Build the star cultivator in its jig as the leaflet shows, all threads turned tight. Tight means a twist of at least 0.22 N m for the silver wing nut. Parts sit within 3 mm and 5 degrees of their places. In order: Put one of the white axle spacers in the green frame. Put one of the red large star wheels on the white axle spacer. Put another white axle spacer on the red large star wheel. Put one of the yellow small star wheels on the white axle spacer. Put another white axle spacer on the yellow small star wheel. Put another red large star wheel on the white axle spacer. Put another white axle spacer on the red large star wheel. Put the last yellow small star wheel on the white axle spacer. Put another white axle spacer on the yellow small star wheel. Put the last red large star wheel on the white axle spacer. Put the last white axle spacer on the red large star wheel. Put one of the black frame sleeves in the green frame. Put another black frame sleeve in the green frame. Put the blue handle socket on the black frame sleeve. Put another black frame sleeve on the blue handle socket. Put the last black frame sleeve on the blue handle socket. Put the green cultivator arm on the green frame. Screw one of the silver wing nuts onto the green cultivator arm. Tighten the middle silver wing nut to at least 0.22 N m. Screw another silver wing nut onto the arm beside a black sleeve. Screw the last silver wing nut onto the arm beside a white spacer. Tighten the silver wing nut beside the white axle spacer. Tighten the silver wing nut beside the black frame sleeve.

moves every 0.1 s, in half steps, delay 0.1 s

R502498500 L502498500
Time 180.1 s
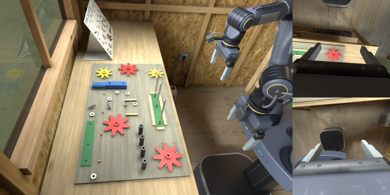C546 R587628422500600500487500599110e656567458 L587634345500600500513500401110e658567313

B503499500
B510495500
B520490499
B531485499
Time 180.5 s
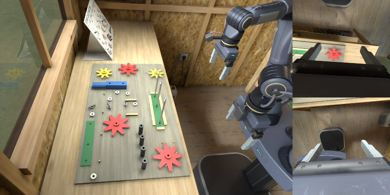C546 R583628423500600500487500599110e652567460 L583634346500600500513500401110e653567315

B540482499
B546478498
B552475498
B555474498
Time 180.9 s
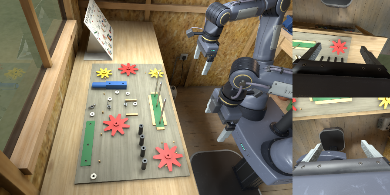C546 R562628431500600500488500599110e631567466 L561634353500600500512500401110e632567322

B559473498
B558473498
B556473498
B554474498
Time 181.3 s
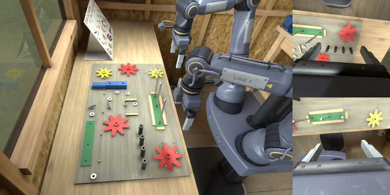C546 R534628441500600500488500599110e605567476 L533635363500600500512500401110e605567331

B550477498
B543480499
B534484499
B526488499
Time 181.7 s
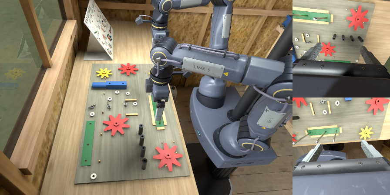C546 R514628448500600500489500599110e585567483 L513634370500600500511500401110e584567338

B516492499
hold
hold
hold
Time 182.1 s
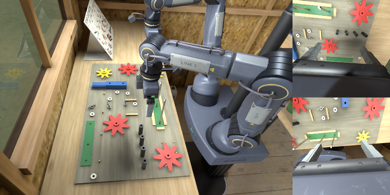C546 R511628450500600500489500599110e581567484 L509634372500600500511500401110e580567339

hold
hold
hold
hold
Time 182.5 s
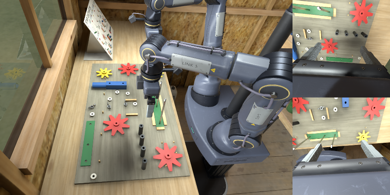C546 R510628450500600500489500599110e581567484 L509634372500600500511500401110e579567339

hold
R494516516500496496500 L475498517500492494500
R483538534502492490500 L447502538502480488500
R466568559503488480500 L426518570507466478500
R458588579505484474460 L421534596509454472460
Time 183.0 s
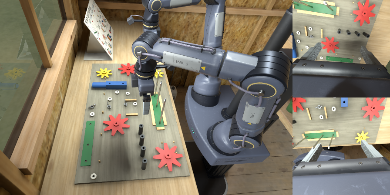C546 R507634454506600501485500599110e574568484 L501635378507600502522500402110e565572347

R451600589507482472460 L433560612513448468460
R453600589507482474460 L453580615517448470460
R455598587509482474500 L463588611519448473500
R455598589511482474460 L463590613521448475500
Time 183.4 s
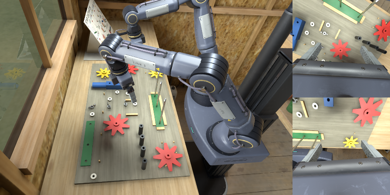C546 R497656474526596507472501596097e552578485 L487649402526595518557500418106e542590362

R453598587511482476460 L461590611525448477460
R456594583511482476468 L461590613529446481460
R466572563509486482500 L461588611531448483470
R479546541506490488500 L463586607530450485500
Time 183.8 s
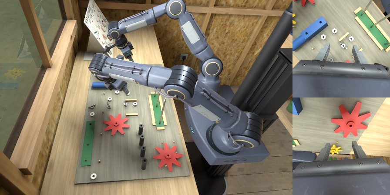C546 R487677493543588518459501591046e532595486 L478670427530584546584500446048e530608369

R489520518504494496500 L472564581524460491500
R498504504 L480542555516472496500
L491516526510486498500
L498504506504494500500
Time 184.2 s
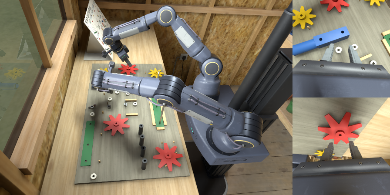C546 R484682497545587521456501590044e530598485 L472683443522573564595499469040e527617371

hold
hold
hold
hold
R504496496
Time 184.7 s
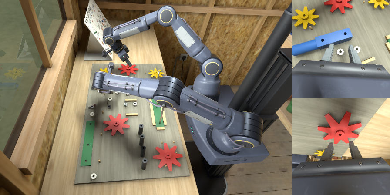C546 R484682497545587522456500590044e530598485 L472683443521573565595500470040e527616371

L504496496
hold
L504498498
hold
hold
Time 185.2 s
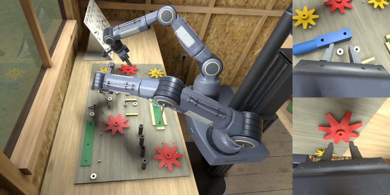C546 R484682497545587522456500590044e530598485 L472683443521573565595500470040e527616370

L502506498
L500516498
L500528498
L502532498
L504528498
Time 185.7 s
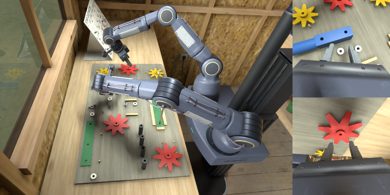C546 R484682497545587522456500590044e530598485 L472688443521573565595500470040e526619371

L502518498
L504510498
hold
L502498498
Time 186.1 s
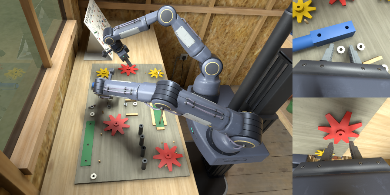C546 R484682497545587522456500590044e530598485 L472691443521573565595500470040e525620371

hold
L502498498500500500460
hold
hold
hold
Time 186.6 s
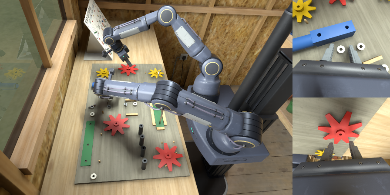C546 R484682497545587522456500590044e530598485 L472691443521573565595500470027e525620371

hold
hold
hold
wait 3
L504478498
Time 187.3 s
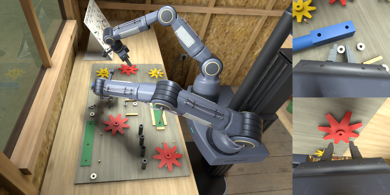C546 R484682497545587522456500590044e530598485 L472691443521573565595500470021e525620371

L506452496
L518418487
L535394473
L559380452500498500500
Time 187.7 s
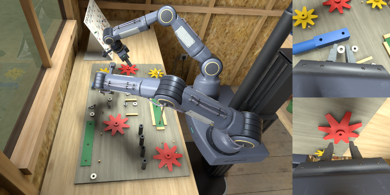C546 R484682497545587521456501590044e530598485 L477672439520573565596500470021e530608367

L582380436500498500500
L592380427500498500500
L594386427500498498500
L594410427500498498500
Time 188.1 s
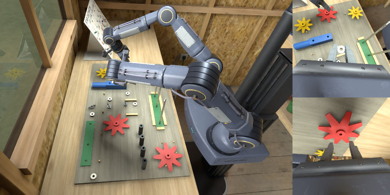C546 R485681496545587521456501590044e530598485 L496647424518573566596501473021e549583351

L590442431500498498500
R502498498 L590470429500498498500
L592490427500498500500
L590500429500498500500
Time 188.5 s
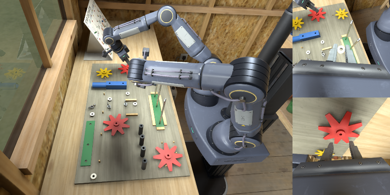C546 R485681496545587521456501590044e530598485 L513642410517573566597501475021e570571338

L588500431
L568500446500498498500
L543500465
L523500483
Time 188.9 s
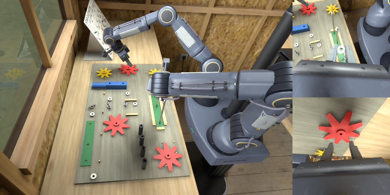C546 R485681496545587522456500590044e530598485 L529642398516573567597500477021e585568332

hold
hold
hold
hold
L504502490
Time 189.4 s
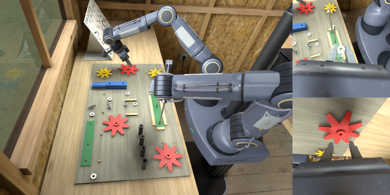C546 R485681496545587522456500590044e530598485 L529642398516573567597500476021e586568331

L507506482
L507506480
L504504484
L504508490
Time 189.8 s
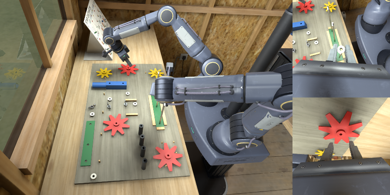C546 R485681496545587522456500590044e530598485 L530643395516573567597500477021e587568331

L504512496
L502516500
L502518500
L502518498
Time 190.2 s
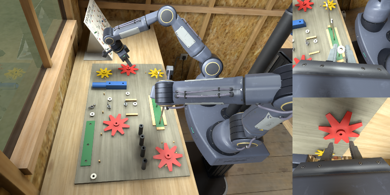C546 R485681496545587522456500590044e530598485 L530646394516573567597500476021e586568331

L502516498
L502510500
hold
hold
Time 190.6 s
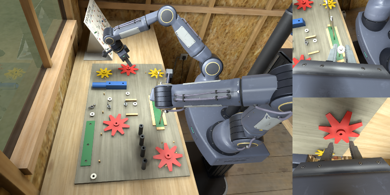C546 R485681496545587522456500590044e530598485 L530648394516572567597500476021e585568330

L502506500504500502500
L502504500510500504500
hold
L504498500
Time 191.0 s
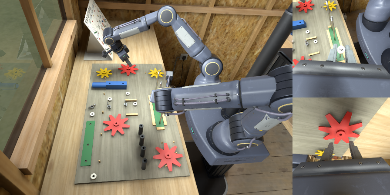C546 R485681496545587522456500590044e530598485 L530649394515569570597503477021e585568330

L504500500494500498500
L502500500490500498500
L500500500492500498500
hold
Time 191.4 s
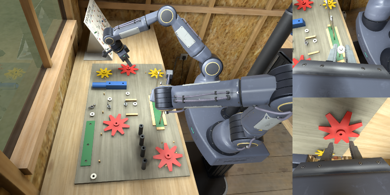C546 R485681496545587522456500590044e530598485 L530649394516573567597500476021e585568331

L502498498
hold
L504500498
L504514500
L502528500
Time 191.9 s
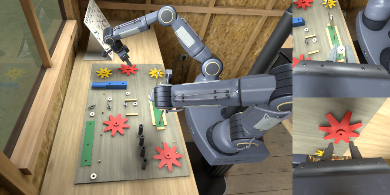C546 R485681496545587522456500590044e530598485 L530650394516573567597500477021e584568331

L502544498
R502500500 L502560498
R502508498 L502572498
R502516498 L502576498
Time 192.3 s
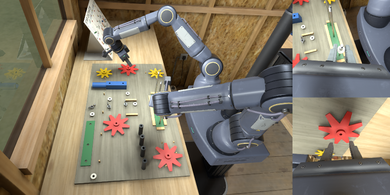C546 R485682496545587522456500590044e530598485 L530661394516573567597500476021e576571331

R502524498 L502578500
R502530500 L502580500
R500526500 L502574498
R502518500 L502568498
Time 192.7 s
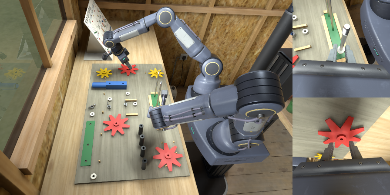C546 R485688496545587522456501590044e528601485 L530678394516573567597500476021e563577330

R502508500 L502552498
R502502500 L502536500
L502520500
L502508498
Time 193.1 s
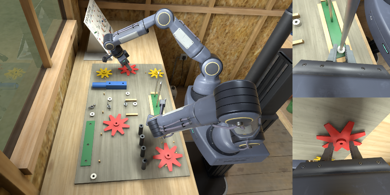C546 R484690496545587522456500590044e527602485 L530689394516573567597500476021e557582329

hold
R502498498
hold
R502498498502500500460 L502498500500500500515
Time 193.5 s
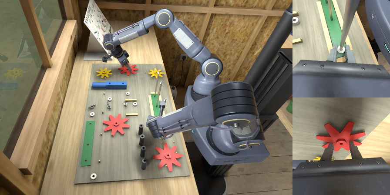C546 R484690496545587522456500590044e527602485 L530690394516573567597500477021e557582329

R502498500502500500460
R502498500500500500460
hold
R502498498500500500469
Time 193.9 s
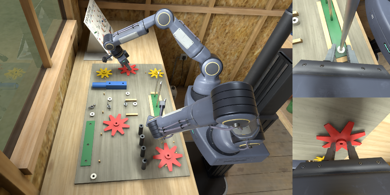C546 R484690496545586522456500590026e527602485 L530690394516573567597500477036e557582329

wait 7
L502500500
hold
hold
hold
R502478500 L502480500
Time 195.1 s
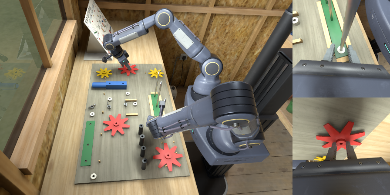C546 R484690496545586522456500590026e527602485 L530690394516573567597500477036e556582329

R504452496 L502456500
R511418480500504502500 L502424498
R521392459500510500500 L502398498
R534378427500516500500e540446485 L502386498
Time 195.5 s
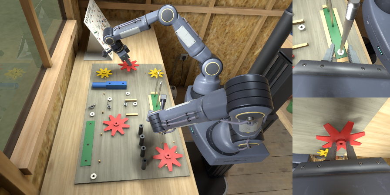C546 R487670490546587520461500592026e533593483 L530671394516573567597500477036e569574331

R545382405500522500500 L504390498
R547382395500524498500 L502388500
R549386391500524498500 L498392498
R549410389500526500500 L488416486500500500500
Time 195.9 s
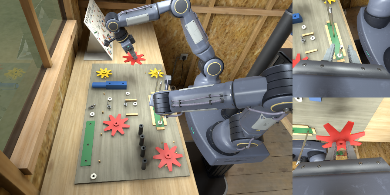C546 R496648470548587513475500597026e543582478 L530650394516573566597500477036e584568331

R551440389500526500500 L473444471498498500500
R549472393498526498500 L450474448496494500500
R547492393498526498500 L432492430494492502504
R547500393500524498500 L426500424492490502500
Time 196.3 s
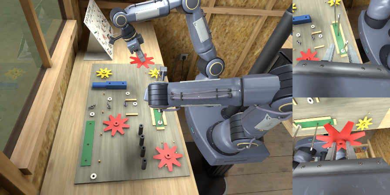C546 R506640446550587503494500600026e549576474 L519642383513575565598500480036e583569330

R549498389500524500500 L424500422492490502500
R551498389498526500500 L422500420492490502500
R549500391498526500500 L422502422492490502500
R549500391500526500500 L424516422492490502500
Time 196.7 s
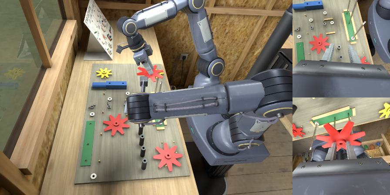C546 R517640422550587494513500599026e552573468 L501643366508579561599500488040e572573329

R545500397500524500500 L426536424492490502500
R536500419498520500500 L424562424492490502500
R526500445498514500500 L422586422492490502500
R511498474 L426594424492492502500
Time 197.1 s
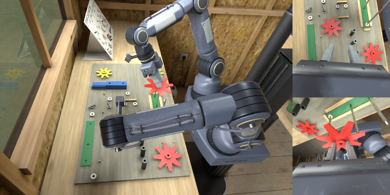C546 R525640404548587487527500596026e553572464 L484656348503582557600500495040e557584326

R504498494 L426594424492490502500
L424594426492490502500
L426592428492490502500
L442572442494492502500
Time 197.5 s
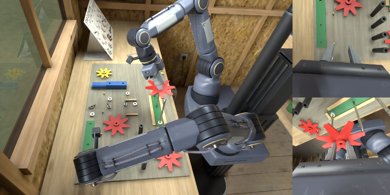C546 R525640403548587486528500596026e553572463 L466679330499586551600500503040e540604323

L463548463496494502500
L482520485
hold
L502498502
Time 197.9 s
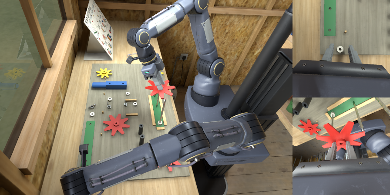C546 R525640403548587486527500596026e553572463 L462683326498586550600500504040e536613321

hold
hold
hold
R502500502 L500496504
R502500504
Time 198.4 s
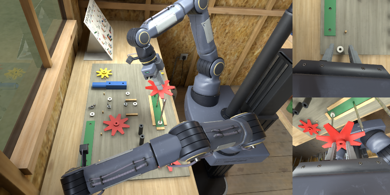C546 R525640403548587486527500596026e553572463 L462683326497586550600500504040e536613321

L502498504
hold
R502498502
hold
R504498498
R508500490
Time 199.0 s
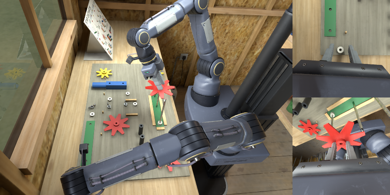C546 R525641404548587486528500596026e553572463 L462683327498586550600500504040e536613322

R515502476
R521502467
R523502463
R521500465
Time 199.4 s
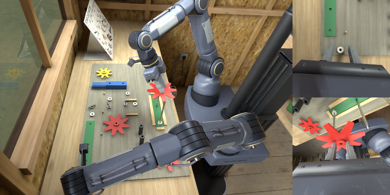C546 R529641397548587486527500596026e553572460 L462683327498586550600500504040e536613322

R517500472
R511502482
R506504494
R504508500
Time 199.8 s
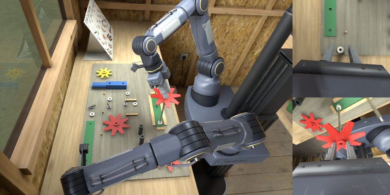C546 R531642392548587486527500596026e552572458 L462683326498586550600500504040e536613322

R502512502
R500516502
R500516502
R502518502
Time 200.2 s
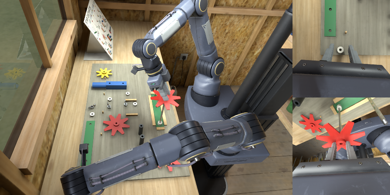C546 R531646392548587486527500596026e551573458 L462683327498586550600500504040e536613322

R502512502
R502506502
hold
hold
R502506502504502496500
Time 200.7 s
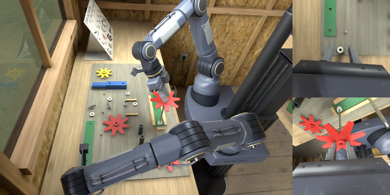C546 R531647392548586486527500596026e551573458 L462683327497586550600500504040e536613322

R502504502508502492500
R502504502508500494500
R504498502502500500500
R504498502496500506500
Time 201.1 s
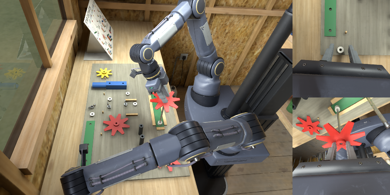C546 R531648392551585490528495596026e549574456 L462683326498586550600500504040e536613322

R502498502492500508500
R502498502494500506500
hold
hold
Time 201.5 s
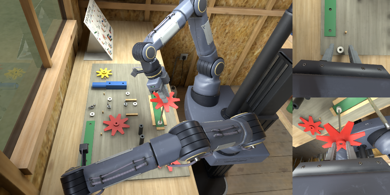C546 R531648392548587486528500596026e551573458 L462683327497586550600500504040e536613322

hold
R502512502
R502526502
R502542502
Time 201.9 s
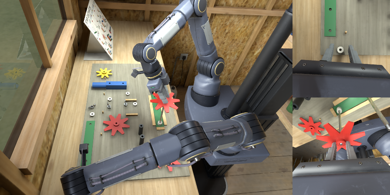C546 R531651392548587486528500596026e550573457 L462683327497586550600500504040e536613322

R502554502
R502564502 L502506502
R502570502 L500518500
R500572502 L500528500
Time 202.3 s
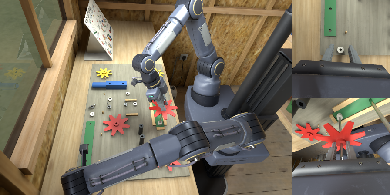C546 R531667392548587486528500596026e546576455 L462686326497586550600500504040e535614321

R500572502 L502532500
R502566502 L504528502
R502562502 L502520502
R502548502 L502508502
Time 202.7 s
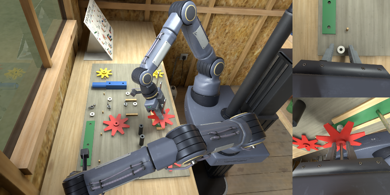C546 R531680392548587486528500596026e539581451 L462691326498586550600500504040e534616321

R500534502 L502502500
R502518502e484514502
R502508502e488510504
Re496504500
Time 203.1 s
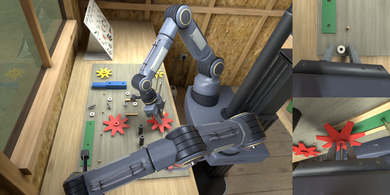C546 R531686392548587486528500596026e536584450 L462692326497586550600500504040e534617321

hold
hold
R502498502500500500515 L502498502498500500460
hold
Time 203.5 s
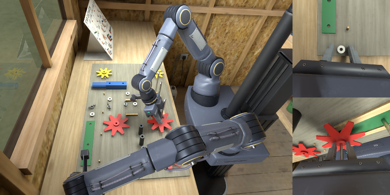C546 R531686392548587486528500596026e536584450 L462692326498587550600500504040e534617321

L502498502500500500500
hold
hold
hold
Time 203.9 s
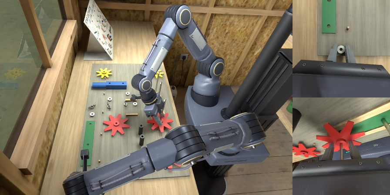C546 R531685392548587486528500596041e536584450 L462692326498587550600500504020e534617321

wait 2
R464482511 L504476502
R427458526 L506452506
R417430546 L517418519500502500500
R428410566 L535392535
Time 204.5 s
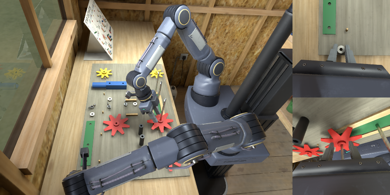C546 R518677397548587486528500596041e536584454 L463682328498587550600500504020e537610322

R467400587 L560380558500504500500
R505396602500500500503 L580380578500508500500
R523398607 L588382585500508500500e585400523
R523402609 L589386587500508498500
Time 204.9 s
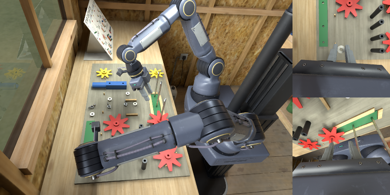C546 R515657415548587486528500596041e549575468 L476659340499587550600501500020e554585327

R523426607 L588414585500508498500
R521454607 L588444585500508498500
R521492607 L587470587500508498500
R521528605 L588490585500508500500
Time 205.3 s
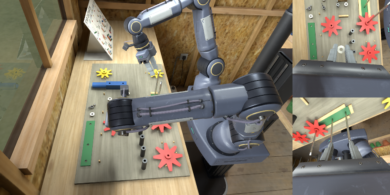C546 R520644442548587486528500596044e562571478 L498643362503587549600500494020e572572331

R521560605 L588498585502508500500
R523582609500500500500 L589498587502508500500
R521590607 L586498583500508500500
R521592607 L586500581500508500500
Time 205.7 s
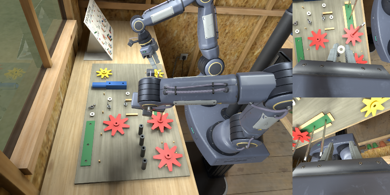C546 R524660466548586485529501596044e564572484 L517642380505587550599501488020e586567332

R521590605 L566500562500506498500
R521586601 L545498541500504498500
R516568578 L521498519
R511544550
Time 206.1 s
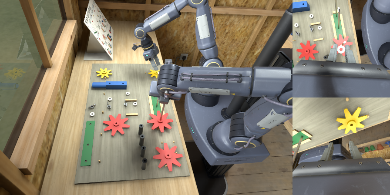C546 R529679487548586485529501596044e559576489 L527643390508587549599500485020e591566333

R505520524
R504504508
R502498500
hold
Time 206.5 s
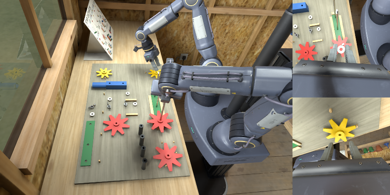C546 R529682490548587485528500596044e558577490 L527643390508587549599500485020e591566333

L502500500
hold
R502498498
R502498496
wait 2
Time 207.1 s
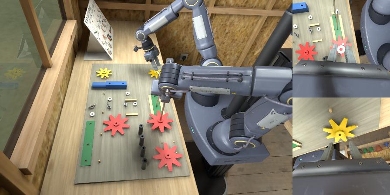C546 R529682490548587486528500596044e558577490 L527643390508587549599500485020e591566333

hold
L508500508
L511504518
L513506520
L512506514
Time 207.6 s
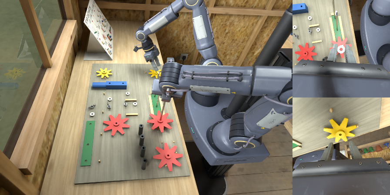C546 R529682490548587486528500596044e558577490 L529644393508587549599500485020e591566333

L508508508
L504512502
L502516498
L502518498
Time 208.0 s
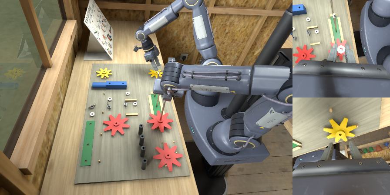C546 R529682490548587486528500596044e558577490 L530646394508587549599500485020e591566333

L502518498
L502514498
L502508500
L502502500
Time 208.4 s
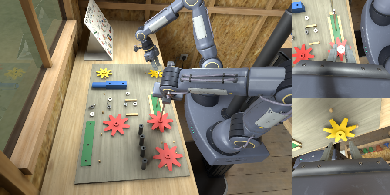C546 R529682490548587486528500596044e558577490 L530650394508587549599500485020e589566334

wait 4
L502500496
hold
hold
L502514498
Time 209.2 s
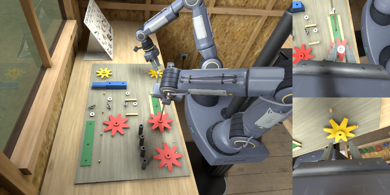C546 R529682490548587486528500596044e558577490 L530650394508587549599500485020e589566333

L502530498
R500508498 L502548498
R500518498 L502562498
R502526498500502500500 L502574498
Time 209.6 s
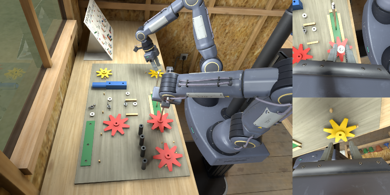C546 R529683490548587486528500596044e556578490 L530658394508587549599500485020e584567334

R502530498 L504580498
R502526498 L502578498
R502518498 L502570500
R502510500 L502556500
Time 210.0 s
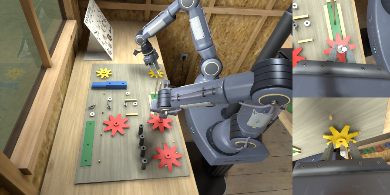C546 R529689489548587485529500596044e553580491 L530677394508587549599499485020e572571336

L502538498
L502520498
L502508500
hold
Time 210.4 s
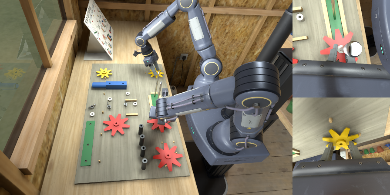C546 R529690490548587485529500596044e553580491 L530683394508587549599500485020e568573336

hold
R502500498500500500460 L502498498500500500516
R502500498500500500460
R502498500500500500460
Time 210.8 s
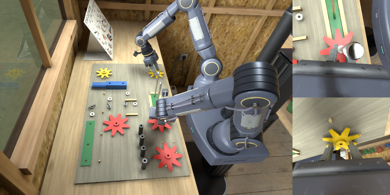C546 R529690489548587485529500596044e552580491 L530683394508587549599500485020e568573336

R502498500
hold
R502498498500500500471
hold
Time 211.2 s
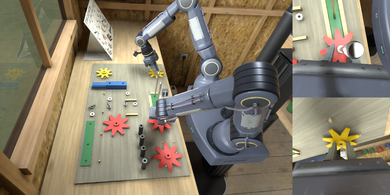C546 R529690489548586485529500596025e552580491 L530683394508587549599500485036e568573336

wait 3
R502478500 L497472462
R502454496 L494448416500502502500
R501420476 L508458360500508502500
R499394454 L527486325500514500508
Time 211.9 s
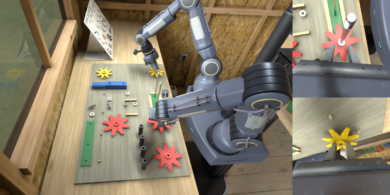C546 R529683489548586485529500596025e558576489 L529676382508587549599501484036e578570330

R498384422 L541520341500516498500
R499384396 L545542383500516498500
R497382384 L532534435
R497384384500500500500 L513514478500504500500
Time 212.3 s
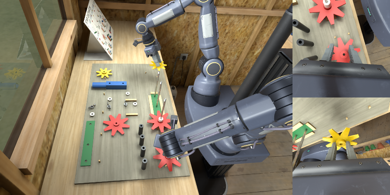C546 R528658470547587486529500596025e570570484 L536681351513586549596500473044e581572324

R497382382 L504502498
R497388384
R497414384
R497442382
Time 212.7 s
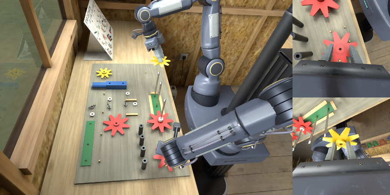C546 R527632441547587486529500596025e570568480 L537681350514586548596500472044e581572323

R497474386498498498500
R497496382
R497524382
R499544388
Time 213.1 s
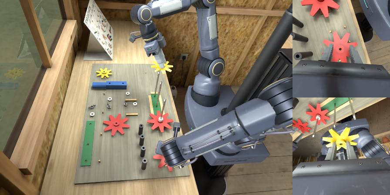C546 R526629419548586487528500596025e560570470 L537682350514586548596500472044e581572324

R499554414
R498554442
R499534476
hold
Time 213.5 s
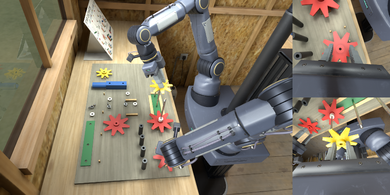C546 R525641401549586486528500596025e553572463 L537682350514586548596500472044e581572324

R502500502
hold
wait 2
R500498504
L500500502
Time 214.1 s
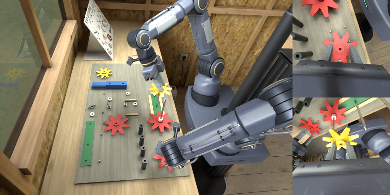C546 R525641402548586486528500596025e553572463 L537682350514586548596500472044e581572324

R502500504
hold
L502498502
hold
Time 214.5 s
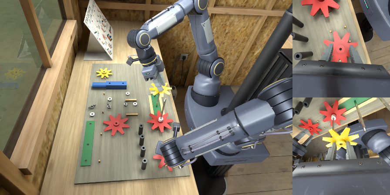C546 R525641402548586486528500596025e553572463 L537682350514586548596500472044e581572324

R508500488
R521502469500500502500
R527504457
R527504459
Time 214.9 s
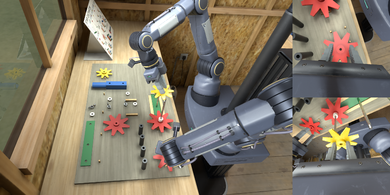C546 R529642396547587486528500596025e553572460 L537682350514586548596500472044e581572324

R519506473
R508510490
R502514500
R500516502
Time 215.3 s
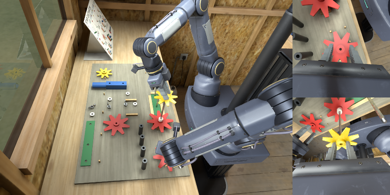C546 R531644392548587486528500596025e552572458 L537682350514586548596500472044e581572324

R502516502
R502518502e490506502
R502514502e490504502
Re496502500
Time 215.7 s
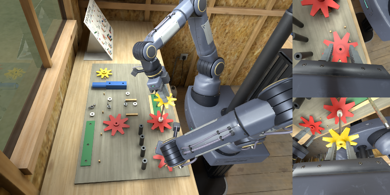C546 R531648392548587486528500596025e550573458 L537682350514586548596500472044e581572323

R502498502500500502500
hold
hold
R502512502
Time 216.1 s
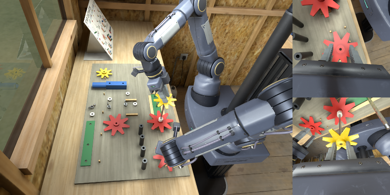C546 R531648392547587486528500596025e551573459 L537682350514586548596500472044e581572324

R502528500
R502542502
R500554502
R502566502
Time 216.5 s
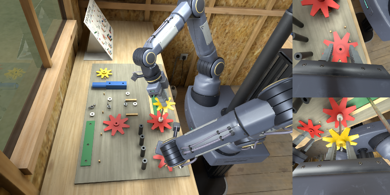C546 R531659392547587486528500596025e548575457 L537682350514586548596500472044e581572324

R502572502
R502570502
R502560502
R500550502
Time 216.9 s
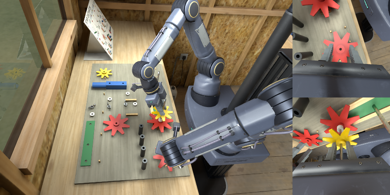C546 R531673392547587486528500596025e542579454 L537682350514586548596500472044e581572324

R500534502
R502520500
R502508502500500500515
hold
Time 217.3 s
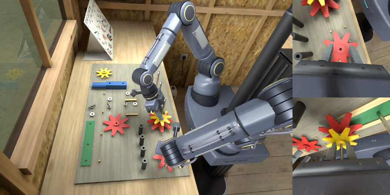C546 R531678392547587486528500596025e540581452 L537682350514586548596500472044e581572324

hold
hold
hold
hold
hold
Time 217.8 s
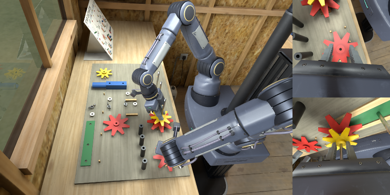C546 R531678392547587486528500596038e540581453 L537682350514586548596500472044e581572324

R502498500
hold
hold
hold
R464482513500514500500
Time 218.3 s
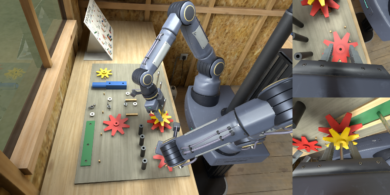C546 R531678392547587486528500596040e540581452 L537682350514586548596500472044e581572324

R423468530500530500500
R386482573500552500500
R373512608500566498500
R394538619498558500500
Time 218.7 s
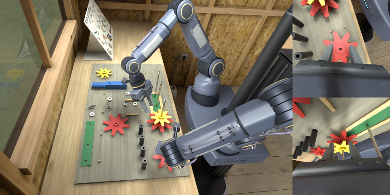C546 R508676407540587470560500580040e538582462 L537682350514586548596500472044e581572324

R431552604498540500500
R466536563500520500500
hold
R502500500
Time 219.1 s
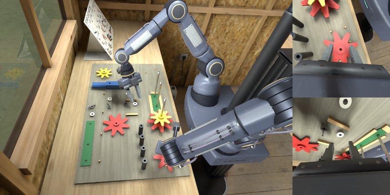C546 R498683421534586463574500567040e536585469 L537682350514586548596500472044e581572324

hold
hold
hold
R502498498
hold
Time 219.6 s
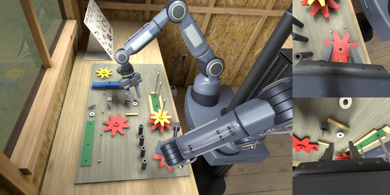C546 R498683421534587463574500567040e536585469 L537682350514586548596500472044e581572324

R502498498
hold
hold
hold
R502508502
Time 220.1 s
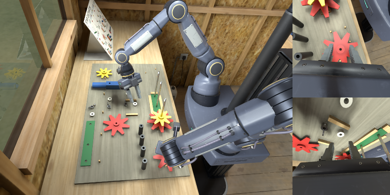C546 R498683421534587463574500568040e536585469 L537682350514586548596500472044e581572324

R502518502
R502528500
R502534500
R502528502
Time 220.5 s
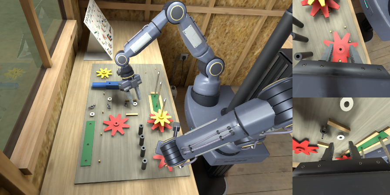C546 R498689421534587463574500568040e533588468 L537682350514586548596500472044e581572324

R502520502
R502510500
hold
R502500500
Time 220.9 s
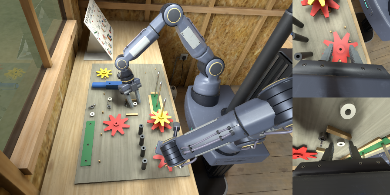C546 R498692421534587463574500568040e532589468 L537682350514586548596500472044e581572324

R502500500500500500460
hold
R500498502
hold
hold
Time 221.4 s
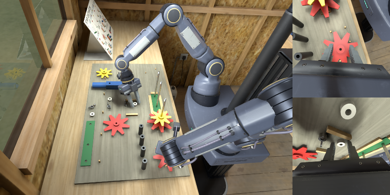C546 R498692421534587463574500568021e532589468 L537682350514586548596500472044e581572324

hold
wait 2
R502478500
R504452498
R514420488
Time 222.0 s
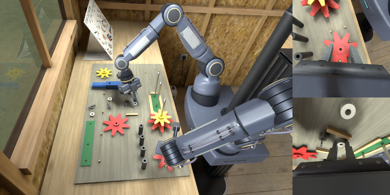C546 R498689421534587463574500568021e534587469 L537682350514586548596500472044e581572324

R529396477500498500500e552454508
R547382459500496500500
R562382446500496500500
R568384440500496500500
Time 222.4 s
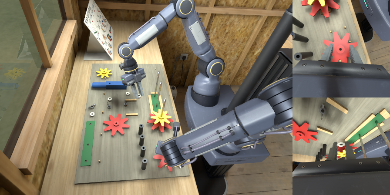C546 R506666414534587464573500569021e548576469 L537682351514586548596500472044e581572324

R570388440500494498500
R570414440
R568440440498496500500
R553470454498496500500
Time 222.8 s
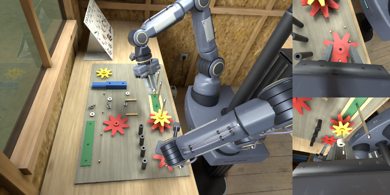C546 R522644399535587465570500571021e559570468 L537682350514586548596500472044e581572323

R535490471
R516500486
hold
hold
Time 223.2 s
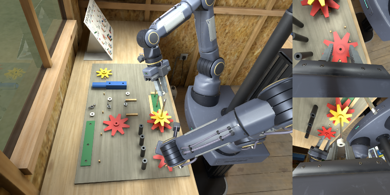C546 R527643394536587465569500572021e560569467 L537682350514586548596500472044e581572323

hold
R502500502
hold
R502500504
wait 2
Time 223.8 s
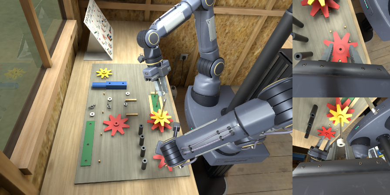C546 R527643395536587465569500572021e560569467 L537682350514586548596500472044e581572323

hold
R510502494
R518504487
R520504487
R516506488
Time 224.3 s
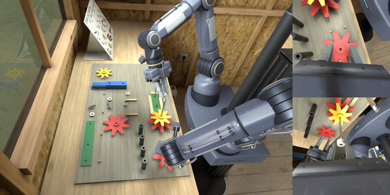C546 R529644393536587465569500572021e560569467 L537682350514586548596500472044e581572323

R510508494
R504512500
R502516502
R502518502
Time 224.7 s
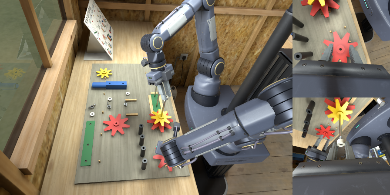C546 R530646392536587465569500572021e560569466 L537682350514586548596500472044e581572323

R502518502
R502516502
hold
R502502500
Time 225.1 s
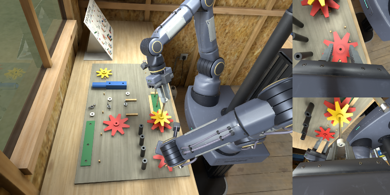C546 R530650392536587465570500572021e559569466 L537682350514586548596500472044e581572323

hold
hold
R502510502
R502522502 L502500502
R502536502 L500508502
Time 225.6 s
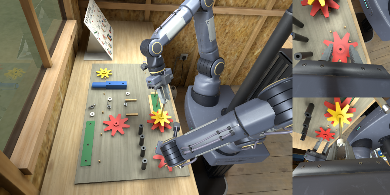C546 R530652392536587465569500572021e558570465 L537682350514586548596500472044e581572323

R502548502 L500516502
R500556502 L502524500
R502560502 L502530500
R502560502 L502528502
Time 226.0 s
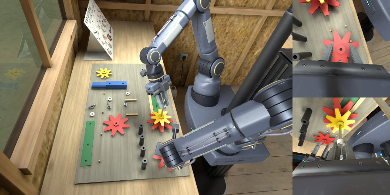C546 R530665392536587465569500572021e553572463 L537687350514586549596500472044e576574322

R502554500 L502518502
R502544502 L502508500
R502530502 L502502500
R502514502
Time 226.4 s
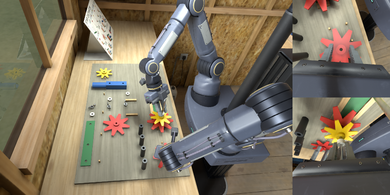C546 R530674392536587465569500572021e548575460 L537690350514586549596500472044e574575322

R502506500
hold
hold
R502500502500500500515 L500498500498500500460
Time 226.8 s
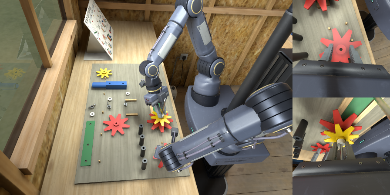C546 R530676392536587465570500572021e547575460 L537690351514586548596500472044e574575322

L500498500498500500460
L502500502500500500460
L502500502
L502498502500500500466
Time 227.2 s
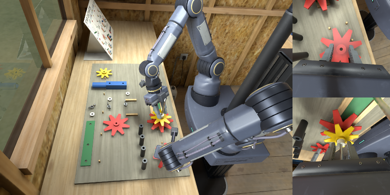C546 R530676392536587465570500572036e547575460 L537690351514587548596500472027e574575322

hold
hold
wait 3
R502480502
R502456502 L502496500
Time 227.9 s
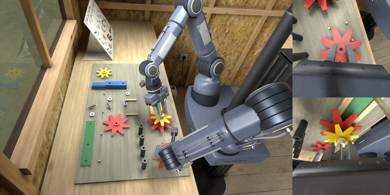C546 R530675392536587465570500572036e548575460 L537690351514587548596500472025e574575322

R502428500 L502478500
R502406500 L502454500
R502394500 L502420502
R498398502 L502394506
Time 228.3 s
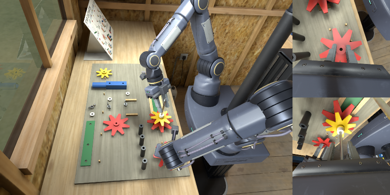C546 R530658392536587465570500572036e557570464 L537683350514587548596500472025e582572324

R484420504500504500500 L501382520
R460448505500510500500 L501384540
R426476506500518498500 L498386568
R400494509500522498504 L497388594
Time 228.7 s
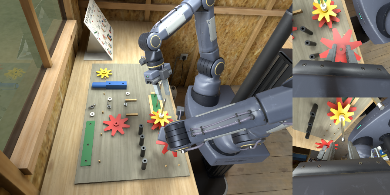C546 R524643392534587463573500568036e558570465 L537658356514587547596500473025e598567328

R390500511500526500500 L499410606
R390502511500526502500 L501442600
R392516509500526502500 L502472578
R392536509500526500500 L501492550
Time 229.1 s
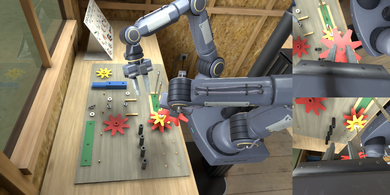C546 R499643394526587458585500553040e546576460 L536641378514587547596500472025e599566329

R390562509500526500500 L499498526
R390584509500526502500
R390596509500526502500
R390596509498526502500 L504500500500502500500
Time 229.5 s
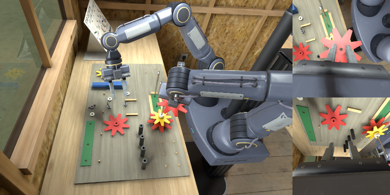C546 R471661397517587453594499533040e531590455 L536641383514587548596500472025e598566330

R392594509498526502500
R394592509500526502500 L502498500
R418572508500520502500
R448546504500514502500
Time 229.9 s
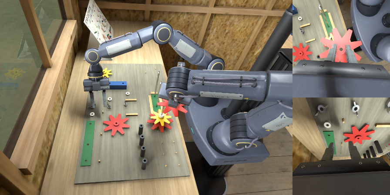C546 R451679399509587451598499517040e517610450 L536641383514587548596500472025e598566330

R474522501
hold
hold
hold
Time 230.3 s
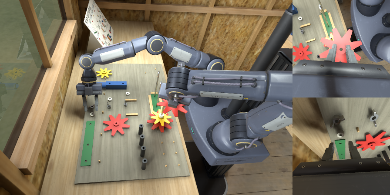C546 R446683399507587451599500513040e515614449 L536641383515587548596500472025e598566330

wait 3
R502498500
hold
hold
L487500528
L474504551
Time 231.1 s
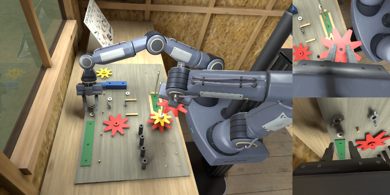C546 R446683399506587451599500513040e515614449 L535641385515587548596500472025e596566330

L472506553
L479504545
L489506526
L498510506
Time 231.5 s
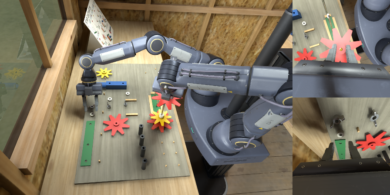C546 R445683399506587451599500513040e516614449 L530642394515587547596499471025e588567333

L502514498
L502518500
R502498500 L502518500
L502516500
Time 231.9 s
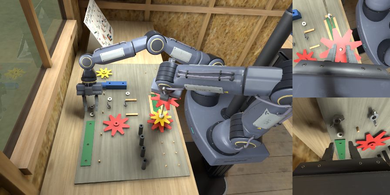C546 R445683399506587451599500513040e515614449 L530647394515587548596500471025e586567333

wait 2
L502498500
hold
L502500500
R502508500 L502512500
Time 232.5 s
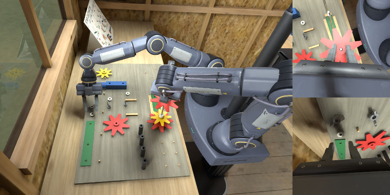C546 R446683399506587451599500513040e515614449 L530648394515587548596500471025e586567333

R502518500 L502528500
R502528502 L502544500
R502532502 L502556500
R504528500 L502562500
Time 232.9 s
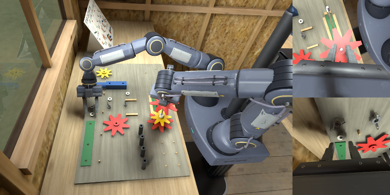C546 R445689399507587451599500513040e515617449 L530658394515587548596500471025e582568334

R504520500 L502564500
R502510500 L502552500
L502536500
L502520500
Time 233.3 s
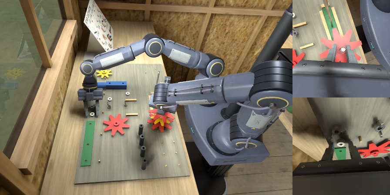C546 R445692399507587451599500513040e514618449 L530669394515587548596500471025e575570334

L502506500
L502500500
R502498500500500500460 L502500500500500502515
hold
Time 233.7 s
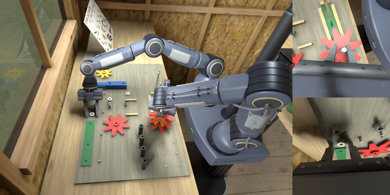C546 R445692399507587451599500513040e514618449 L530671394514587548596500472025e574571334

hold
hold
hold
hold
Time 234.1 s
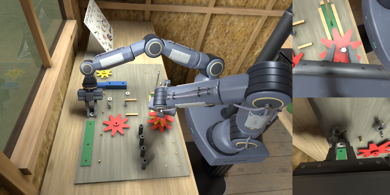C546 R445692399507587451599500513021e514618449 L530671394514587548596500472040e574571334

hold
hold
R502478502 L494478484
R506452502 L487454464
R522418499 L478426439
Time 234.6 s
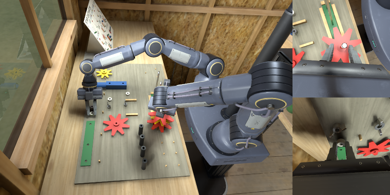C546 R446687399506587451599500513021e515616449 L528666390514587548596500472040e577570333

R544396497 L468402419500500500504
R574380496500498500500 L463388407
R600384497e575386534 L467394411
R610382497500496500500 L474416431
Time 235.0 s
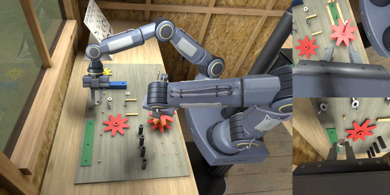C546 R463660398506587451599501514021e528593454 L519641369513587548596501472044e586568330

R612388497 L483446455
R610414497500496498500 L491474480
R612442497
R610470497500496498500
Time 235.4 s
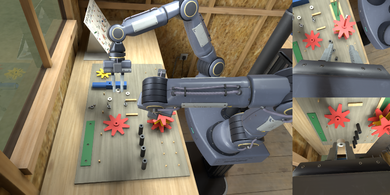C546 R485644397507587451599501515021e548575462 L518636365514587548596500472044e586568329

R610490497
R610498497500496498500
R610500497 L502498500
R608500497500498500500
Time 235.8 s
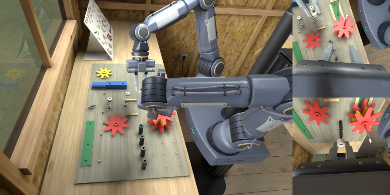C546 R512643396509587451598500518021e564568469 L517636365514587548596500472044e586569329

R606498497
R580498498500498500500
R556500498
R526500499500498498500
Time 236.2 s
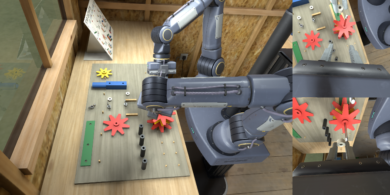C546 R527643395509587451598500519021e575565475 L518636365514587548596500472044e586569329

R508498500
hold
hold
hold
hold
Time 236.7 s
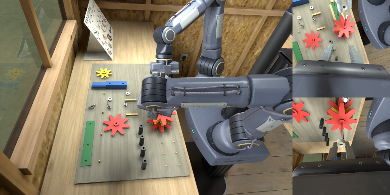C546 R527643395510587451598500519021e575565475 L518636365514587548596500472044e586569329

R508502490
R513504482
R515504480
R512504484
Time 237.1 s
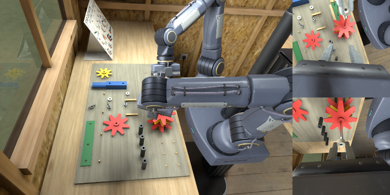C546 R529644392510587451598500519021e575565474 L518636365514587548596500472044e586569329

R508508492
R502512498
R500516500
R502518502
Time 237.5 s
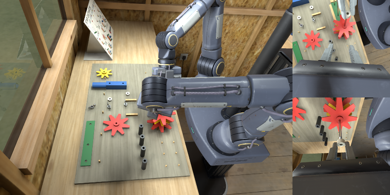C546 R530646391510587451598500519021e573565473 L518636365514587548596500472044e586569329

R502518502
R502516500
R502508500
hold
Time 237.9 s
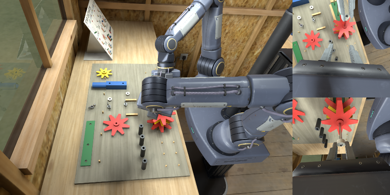C546 R530650391510587451598500519021e572566472 L517636365514587548596500472044e586569329

hold
R502510500
R502524500
R502538502
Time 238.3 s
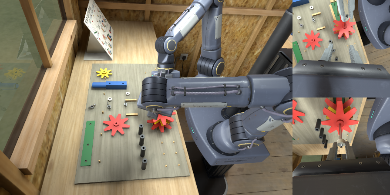C546 R530652391510587451598500520021e571566471 L518636365514587548596500472044e586569329

R502546502
R502552500
R502550500
R502542502
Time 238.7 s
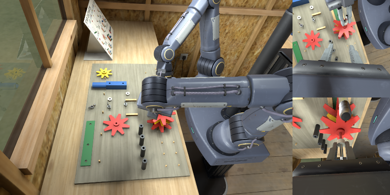C546 R530665391510587451598500520021e565567468 L517636365514587548596500472044e586569329

R502528502
R502516500
R502506500500500502515
hold
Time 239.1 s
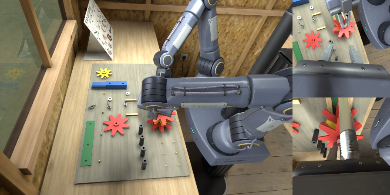C546 R530668391509587451598500519021e563568467 L518636365514587548596500472044e586569329

R502498502500500500500
hold
hold
R502500500
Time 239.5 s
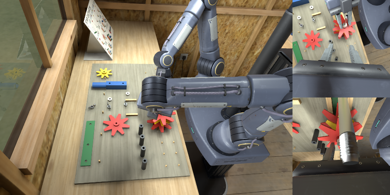C546 R530668391510587451598500519036e563568467 L518636365514587548596500472044e586569329

hold
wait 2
R497450520 L486518512500502500500
R491400542 L465542523500506500500
R478382561500504500500 L439570540500512500500e406530505
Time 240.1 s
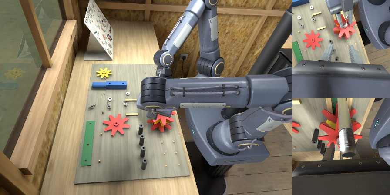C546 R529660394510587451598500519036e570566472 L515639367515587548596500470044e580570330

R462394573500508500500 L416592550500516500500
R440432580500514500500 L404606555500518500500
R426478582500518500508 L406606557500518502500
R417496584500520500500 L406608557500516502500
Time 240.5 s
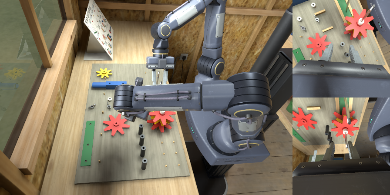C546 R519642410505586450599500511036e578566479 L497660377521587545591499459044e552583335

R420500582500520500500 L410600553500516502500
R420500582502522500500 L431580542500512502500
R420498580502522500500 L455552527500508502500
R420498580500522500500 L478524511
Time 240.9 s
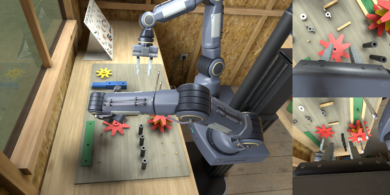C546 R500643428498587450600500496044e572567479 L479680388526587543586499449044e534601344

R418502580500520500500 L494506504
R420516580500520500500
R420534580500522502500
R420558580502522502500
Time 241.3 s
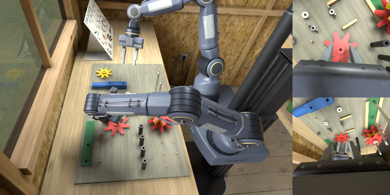C546 R479646449489586451597500478044e561571479 L477682389526587543586500448044e533602345

R420578578502522500500
R420590578500520500500
R420592580500520502500
R418592582500522502500
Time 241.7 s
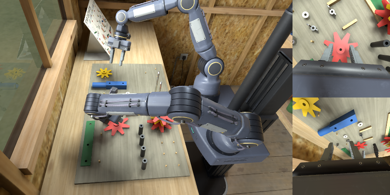C546 R461665466482587453593499463044e543582481 L477682389526587543586500448044e533602345

R420588578500522502500
R438570558502516502500
R459544537502512502500
R482518515
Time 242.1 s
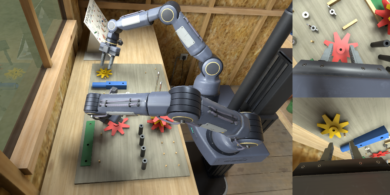C546 R448680479477587456588499453044e530597485 L477682389526587543586500448044e533602345

R496504504
hold
hold
hold
hold
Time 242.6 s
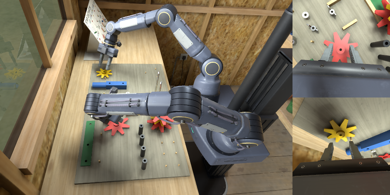C546 R446682481475587457587500451044e530598485 L477681389526587543586500448044e533602345

R502496496 L502498496
hold
hold
hold
R502508498
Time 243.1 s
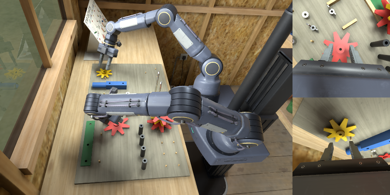C546 R446681480475587457587500451044e530598485 L477681389526587543586500448044e533602344

R502518498
R502526500
R502530500
R502526500
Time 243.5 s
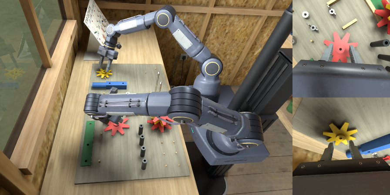C546 R446688480475587457587500451044e528600485 L477681389526587543586500448044e533602344

R502520498
R502510498
hold
hold
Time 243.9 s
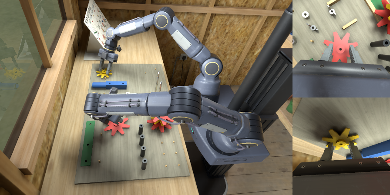C546 R446690480475587457587500451044e527602486 L477681389526587543586500448044e533602344

R502496498500500500460
R502498498500500500460
R502498500500500500460
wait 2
R502498498500500500470
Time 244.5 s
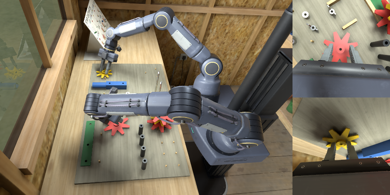C546 R446690480475587456587500451026e527602486 L477681389526587543586500448044e533602344

hold
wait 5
R502478498
R504452496
R516416484500494500500
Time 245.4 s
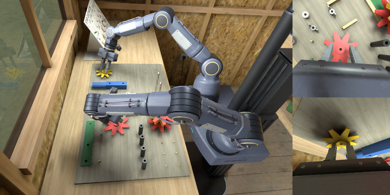C546 R446685480475587456587500451025e529600485 L477681389526587543586500448044e533602344

R535392467500488500500
R556380446500480500500
R574382428500474500500
R583380416500470500500
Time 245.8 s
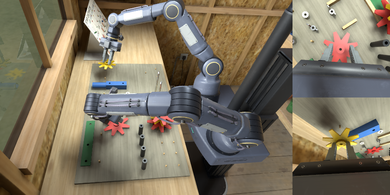C546 R459658467483587453594500466025e541584481 L477681389526587543586500448044e533602344

R585386416500468500500
R585410416500468498500
R587438415500468498500
R585470414498468500500
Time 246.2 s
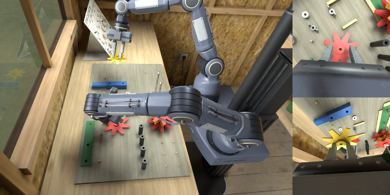C546 R477641449494587451599500489025e556573478 L477681389526587543586500448044e533602345

R585488416498468500500
R582498418500470498500
R582498418500470500500
R583498416500470500500
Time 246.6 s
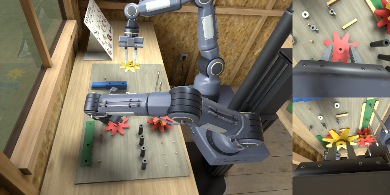C546 R493641433504587450600500509025e565569477 L477681388526587543586500448044e533602345

R582498420500470500500
R584498418500470500500
R582498418500470500500
R582498418500470498500
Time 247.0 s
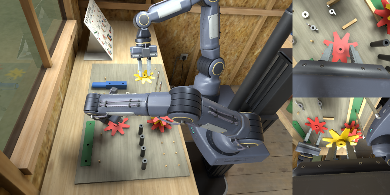C546 R513641413517587454594500534025e570567476 L477681388526587543586500448044e533602345

R578498422498472498500
R562498440498478500500
R541498461500486500500
R521498481500492500500
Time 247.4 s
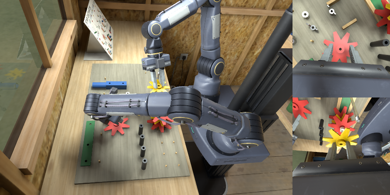C546 R524641401524587456588500547025e570566473 L477681388526587543586500448044e533602345

R506498496
hold
hold
hold
hold
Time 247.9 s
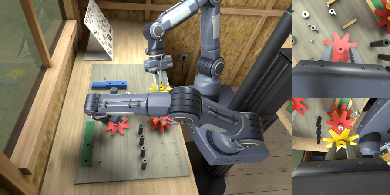C546 R525641401524587456588500548025e570566473 L477681388526587543586500448044e533602345

hold
R502500502
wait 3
R515500478
R525502457
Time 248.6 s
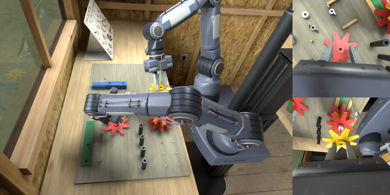C546 R525641401524587456588500548025e570566472 L477681388526587543586500448044e533602345

R527504455
R523506465
R513508480
R506510494
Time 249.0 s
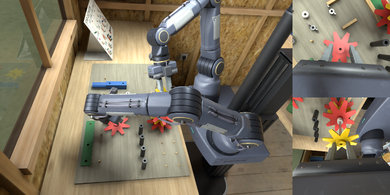C546 R530643392524587457588500548025e568566470 L477681388526587543586500448044e533602345

R502514500
R502518500
R502518500
R502514500
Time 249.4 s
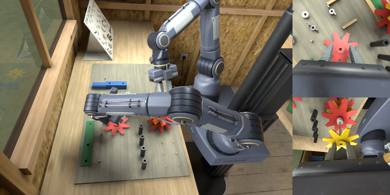C546 R530647391524587456588500548025e567566469 L477681388526587543586500448044e533602345

R502508502
hold
hold
hold
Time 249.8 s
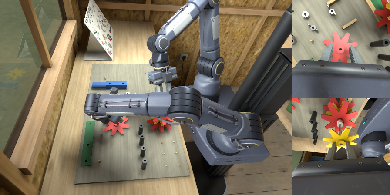C546 R530648392524587456588500548025e567566469 L477681388526587543586500448044e533602345

R502512500
R502528500
R502546500
R502554500
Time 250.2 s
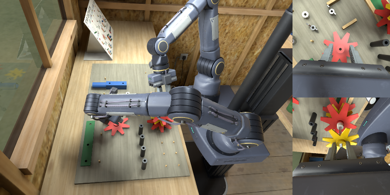C546 R530654391524587456588500548025e564567467 L477681388526587543586500448044e533602345

R502548500
R502536500
R502520500
R502510502500500500515
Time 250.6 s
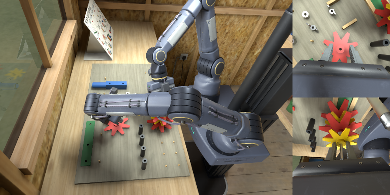C546 R530663391524587456588500548025e560568465 L477681388526587543586500448044e533602345

hold
R502498500
hold
hold
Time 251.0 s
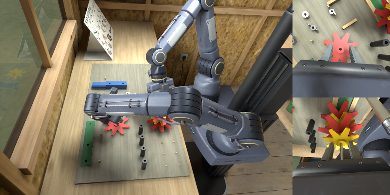C546 R530663391524587456587500548040e560569465 L477681388526587543586500448044e533602345

hold
R488476516
R471454535
R448446560
R430452580500502500500
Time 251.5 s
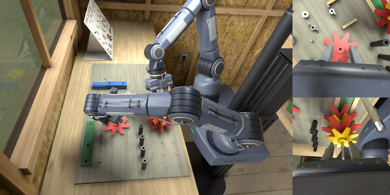C546 R523655399524587456588500548040e563568469 L477681388526587543586500448044e533602345

R421488588
R421528588
R419566588500502500500
R419592588
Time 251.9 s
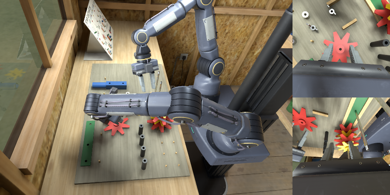C546 R505660419524586456588500547040e555572472 L477681388526587543586500448044e533602345

R421602590
R425598586e419564518
R444574564500502502500
R463550543
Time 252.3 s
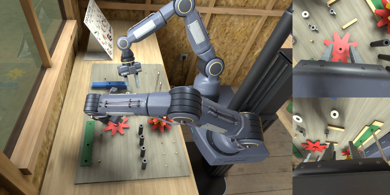C546 R489680437524586455589500546040e539584476 L477682389526587543586500448044e534602344

R483522520
R496506506
hold
hold
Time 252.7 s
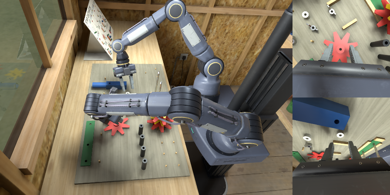C546 R487683439523586455589500546040e537587476 L477681389526587543586500448044e534602345

hold
hold
R502498498
hold
R502498498
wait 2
R502506498
R502518498
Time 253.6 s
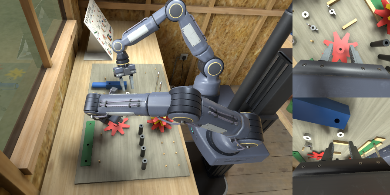C546 R487684439523586455589500546040e536587476 L477681388526587543586500448044e533602345

R502528500
R502532500
R502528500
R502520500
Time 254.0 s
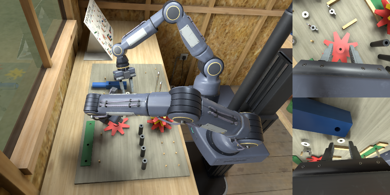C546 R487690439523586455589500546040e533590476 L477681388526587543586500448044e533602344

R502510500
hold
hold
R502498500502500500460
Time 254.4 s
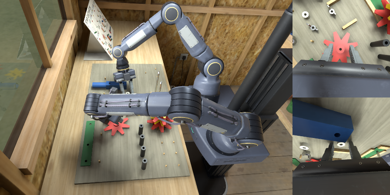C546 R487692439523586455589500546040e533590476 L477681388526587543586500448044e533602344

hold
R502498498500500500500
hold
hold
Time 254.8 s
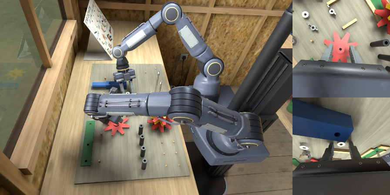C546 R487692439523587456589500546026e533590476 L477681388526587543586500448044e533602344

hold
hold
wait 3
R502478500
R504454498
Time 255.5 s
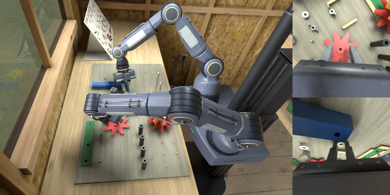C546 R487691439523587456589500546020e533590476 L477681388526587543586500448044e533602344

R514420484
R531394467
R552382446
R570384426
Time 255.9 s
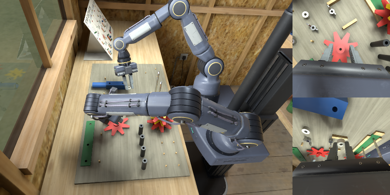C546 R491672434523587456589500546020e546578474 L477681389526587543586500448044e533602344

R576382418500502500500
R576388418
R581410416
R579442416
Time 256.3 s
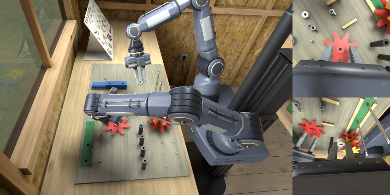C546 R507648416522587456589501545020e563569473 L477681388526587543586500448044e533602345

R579470416498502498500
R574490420
R558498438
R539500459
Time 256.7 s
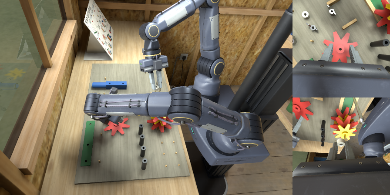C546 R524643399522587455590500544020e568567472 L477681388526587543586500448044e533603345

R521500481
hold
hold
hold
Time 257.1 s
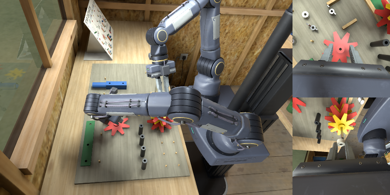C546 R527643395522586455590500544020e569566471 L477681388526587543586500448044e533603345

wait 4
R508502492
R516504484
R519506483
R514506486
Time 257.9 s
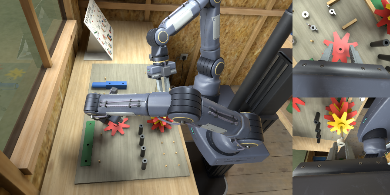C546 R529643393522586455590500544020e569566471 L477681388526587543586500448044e533602345

R508508492
R504510498
R504516500
R502518500
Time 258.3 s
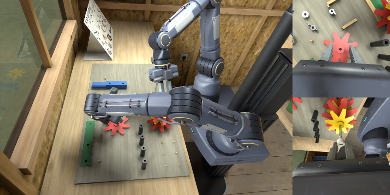C546 R530646391522586455590500544020e568566470 L477681388526587543586500448044e533602345

R502518500
R502516502
R502510502
R502502500
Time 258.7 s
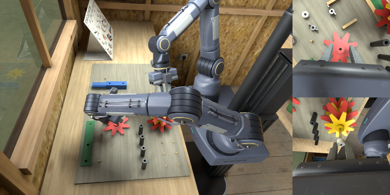C546 R530650391522586455590500544020e567567469 L477681388526587543586500448044e533602345

hold
hold
R502508500 L502508500
R502520500 L502518500
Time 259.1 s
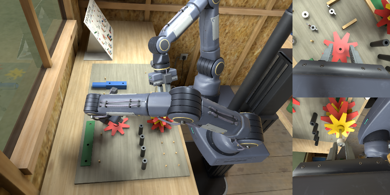C546 R530651391522586455590500544020e566567469 L477683388526587543586500448044e533603345

R502532500 L502526500
R502538500 L502532500
R502536500 L502528500
R502526500 L502518500
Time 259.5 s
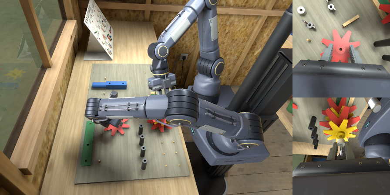C546 R530658391522586455590500544020e563568467 L477688388526587543586500448044e532606345

R502514502 L502510500
R502506502
hold
hold
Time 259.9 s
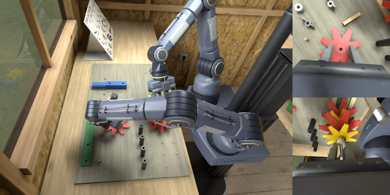C546 R530661391522586455590500544020e562568467 L477690388526587543586500448044e531606345

R502498500500500500516 L502498500500500500460
L502498500500500500460
L502498500500500500460
hold
L502500500500500500460
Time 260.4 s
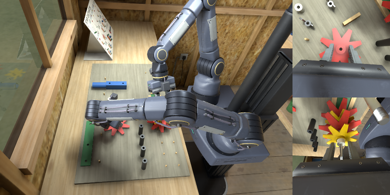C546 R530660391522586455590500544036e562568467 L477690388526587543586500448026e531606345

hold
hold
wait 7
R485464534 L502478500
R464430569 L506454500
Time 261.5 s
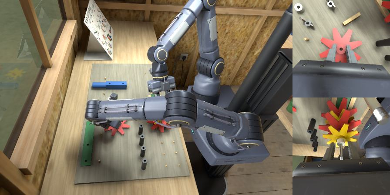C546 R529658394522586455590500544036e564568468 L477689388526587543586500448025e532606345

R441416590 L520416503500498502500
R423426592 L538390501500494500500
R410470567 L564382500500488500500
R399520543500498500504 L588382497500484500500
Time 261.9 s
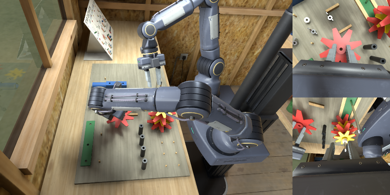C546 R509645413522586455590500544036e565568474 L488664388522587544589500454025e543590342

R393562531 L600380497500482498500
R393586529 L600386497502484498500
R391598533 L600408499502484498500
R391600533502498502500 L596438499500482498500
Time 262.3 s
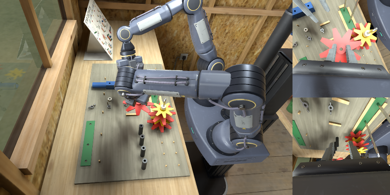C546 R486663420523586455589499545040e544579469 L509643388516587547594500467025e569573336

R391598531 L576470498500486500500
R395596529 L552490498500492500500
R421574524 L526498499
R450548515
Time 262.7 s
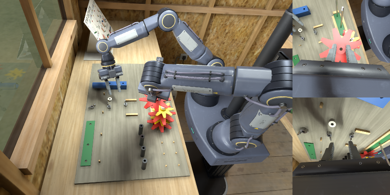C546 R467680426524586456589499546040e525598466 L518641387514587548596500472025e581568333

R474524507 L504498500500500500500
L502498500
hold
hold
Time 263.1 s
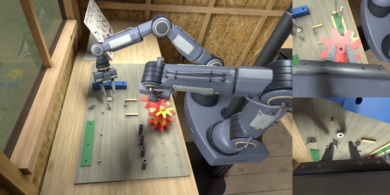C546 R464683427523587456589500546040e522602465 L519641387514587548596500472025e582568333

R502500498 L528502515
L551504530
L555502530
L545504523
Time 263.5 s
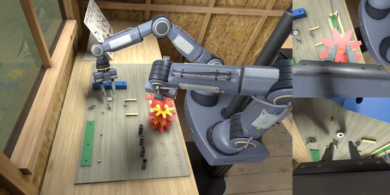C546 R464683427523587456589500546040e522602465 L528642393514587548596500472025e587567333

L526508513
L510512504
L502514500
L502516500
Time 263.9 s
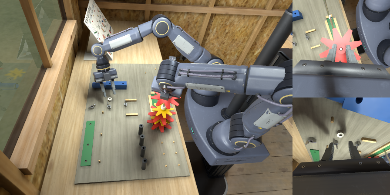C546 R464683427523587456589500546040e522602465 L530644394514587548596500472025e588567333

L502516500
L502516498
hold
L502502500
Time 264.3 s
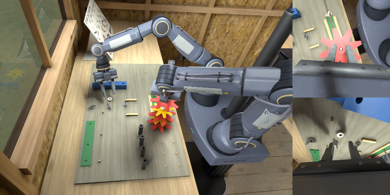C546 R464683427523587456589500546040e522602465 L530648394514587548596500472025e587567333

hold
L502498500
R502500500 L502500500
R502508500 L502510500
R502518498 L502524500
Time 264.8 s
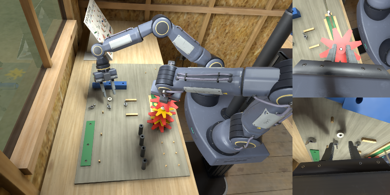C546 R464685427523587456589500546040e522602465 L530650394514587548596500472025e586567333

R502526498 L502530500
R502532500 L502528500
R502528500 L502518498
R502518500 L502508498
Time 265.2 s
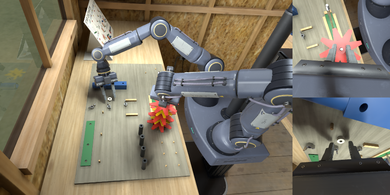C546 R464691426523587456589500546040e520605465 L530655394514587548596500472025e583568334

R502510500
hold
L502498500
R502498500500500500460 L502498500500500500515
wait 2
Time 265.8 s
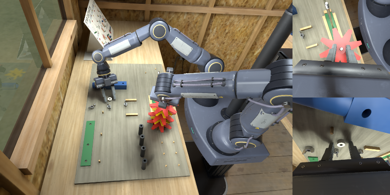C546 R464692426523587456589500546040e519606465 L530655394514587548596500472025e583568334

hold
hold
hold
hold
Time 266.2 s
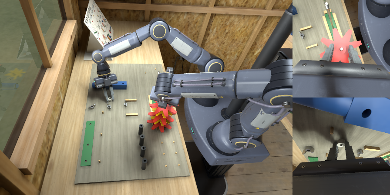C546 R464692426523587456589500546020e519606465 L530655394514587548596500472040e583568334

hold
R502478500 L508452484
R504452498 L517406466
R520418491 L532386441
R539396481 L540398423500500500497
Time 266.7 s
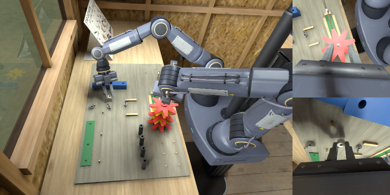C546 R466679425523587456589500546020e523600465 L534636384514587548596500472040e595566331

R567382468 L543436413
R589380455 L543480411
R599382451 L543508411
R599386451 L541518415
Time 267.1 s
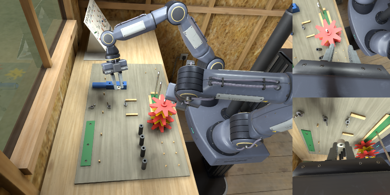C546 R482657417522587456589500546020e540581466 L542632367513587548596501472037e610567328

R599414451 L532522435
R599442451498502498500 L521520459
R599470451 L511512480
R599490453
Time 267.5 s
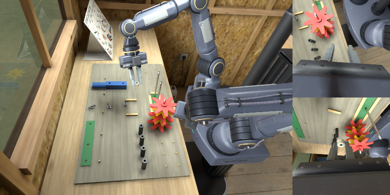C546 R504643406522586455589500545020e557571468 L546636357514586548596500472037e615567328

R599498451500500500500 L502500500
R595498453
R575498464
R549500479
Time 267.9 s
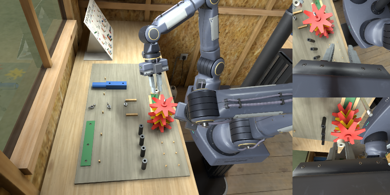C546 R524643395522587455590500545020e567567470 L547636357514587548596500472037e614567328

R524500491
hold
hold
hold
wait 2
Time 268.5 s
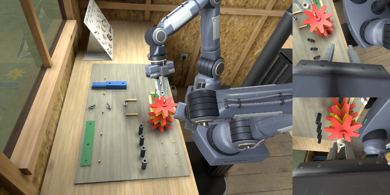C546 R526643394522586455589500545020e568566470 L546636357514587548596500472037e614567328

L504498504
hold
L502500502
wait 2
R512500494
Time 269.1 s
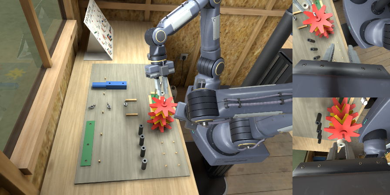C546 R526643394522586455589500545020e568566470 L546636357514587548596500472037e614567328

R520504487
R520504485
R516506488
R510508494
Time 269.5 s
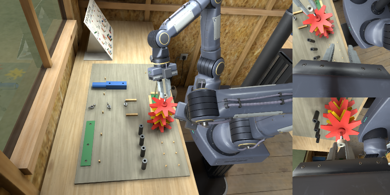C546 R530645391522587455589500545020e569566469 L546636357514587548596500472037e614567328

R506512500
R504516502
R502518502
R502518500
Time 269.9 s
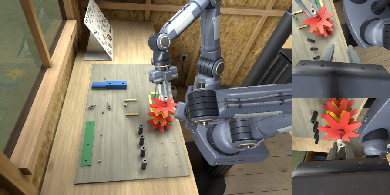C546 R530648391522586455589500545020e568566469 L546636357514587548596500472037e614567328

R502516500
hold
R502508502
hold
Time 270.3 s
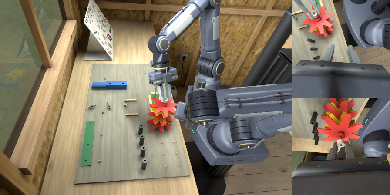C546 R530649391522586455589500545020e567567469 L546636357514587548596500472037e614567328

hold
R502508500
R502516502
R502514502
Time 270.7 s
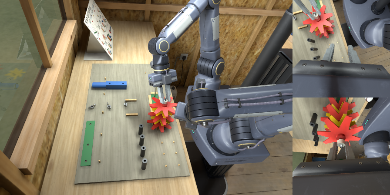C546 R530653391522586455589500545020e566567468 L546636357514587548596500472037e614567328

R502506500500500500516
hold
hold
hold
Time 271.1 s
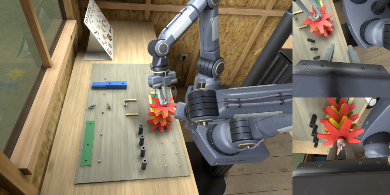C546 R530653391523586455589500545035e566567468 L546636357514587548596500472037e614567328

hold
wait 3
R502470502
R500438500
R490426486500496500500
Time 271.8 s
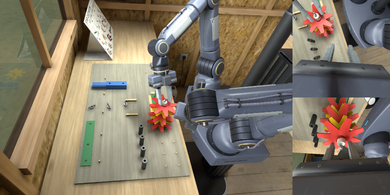C546 R530646391522586455589500545036e568566469 L546636357514587548596500472037e614567328

R477438467500490500500
R456478439500482500500
R440526418500476500503e406534421
R431568410500474500500
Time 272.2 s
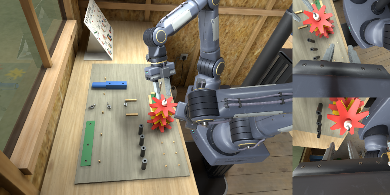C546 R523640381527587458585500553036e556570458 L547636357514587548596500472037e614567328

R433594412498476500500
R450604432498482502500
R467602455500488502500
R485580480
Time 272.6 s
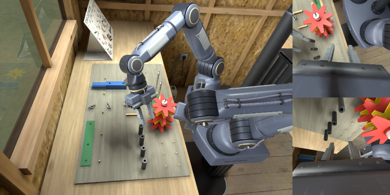C546 R509660365534587463575500566039e538584440 L546636357514587548596500472037e615567328

R496552496
R502526504
L502498502
hold
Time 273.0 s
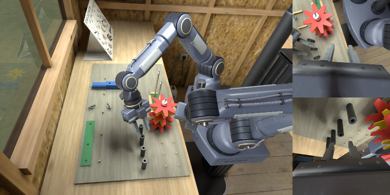C546 R508670363534587463574500567039e536587439 L546636357514587548596500472037e615567328

hold
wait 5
R502510502
R500524502
R500536502
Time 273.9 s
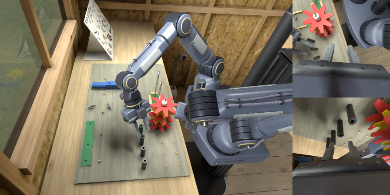C546 R508673363534587463574500567039e535588438 L546636357514587548596500472037e615567328

R502540502
R502534502
R502524502
R502514502
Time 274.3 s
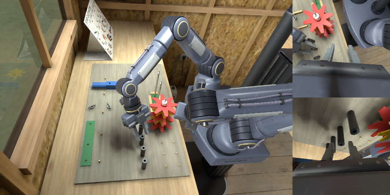C546 R508680363534587463574500567039e532591437 L546636357514587548596500472037e615567328

hold
hold
R502498502498500500461
hold
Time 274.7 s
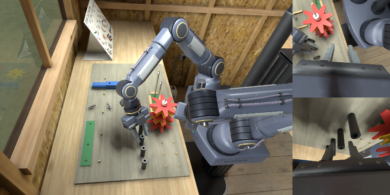C546 R508681363534587463574500567039e532591437 L546636357514587548596500472037e615567328

R500498502500500500500
hold
hold
hold
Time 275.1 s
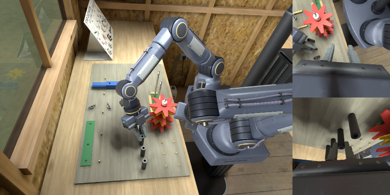C546 R508681363534587463574500567019e532591437 L546636357514587548596500472037e615567328

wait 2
R502478502
R502454502
R502420502
R504394504500498500500
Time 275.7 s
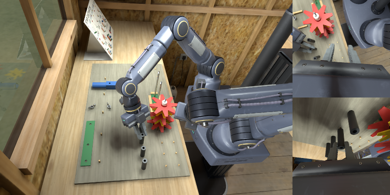C546 R508671363534587463574500567019e535587439 L546636357514587548596500472037e615567328

R507384520500494500500
R511384540500490500500
R518382571500482500500
R523390595500476500500
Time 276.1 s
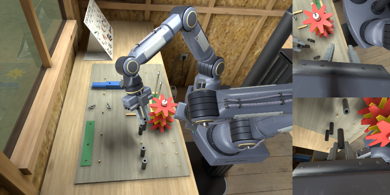C546 R509649369535587465570501571019e543579447 L546636357514587548596500472037e615567328

R525412609500472498500
R527442609500472498500
R527472607500472498500
R527492607502472500500
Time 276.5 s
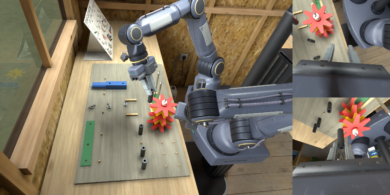C546 R516632395542587473552501585019e551573460 L546636357514587548596500472037e614567328

R527500609502470500500
R525502603500472498500
R520502583500478498500
R514502556502486500500
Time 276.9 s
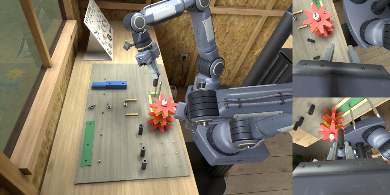C546 R520632416547586482535501594019e558570470 L546636357514587548596500472037e614567328

R507502526502492500500
hold
R502500500
hold
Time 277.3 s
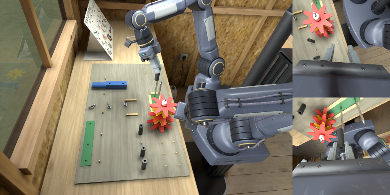C546 R521632419548586484532500595019e558570471 L546636357514587548596500472037e614567328

hold
hold
R516502502
R528504505
R530504505
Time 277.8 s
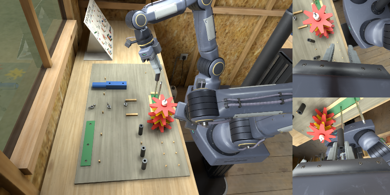C546 R524632420548587484532500595019e561569472 L546636357514587548596500472037e614567328

R526506503
R516508502
R506510502
R500516500
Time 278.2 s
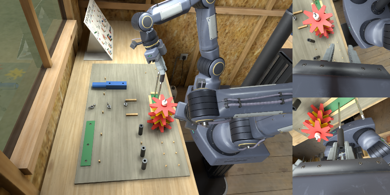C546 R527634420548587484532500595019e563569473 L546636357514587548596500472037e614567328

R500518500
R502518502
R504516502
R502510500
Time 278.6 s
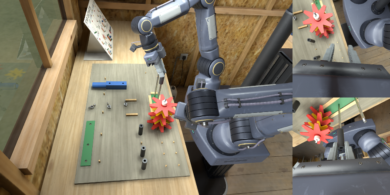C546 R527638420548586484532500595019e562569473 L546636357514587548596500472037e614567328

R502508500
hold
hold
R502506502494500500500
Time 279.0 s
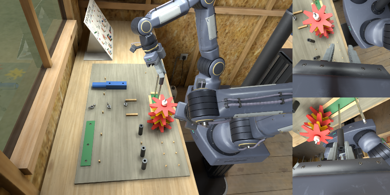C546 R527638420548586484532500595019e561569473 L546636357514587548596500472037e614567328

R502506504488500500500
hold
R502498502498500500500
R504498498506500500500
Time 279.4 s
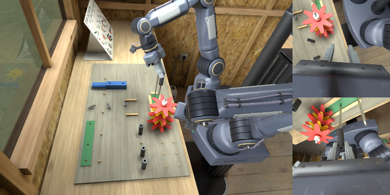C546 R527639420548585479532505595019e562569474 L546636357514587548596500472037e614567328

R504500496510500502500
R502500498508500502500
hold
hold
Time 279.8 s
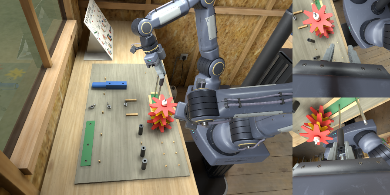C546 R527639420548586484532500595019e562569473 L546636357514587548596500472037e614567328

hold
R502512500
R502528500
R502546502
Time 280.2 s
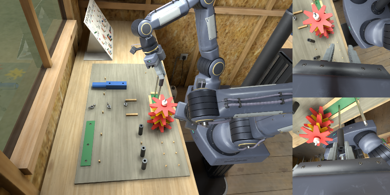C546 R527642420548586484532500595019e561569472 L546636357514587548596500472037e614567328

R502560502
R502572500
R502578500
R502578502
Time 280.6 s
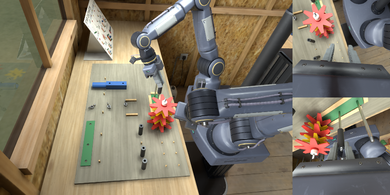C546 R527659420548586484532500595019e555572471 L546636357514587548596500472037e614567328

R502580502
R502574500
R502568500e464522495
R502554502
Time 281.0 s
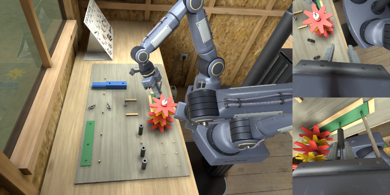C546 R527676420548586484532500595019e547576469 L546636357514587548596500472037e614567328

R502536502
R502520500
R502508500500500500515
hold
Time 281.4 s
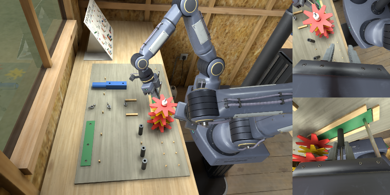C546 R527680420548586484532500595019e544578468 L546636357514587548596500472037e615567328

hold
hold
hold
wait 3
R502482502 L482518497500506500500
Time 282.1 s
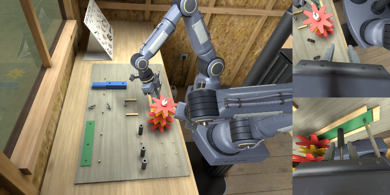C546 R527680420548586484532500595034e544578468 L546636357514587548596500472037e614567328

R502460502 L456542493500516500500
R500430500 L422572488500528500500
R500408500 L396594483500538500500
R502398500 L387604481500542500500
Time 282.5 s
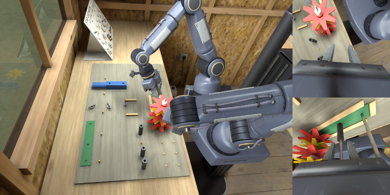C546 R527668420548586484532500595034e552574470 L533648355522586545590500457037e588568328

R502396502 L391604481500540502500
R490396516502498504500 L416582486500532502500
R475400531504496508500 L444554490498522502500e422548496
R454422553504494514500 L472524495e464526495
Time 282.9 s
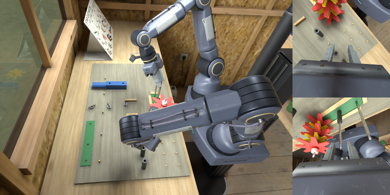C546 R524643423545588486531500595034e561570474 L511669351534586537574499433037e560580328

R436448572505492520518 L492506498500502502500
R428476582507490522500
R424492582507490522500
R424500580505490522500
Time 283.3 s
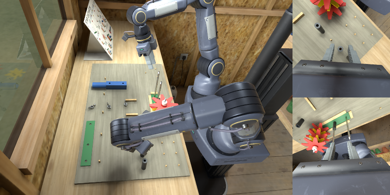C546 R511636438533594491525500597034e562570476 L510670351534586537574500432037e559581328

R426502580505490524500
R426502582505490524500
R426500582505490524500
R426500580505492524500
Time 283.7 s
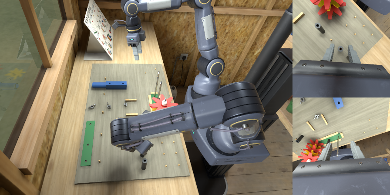C546 R494636455517599496518501598052e559572478 L510670351534587537574500432037e559581328

R428500578505492524500
R446500560503492518500
R465498541502496512500
R483498518
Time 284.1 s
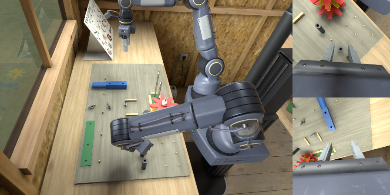C546 R480636470502600500512500599052e557574480 L510670351534587537574500432037e559581328

hold
R502500498500498502500
hold
hold
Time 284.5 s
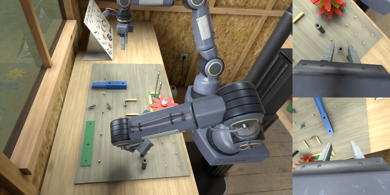C546 R478636472500600500511500599052e557574480 L510670351534587537574500432037e559581328

R502498500
hold
hold
R502498498
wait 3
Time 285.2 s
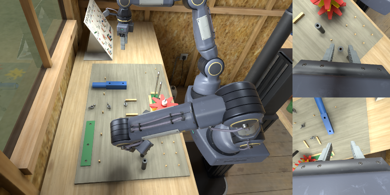C546 R478636472500600500511500599052e557574480 L510670351534587537574500432037e559581328

L502510500
L502522500
L502536500
L502542500
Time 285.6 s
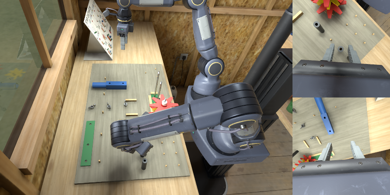C546 R478636472500600500511500599052e557574480 L510675351534586537574500432037e557583328

L502536500
L502524500
L502512500
hold
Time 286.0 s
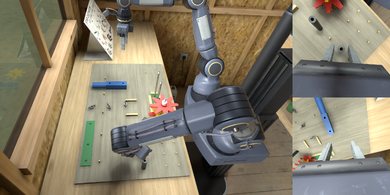C546 R478636472500600500511500599052e557574480 L510681351534586537574500432037e554585327

L502500498
L500500498500500502462
hold
L502498500500500500500
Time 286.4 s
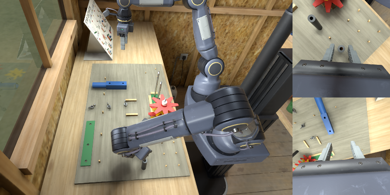C546 R478636472500600500511500599052e557574480 L510681351534587537574500432037e554585327

hold
hold
hold
hold
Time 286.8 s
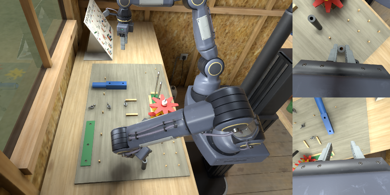C546 R478636472500600500511500599052e557574480 L510681351534587537574500432019e554585327

hold
L502478502
L502452504
R504498500 L505420520500502500500
L509396542500504500500
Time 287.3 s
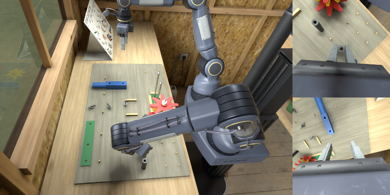C546 R478636471500600500511500599052e557574480 L510668354534587536573500432019e558581329

L512384574500508500500
L515384598500510500500
L517382611500510500500
L517390611500510498500
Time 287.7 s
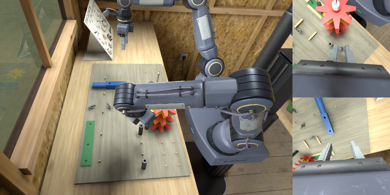C546 R478636472500600500511500599052e557574480 L512646372536587534569500428019e566574336

L519412613502512498500
L519442613502512500500
L517472611502510500500
L517492609502510500500
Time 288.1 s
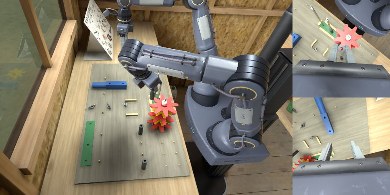C546 R478636472500600500511500599052e557574480 L516632397539587531562500422019e564573345

L517500611500510500500
L517500609500510500500
L517500609502510500500
L517500603502510500500
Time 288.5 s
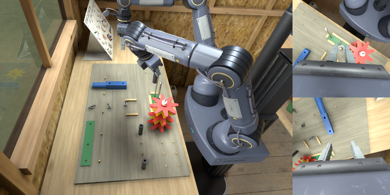C546 R478636472500600500511500599052e557574480 L520632422542587527556500417019e558576359

L514498578500508500500
L510498552
L505500524502502500500
hold
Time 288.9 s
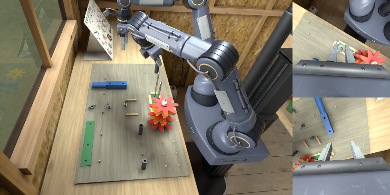C546 R478636472500600500511500599052e557574480 L522632435543587526552499415019e555579367

hold
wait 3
L502498496
hold
L502498496
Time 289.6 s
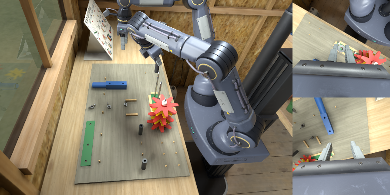C546 R478636472500600500511500599052e557574480 L521632435543586526552500415019e555579367

hold
hold
L512500508500500502500
L519504519
L521504521
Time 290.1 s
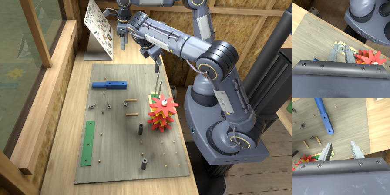C546 R478636472500600500511500599052e557574480 L523632437542587526552500414019e556578368

L518506517
L512508508
L504512500
L502514496
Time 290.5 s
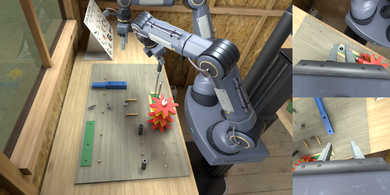C546 R478636472500600500511500599052e557574480 L525634439542587526552500414019e556578369

L502518496
L502518498
L502516498
hold
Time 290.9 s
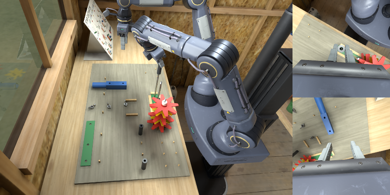C546 R478636472500600500511500599052e557574480 L525638439543587526552500414019e555578368

L502502498
hold
hold
L502512498
L502528498
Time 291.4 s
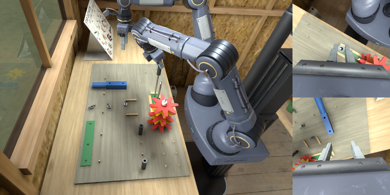C546 R478636472500600500511500599052e557574480 L525640439542587526552500415019e555579369

L502544498
L502558498
L502572498
L502576498
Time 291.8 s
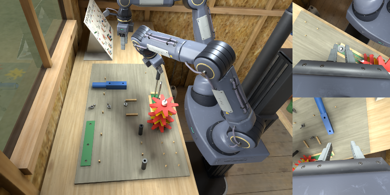C546 R478636472500600500511500599052e557574480 L525651439543587526552500414019e552581369

L502578498
L502580498
L502574498
L502564498
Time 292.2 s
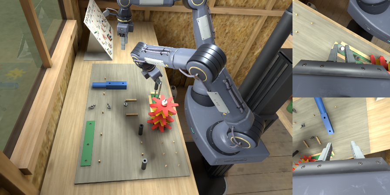C546 R478636472500600500511500599052e557574480 L525668439543587526552500414019e548585371

L502552498
L502538498
L502520498
L502508498500500500515
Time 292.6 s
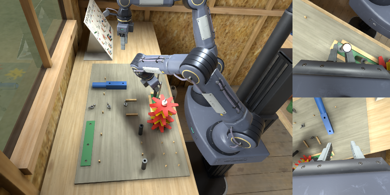C546 R478636472500600500511500599052e557574480 L525679439542587526552500414019e545589373

hold
hold
hold
hold
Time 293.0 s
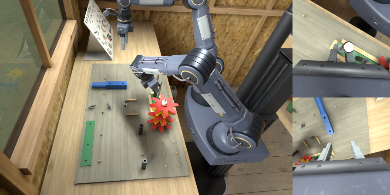C546 R478636472500600500511500599052e557574480 L525680439543587526552500414031e544589373

hold
hold
hold
R494516490500498496500 L502478498
R483538479500496494500 L502454498
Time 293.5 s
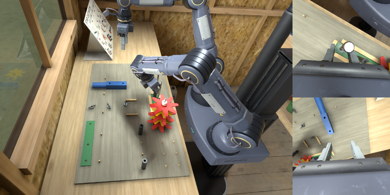C546 R478637472500600500511500599052e555574480 L525679439543587526552500414034e545588373

R469566467500490490500 L502422498
R459584459498488486500 L502398498
R453598453498486484500 L502384500
R453596453500486484500 L502386496
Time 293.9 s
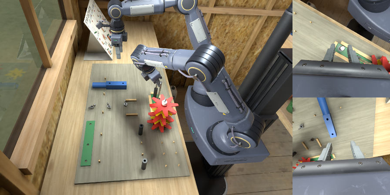C546 R469655463511599499502500600052e539584475 L525658439542587526552500415034e551582370

R453598453500486484500 L503384478
R455592457500486486500 L497392454
R465574465500488488500 L492412420
R479546475502494494500 L489444392500500500504
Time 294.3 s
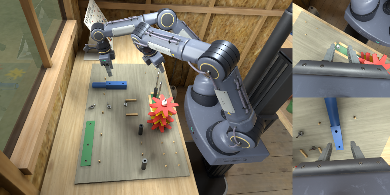C546 R459675454523597501492501600052e522603467 L524635429542587526552500415034e558576363

R490522488502498498500 L490470380
R500504496 L490490380
L487500382500498498500
L486504380
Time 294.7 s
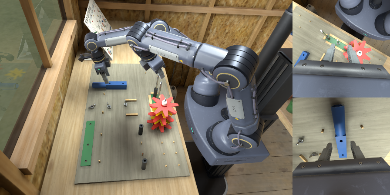C546 R457678453524597502491500600052e519606465 L521631406542587527552501415037e564573348

L486516382498500500500
L486534380
L487558384
L487580382
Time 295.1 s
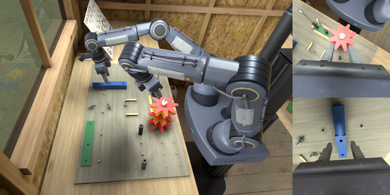C546 R458678453524597502491500600052e519606465 L517639377542587526553500415038e566573339

L487590382500498500500
L486592382
L485588386e471534459
L487586388
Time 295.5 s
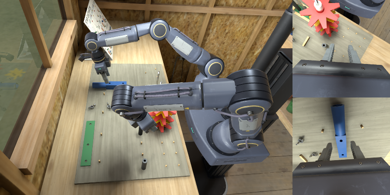C546 R457678453524597502491500600052e519606465 L514657354542586527554500416038e561579330

L491566412
L496542442
L499520474
L500506492
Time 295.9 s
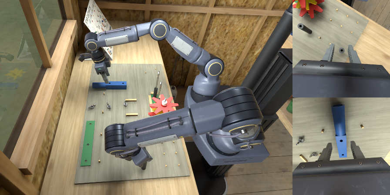C546 R457678452524597502491500600052e520606465 L512670336542586527554500416038e557584325

hold
hold
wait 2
L502498504
L502498506
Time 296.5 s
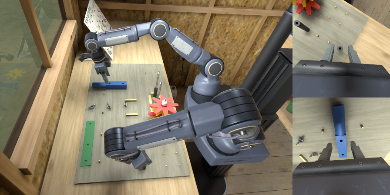C546 R457678452524597502491500600052e520606465 L511670336542587527554500416038e557584325

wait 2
L502498500
hold
R502504500
R502516500
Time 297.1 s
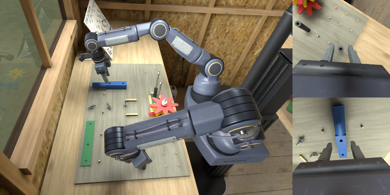C546 R457679452524597502491500600052e519606465 L511670337542587527554500416038e557584325

R502530500
R502542500
R502544500
R502534500
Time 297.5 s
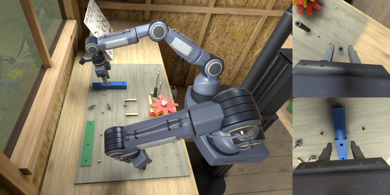C546 R457686452524597502491500600052e518609465 L511670337542587527554500416038e557584325

R502522500
hold
R502502500
R502500500500498500460
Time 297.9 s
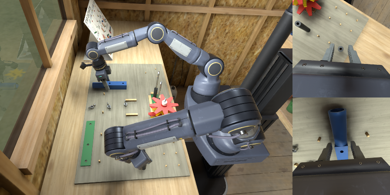C546 R457690452524597502491500600052e517610465 L511670337542587527554500416038e557584325

R502498500500498500460
R502498500500500500460
hold
R502498500500500500462
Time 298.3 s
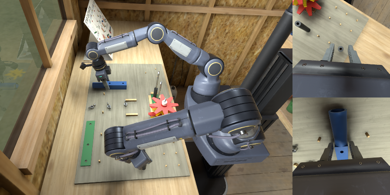C546 R457690452524597503490500600034e517610465 L511670337542587527554500416038e557584325

hold
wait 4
R502478500
R506452500500504500500
R522416497500516500500
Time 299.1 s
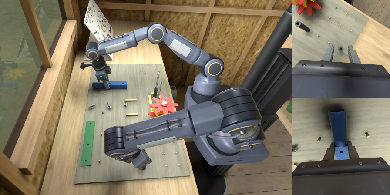C546 R457687452524597503491500600034e518608465 L511670337542587527554500416038e557584325

R542392491500530500500
R572378486500554500500e567406530
R597380481498574498500
R609378479498582498500
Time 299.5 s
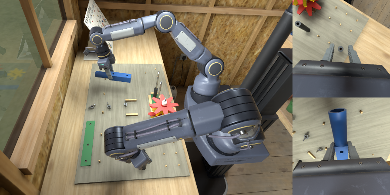C546 R469665450523597495522500597034e534588471 L511670337542587527554500416038e557584325

R611386477500584498500
R609412477500582498500
R609440477500582498500
R611468477498584498500
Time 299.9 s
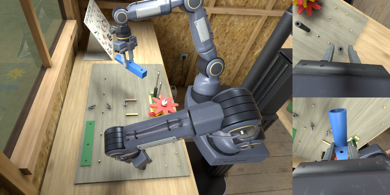C546 R495642444513597481581500559034e562570477 L511670337542587527554500416038e557584325

R605488479498580498500
R580496484498562498500
R554498490498542498500
R526498495498522498500
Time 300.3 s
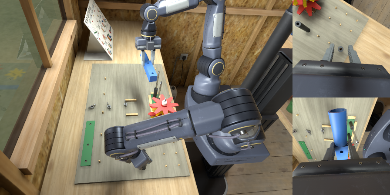C546 R512641440504597476598500518034e582566483 L512670337542587527554500416038e557584325

R510498498
R504498500500500500500
hold
R506496500
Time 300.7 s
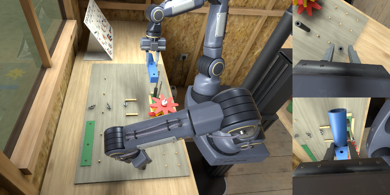C546 R514641440503597476599500512034e583566483 L511670337542587527554500416038e557584325

R524498503
R544502505
R548504505498502500500
R540504505
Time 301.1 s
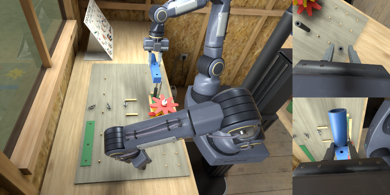C546 R521642441503597476599500511034e590566486 L511670337542587527554500416038e557584325

R522506503
R508510500
R502514500
R502516502
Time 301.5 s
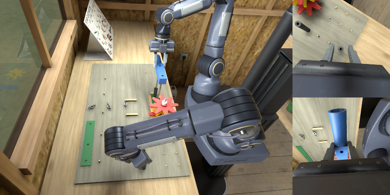C546 R524644441503597475599500511034e591567486 L511670337542587527554500416038e557584325

R502516502
R502514500
hold
R502500500
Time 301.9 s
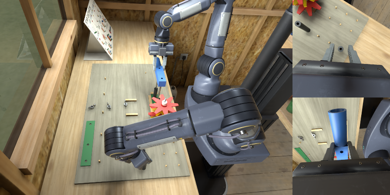C546 R524648441503597475599500511034e590567486 L511670337542587527554500416038e557584325

hold
hold
R502512500 L502510500
R502530500 L502522500
R502548500 L500536500
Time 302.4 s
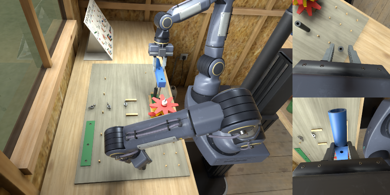C546 R524651441503597475599500511034e589566485 L511672337542587527554500416038e556585325

R502560500 L500542500
R502566500 L502536500
R502566500 L504524500
R504556502 L502512500
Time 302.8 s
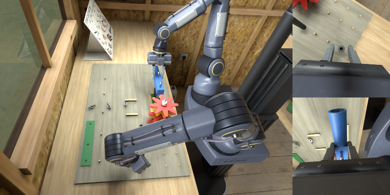C546 R524665441503597475599500511034e581566483 L511680337542587527554500416038e553588325

R504538502 L502504500
R502520500
R502508500
hold
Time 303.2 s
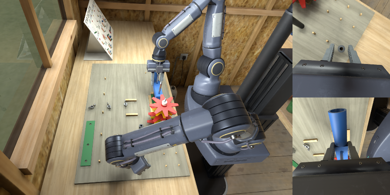C546 R524673441503597475599500511034e578567482 L511681337542587527554500416038e553588324

hold
R502498500500500500514 L502498500500500500462
hold
hold
hold
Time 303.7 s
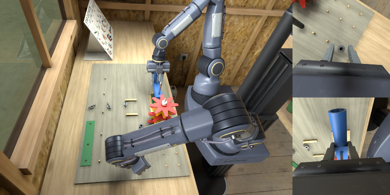C546 R524673441503597476599500511047e577567482 L511681337542587527554500416031e553588324

hold
hold
hold
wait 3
R502484500 L502478502
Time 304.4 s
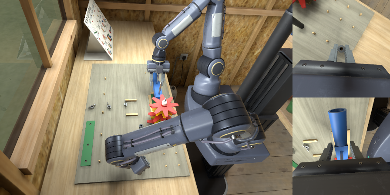C546 R524673441503597475599500511048e577567482 L511681337542587527554500416018e553588324

R502464500 L502454504
R502440500 L503420520
R500422502500498500500 L507394540
R486412510502488502500 L512380570
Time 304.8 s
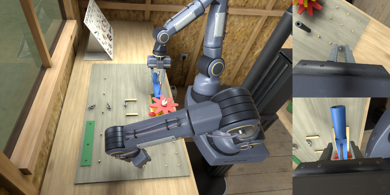C546 R524661441503597476599500512048e585566484 L512665341542587527554500416018e559582327

R467412517504474502500 L515380596
R441414528508454500500 L515384604
R417416540510436502497 L515386608
R407436545510430504500 L517412607
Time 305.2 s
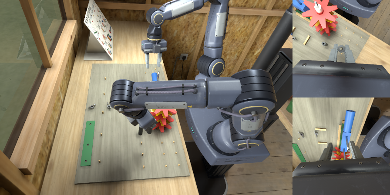C546 R512642447508598482590500543048e579566482 L515639363542587526554500416018e566574335

R407458545510428506500 L519442607500502500500
R409480545510428508500 L517470607
R409496545508430510500 L517492605
R407500545506428510500 L517500607502500500500
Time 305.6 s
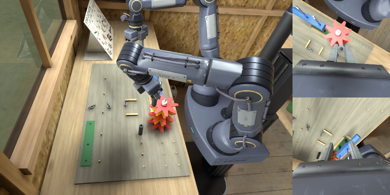C546 R491636457509599494555500583045e562570477 L518631387542587526553499415018e566572342

R409502543506430510500 L517500605
R411502543504430512500 L517498603
R413500541502432512500 L517498601502502500500
R433500534502446510500 L514500578
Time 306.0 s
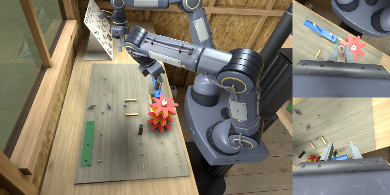C546 R471636467503600499506501600045e547578476 L522631410543587526552500415018e562573352

R455500521500464508500 L509500550
R480498509500482504500 L505498524
hold
hold
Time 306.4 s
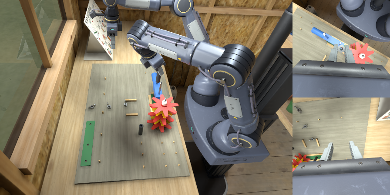C546 R465636470501600500489500599045e543581476 L523632417543587526552500414018e561574356

hold
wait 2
L502500496
R502498496 L502500494
hold
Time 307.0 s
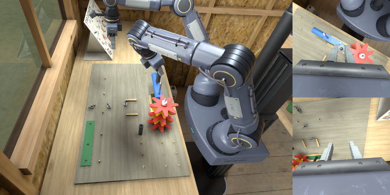C546 R465636470500600500489500599045e543581476 L522632417543587526552500415018e561574355

hold
hold
L514500508
L524504517
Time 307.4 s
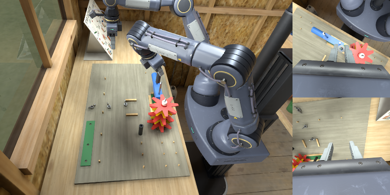C546 R464636470500600500489500599045e543581476 L523632417543586526552500415018e561574355

L526506517
L520506513
L512508506
L506510500
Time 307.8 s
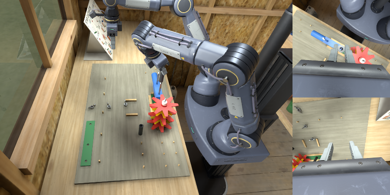C546 R465636470500600500489500599045e543581476 L527634420543587526552500415018e562573356

L504514498
L502518498
L502520498
L502516498
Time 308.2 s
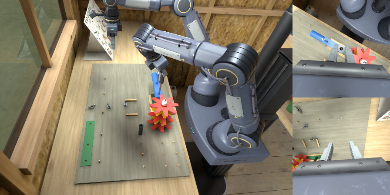C546 R465636470500600500489500599045e543581476 L527637420543587526552500415018e562573356

L502508498
L502502498
hold
hold
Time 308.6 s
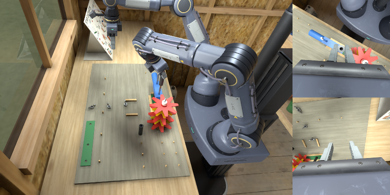C546 R465636470500600500489500599045e543581476 L527639420543587526552500415018e562573356

L502512500
L502530500
L502548498
L502558496
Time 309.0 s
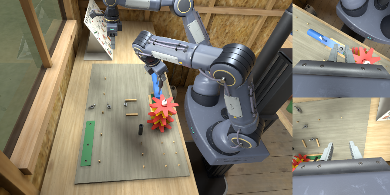C546 R465636470500600500489500599045e543581476 L527645421543587526552500415018e560574356

L502554498
L502540498
L502522498
L502510498498500502516
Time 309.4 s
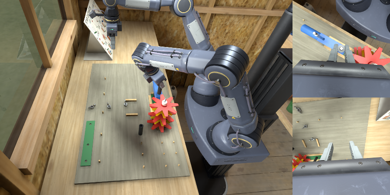C546 R464636470500600500489500599045e543581476 L527655420543586526552500414018e558576357

hold
L502500498500500500500
hold
L502498498
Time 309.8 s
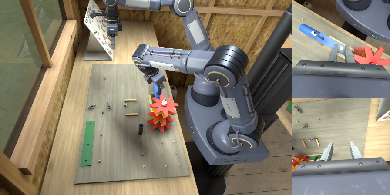C546 R464636470500600500489500599045e543581476 L527655420543587526552500415033e557576357

hold
hold
hold
L502474500
L502450496
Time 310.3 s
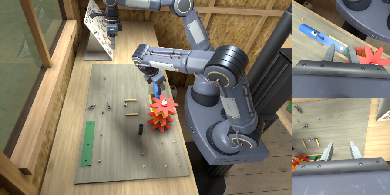C546 R464636470500600500489500599045e543581476 L527654420543587526552500415034e558575357

L495442480
R504498498 L485448460
L470468431500498500500
L461492411500498500504
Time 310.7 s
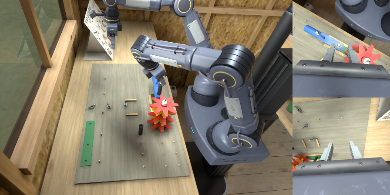C546 R465636470500600500489500599045e543581476 L524643414542587526552500415034e561574352

L455514399
L453532397
L455556399500498500500
L457578403
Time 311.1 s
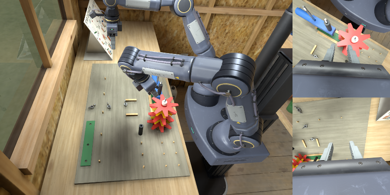C546 R465636470500600500489500599045e543581476 L514648393542587526553500415037e557577345

L466588423
L479582451
L491566474e472528487
L500542492
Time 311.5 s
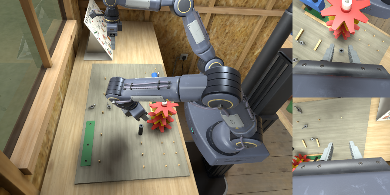C546 R465636470500600500489500599045e543581476 L507667378542587527554500416038e550584341

L504518500
L502504500
hold
hold
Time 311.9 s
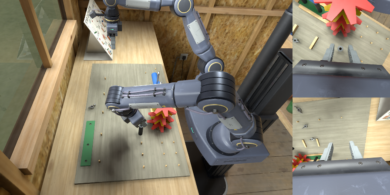C546 R465636470500600500489500599045e543581476 L507670378542587527554500416038e549584340

L502510500
L502524500
L502536500
L502542500
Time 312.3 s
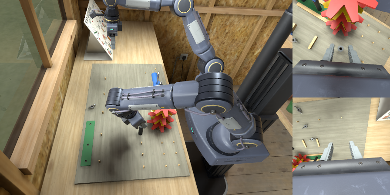C546 R465636470500600500489500599045e543581476 L507676378542587527553500415038e548586341

L502536500
L502524500
L502512500
hold
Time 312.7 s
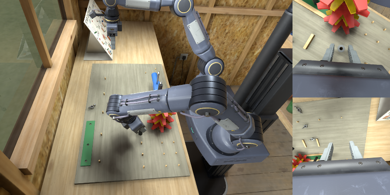C546 R465636470500600500489500599045e543581476 L507681378542587527554500416038e545588341

hold
L502498498500500500462
hold
L502500500
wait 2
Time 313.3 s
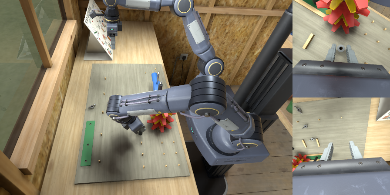C546 R465636470500600500489500599045e543581476 L507681378542587527554500416018e545588341

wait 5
L502498500
hold
hold
L502478500
L502452500
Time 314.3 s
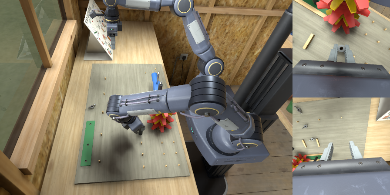C546 R465636470500600500489500599045e543581476 L507679378542587527554500416018e546588341

L502420500
L502396500
L502384500
L504382502
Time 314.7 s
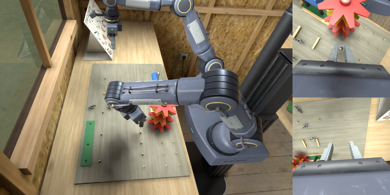C546 R465636470500600500489500599045e543581476 L507655378542587527554500416018e553581341

L507386518
L513388540
L520412569
L527440595
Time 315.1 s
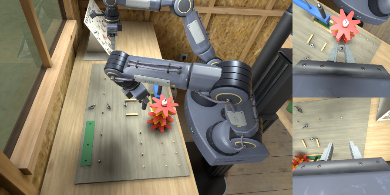C546 R465636470500600500489500599045e543581476 L510634389542587526554500416018e558577345

L529472605
L529492607502502500500
L529500605
L529500605
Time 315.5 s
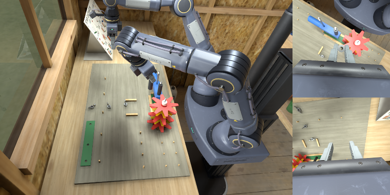C546 R465636470500600500489500599045e543581476 L516632413543587526553500415018e557576354

L529500605500500500500
L527500601
L522500579
L515500548
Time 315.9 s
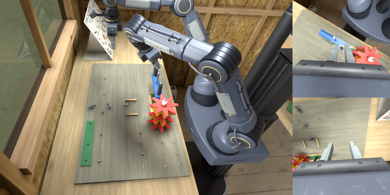C546 R465636470500600500489500599045e543581476 L520632431543587526552499415018e556578366

L509498522
hold
hold
L502498498500502500500
hold
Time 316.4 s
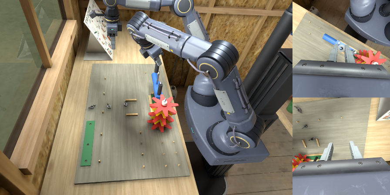C546 R465636470500600500489500599045e543581476 L521632435543587526553500415018e555578368

hold
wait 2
L502498496
L502498494
hold
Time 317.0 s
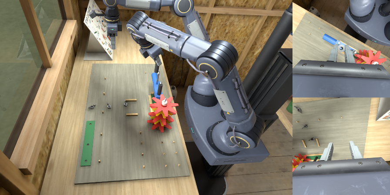C546 R465636470500600500489500599045e543581476 L521632435543587526552500415018e555578368

hold
hold
L512502508
L521504519
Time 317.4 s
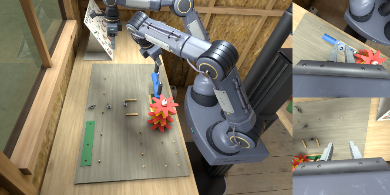C546 R465636470500600500489500599045e543581476 L522632436543587525552499415018e555578368

L521504521
L518506517
L512510508
L506510502
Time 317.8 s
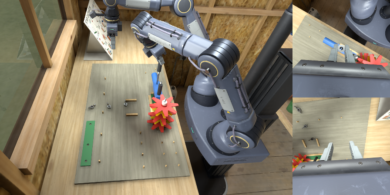C546 R465636470500600500489500599045e543581476 L525634439543587525552499415018e556578369

L502514498
L502518498
L502518498
L502514498
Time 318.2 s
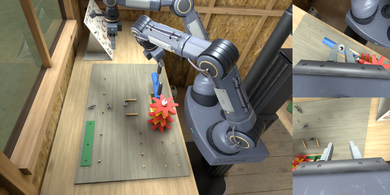C546 R465636470500600500489500599045e543581476 L525638439543587526552500415018e556578369

L502508496
hold
hold
L504506498498500508500
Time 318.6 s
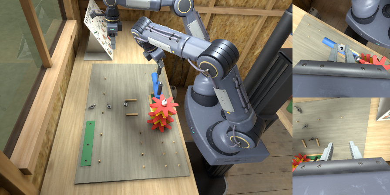C546 R465636470500600500489500599045e543581476 L525638439542587526552500415018e556578369

L506506498498500514500
hold
hold
L500498498500500494500
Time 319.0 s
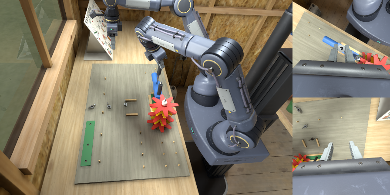C546 R465636470500600500489500599045e543581476 L526639439538589525552502415018e558577369

L498498496502500490500
L498500498502500492500
hold
L502498498
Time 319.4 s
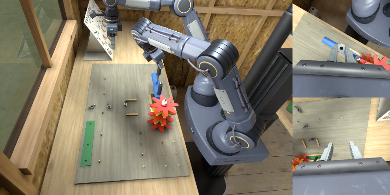C546 R465636470500600500489500599045e543581476 L525639439543587526552500415018e556578369

hold
L502500498
L502514498
L504530498
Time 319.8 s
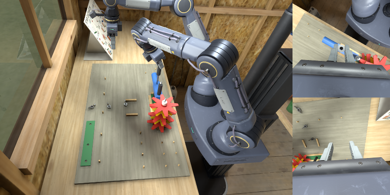C546 R465636470500600500489500599045e543581476 L525641439542587526552500415018e556579369

L504548498
L502558498
L502552498
L502540498
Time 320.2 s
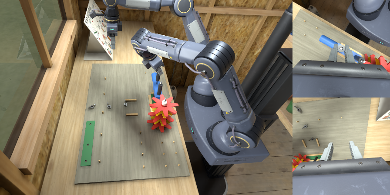C546 R465636470500600500489500599045e543581476 L525652439543587526552500414018e553580370

L502522498
L502510496500500500516
hold
L502500498
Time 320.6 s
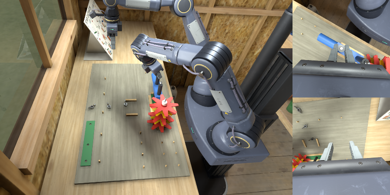C546 R465636470500600500489500599045e543581476 L525655439543587526552500415018e552581370

hold
hold
hold
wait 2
L486464488
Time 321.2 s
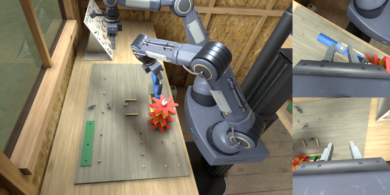C546 R465636470500600500489500599045e543581476 L525655439543587526552500415034e552581370

L467430475500502502500
L449418458496512508500
L440428446492524514500
L430454432489544524500
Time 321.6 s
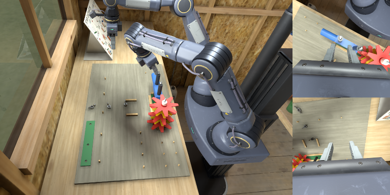C546 R465636470500600500489500599045e543581476 L514640431540590520544500410034e552582370

L426484420489560536524
L424498416491566540500
L426502416495566540500
L423514414501568538500
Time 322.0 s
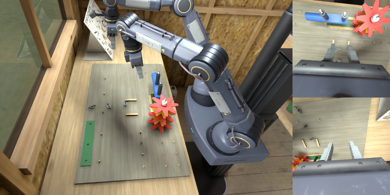C546 R465636470500600500489500599045e543581476 L497638414517598500498501400034e551582368

L422532416505568532500
L422558416505568524500
L424580416505568518500
L426588418508568512500
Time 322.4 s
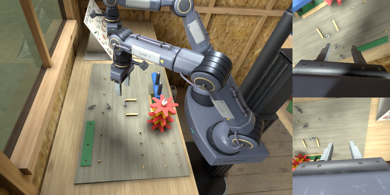C546 R465636470500600500489500599045e543581476 L477653393498600502443500418058e548583356

L426588420506566506500
L426588420500566502500
L424588418496566500500
L424590418494568498500
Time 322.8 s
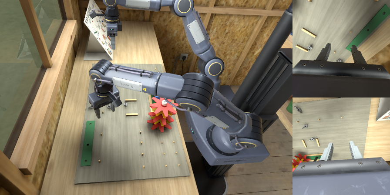C546 R465636470500600500489500599045e543581476 L462670377498600503413500450058e536598348

L428586422494564498500
L444568436496552500500
L465542459496534502500
L485518480498518502500
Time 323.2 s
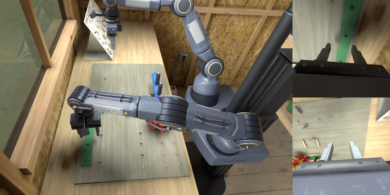C546 R465636470500600500489500599045e543581476 L449685364500600501401500487058e526617348

hold
L502498500
hold
hold
hold
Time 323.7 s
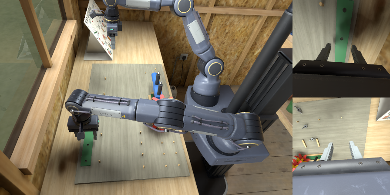C546 R465636470500600500489500599045e543581476 L448686363500600500401500489058e526618348

L502498502
L502498504
hold
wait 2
L502506498
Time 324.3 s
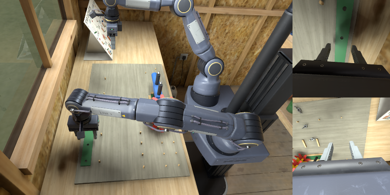C546 R465636470500600500489500599045e543581476 L448686364500600500401500489058e525618348

L502516496
L504526496
L504530498
L502526500
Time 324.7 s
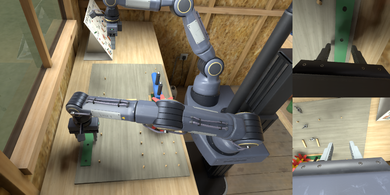C546 R465636470500600500489500599045e543581476 L448691363500600500401500489058e525620348

L502518500
hold
L504502498
L504500498500498500460
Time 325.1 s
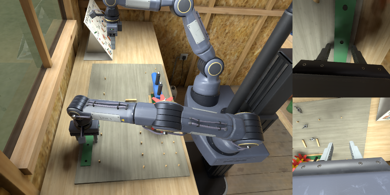C546 R465636470500600500489500599045e543581476 L448694363500600500401500489058e525621348

L502498500500498500460
L502498500500500500460
L502498500500502500460
L502498498500500500460
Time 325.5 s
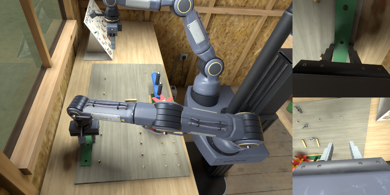C546 R465636470500600500489500599045e543581476 L448694363500600500401500489040e524621348

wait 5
L504498498
hold
hold
L504482498500486500500
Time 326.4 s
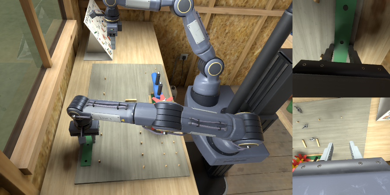C546 R465636470500600500489500599045e543581476 L448694363500600500401500489039e524621348

L504460498500468500500
L502430500500444500500
L502406500500426500500
L504396500500418500500
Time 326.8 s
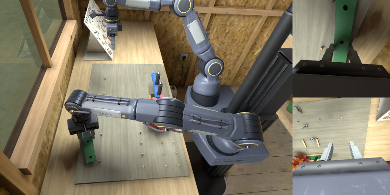C546 R465636470500600500489500599045e543581476 L448681363500600500413500450039e526617350

L506400502500418500500
L518402513500418500500
L535402529500418500500
L559402550500418500500e542418499
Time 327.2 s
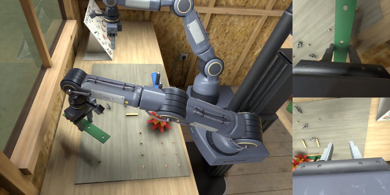C546 R465636470500600500489500599045e543581476 L451659366500600500459500409039e529609354

L580404568500416500500e558402498
L586426573500418500500e562414506
L588450577500416500500
L584476575500418500500
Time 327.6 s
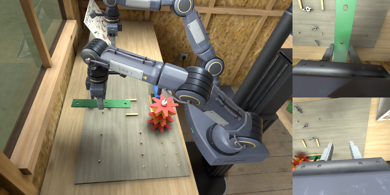C546 R465636470500600500489500599045e543581476 L469643382500600499522500402039e543588354

L586492577502416500500
L588498577502414500500
L584496573500418500500
L584496575500418500500
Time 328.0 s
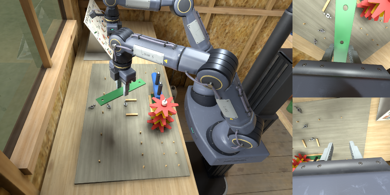C546 R465636470500600500489500599045e543581476 L490643401499600499581500441039e556577359

L584496575500416500500
L584496573502416500500
L584498573502418500500
L566506556500436500500
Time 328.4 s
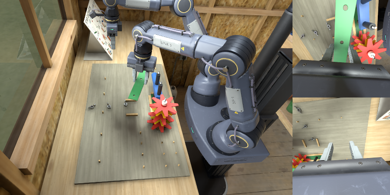C546 R465636470500600500489500599045e543581476 L508643417500600500600500498039e567571367

L541512533500460500500
L520508515500480500500
hold
hold
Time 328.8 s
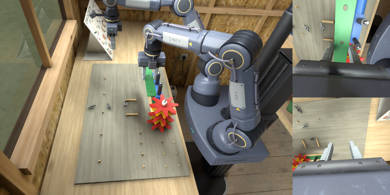C546 R465636470500600500489500599045e543581476 L511645420500600499599500512039e569570369

hold
L514498496
L526500493
L542500487502500500500
L553498484
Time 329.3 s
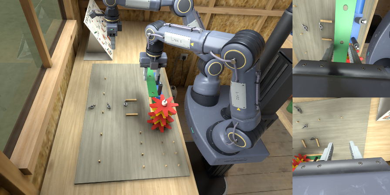C546 R465636470500600500489500599045e543581476 L516645419500600500599500512039e573568367

L555498484
L546500485
L532500491
L518500495
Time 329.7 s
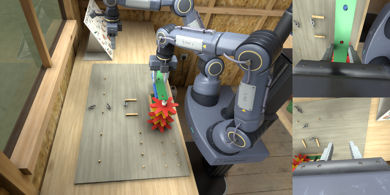C546 R465636470500600500489500599045e543581476 L525646416500600500599500512039e579566362

L508504496
L504508498
L502514498
L502516498
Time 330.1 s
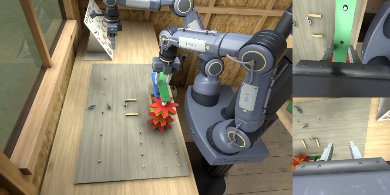C546 R465636470500600500489500599045e543581476 L527648416500600500599500512039e579566362

L502516498
L502512498
L502508498
hold
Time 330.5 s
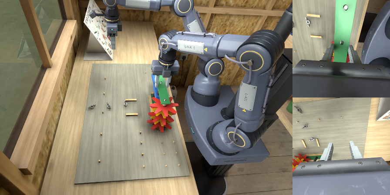C546 R465636470500600500489500599045e543581476 L527652416500600500599500512039e578566363

hold
hold
L504498498500500500514
hold
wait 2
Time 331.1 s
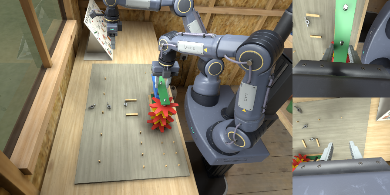C546 R465636470500600500489500599045e543581476 L527652416500600500599500512048e578566363

hold
hold
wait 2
L502472498
L498444500
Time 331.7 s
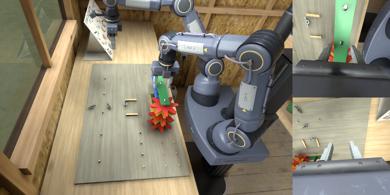C546 R465636470500600500489500599045e543581476 L527650416500600500599500512053e579566362

L484432502
L466440503
L436480504
L414528507500502500492e431530534
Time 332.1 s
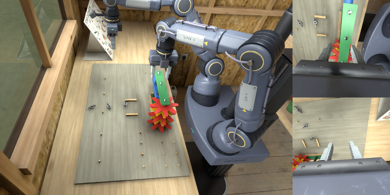C546 R465636470500600500489500599045e543581476 L516640417500600500599500511053e575567364

L402570509
L402594509
L406602509
L408606509500502502500
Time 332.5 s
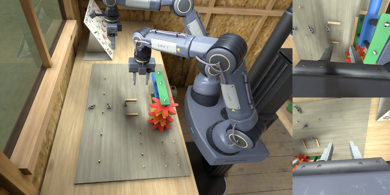C546 R465636470500600500489500599045e543581476 L494661420501600500599499511045e557578374

L430604506
L452604503
L478578501
L496550500
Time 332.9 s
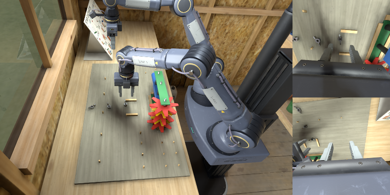C546 R465636470500600500489500599045e543581476 L485679421501600499600499510045e545591380

L502522498
L502506498
hold
hold
L502510498
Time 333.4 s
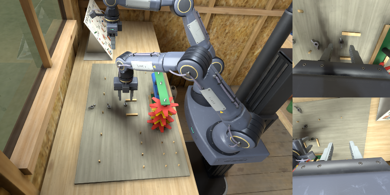C546 R465636470500600500489500599045e543581476 L485682421500600500600500510045e545591381

L502524498
L502536498
L502540498
L502536498
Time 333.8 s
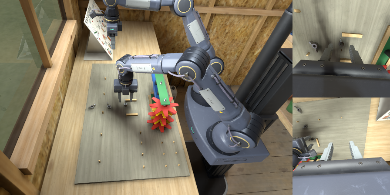C546 R465636470500600500489500599045e543581476 L485688420500600500600500510045e543594382

L502524498
L502512498
L502504498
hold
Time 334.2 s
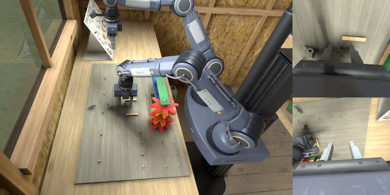C546 R465636470500600500489500599045e543581476 L485693420500600500600500510045e542596382

L502498498502500500460
L502498498502500500460
L502498498500500500460
hold
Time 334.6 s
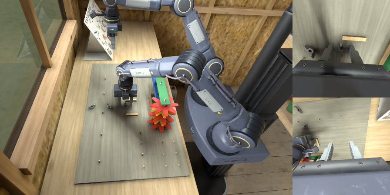C546 R465636470500600500489500599045e543581476 L485693420500600500600500510045e541596382

hold
L502498498500500500470
hold
hold
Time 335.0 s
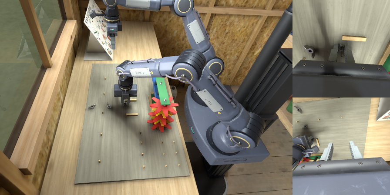C546 R465636470500600500489500599045e543581476 L485693420500600500600500510016e541596382

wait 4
L502478498
L506452498
L520418499
L538394497e543446473
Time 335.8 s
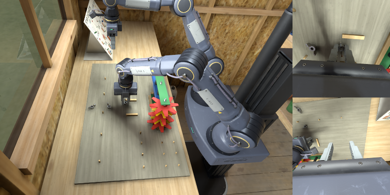C546 R465636470500600500489500599045e543581476 L486683420500600500600500510016e545591380

L564382494
L586384491500498500500
L596384493
L598388493
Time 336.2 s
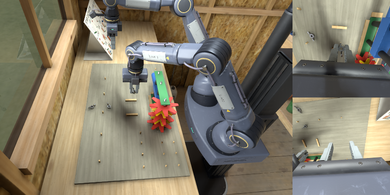C546 R465636470500600500489500599045e543581476 L500661419499600501599501511016e562575372

L598412491
L596440493
L576470494
L550492495
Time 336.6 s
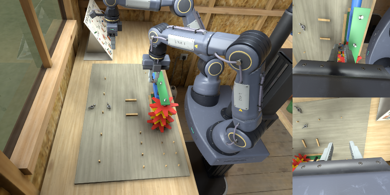C546 R465636470500600500489500599045e543581476 L522644418499600500599501511016e577567364

L524500497
hold
hold
hold
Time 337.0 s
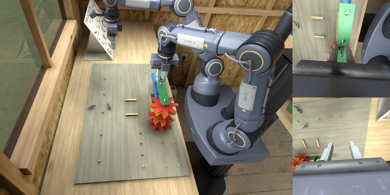C546 R465636470500600500489500599045e543581476 L525644417500600500599500511016e578566363

hold
L508504510
L513510518
L510514512
L504514502
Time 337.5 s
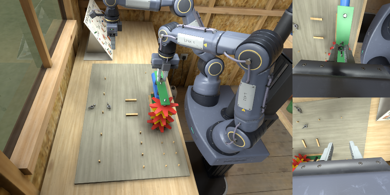C546 R465636470500600500489500599045e543581476 L526646420500600500599500511016e578566364

L502514498
L502514498
hold
L502502498
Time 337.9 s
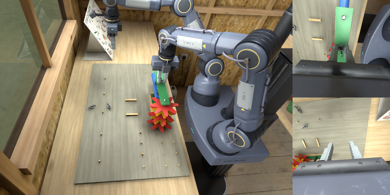C546 R465636470500600500489500599045e543581476 L526649420500600500599500511016e577567365

hold
hold
L502500498500548500500
L502500498500596500500
L502502498500610500500
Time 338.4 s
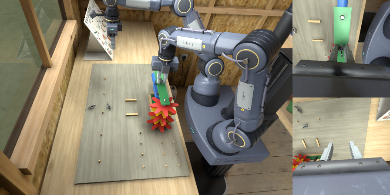C546 R465636470500600500489500599045e543581476 L526649420500600500597500475016e575567363

L502502498500610500500
L502502498500616500500
L502502498500616500500e473510477
L502502498500612500500
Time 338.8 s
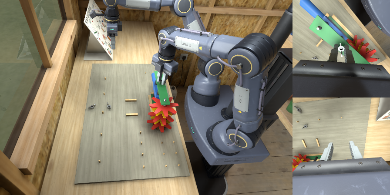C546 R465636470500600500489500599045e543581476 L526649420500600500554500416016e571569359

L502502498500612500500
L502502500500614500500
L502502500500614500500
L502502498500614500500
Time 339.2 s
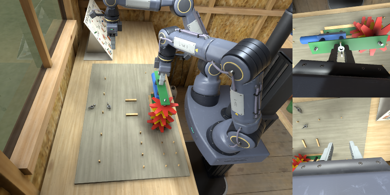C546 R465636470500600500489500599045e543581476 L526649420500600500462500408016e566571356

L502500498500614500500
L504500498500612500500
L502500498500614500500
L502500498500616500500
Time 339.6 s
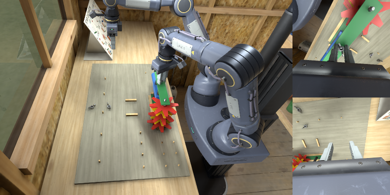C546 R465636470500600500489500599045e543581476 L526649420500600500405500469016e562573352

L502500498500614500500e468520483
L502500498500614500500
L502500498500616500500
L502500498500614500500
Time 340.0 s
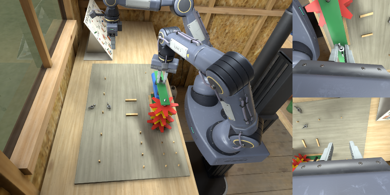C546 R465636470500600500489500599045e543581476 L526649420500600500415500553016e556577349

L502500498500612500500
L502500498500610502500
L502500498500612500500e468530487
L502500498500612500500
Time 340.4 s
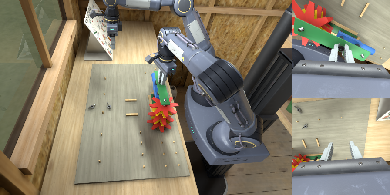C546 R465636470500600500489500599045e543581476 L526649420500600500474500597016e550583346

L502500500500614500500
L502500500500612500500
L502500500502604500532
L502500500500572500500
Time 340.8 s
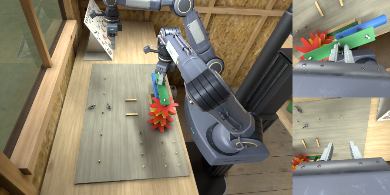C546 R465636470500600500489500599045e543581476 L526649420500600500555500583016e544589344

L502500500500534500500
hold
L502500500500502500500
hold
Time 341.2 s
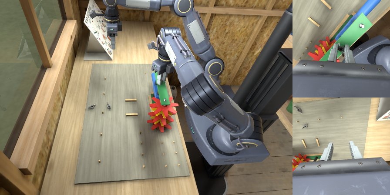C546 R465636470500600500489500599045e543581476 L526649420500600500574500567033e543590344

hold
hold
hold
L502498498502450500500e508492500
L502498498500400500500
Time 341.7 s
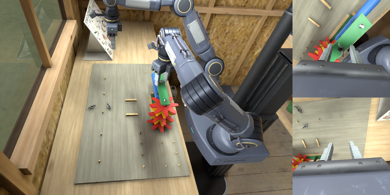C546 R465636470500600500489500599045e543581476 L526649420500600500571500571048e544589344

L504498498500384500500
L504498498500384500500
L502498498500384500500
L502498500500384502500e524476511
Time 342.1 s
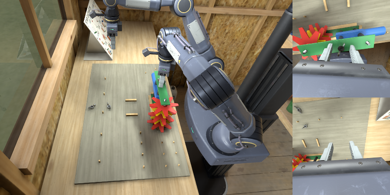C546 R465636470500600500489500599045e543581476 L526649420500600500491500600048e551582346

L502498498500382502500
L502500498500382500500
L502498498500382500500
L502498500500382500500
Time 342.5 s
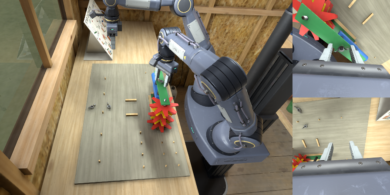C546 R465636470500600500489500599045e543581476 L526649420500600500417500555048e556577349

L502498500500382500500
L502500498500382500500
L502498498500382500500
L502498498500382500500
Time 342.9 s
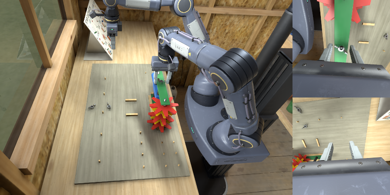C546 R465636470500600500489500599045e543581476 L526649420500600500405500469048e562573353

L502498498500384500500e518490513
L504500498500382500500
L504500498500382500500
L502498500500384502500
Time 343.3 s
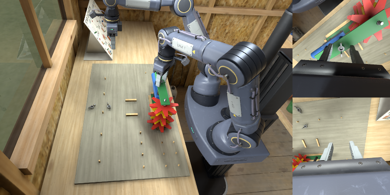C546 R465636470500600500489500599045e543581476 L526649420501600500464500407048e567570356

L502498500500382502500
L502498498500382500500
L502500498500382500500
L502500498500382500500
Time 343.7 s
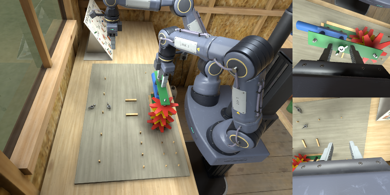C546 R465636470500600500489500599045e543581476 L526649420500600500560500420048e572568360

L502498498500382500500
L502498498500382500500
L502498498500382502500
L502500498500386502460e516496514
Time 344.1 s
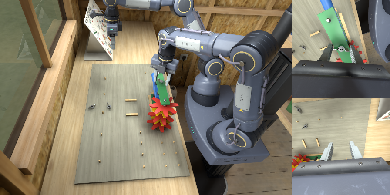C546 R465636470500600500489500599045e543581476 L526649420500600500600500497048e577567365

L504498498502412500460
L502498498500444500460
L502498498500472500460
L504500500500490500469
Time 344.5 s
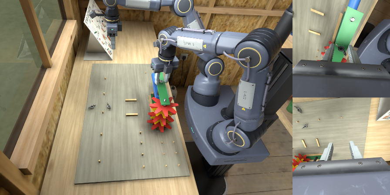C546 R465636470500600500489500599045e543581476 L526649420500600500590500544017e578566366

hold
hold
L502500498500502500500
hold
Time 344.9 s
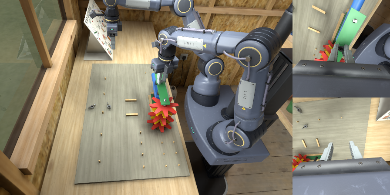C546 R465636470500600500489500599045e543581476 L526649420500600500590500544016e578566367

hold
hold
L502500498500550500500
L502500498500600500500
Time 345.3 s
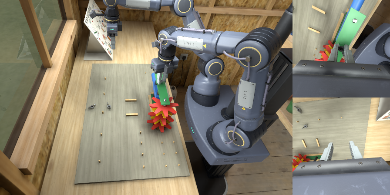C546 R465636470500600500489500599045e543581476 L526649420500600500598500519016e578566366

L502500498500616500500
L502500498500616500500
L502500498500618500500
L502500498500618500500
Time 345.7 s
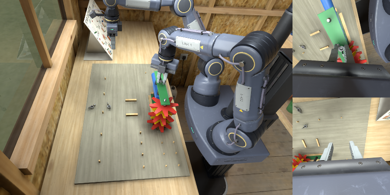C546 R465636470500600500489500599045e543581476 L526649420500600500583500445016e574568362

L502500498500618500500
L502500498500616500500
L502500498500616500500
L502498498500616500500
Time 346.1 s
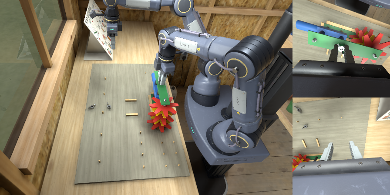C546 R465636470500600500489500599045e543581476 L526649420500600500498500400016e569569358

L502498498500620500500
L502498500500618500500e471516481
L502498500500618500500
L502498500500616500500
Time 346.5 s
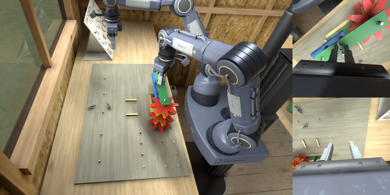C546 R465636470500600500489500599045e543581476 L526649420500600500420500439016e564572354

L502498500500618500500
L502498500500616500500
L502498500500620500500
L502498500500618500500
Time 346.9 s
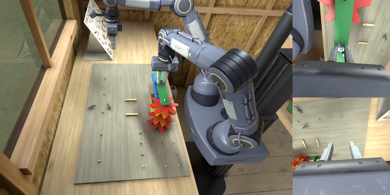C546 R465636470500600500489500599045e543581476 L526649420500600499403500523016e559575351

L502498500500618500500
L502498500500618500500e469526481
L502498500500618500500
L502498500500618500500
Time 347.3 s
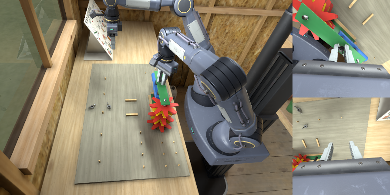C546 R465636470500600500489500599045e543581476 L526649420500600499448500585016e552581347

L502498500500618500500
L502498500500620500500
L502498500500616500500
L504498498500614500532e466534487
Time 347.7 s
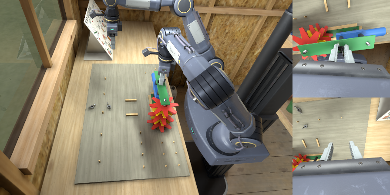C546 R465636470500600500489500599045e543581476 L526649420499600500534501594016e547586345

L502498498502590500500
L502498498500558498500
L504498498500530500500
hold
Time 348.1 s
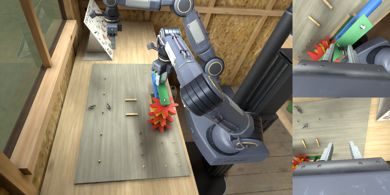C546 R465636470500600500489500599045e543581476 L526649420500600500574500567048e542590343

L502500498500500500500
hold
hold
hold
L502498498500454500500
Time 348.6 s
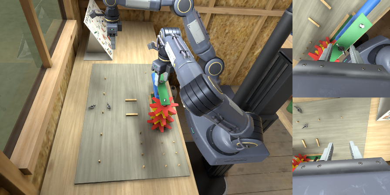C546 R465636470500600500489500599045e543581476 L526649420500600500574500567048e542590343

L502498498500408500500
L504498500500392500500
L504498500500390500500
L502498500500392500500
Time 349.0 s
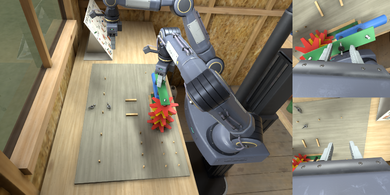C546 R465636470500600500489500599045e543581476 L526649420500600500507500600048e548584345

L502498498500392500500e522480509
L502498498500392500500
L502500498500392502500
L502498498500390502500
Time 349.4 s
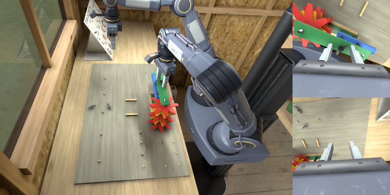C546 R465636470500600500489500599045e543581476 L526649420500600500440500580048e554579348

L504498498500390500500
L502498498500390500500
L502500500500390500500
L502498500500390500500
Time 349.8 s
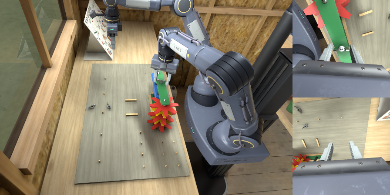C546 R465636470500600500489500599045e543581476 L526649420500600500400500509048e560575351

L502498498500388500500
L502498498500392500500e516490510
L504498498500392500500
L502500498500392500500
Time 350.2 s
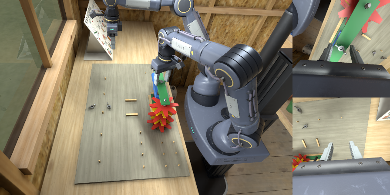C546 R465636470500600500489500599045e543581476 L526649420501600500434500425048e564572354

L502500498500390502500
L502498498500388502500
L504498498500396500460
L502498500502430500460
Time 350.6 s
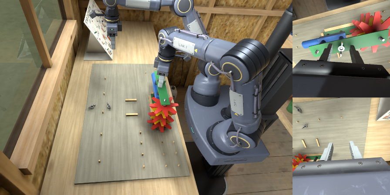C546 R465636470500600500489500599045e543581476 L526649420500600500501500400048e569569358

L502500500500468500460
L502500498500490500500
L502498498500498500460
L502498498500500500469
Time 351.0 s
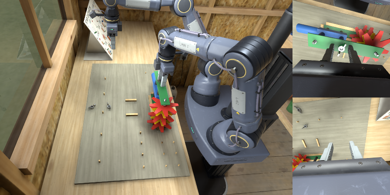C546 R465636470500600500489500599045e543581476 L526649420500600500525500403024e570569358

hold
hold
hold
L502500498500546500500
L502500498500594500500
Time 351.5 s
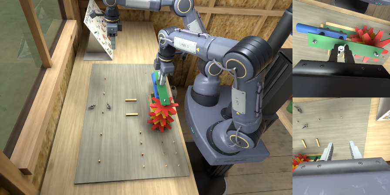C546 R465636470500600500489500599045e543581476 L526649420500600500510500401016e569569358

L502500498500608500500
L502500498500610500500
L502500498500608500500
L502498498500610500500e473516481
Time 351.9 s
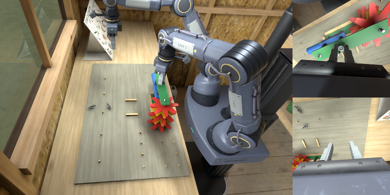C546 R465636470500600500489500599045e543581476 L526649420500600500434500424016e565571355

L502498498500612500500
L502498500500612500500
L502498500500612500500
L502498500502610500500
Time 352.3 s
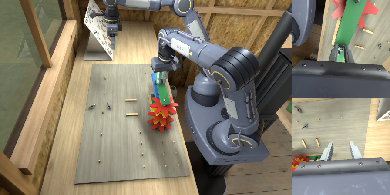C546 R465636470500600500489500599045e543581476 L526649420500600499401500489016e559575351

L502498498502608500500
L502498498500608500500
L502498498500608500500
L502498498500612500500e468526485
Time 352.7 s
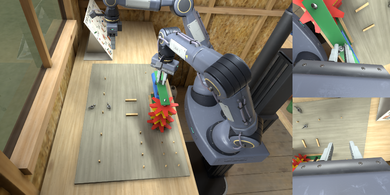C546 R465636470500600500489500599045e543581476 L526649420500600500425500566016e554579348

L502498500500608500500
L502498500500610500500
L502498500500608500500
L502498498500610500500
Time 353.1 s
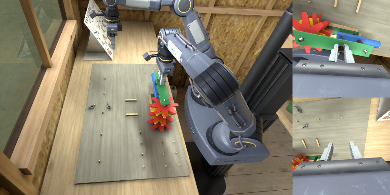C546 R465636470500600500489500599045e543581476 L526649420500600500508500600016e548584345

L502498498500610500500e468534489
L502498498500602500532
L502498500502568500500
L502498500500530500500
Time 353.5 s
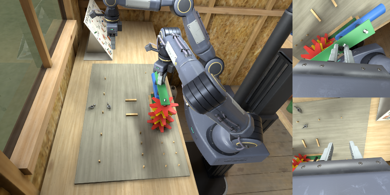C546 R465636470500600500489500599045e543581476 L526649420500600500569500573016e543590343

L504498498500510500500
hold
hold
hold
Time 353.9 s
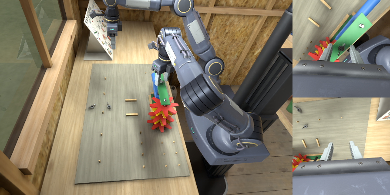C546 R465636470500600500489500599045e543581476 L526649420500600500574500567048e543590343

hold
hold
L502498500500450500500
L502498500500400500500
L502498500500384500500
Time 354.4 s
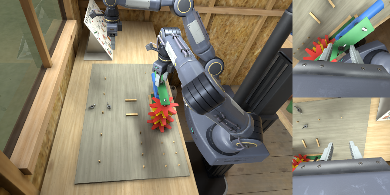C546 R465636470500600500489500599045e543581476 L526649420500600500545500589048e545587344

L502500498500384500500
L502500498500382500500e526476509
L504498498500382500500
L502498498500384500500
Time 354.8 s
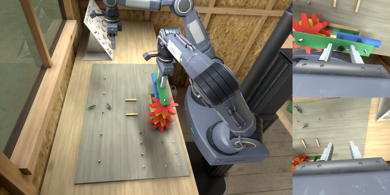C546 R465636470500600500489500599045e543581476 L526649420500600500459500591048e552581347

L502498498500382502500
L502498498500384500500
L504498500500382500500
L502498500500384500500e520486513
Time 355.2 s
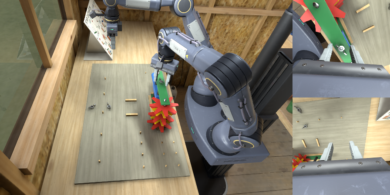C546 R465636470500600500489500599045e543581476 L526649420500600500403500525048e558576350

L502498498500382500500
L502498498500384500500
L504500498500384500500
L502500498500382500500
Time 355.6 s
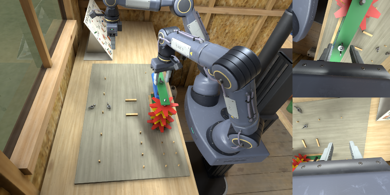C546 R465636470500600500489500599045e543581476 L526649420500600500421500439048e563572353

L502498498500384500500
L502498500500384500500
L502498498500382500500
L502498498500380502500
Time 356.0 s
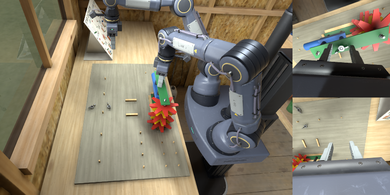C546 R465636470500600500489500599045e543581476 L526649420501600500497500400048e568570357

L504498498500384502500
L504500500500384500500
L502500498500382500500e512494514
L502498498500384500500
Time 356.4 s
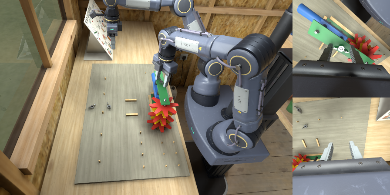C546 R465636470500600500489500599045e543581476 L526649420500600500583500445048e573568361

L502498498500384500500
L502498500500384500500
L502500498500388500460
L502500498500412502460
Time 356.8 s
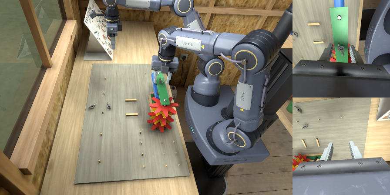C546 R465636470500600500489500599045e543581476 L526649420500600500598500517048e577566365

L502500498500440502460
L502498498500472500500
L502498498500492500460
hold
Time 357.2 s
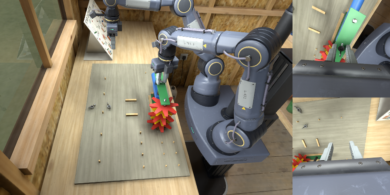C546 R465636470500600500489500599045e543581476 L526649420500600500590500544017e579566367

hold
L502500498500500500500
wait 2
L504500498500550500500
L504500498500600500500
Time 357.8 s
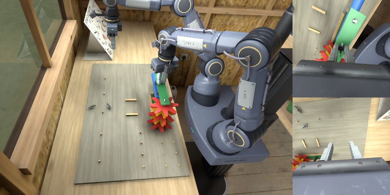C546 R465636470500600500489500599045e543581476 L526649420500600500595500530017e578566366

L502500498500616500500
L502500498500616500500
L502500498500618500500
L502500498500618500500
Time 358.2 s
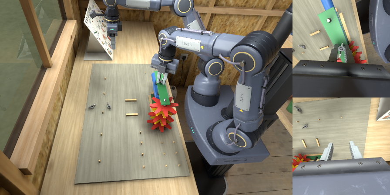C546 R465636470500600500489500599045e543581476 L526649420500600500583500445017e574567362

L502498498500618500500
L502498498500618498500
L502498498500620498500
L502498498500618500500
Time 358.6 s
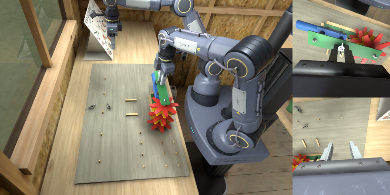C546 R465636470500600500489500599045e543581476 L526649420500600500497500400017e569569358

L502498498500618500500e473514479
L502498500500616500500
L502498500500616500500
L502498500502620500500
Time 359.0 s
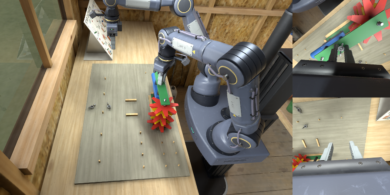C546 R465636470500600500489500599045e543581476 L526649420500600499428500431017e564572354

L502498500502618500500
L502498500500618500500
L502498500500618500500
L502498500500618500500
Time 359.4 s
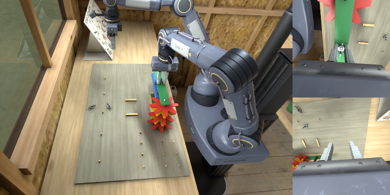C546 R465636470500600500489500599045e543581476 L526649420500600499403500524017e559575350

L502498500500616500500e469524481
L502498500500616500500
L504498500500620500500
L504498500500618500500
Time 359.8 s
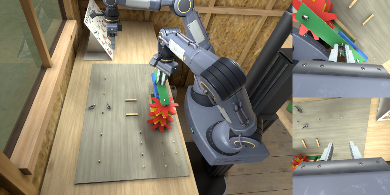C546 R465636470500600500489500599045e543581476 L526649420499600500458500591017e553580347

L504498500500616498500
L504498500500616498500
L504498500500620500500
L504498498500616500531e466536489
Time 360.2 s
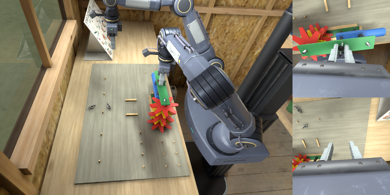C546 R465636470500600500489500599045e543581476 L526649420499600500544501590017e547586345

L504498498500588498500
L502498498500560498500
L504496498500530500500
hold
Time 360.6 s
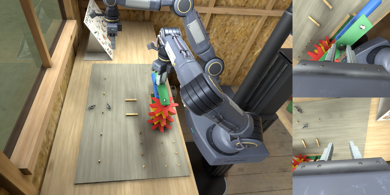C546 R465636470500600500489500599045e543581476 L526649420500600500574500567047e543590344

L502500498
L500500498500500500500
hold
hold
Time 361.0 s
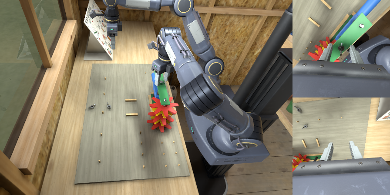C546 R465636470500600500489500599045e543581476 L526649420500600500574500567048e543590344

hold
L504500500500450500500
L504500500502400500500
L504498498502384500500
L502498498500382500500
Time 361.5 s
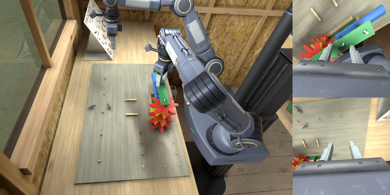C546 R465636470500600500489500599045e543581476 L526649420500600500525500597048e547585344

L502498498500382500500e524476513
L502498500500384500500
L502498498500382500500
L502498498500384500500
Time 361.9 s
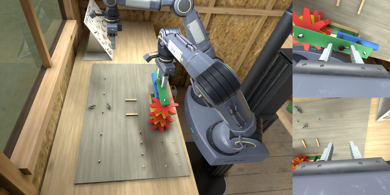C546 R465636470500600500489500599045e543581476 L526649420500600500439500580048e553580347

L502498498500382500500
L502500498500382500500
L502498500500382500500
L504498498500384500500
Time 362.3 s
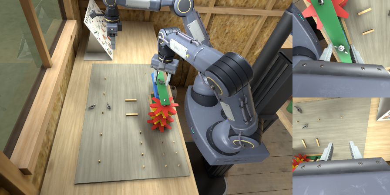C546 R465636470500600500489500599045e543581476 L526649420500600500401500513048e560575351

L502498498500384500500e518488513
L502500498500386500500
L502498498500384500500
L504498500500382500500
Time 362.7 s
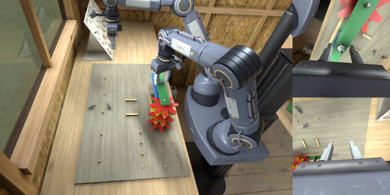C546 R465636470500600500489500599045e543581476 L526649420500600500427500431048e565572354

L502498500500382500500
L502500498500384500500
L502498498500382500500
L502498498500384500500
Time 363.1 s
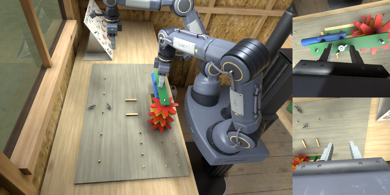C546 R465636470500600500489500599045e543581476 L526649420500600500508500400048e569569358

L502498498500380500500
L502500498500380500500
L502500498500382500500
L502498498500382500500
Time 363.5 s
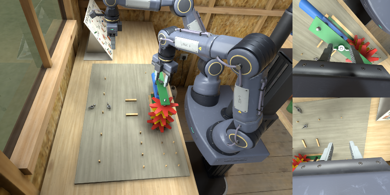C546 R465636470500600500489500599045e543581476 L526649420500600500583500444048e574567362

L502498498500382500500
L502498500500390502460e514496514
L504500500500416502460
L504500498500448500460
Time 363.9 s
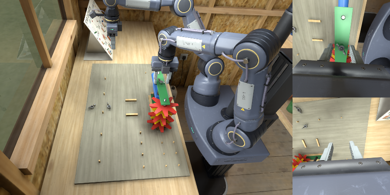C546 R465636470500600500489500599045e543581476 L526649420500600500597500525048e578566366

L502498498500476500460
L502498498500494500469
hold
hold
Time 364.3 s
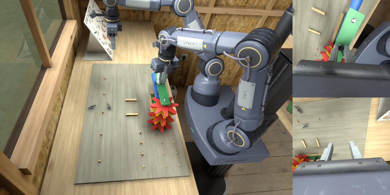C546 R465636470500600500489500599045e543581476 L526649420500600500591500541016e578566366

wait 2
L502500498500546500500
L502500498500592500500
L502500498500608500500
L502500498500608500500
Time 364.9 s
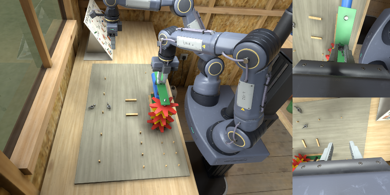C546 R465636470500600500489500599045e543581476 L526649420500600500599500487016e576567364

L502498498500610500500
L502498498500608500500
L502498498500610500500
L502498498500610500500
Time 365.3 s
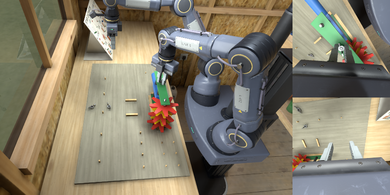C546 R465636470500600500489500599045e543581476 L526649420500600500566500425016e572568360

L502498498500610500500
L502498498500610500500
L502498498500610500500
L502498498500608500500
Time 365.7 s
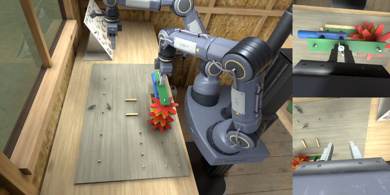C546 R465636470500600500489500599045e543581476 L526649420500600500487500401016e568570356

L502498500500608500500e472516483
L502498500500610500500
L502498500500610500500
L502498500500608500500
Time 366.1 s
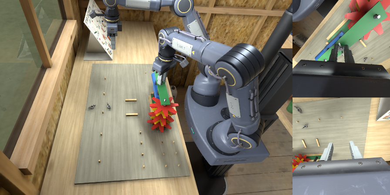C546 R465636470500600500489500599045e543581476 L526649420500600500413500450016e562573353

L502498500500610500500
L502498500500612500500
L502498500500608500500
L502498500502608500500
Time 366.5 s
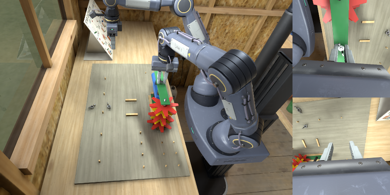C546 R465636470500600500489500599045e543581476 L526649420500600499404500530016e558576350

L502498498502612500500
L502498498500604500500e470524485
L502498498500568500500
hold
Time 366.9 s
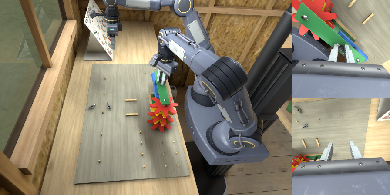C546 R465636470500600500489500599045e543581476 L526649420500600500442500581017e553580347

hold
hold
L502498498500500500531
L502498498500496500500
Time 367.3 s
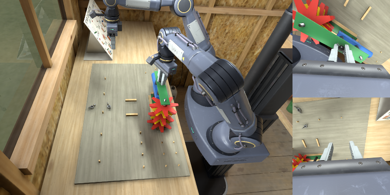C546 R465636470500600500489500599045e543581476 L526649420500600500445500583017e553580347

L502498498500496500500
hold
hold
hold
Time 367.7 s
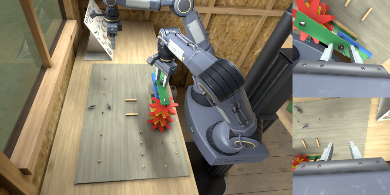C546 R465636470500600500489500599045e543581476 L526649420500600500442500582048e553580347

hold
hold
R495498480500494500500 L492474484500486502500
R487500456500484500500 L477448463500466502500
R476516423500474500500 L460436435502442500500
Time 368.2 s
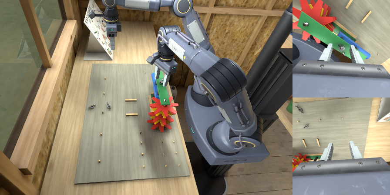C546 R463636465501600499483501599045e541582474 L524644416499600500433500574048e556578345

R465538401500466502500 L447444412500424500497
R461570393500462502500 L439466404500416500500
R463596391500460500500 L439488404500414500500
R463606393500462500500 L439498406500414500500
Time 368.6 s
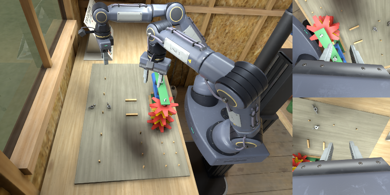C546 R454651443501600500456501590045e530591464 L510636396500600500402500521045e562575338

R461604393500462502500 L441500408500414500500
R463606393500462502500 L441500406498414500500
R465602395500464502500 L439498406498414500500
R472578421500472502500 L439498408500416500500
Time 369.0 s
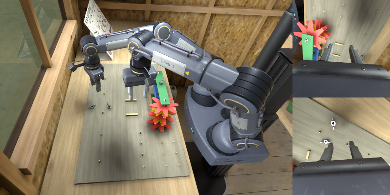C546 R445677417501600500431500572045e518609448 L494636373500600500414500449045e563576335

R482552445500480502500 L439500406500414502500
R493522476 L443500410498414502500e472522491
R500506494498498500500 L445498414498418500500e464526493
L454498431500434500500
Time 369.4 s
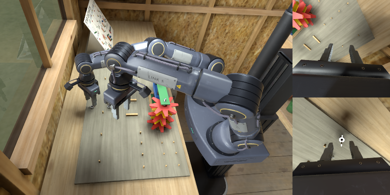C546 R443682412500600500426500568045e515618442 L483636356500600500455500411045e558580333

L469500453500456502500
L489500480500480502500
L498498496
L502498502498500500500
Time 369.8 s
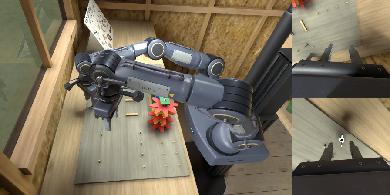C546 R443682412500600500426500568045e515618442 L478636349500600501474501403045e555582332

R504498502
hold
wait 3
R502498502
R502498504 L502498504
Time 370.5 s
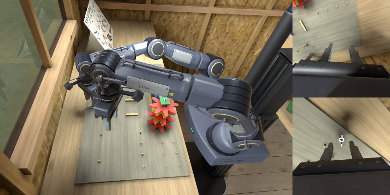C546 R443682412500600500426500568045e515617442 L478636349500600500474500403045e555582333

hold
hold
hold
R504510500
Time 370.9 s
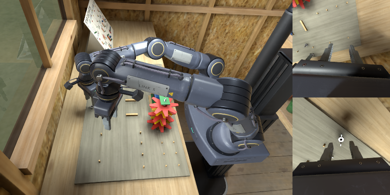C546 R443682412500600500426500568045e515617442 L478636350500600500474500403045e555582333

R504524500
R504536502
R504542502
R502536500
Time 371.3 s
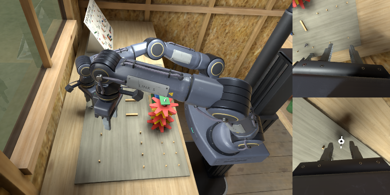C546 R443688412500600500426500568045e515619443 L478636350500600500474500403045e555582333

R502524500
R502512502
R502504502
hold
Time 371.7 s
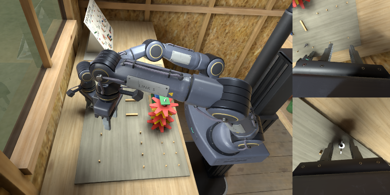C546 R443693412500600500426500568045e514621443 L478636350500600500474500403045e555582333

hold
R504498500500500500460
R504498500500500500460
R504498500500500500460
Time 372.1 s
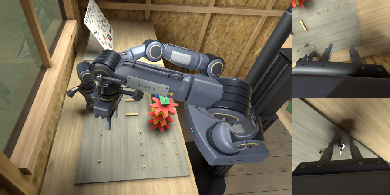C546 R443693412500600500426500568037e514621443 L478636350500600500474500403045e555582333

R502498502500500500463
R502498502
hold
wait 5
R504478500500486502500
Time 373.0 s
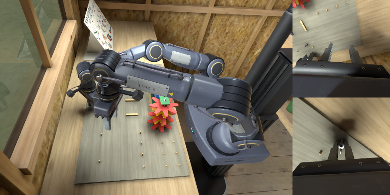C546 R443693412501600500426501568017e514621443 L478636350500600500474500403045e555582333

R506452502500468502500
R522420509500446500500
R544396515500428500500
R571388524500424500500
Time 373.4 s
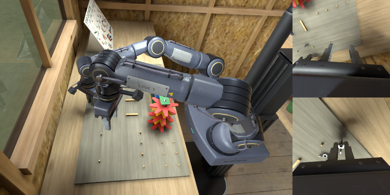C546 R446681413500600500409500542017e518609447 L478636350500600500474500403045e555582333

R595386533500424500500
R607388537500424498500e572402578
R609388537500422498500
R611408539502420498500
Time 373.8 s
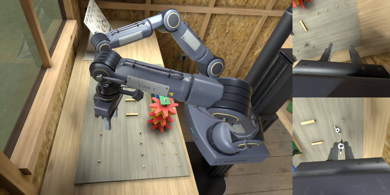C546 R466656420499600499401499485017e535586464 L478636350500600500474500403045e555582333

R615434539500420498500
R617464539500418498500
R613488539500420498500
R611498539500420498500
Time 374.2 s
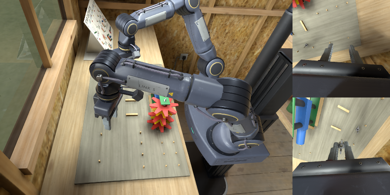C546 R494644430500600500434500425017e555574478 L478636350500600500474500403045e555582333

R613500537500420498500
R615500537500420500500
R611500537500422500500
R591500531500434498500
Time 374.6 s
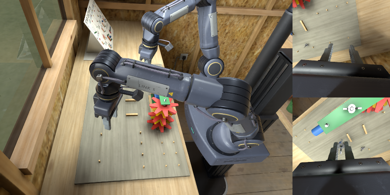C546 R515644437499600500482500402017e579568486 L478636350500600500474500403045e555582333

R561498520500456498500
R534500511500476498500
hold
hold
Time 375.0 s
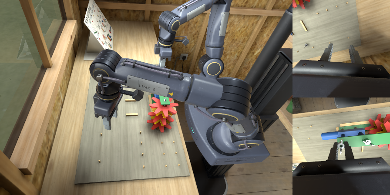C546 R527644441500600500511500401017e588567486 L478636350500600500474500403045e554582333

hold
R492502492
R484508486
R486512490
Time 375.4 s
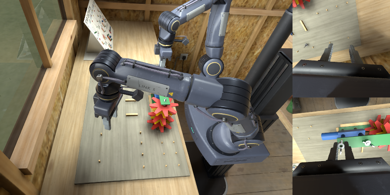C546 R525645439500600500511500401017e584567486 L478636350500600500474500403045e555582333

R496514498
R504514500
R504514500
R502508500
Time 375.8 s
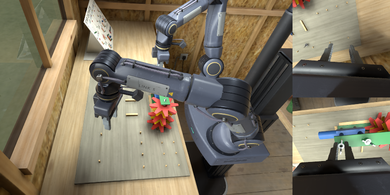C546 R524648439500600500511500401017e582567486 L478636350500600500474500403045e555582333

hold
hold
L500498514500484500500
L495498534500466500500
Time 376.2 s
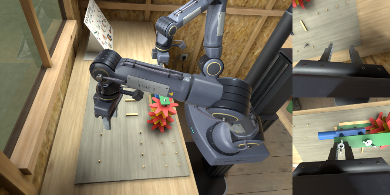C546 R524649439500600500510500401017e582567486 L478636350500600500476500403045e554582334

L488500560500444500500
L486500578500424500500
L483498586500414500500
L483500586500412502500
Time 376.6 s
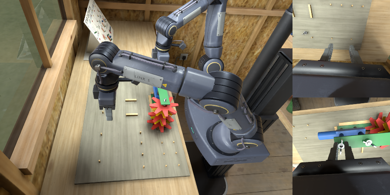C546 R524649439500600500510500401017e582567486 L474636366501600500531500405045e549584344

L483518586500412502500
L483540586502414500500
L481570587502412500500
L481594585500414502500
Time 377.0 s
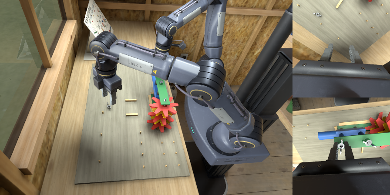C546 R524649439500600500511500401017e582567486 L470645386500600500583500445045e543588357

L483606586500414500500
L484606584500414500500
L484606584500412502500
L486600580500418502500
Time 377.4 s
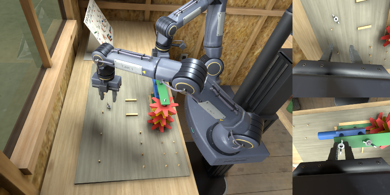C546 R524649439500600500511500401017e582567486 L467666402501600499600499499045e536599372

L488580566502434502500
L493552542502456502500
L497524518500478502500
L500506504500492500500
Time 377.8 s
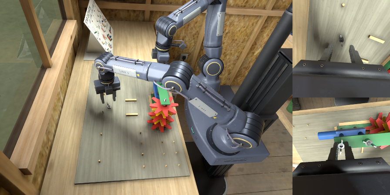C546 R524649439500600500511500401017e582567486 L464682415500600500591500541045e533608381

hold
hold
hold
hold
hold
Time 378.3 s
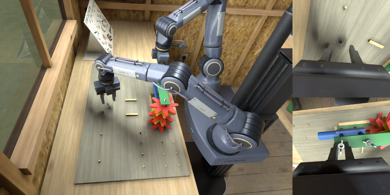C546 R524649439500600500511500401017e582567486 L464682415500600500590500543045e533608381

L502498496
hold
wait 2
L504510500500504500500e494506492
L502524500e494512492
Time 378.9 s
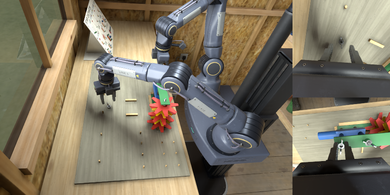C546 R524649439500600500511500401017e582567486 L464683415500600500591500542045e533608380

L502536498500502500500
L502540498
L502534498
L502524500
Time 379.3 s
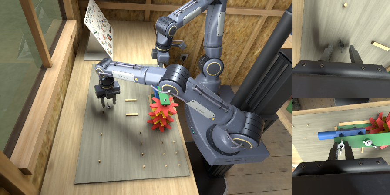C546 R524649439500600500511500401017e582567486 L464691415500600500591500541045e531612380

L502512500
hold
hold
L502498498500500502460
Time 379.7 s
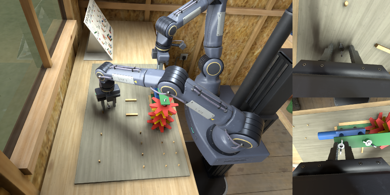C546 R524649439500600500511500401017e582567486 L464693415500600500591500541045e531612380

L502498498500500500460
L502498500500500500460
hold
hold
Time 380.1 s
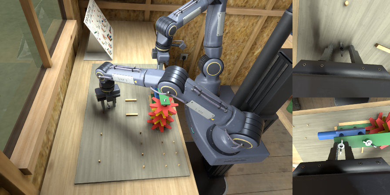C546 R524649439500600500511500401017e582567486 L464693415500600500591500541042e531612380

L502498498500500500465
hold
hold
L502498500
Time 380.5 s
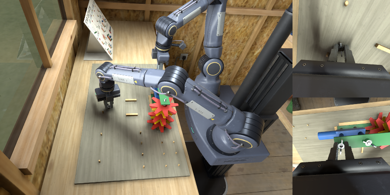C546 R524649439500600500511500401017e582567486 L464693415500600500591500541016e531612380

hold
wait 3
L502478498
L506452498
L520418493502504500500
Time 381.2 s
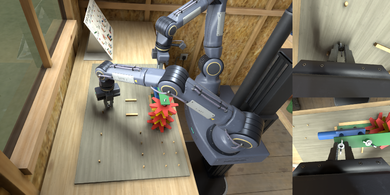C546 R524649439500600500511500401017e582567486 L464688415500600500591500541016e532610380

L540396485500506500500
L567384474500508500500
L591384465500512500500
L601384461500514498500
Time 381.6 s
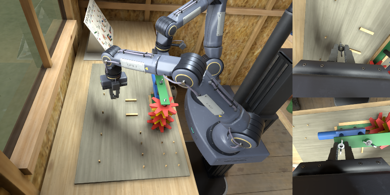C546 R524649439500600500511500401017e582567486 L477664409499600501594501534016e545588371

L601388461498514498500
L603410461498514498500
L601442463500514498500e578448438
L603470461500514498500
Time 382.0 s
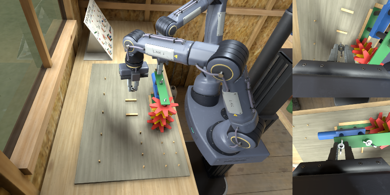C546 R524649439500600500511500401017e582567486 L502644400499600501597500523016e564572358

L603490459500514498500
L601498463500514500500
L595500465498512500500
L577500472498510498500
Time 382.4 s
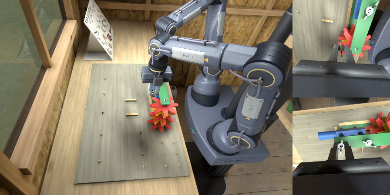C546 R524649439500600500511500401017e582567486 L523644392499600500599501513016e581566346

L553500482500508498500
L526500491
hold
L502500500
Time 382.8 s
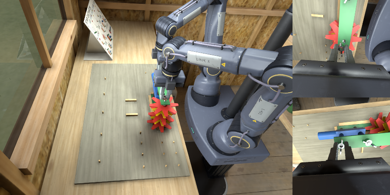C546 R524649439500600500511500401017e582567486 L527644390500600500599500511016e586565343

hold
hold
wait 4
L510504510
L515510518
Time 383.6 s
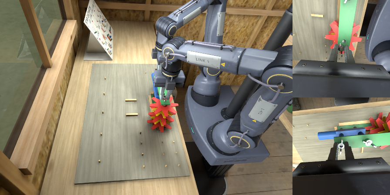C546 R524649439500600500511500401017e582567486 L529645392500600500599500511016e586565343

L512512512
L506512504
L502516500
L502516500
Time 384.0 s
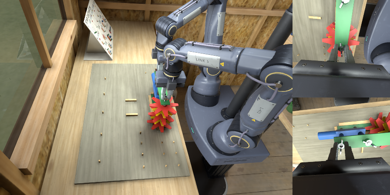C546 R524649439500600500511500401017e582567486 L529648393500600500599500511016e586565344

hold
L502500500
hold
hold
R502500500500546500500
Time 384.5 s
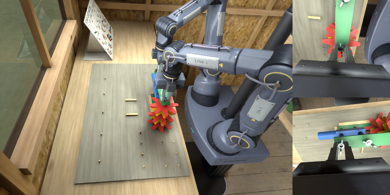C546 R524649439500600500506500400017e582567486 L529649393500600500599500511016e585565344

R502500500500594500500 L502500500500508500500
R502500500500612500500 L502500500500550500500
R502502500500612500500 L502500500500594500500
R502502500500610500500 L502502500500612500500
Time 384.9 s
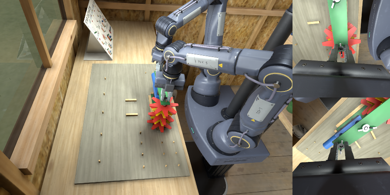C546 R524649439500600500437500422017e582567486 L529649393500600500596500473016e584565343

R502500498500610500500 L502502500500616500500
R502500498500614500500 L502502500500618500500
R502500498500614500500 L502502500500618500500
R502500498500614500500 L502502500500618500500
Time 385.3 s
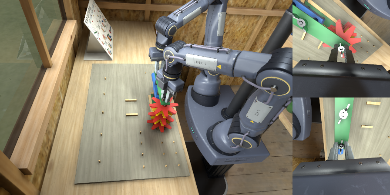C546 R524649439500600500400500495017e583567485 L529649393500600500542500409016e583566341

R502500498500614500500 L502502500500620500500
R500500498500614500500 L502502500500620500500
R500500498500612500500 L502500500500618500500
R500500498500612500500 L502500500500618500500
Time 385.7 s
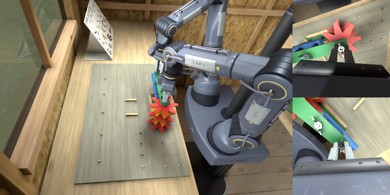C546 R524649439501600500439500579017e583567485 L529649393500600500445500417016e581567338

R500500498500614502500 L502500500500620500500
R500500500500614502500 L502500500500618500500
R500500500500614500500 L502500500500618500500
R500500500500614500500 L502500500500618500500
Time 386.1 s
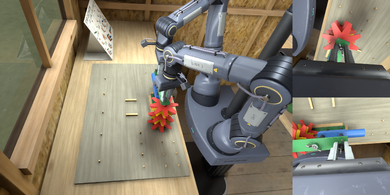C546 R524649439500600500510500599017e583567485 L529649393500600500402500481016e578569336

R500500500500612502500 L502500500500616500500e482510483
R500500500500614502500 L504500500500620500500
R500500500500612500500 L502500500500618500500
R500500500500614500500 L504500500500620500500
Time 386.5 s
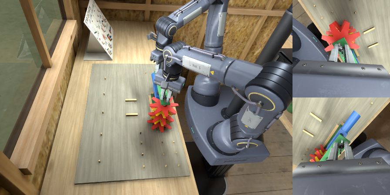C546 R524649439500600500582500558017e583567484 L529649393500600500424500565016e575571332

R500500500500612500500 L504500500500616500500
R500500500500614500500 L504500500500618500500
R500500502502614500500 L504500500500620500500
R502500502502612500500 L504500500500616500500
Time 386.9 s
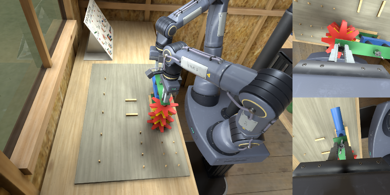C546 R524649439500600500597500477017e583566484 L529649393500600500502500600016e571573329

R502500500500608500531 L504500500500612500532
R502500500500572500500 L504500500500578500500e480518483
R502498502500532500500 L504500500500538500500
R502498502500512500500 L502500500500514500500
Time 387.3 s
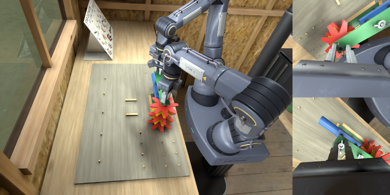C546 R524649439500600500571499429021e583567484 L529649393500600500557500582040e568577326

L502498500
hold
hold
hold
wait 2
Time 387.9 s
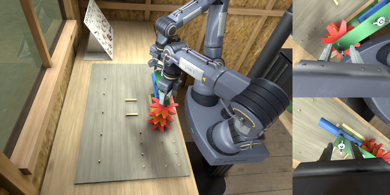C546 R524649439500600500570499428048e583566484 L529649393500600500558500581048e568577326

R502500498500450502500 L502500500500450500500
R502500498500400502500 L502500500500400500500
R502498500500384500500 L502498500500384500500
R502498500500382500500 L502498500500382500500
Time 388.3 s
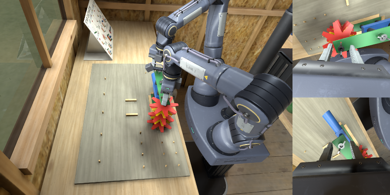C546 R524649439500600500598500480048e583567484 L529649393500600500502500600048e571574329

R502500500500384500500 L502498500500384500500
R502500500500384500500 L502498498500384500500
R502500500500382500500 L502500500500384500500
R502498500500384500500 L502500500500384500500
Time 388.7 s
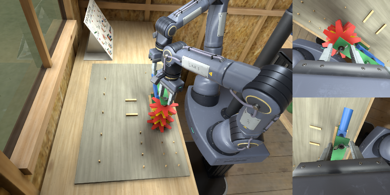C546 R524649439500600500569500572048e583567484 L529649393500600500417500556048e575571333

R502498500500384500500 L502498500500384500500
R502498500500382502500 L502498500500382500500
R502500500500382502500 L502498500500382500500
R502500500500382500500 L502500498500382500500
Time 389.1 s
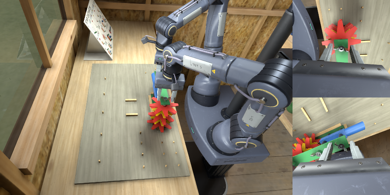C546 R524649439500600500487500599048e583567484 L529649393500600500405500470048e578569336

R502498498500382500500 L502500498500384500500
R502498498500382500500 L502498500500384500500
R502498500500384500500 L504498500500384500500
R502498500500384500500 L502498500500384500500
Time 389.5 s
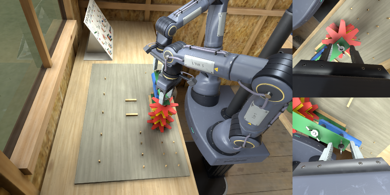C546 R524649439500600500415500553048e583567485 L529649393500600500463500407048e581567338

R502500500500380500500 L502500500500380500500
R502500500500382500500 L502500500500382500500
R502498500500382502500 L502500500500382500500
R502498500500384502500 L502498500500384500500
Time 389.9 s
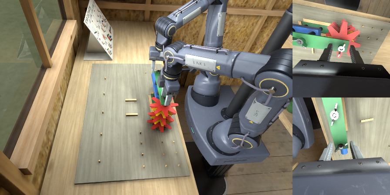C546 R524649439500600500403500477048e583567485 L529649393500600500540500408048e583566341

R504500500500382500500 L502498500500382500500
R502500498500382500500 L502498498500382500500
R502498498500380500500 L502500498500380500500
R502498500500380500500 L502500500500380500500
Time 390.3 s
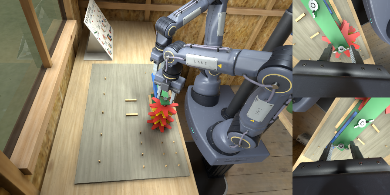C546 R524649439500600500458500409048e582567485 L529649393500600500597500474048e585565344

R502498500500384500500 L502498500500384500500
R502498500500386500460 L502498500500388502460
R502500500500412500460 L502500500500414502460
R502500500498440500460 L502500500500440500460
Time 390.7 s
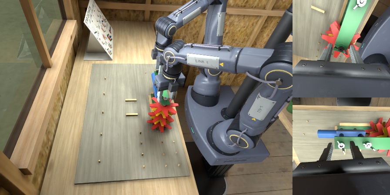C546 R524649439500600500540500408048e582567485 L529649393500600500584500555035e586564346

R502498498498470500500 L502498498500468500460
L502498498500490500472
R504498500500500502467
hold
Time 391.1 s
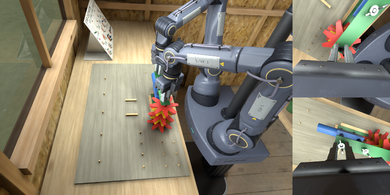C546 R524649439500600499548499412017e583567485 L529649393500600500578500562016e587564346

hold
hold
R502500500502550500500 L504498500500550500500
R502500500502600500500 L504498500500600500500
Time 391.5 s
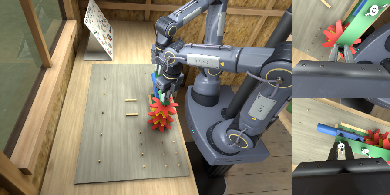C546 R524649439500600500535500406017e583567485 L529649393500600500586500550016e586564346

R502500500500618500500 L502498498500618500500
R502500500500620500500 L502498498500618500500
R504500500500620500500 L502498500500618500500
R502498500500618500500 L502498500500618500500e486506484
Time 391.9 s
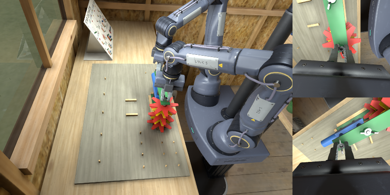C546 R524649439500600500449500414017e583567485 L529649393500600500594500465016e585565343

R502498498500620498500 L502498500500620500500
R502498498500620500500 L502498500500620500500
R502498498500618500500 L502498500500618500500
R502498498500616500500 L502498500500618500500
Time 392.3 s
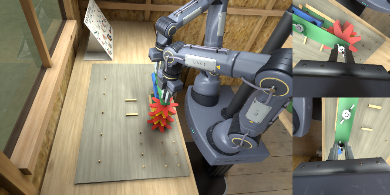C546 R524649439500600500401500487017e583567485 L529649393500600500531500405016e582566340

R502498498500618500500 L502498500500620500500
R502498498500620500500 L502498500500618500500
R500498498500620500500 L502498500500618500500
R500498498500616500500 L502498500500616500500
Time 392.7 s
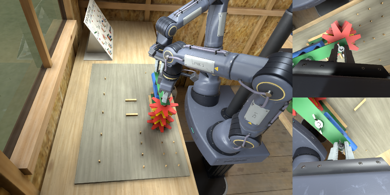C546 R524649439500600500428500570017e583567484 L529649393500600500444500417016e580567338

R500498498500616500500 L502498500500616500500
R500498498500616502500 L502498500500616500500
R500498500500618502500 L504498502500618500500
R500498500500620502500 L504498502500620500500
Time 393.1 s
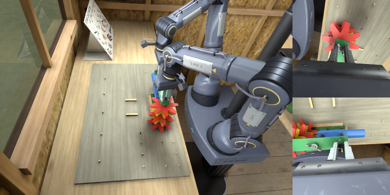C546 R524649439500600500519500598017e583567484 L529650393500600499400500502016e578569335

R500498500500618502500 L504498502500618500500
R500498500500620502500 L502498500502620500500
R500498500500618500500 L502498500502618500500
R500498502500618500500 L504496500500618500500e481514481
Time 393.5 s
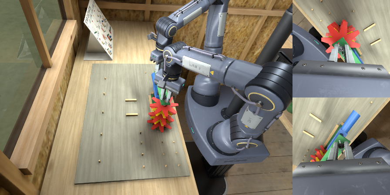C546 R524649438501600500589500546017e583566484 L529650393500600500439500579016e575571332

R500498502500618500500 L504496500500618500500
R500498502502620500500 L504496500500620500500
R500498502502620500500 L504496500500620500500
R502498502502612500531 L504496500500612500532
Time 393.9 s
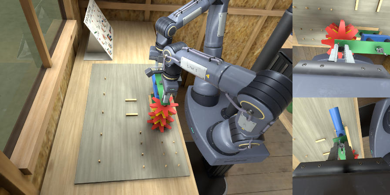C546 R524649438501600500595499470017e583566483 L529650393500600500513500599016e571574328

R502498502500590502500 L502496500500588500500
R502496502500558500500 L502496500500558500500
R502496502502530500500 L502496500500530500500
hold
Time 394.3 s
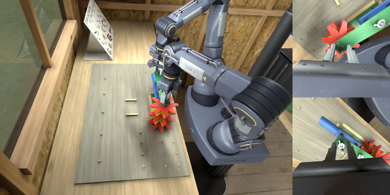C546 R524649439500600500570500428047e584566483 L529649393500600500558500581048e568576326

L502500498500500500500
R502500498500500500500
hold
hold
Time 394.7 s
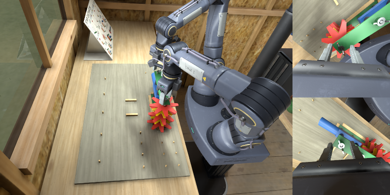C546 R524649439500600500570500428048e583566483 L529649393500600500558500581048e568576326

L502500500
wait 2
R502498500500450500500
R502498500500400500500
R502500500500384500500
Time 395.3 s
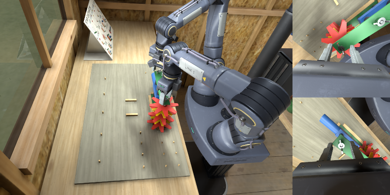C546 R524649439500600500591500458048e583566483 L529649393500600500558500581048e568576326

R502500500500382500500
R502498500500382500500
R504498500500380500500
R502498500500382500500
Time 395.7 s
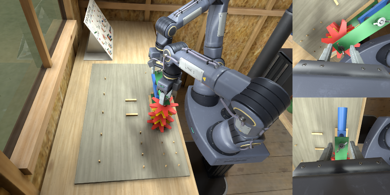C546 R524649439500600500589500546048e583566484 L529649393500600500558500581048e568576326

R502500500500384500500 L502498500500492500500
R502500500500382500500 L502498500500452500500
R502498500500382500500 L502498500500406500500
R502498500500382500500 L504498500500386500500
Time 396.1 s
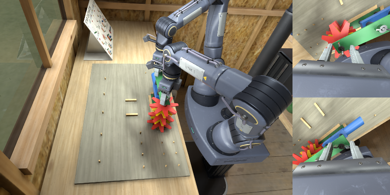C546 R524649439500600500521500598048e583566484 L529649393500600500525500597048e570575328

R502498500500382500500 L502498500500382500500
R502498500500382500500 L502500500500384500500
R502498500500380500500 L502500500500382500500
R502500500500384500500 L502498500500384500500
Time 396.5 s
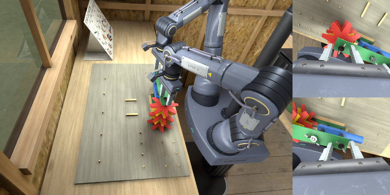C546 R524649439500600500428500570048e583567484 L529649393500600500432500573048e574571332

R502500500500384500500 L502498500500382500500
R502498500500384500500 L502498500500382500500
R502498500500384500500 L502498500500384500500
R502500498500380500500 L502498500498382500500
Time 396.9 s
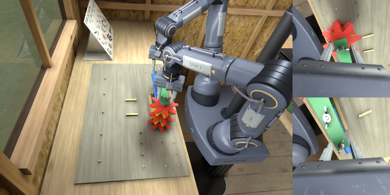C546 R524649439501600500400501500048e583567484 L529649393500600500400500503048e578569335

R502500498500380502500 L502500500500382500500
R502498500500382502500 L502500498500382500500
R504498500500384500500 L504498498500384500500
R502498500500380500500 L502498500500380500500
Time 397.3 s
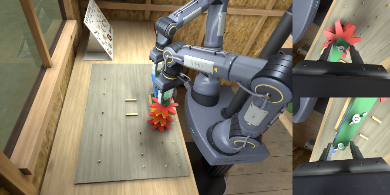C546 R524649439500600500447500415048e583567485 L529649393500600500443500418048e580567338

R502498500500382500500 L502500500500382500500
R502498500500380500500 L502500500500382500500
R502500498500386500460 L502498500500388500460
R502500498500410500460 L502498500500416500460
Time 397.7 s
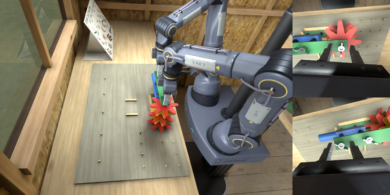C546 R524649439500600500521500402048e582567485 L529649393500600500517500401048e582566341

R502500500500442500460 L502498500500452500460
R502498500500472500500 L502500498500480500500
R502498500500490500460 L502500498500494500460
R502498500498498500469 L502498500500500500469
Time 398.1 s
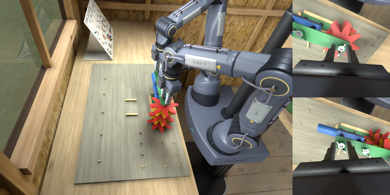C546 R524649439500600500548500412017e582567485 L529649393500600500538500408017e583566341

hold
hold
hold
R502498500502550500500
R502498500502600500500
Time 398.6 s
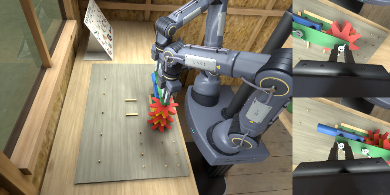C546 R524649439500600500534500406016e582567485 L529649393500600500538500408016e583566341

R502498500500616500500
R502498500500616500500
R502498500500616500500
R502498500500620500500
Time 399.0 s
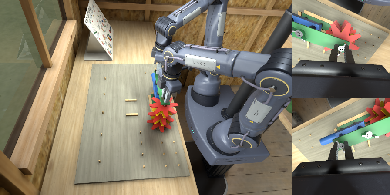C546 R524649439501600500459500409016e583567485 L529649393500600500538500408016e583566341

R502498498502620500500
R502498498502618500500 L502498500500508500500
R502498498500616500500 L504498500500550500500
R502498498500618502500 L504498500500594500500
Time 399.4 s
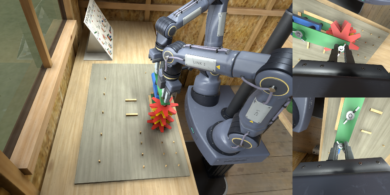C546 R524649439500600500401500487016e583567484 L529649393500600500523500403016e582566341

R502498498500618502500 L502498500500612500500
R500498498500618500500 L502498500500618500500
R500498498500618500500 L502498500500618500500e487508482
R500498498500620500500 L504498500500620500500
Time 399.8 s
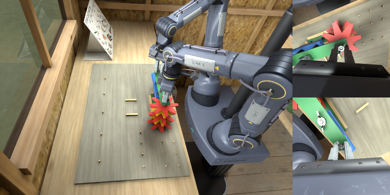C546 R524649439501600500420500561016e583567484 L529649393500600500449500414016e580567338

R500498498500616502500 L504498500500618500500
R500498498500616502500 L504498500500618500500
R500498500500620502500 L502498500500618500500
R500498500500618502500 L502498500500616500500
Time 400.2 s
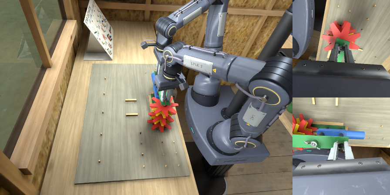C546 R524649439501600500497500600016e583566484 L529649393500600500401500486016e577569335

R500498500500620502500 L502498500500620500500
R500498500500618500500 L502498500500618500500
R500498500500618500500 L502498500500618500500
R500498500500620502500 L502498500500620500500
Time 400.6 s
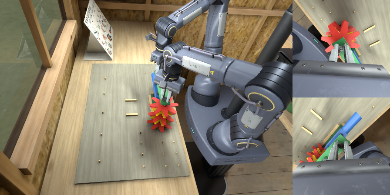C546 R524649439501600500583500556016e583566483 L529650393500600500435500576016e575571332

R502498500500620502500 L504498500500620500500
R502498500500618500500 L502498500500618500500
R502496500500618500500 L502498500500618500500
R502496500500612500532 L502496500500610500532
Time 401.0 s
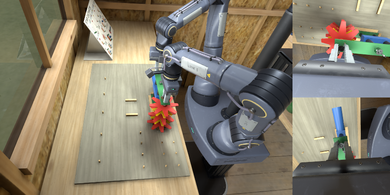C546 R524649439500600500598500480016e584566483 L529650393500600500509500600016e571574328

R502496500500588500500 L502496500500580500500e480516483
R502496500500560500500 L502496500500548500500
R502496500500530500500 L502496500500522500500
hold
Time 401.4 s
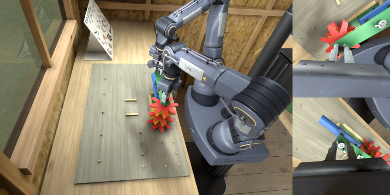C546 R524649439500600500571500429040e584566483 L529649393500600500558500582023e568576326

hold
hold
R504500500
hold
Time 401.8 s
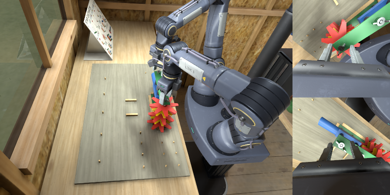C546 R524649439500600500570500429048e584566483 L529649393500600500558500581048e568576326

hold
hold
hold
L502500500500450500500
L502500500500400500500
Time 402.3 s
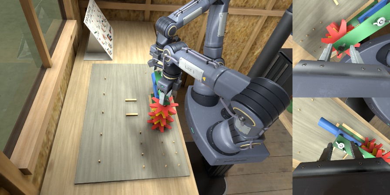C546 R524649439500600500570500429048e584566483 L529649393500600500536500593048e569576327

L504498500500384500500
L502498500500382502500
L502498500500384500500
L502498500500384500500
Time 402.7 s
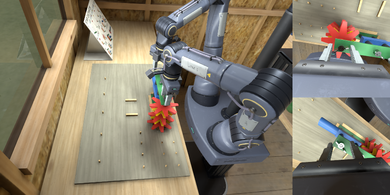C546 R524649439500600500570500429048e584566483 L529649393500600500460500592048e574572331

L502498500500382500500
R502498500500492500500 L502498500500382500500
R502498500500450500500 L502500498500384500500
R502500500500406500500 L502500500500382500500
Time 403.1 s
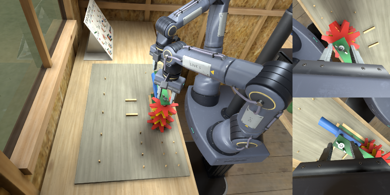C546 R524649439500600500586500449048e584566483 L529649393500600500401500514048e577569334

R502500500500388500500 L502498500500382500500
R502498500500384500500 L502498500500384500500
R502498500500382502500 L502498500500384500500
R502500500500382502500 L504498500500382500500
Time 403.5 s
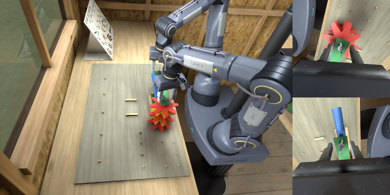C546 R524649439500600500597500524048e584566483 L529649393500600500420500440048e580568337

R502500500500384500500 L504498500500382500500
R502498500500382500500 L502500498500382500500
R502498498500380500500 L500500500500382500500
R502498498500380500500 L502498500500382500500
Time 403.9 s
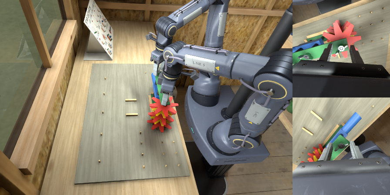C546 R524649439500600500542500591048e584566484 L529649393500600500496500400048e582566340

R502498500500382500500 L502498500500382500500
R502498500500382500500 L502500500500382500500
R502500500500384500500 L502500500500386500500
R502500500500382500500 L502498498500382500500
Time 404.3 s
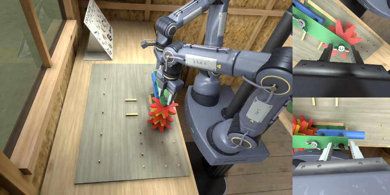C546 R524649439500600500445501584048e583566484 L529649393500600500582500443048e584565343

R502498500500384500500 L502498500500384500500
R502498500500384502500 L502498500500384502500
R502500500500382502500 L502500500500382502500
R502500498500386500460 L504500500500384500460
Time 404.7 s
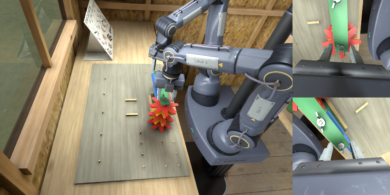C546 R524649439500600500401500510048e583566484 L529649393500600500596500529048e586564345

R502498498500418500460 L504500498500412500460
R502498500500450500460 L502498498500442500460
R504498500500476500500 L502498500500472500500
L502498500500492500500
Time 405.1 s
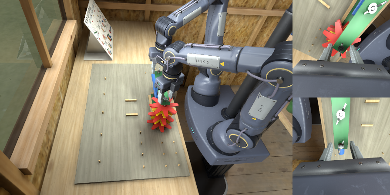C546 R524649439501600500403501477025e583567484 L529649393500600500579500562048e587564347

R502498500500500502468
hold
hold
R502498500500500500500 L502500500500500500460
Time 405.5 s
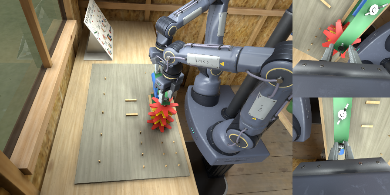C546 R524649439500600500403500477016e583567484 L529649393500600500579500562019e587564347

hold
hold
hold
L502500500500550500500
L502500500500598500500
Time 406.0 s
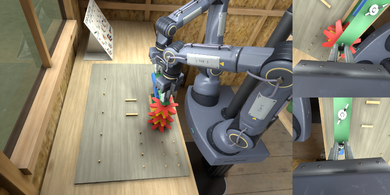C546 R524649439500600500403500477016e583567484 L529649393500600500582500558017e586564346

L502500500500614500500
L502498500500620500500
L502498500502620500500
L502498500502620500500e489506482
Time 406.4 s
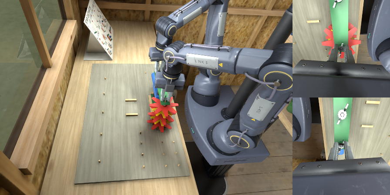C546 R524649439500600500403500477016e583567484 L529649393500600500593500464017e585565344

L502498500500618500500
R502498500500508500500 L502498500500618500500
R502498500500550500500 L502498500500616500500
R502498500500594500500 L502498500500618500500
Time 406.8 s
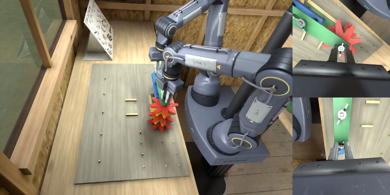C546 R524649439500600500401500484016e583567484 L529649393500600500541500409017e582566341

R502498500500614500500 L502498500500620500500
R502498500500618500500 L502498500500620500500
R502498500500620500500 L502498500500618500500
R502498500500618500500 L502498500500616500500
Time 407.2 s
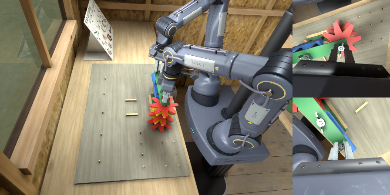C546 R524649439500600499430500572016e584566484 L529649393500600500445500417017e580567338

R502498500500618500500 L502498500500618500500
R502498500500616500500 L502498500500616500500
R502498500500618500500 L502498500500618500500
R502498500500620500500 L502498500500620500500
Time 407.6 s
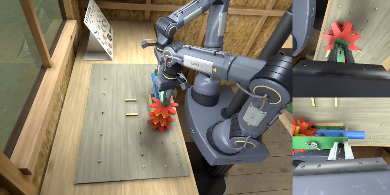C546 R524649439500600500502500600016e584566484 L529649393500600499402500480017e578569336

R502498500500618500500 L502498500500618500500
R502498500500618500500 L502498500500618500500
R502498500500620500500 L502498500500618500500
R502498500500618500500 L502498500500618500500e481514479
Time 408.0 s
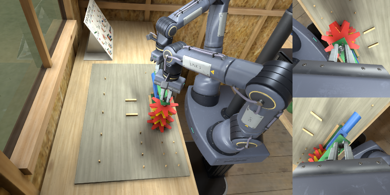C546 R524649439500600500585500552016e584566483 L529650393500600500430500572017e575571333

R502498500500618500500 L502498500500620500500
R502498500500616500500 L502498500500616500500
R502498500500618500500 L504498500500616500500
R502498500500614500532 L504498500500614500531
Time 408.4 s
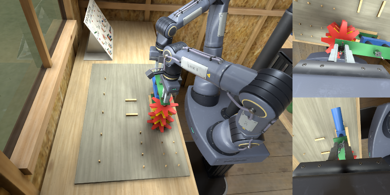C546 R524649439500600500594500466016e584566483 L529650393499600500513500599017e571574328

R502498500500584500500 L502496500500588500500
R502498500500552500500 L502496500500560500500
R502498500500524500500 L504498500500530500500
R502498500
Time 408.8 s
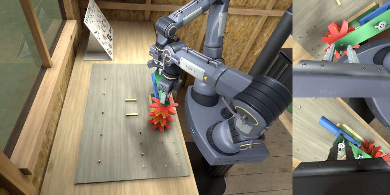C546 R524649439500600500571500429033e584566483 L529649393500600500557500582047e569576326

hold
hold
hold
hold
L502500500500450500500
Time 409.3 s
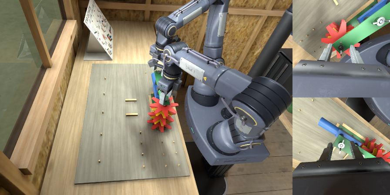C546 R524649439500600500570500428048e584566483 L529649393500600500554500584048e568576326

R502498500500492500500 L502500500500400500500
R502498500500450500500 L502498500500386500500
R502500500500406500500 L502498500500382500500
R502500500500388500500 L502498500500384500500
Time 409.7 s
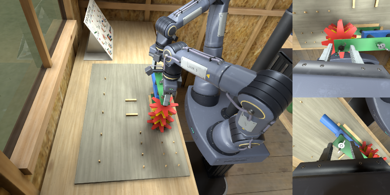C546 R524649439500600500595500468048e584566483 L529649393500600500470500596048e573572330

R502498500500382500500 L502498500500382500500
R502498500500380500500 L502498500500380500500
R502498500498382500500 L502498500500382500500
R502500498498382500500 L502500498500382500500
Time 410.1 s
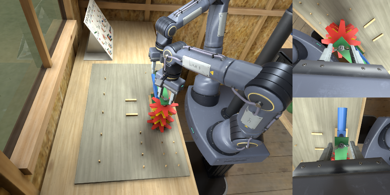C546 R524649439500600500590500544048e584566483 L529649393500600500412500547048e576570334

R502500498500380500500 L502500500500380500500
R502498500500382500500 L502498500500382500500
R502498500500382500500 L502498500500384500500
R502498500500380502500 L502498500500382500500
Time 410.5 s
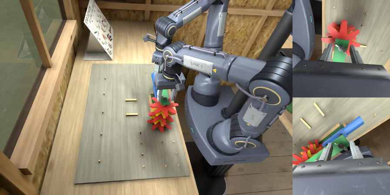C546 R524649439500600500521500598048e583566483 L529649393500600500408500460048e579568337

R502500500500380500500 L502498500500382500500
R502498500500382500500 L502498500500382500500
R502498500500384500500 L502500498500382500500
R502498500500382500500 L502500498500382500500
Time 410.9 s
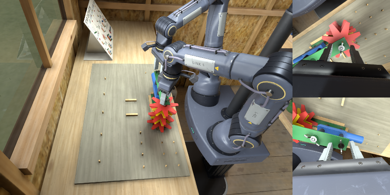C546 R524649439500600500429500570048e583566484 L529649393500600500485500401048e581567339

R502500500500382500500 L502498500500382500500
R502500498500382500500 L502498500500382500500
R504498498500382500500 L502500500500384500500
R502498500500382502500 L502500500500382500500
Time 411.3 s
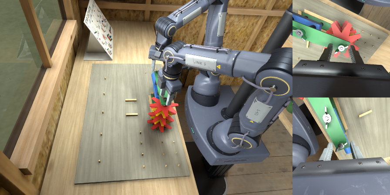C546 R524649439501600500400501499048e583566484 L529649393500600500559500419048e583566342

R502498500498382502500 L504498500500380500500
R502500500500382500500 L502498500500382500500
R502498500500384500500 L502500500500384500500
R502498500500380500500 L502500500500380502500
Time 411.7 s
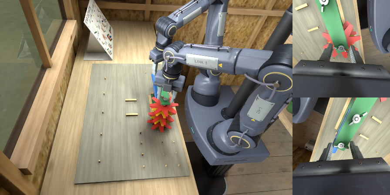C546 R524649439500600500437500422048e583567484 L529649393501600500600500495048e585565345

R502498500500384500460 L502498498500386502460
R502500500500412500460 L502498498500412500460
R502500498500442502460 L502498500500440500460
R502498498500472502500 L502500500500472500500
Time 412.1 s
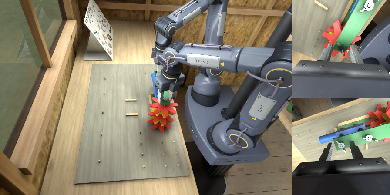C546 R524649439500600500503500400044e583567484 L529649393500600500579500561026e587564347

R504498500 L504500500500492500466
R502498500500498500463
hold
hold
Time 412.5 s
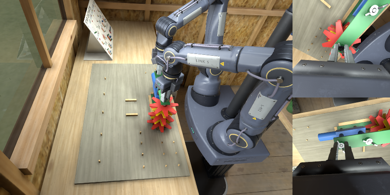C546 R524649439500600500505500400016e583567484 L529649393500600500578500562016e587564347

hold
R502498500500548500500 L502498500500548500500
R502498500500594500500 L502498500500598500500
R502498500500608500500 L502498498500616500500e489506482
R502498500500608500500 L502498498500616500500
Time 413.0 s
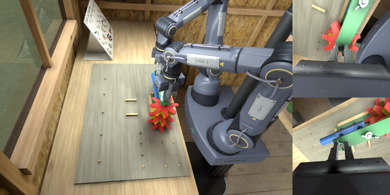C546 R524649439500600500452500412016e583567484 L529649393500600500600500510016e585565345

R502498500500610500500 L502498498500618500500
R502498500500610500500 L502498498500616500500
R502498500500608500500 L502498498500614500500
R502498500500610500500 L502498500500618500500
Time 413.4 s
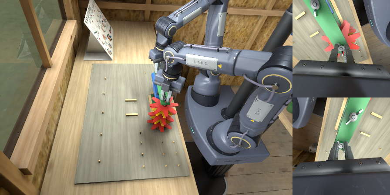C546 R524649439500600500403500476016e583567484 L529649393500600500570500429016e583566342

R502498500500608500500 L502498500500616500500
R502498500500610500500 L502498500500616500500
R502498498500610500500 L502498500500616500500
R502498498500610500500 L502498500500616500500
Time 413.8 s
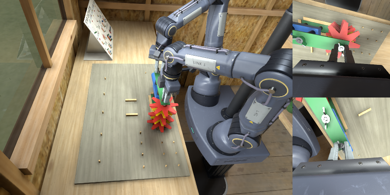C546 R524649439500600500417500555016e583566484 L529649393500600500490500400016e581567340

R502498500500608500500 L502498500500616500500
R502498500500608500500 L502498500500616500500
R502498500500608500500 L502498500500616500500
R502498500500610500500 L502498500500616500500
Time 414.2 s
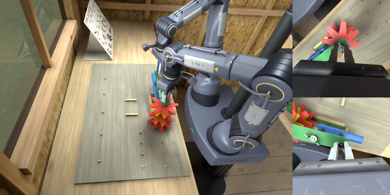C546 R524649439500600500484500599016e584566484 L529649393500600500417500444016e579568337

R500498500500608500500 L502498500500616500500
R500498500500608500500 L502498500500616500500
R502498500500610500500 L502498500500616500500
R502498500500610500500 L504498500500616500500
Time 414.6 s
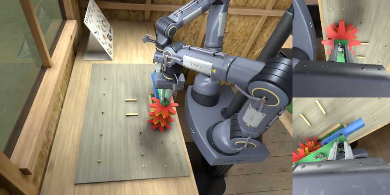C546 R524649439500600500562500579016e584566483 L529650393500600500404500528016e577569335

R502498500500608500500 L502498500500616500500
R502498500500604500500 L502498500500610500500e483512481
R502498498500568500500 L502498500500570500500
R502498498500526500500 L504498500500528500500
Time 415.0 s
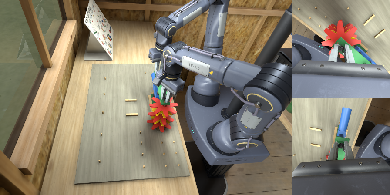C546 R524649439500600500596500527017e584566483 L529650393500600500443500582017e574571332

hold
hold
R500498500500500502531 L502498500500498500531
R500498500500494502500 L504498500500492500500
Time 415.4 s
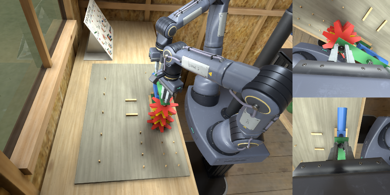C546 R524649439500600500597499523017e584566483 L529650393500600500447500585017e574571332

hold
hold
R502498500500500500500
L502498500
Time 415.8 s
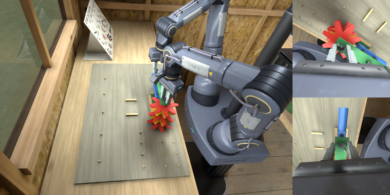C546 R524649439500600500597500526048e584566483 L529649393500600500444500583039e574571332

hold
hold
R484468500 L490474488
R464436499 L479448471
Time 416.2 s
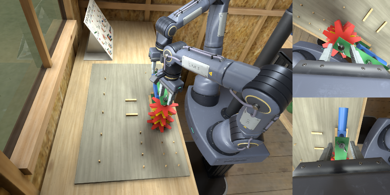C546 R524648439500600500597500526048e583566483 L529649392500600500444500583048e575571331

R438426496 L463438453
R414432497 L450444438
R404460497 L444468432
R402486499 L444490430
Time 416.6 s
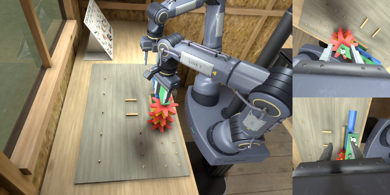C546 R508633438500600500597500526048e572567478 L519636381500600500444500583048e577571328

R404498499 L444498430
R408502499 L446498434
R430512500e437526482 L459500449
R454520501 L475500467
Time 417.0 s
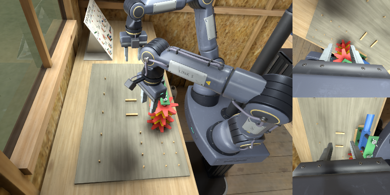C546 R487633438501600500597499526048e556572472 L507636367500600500444500583048e573574325

R480514499 L490500486
R496504500
L502498500
L502498500
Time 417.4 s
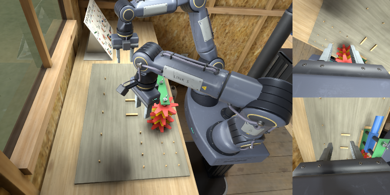C546 R482636438500600500597500526048e553573472 L504636364500600500444500583048e573575325

hold
hold
hold
hold
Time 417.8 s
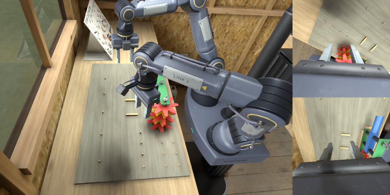C546 R482636438500600500597500526048e553573472 L504636364500600500444500583048e573575325

hold
hold
hold
hold
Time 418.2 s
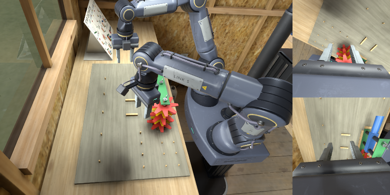C546 R482636438500600500597500526048e553573472 L504636364500600500444500583048e573575325

done
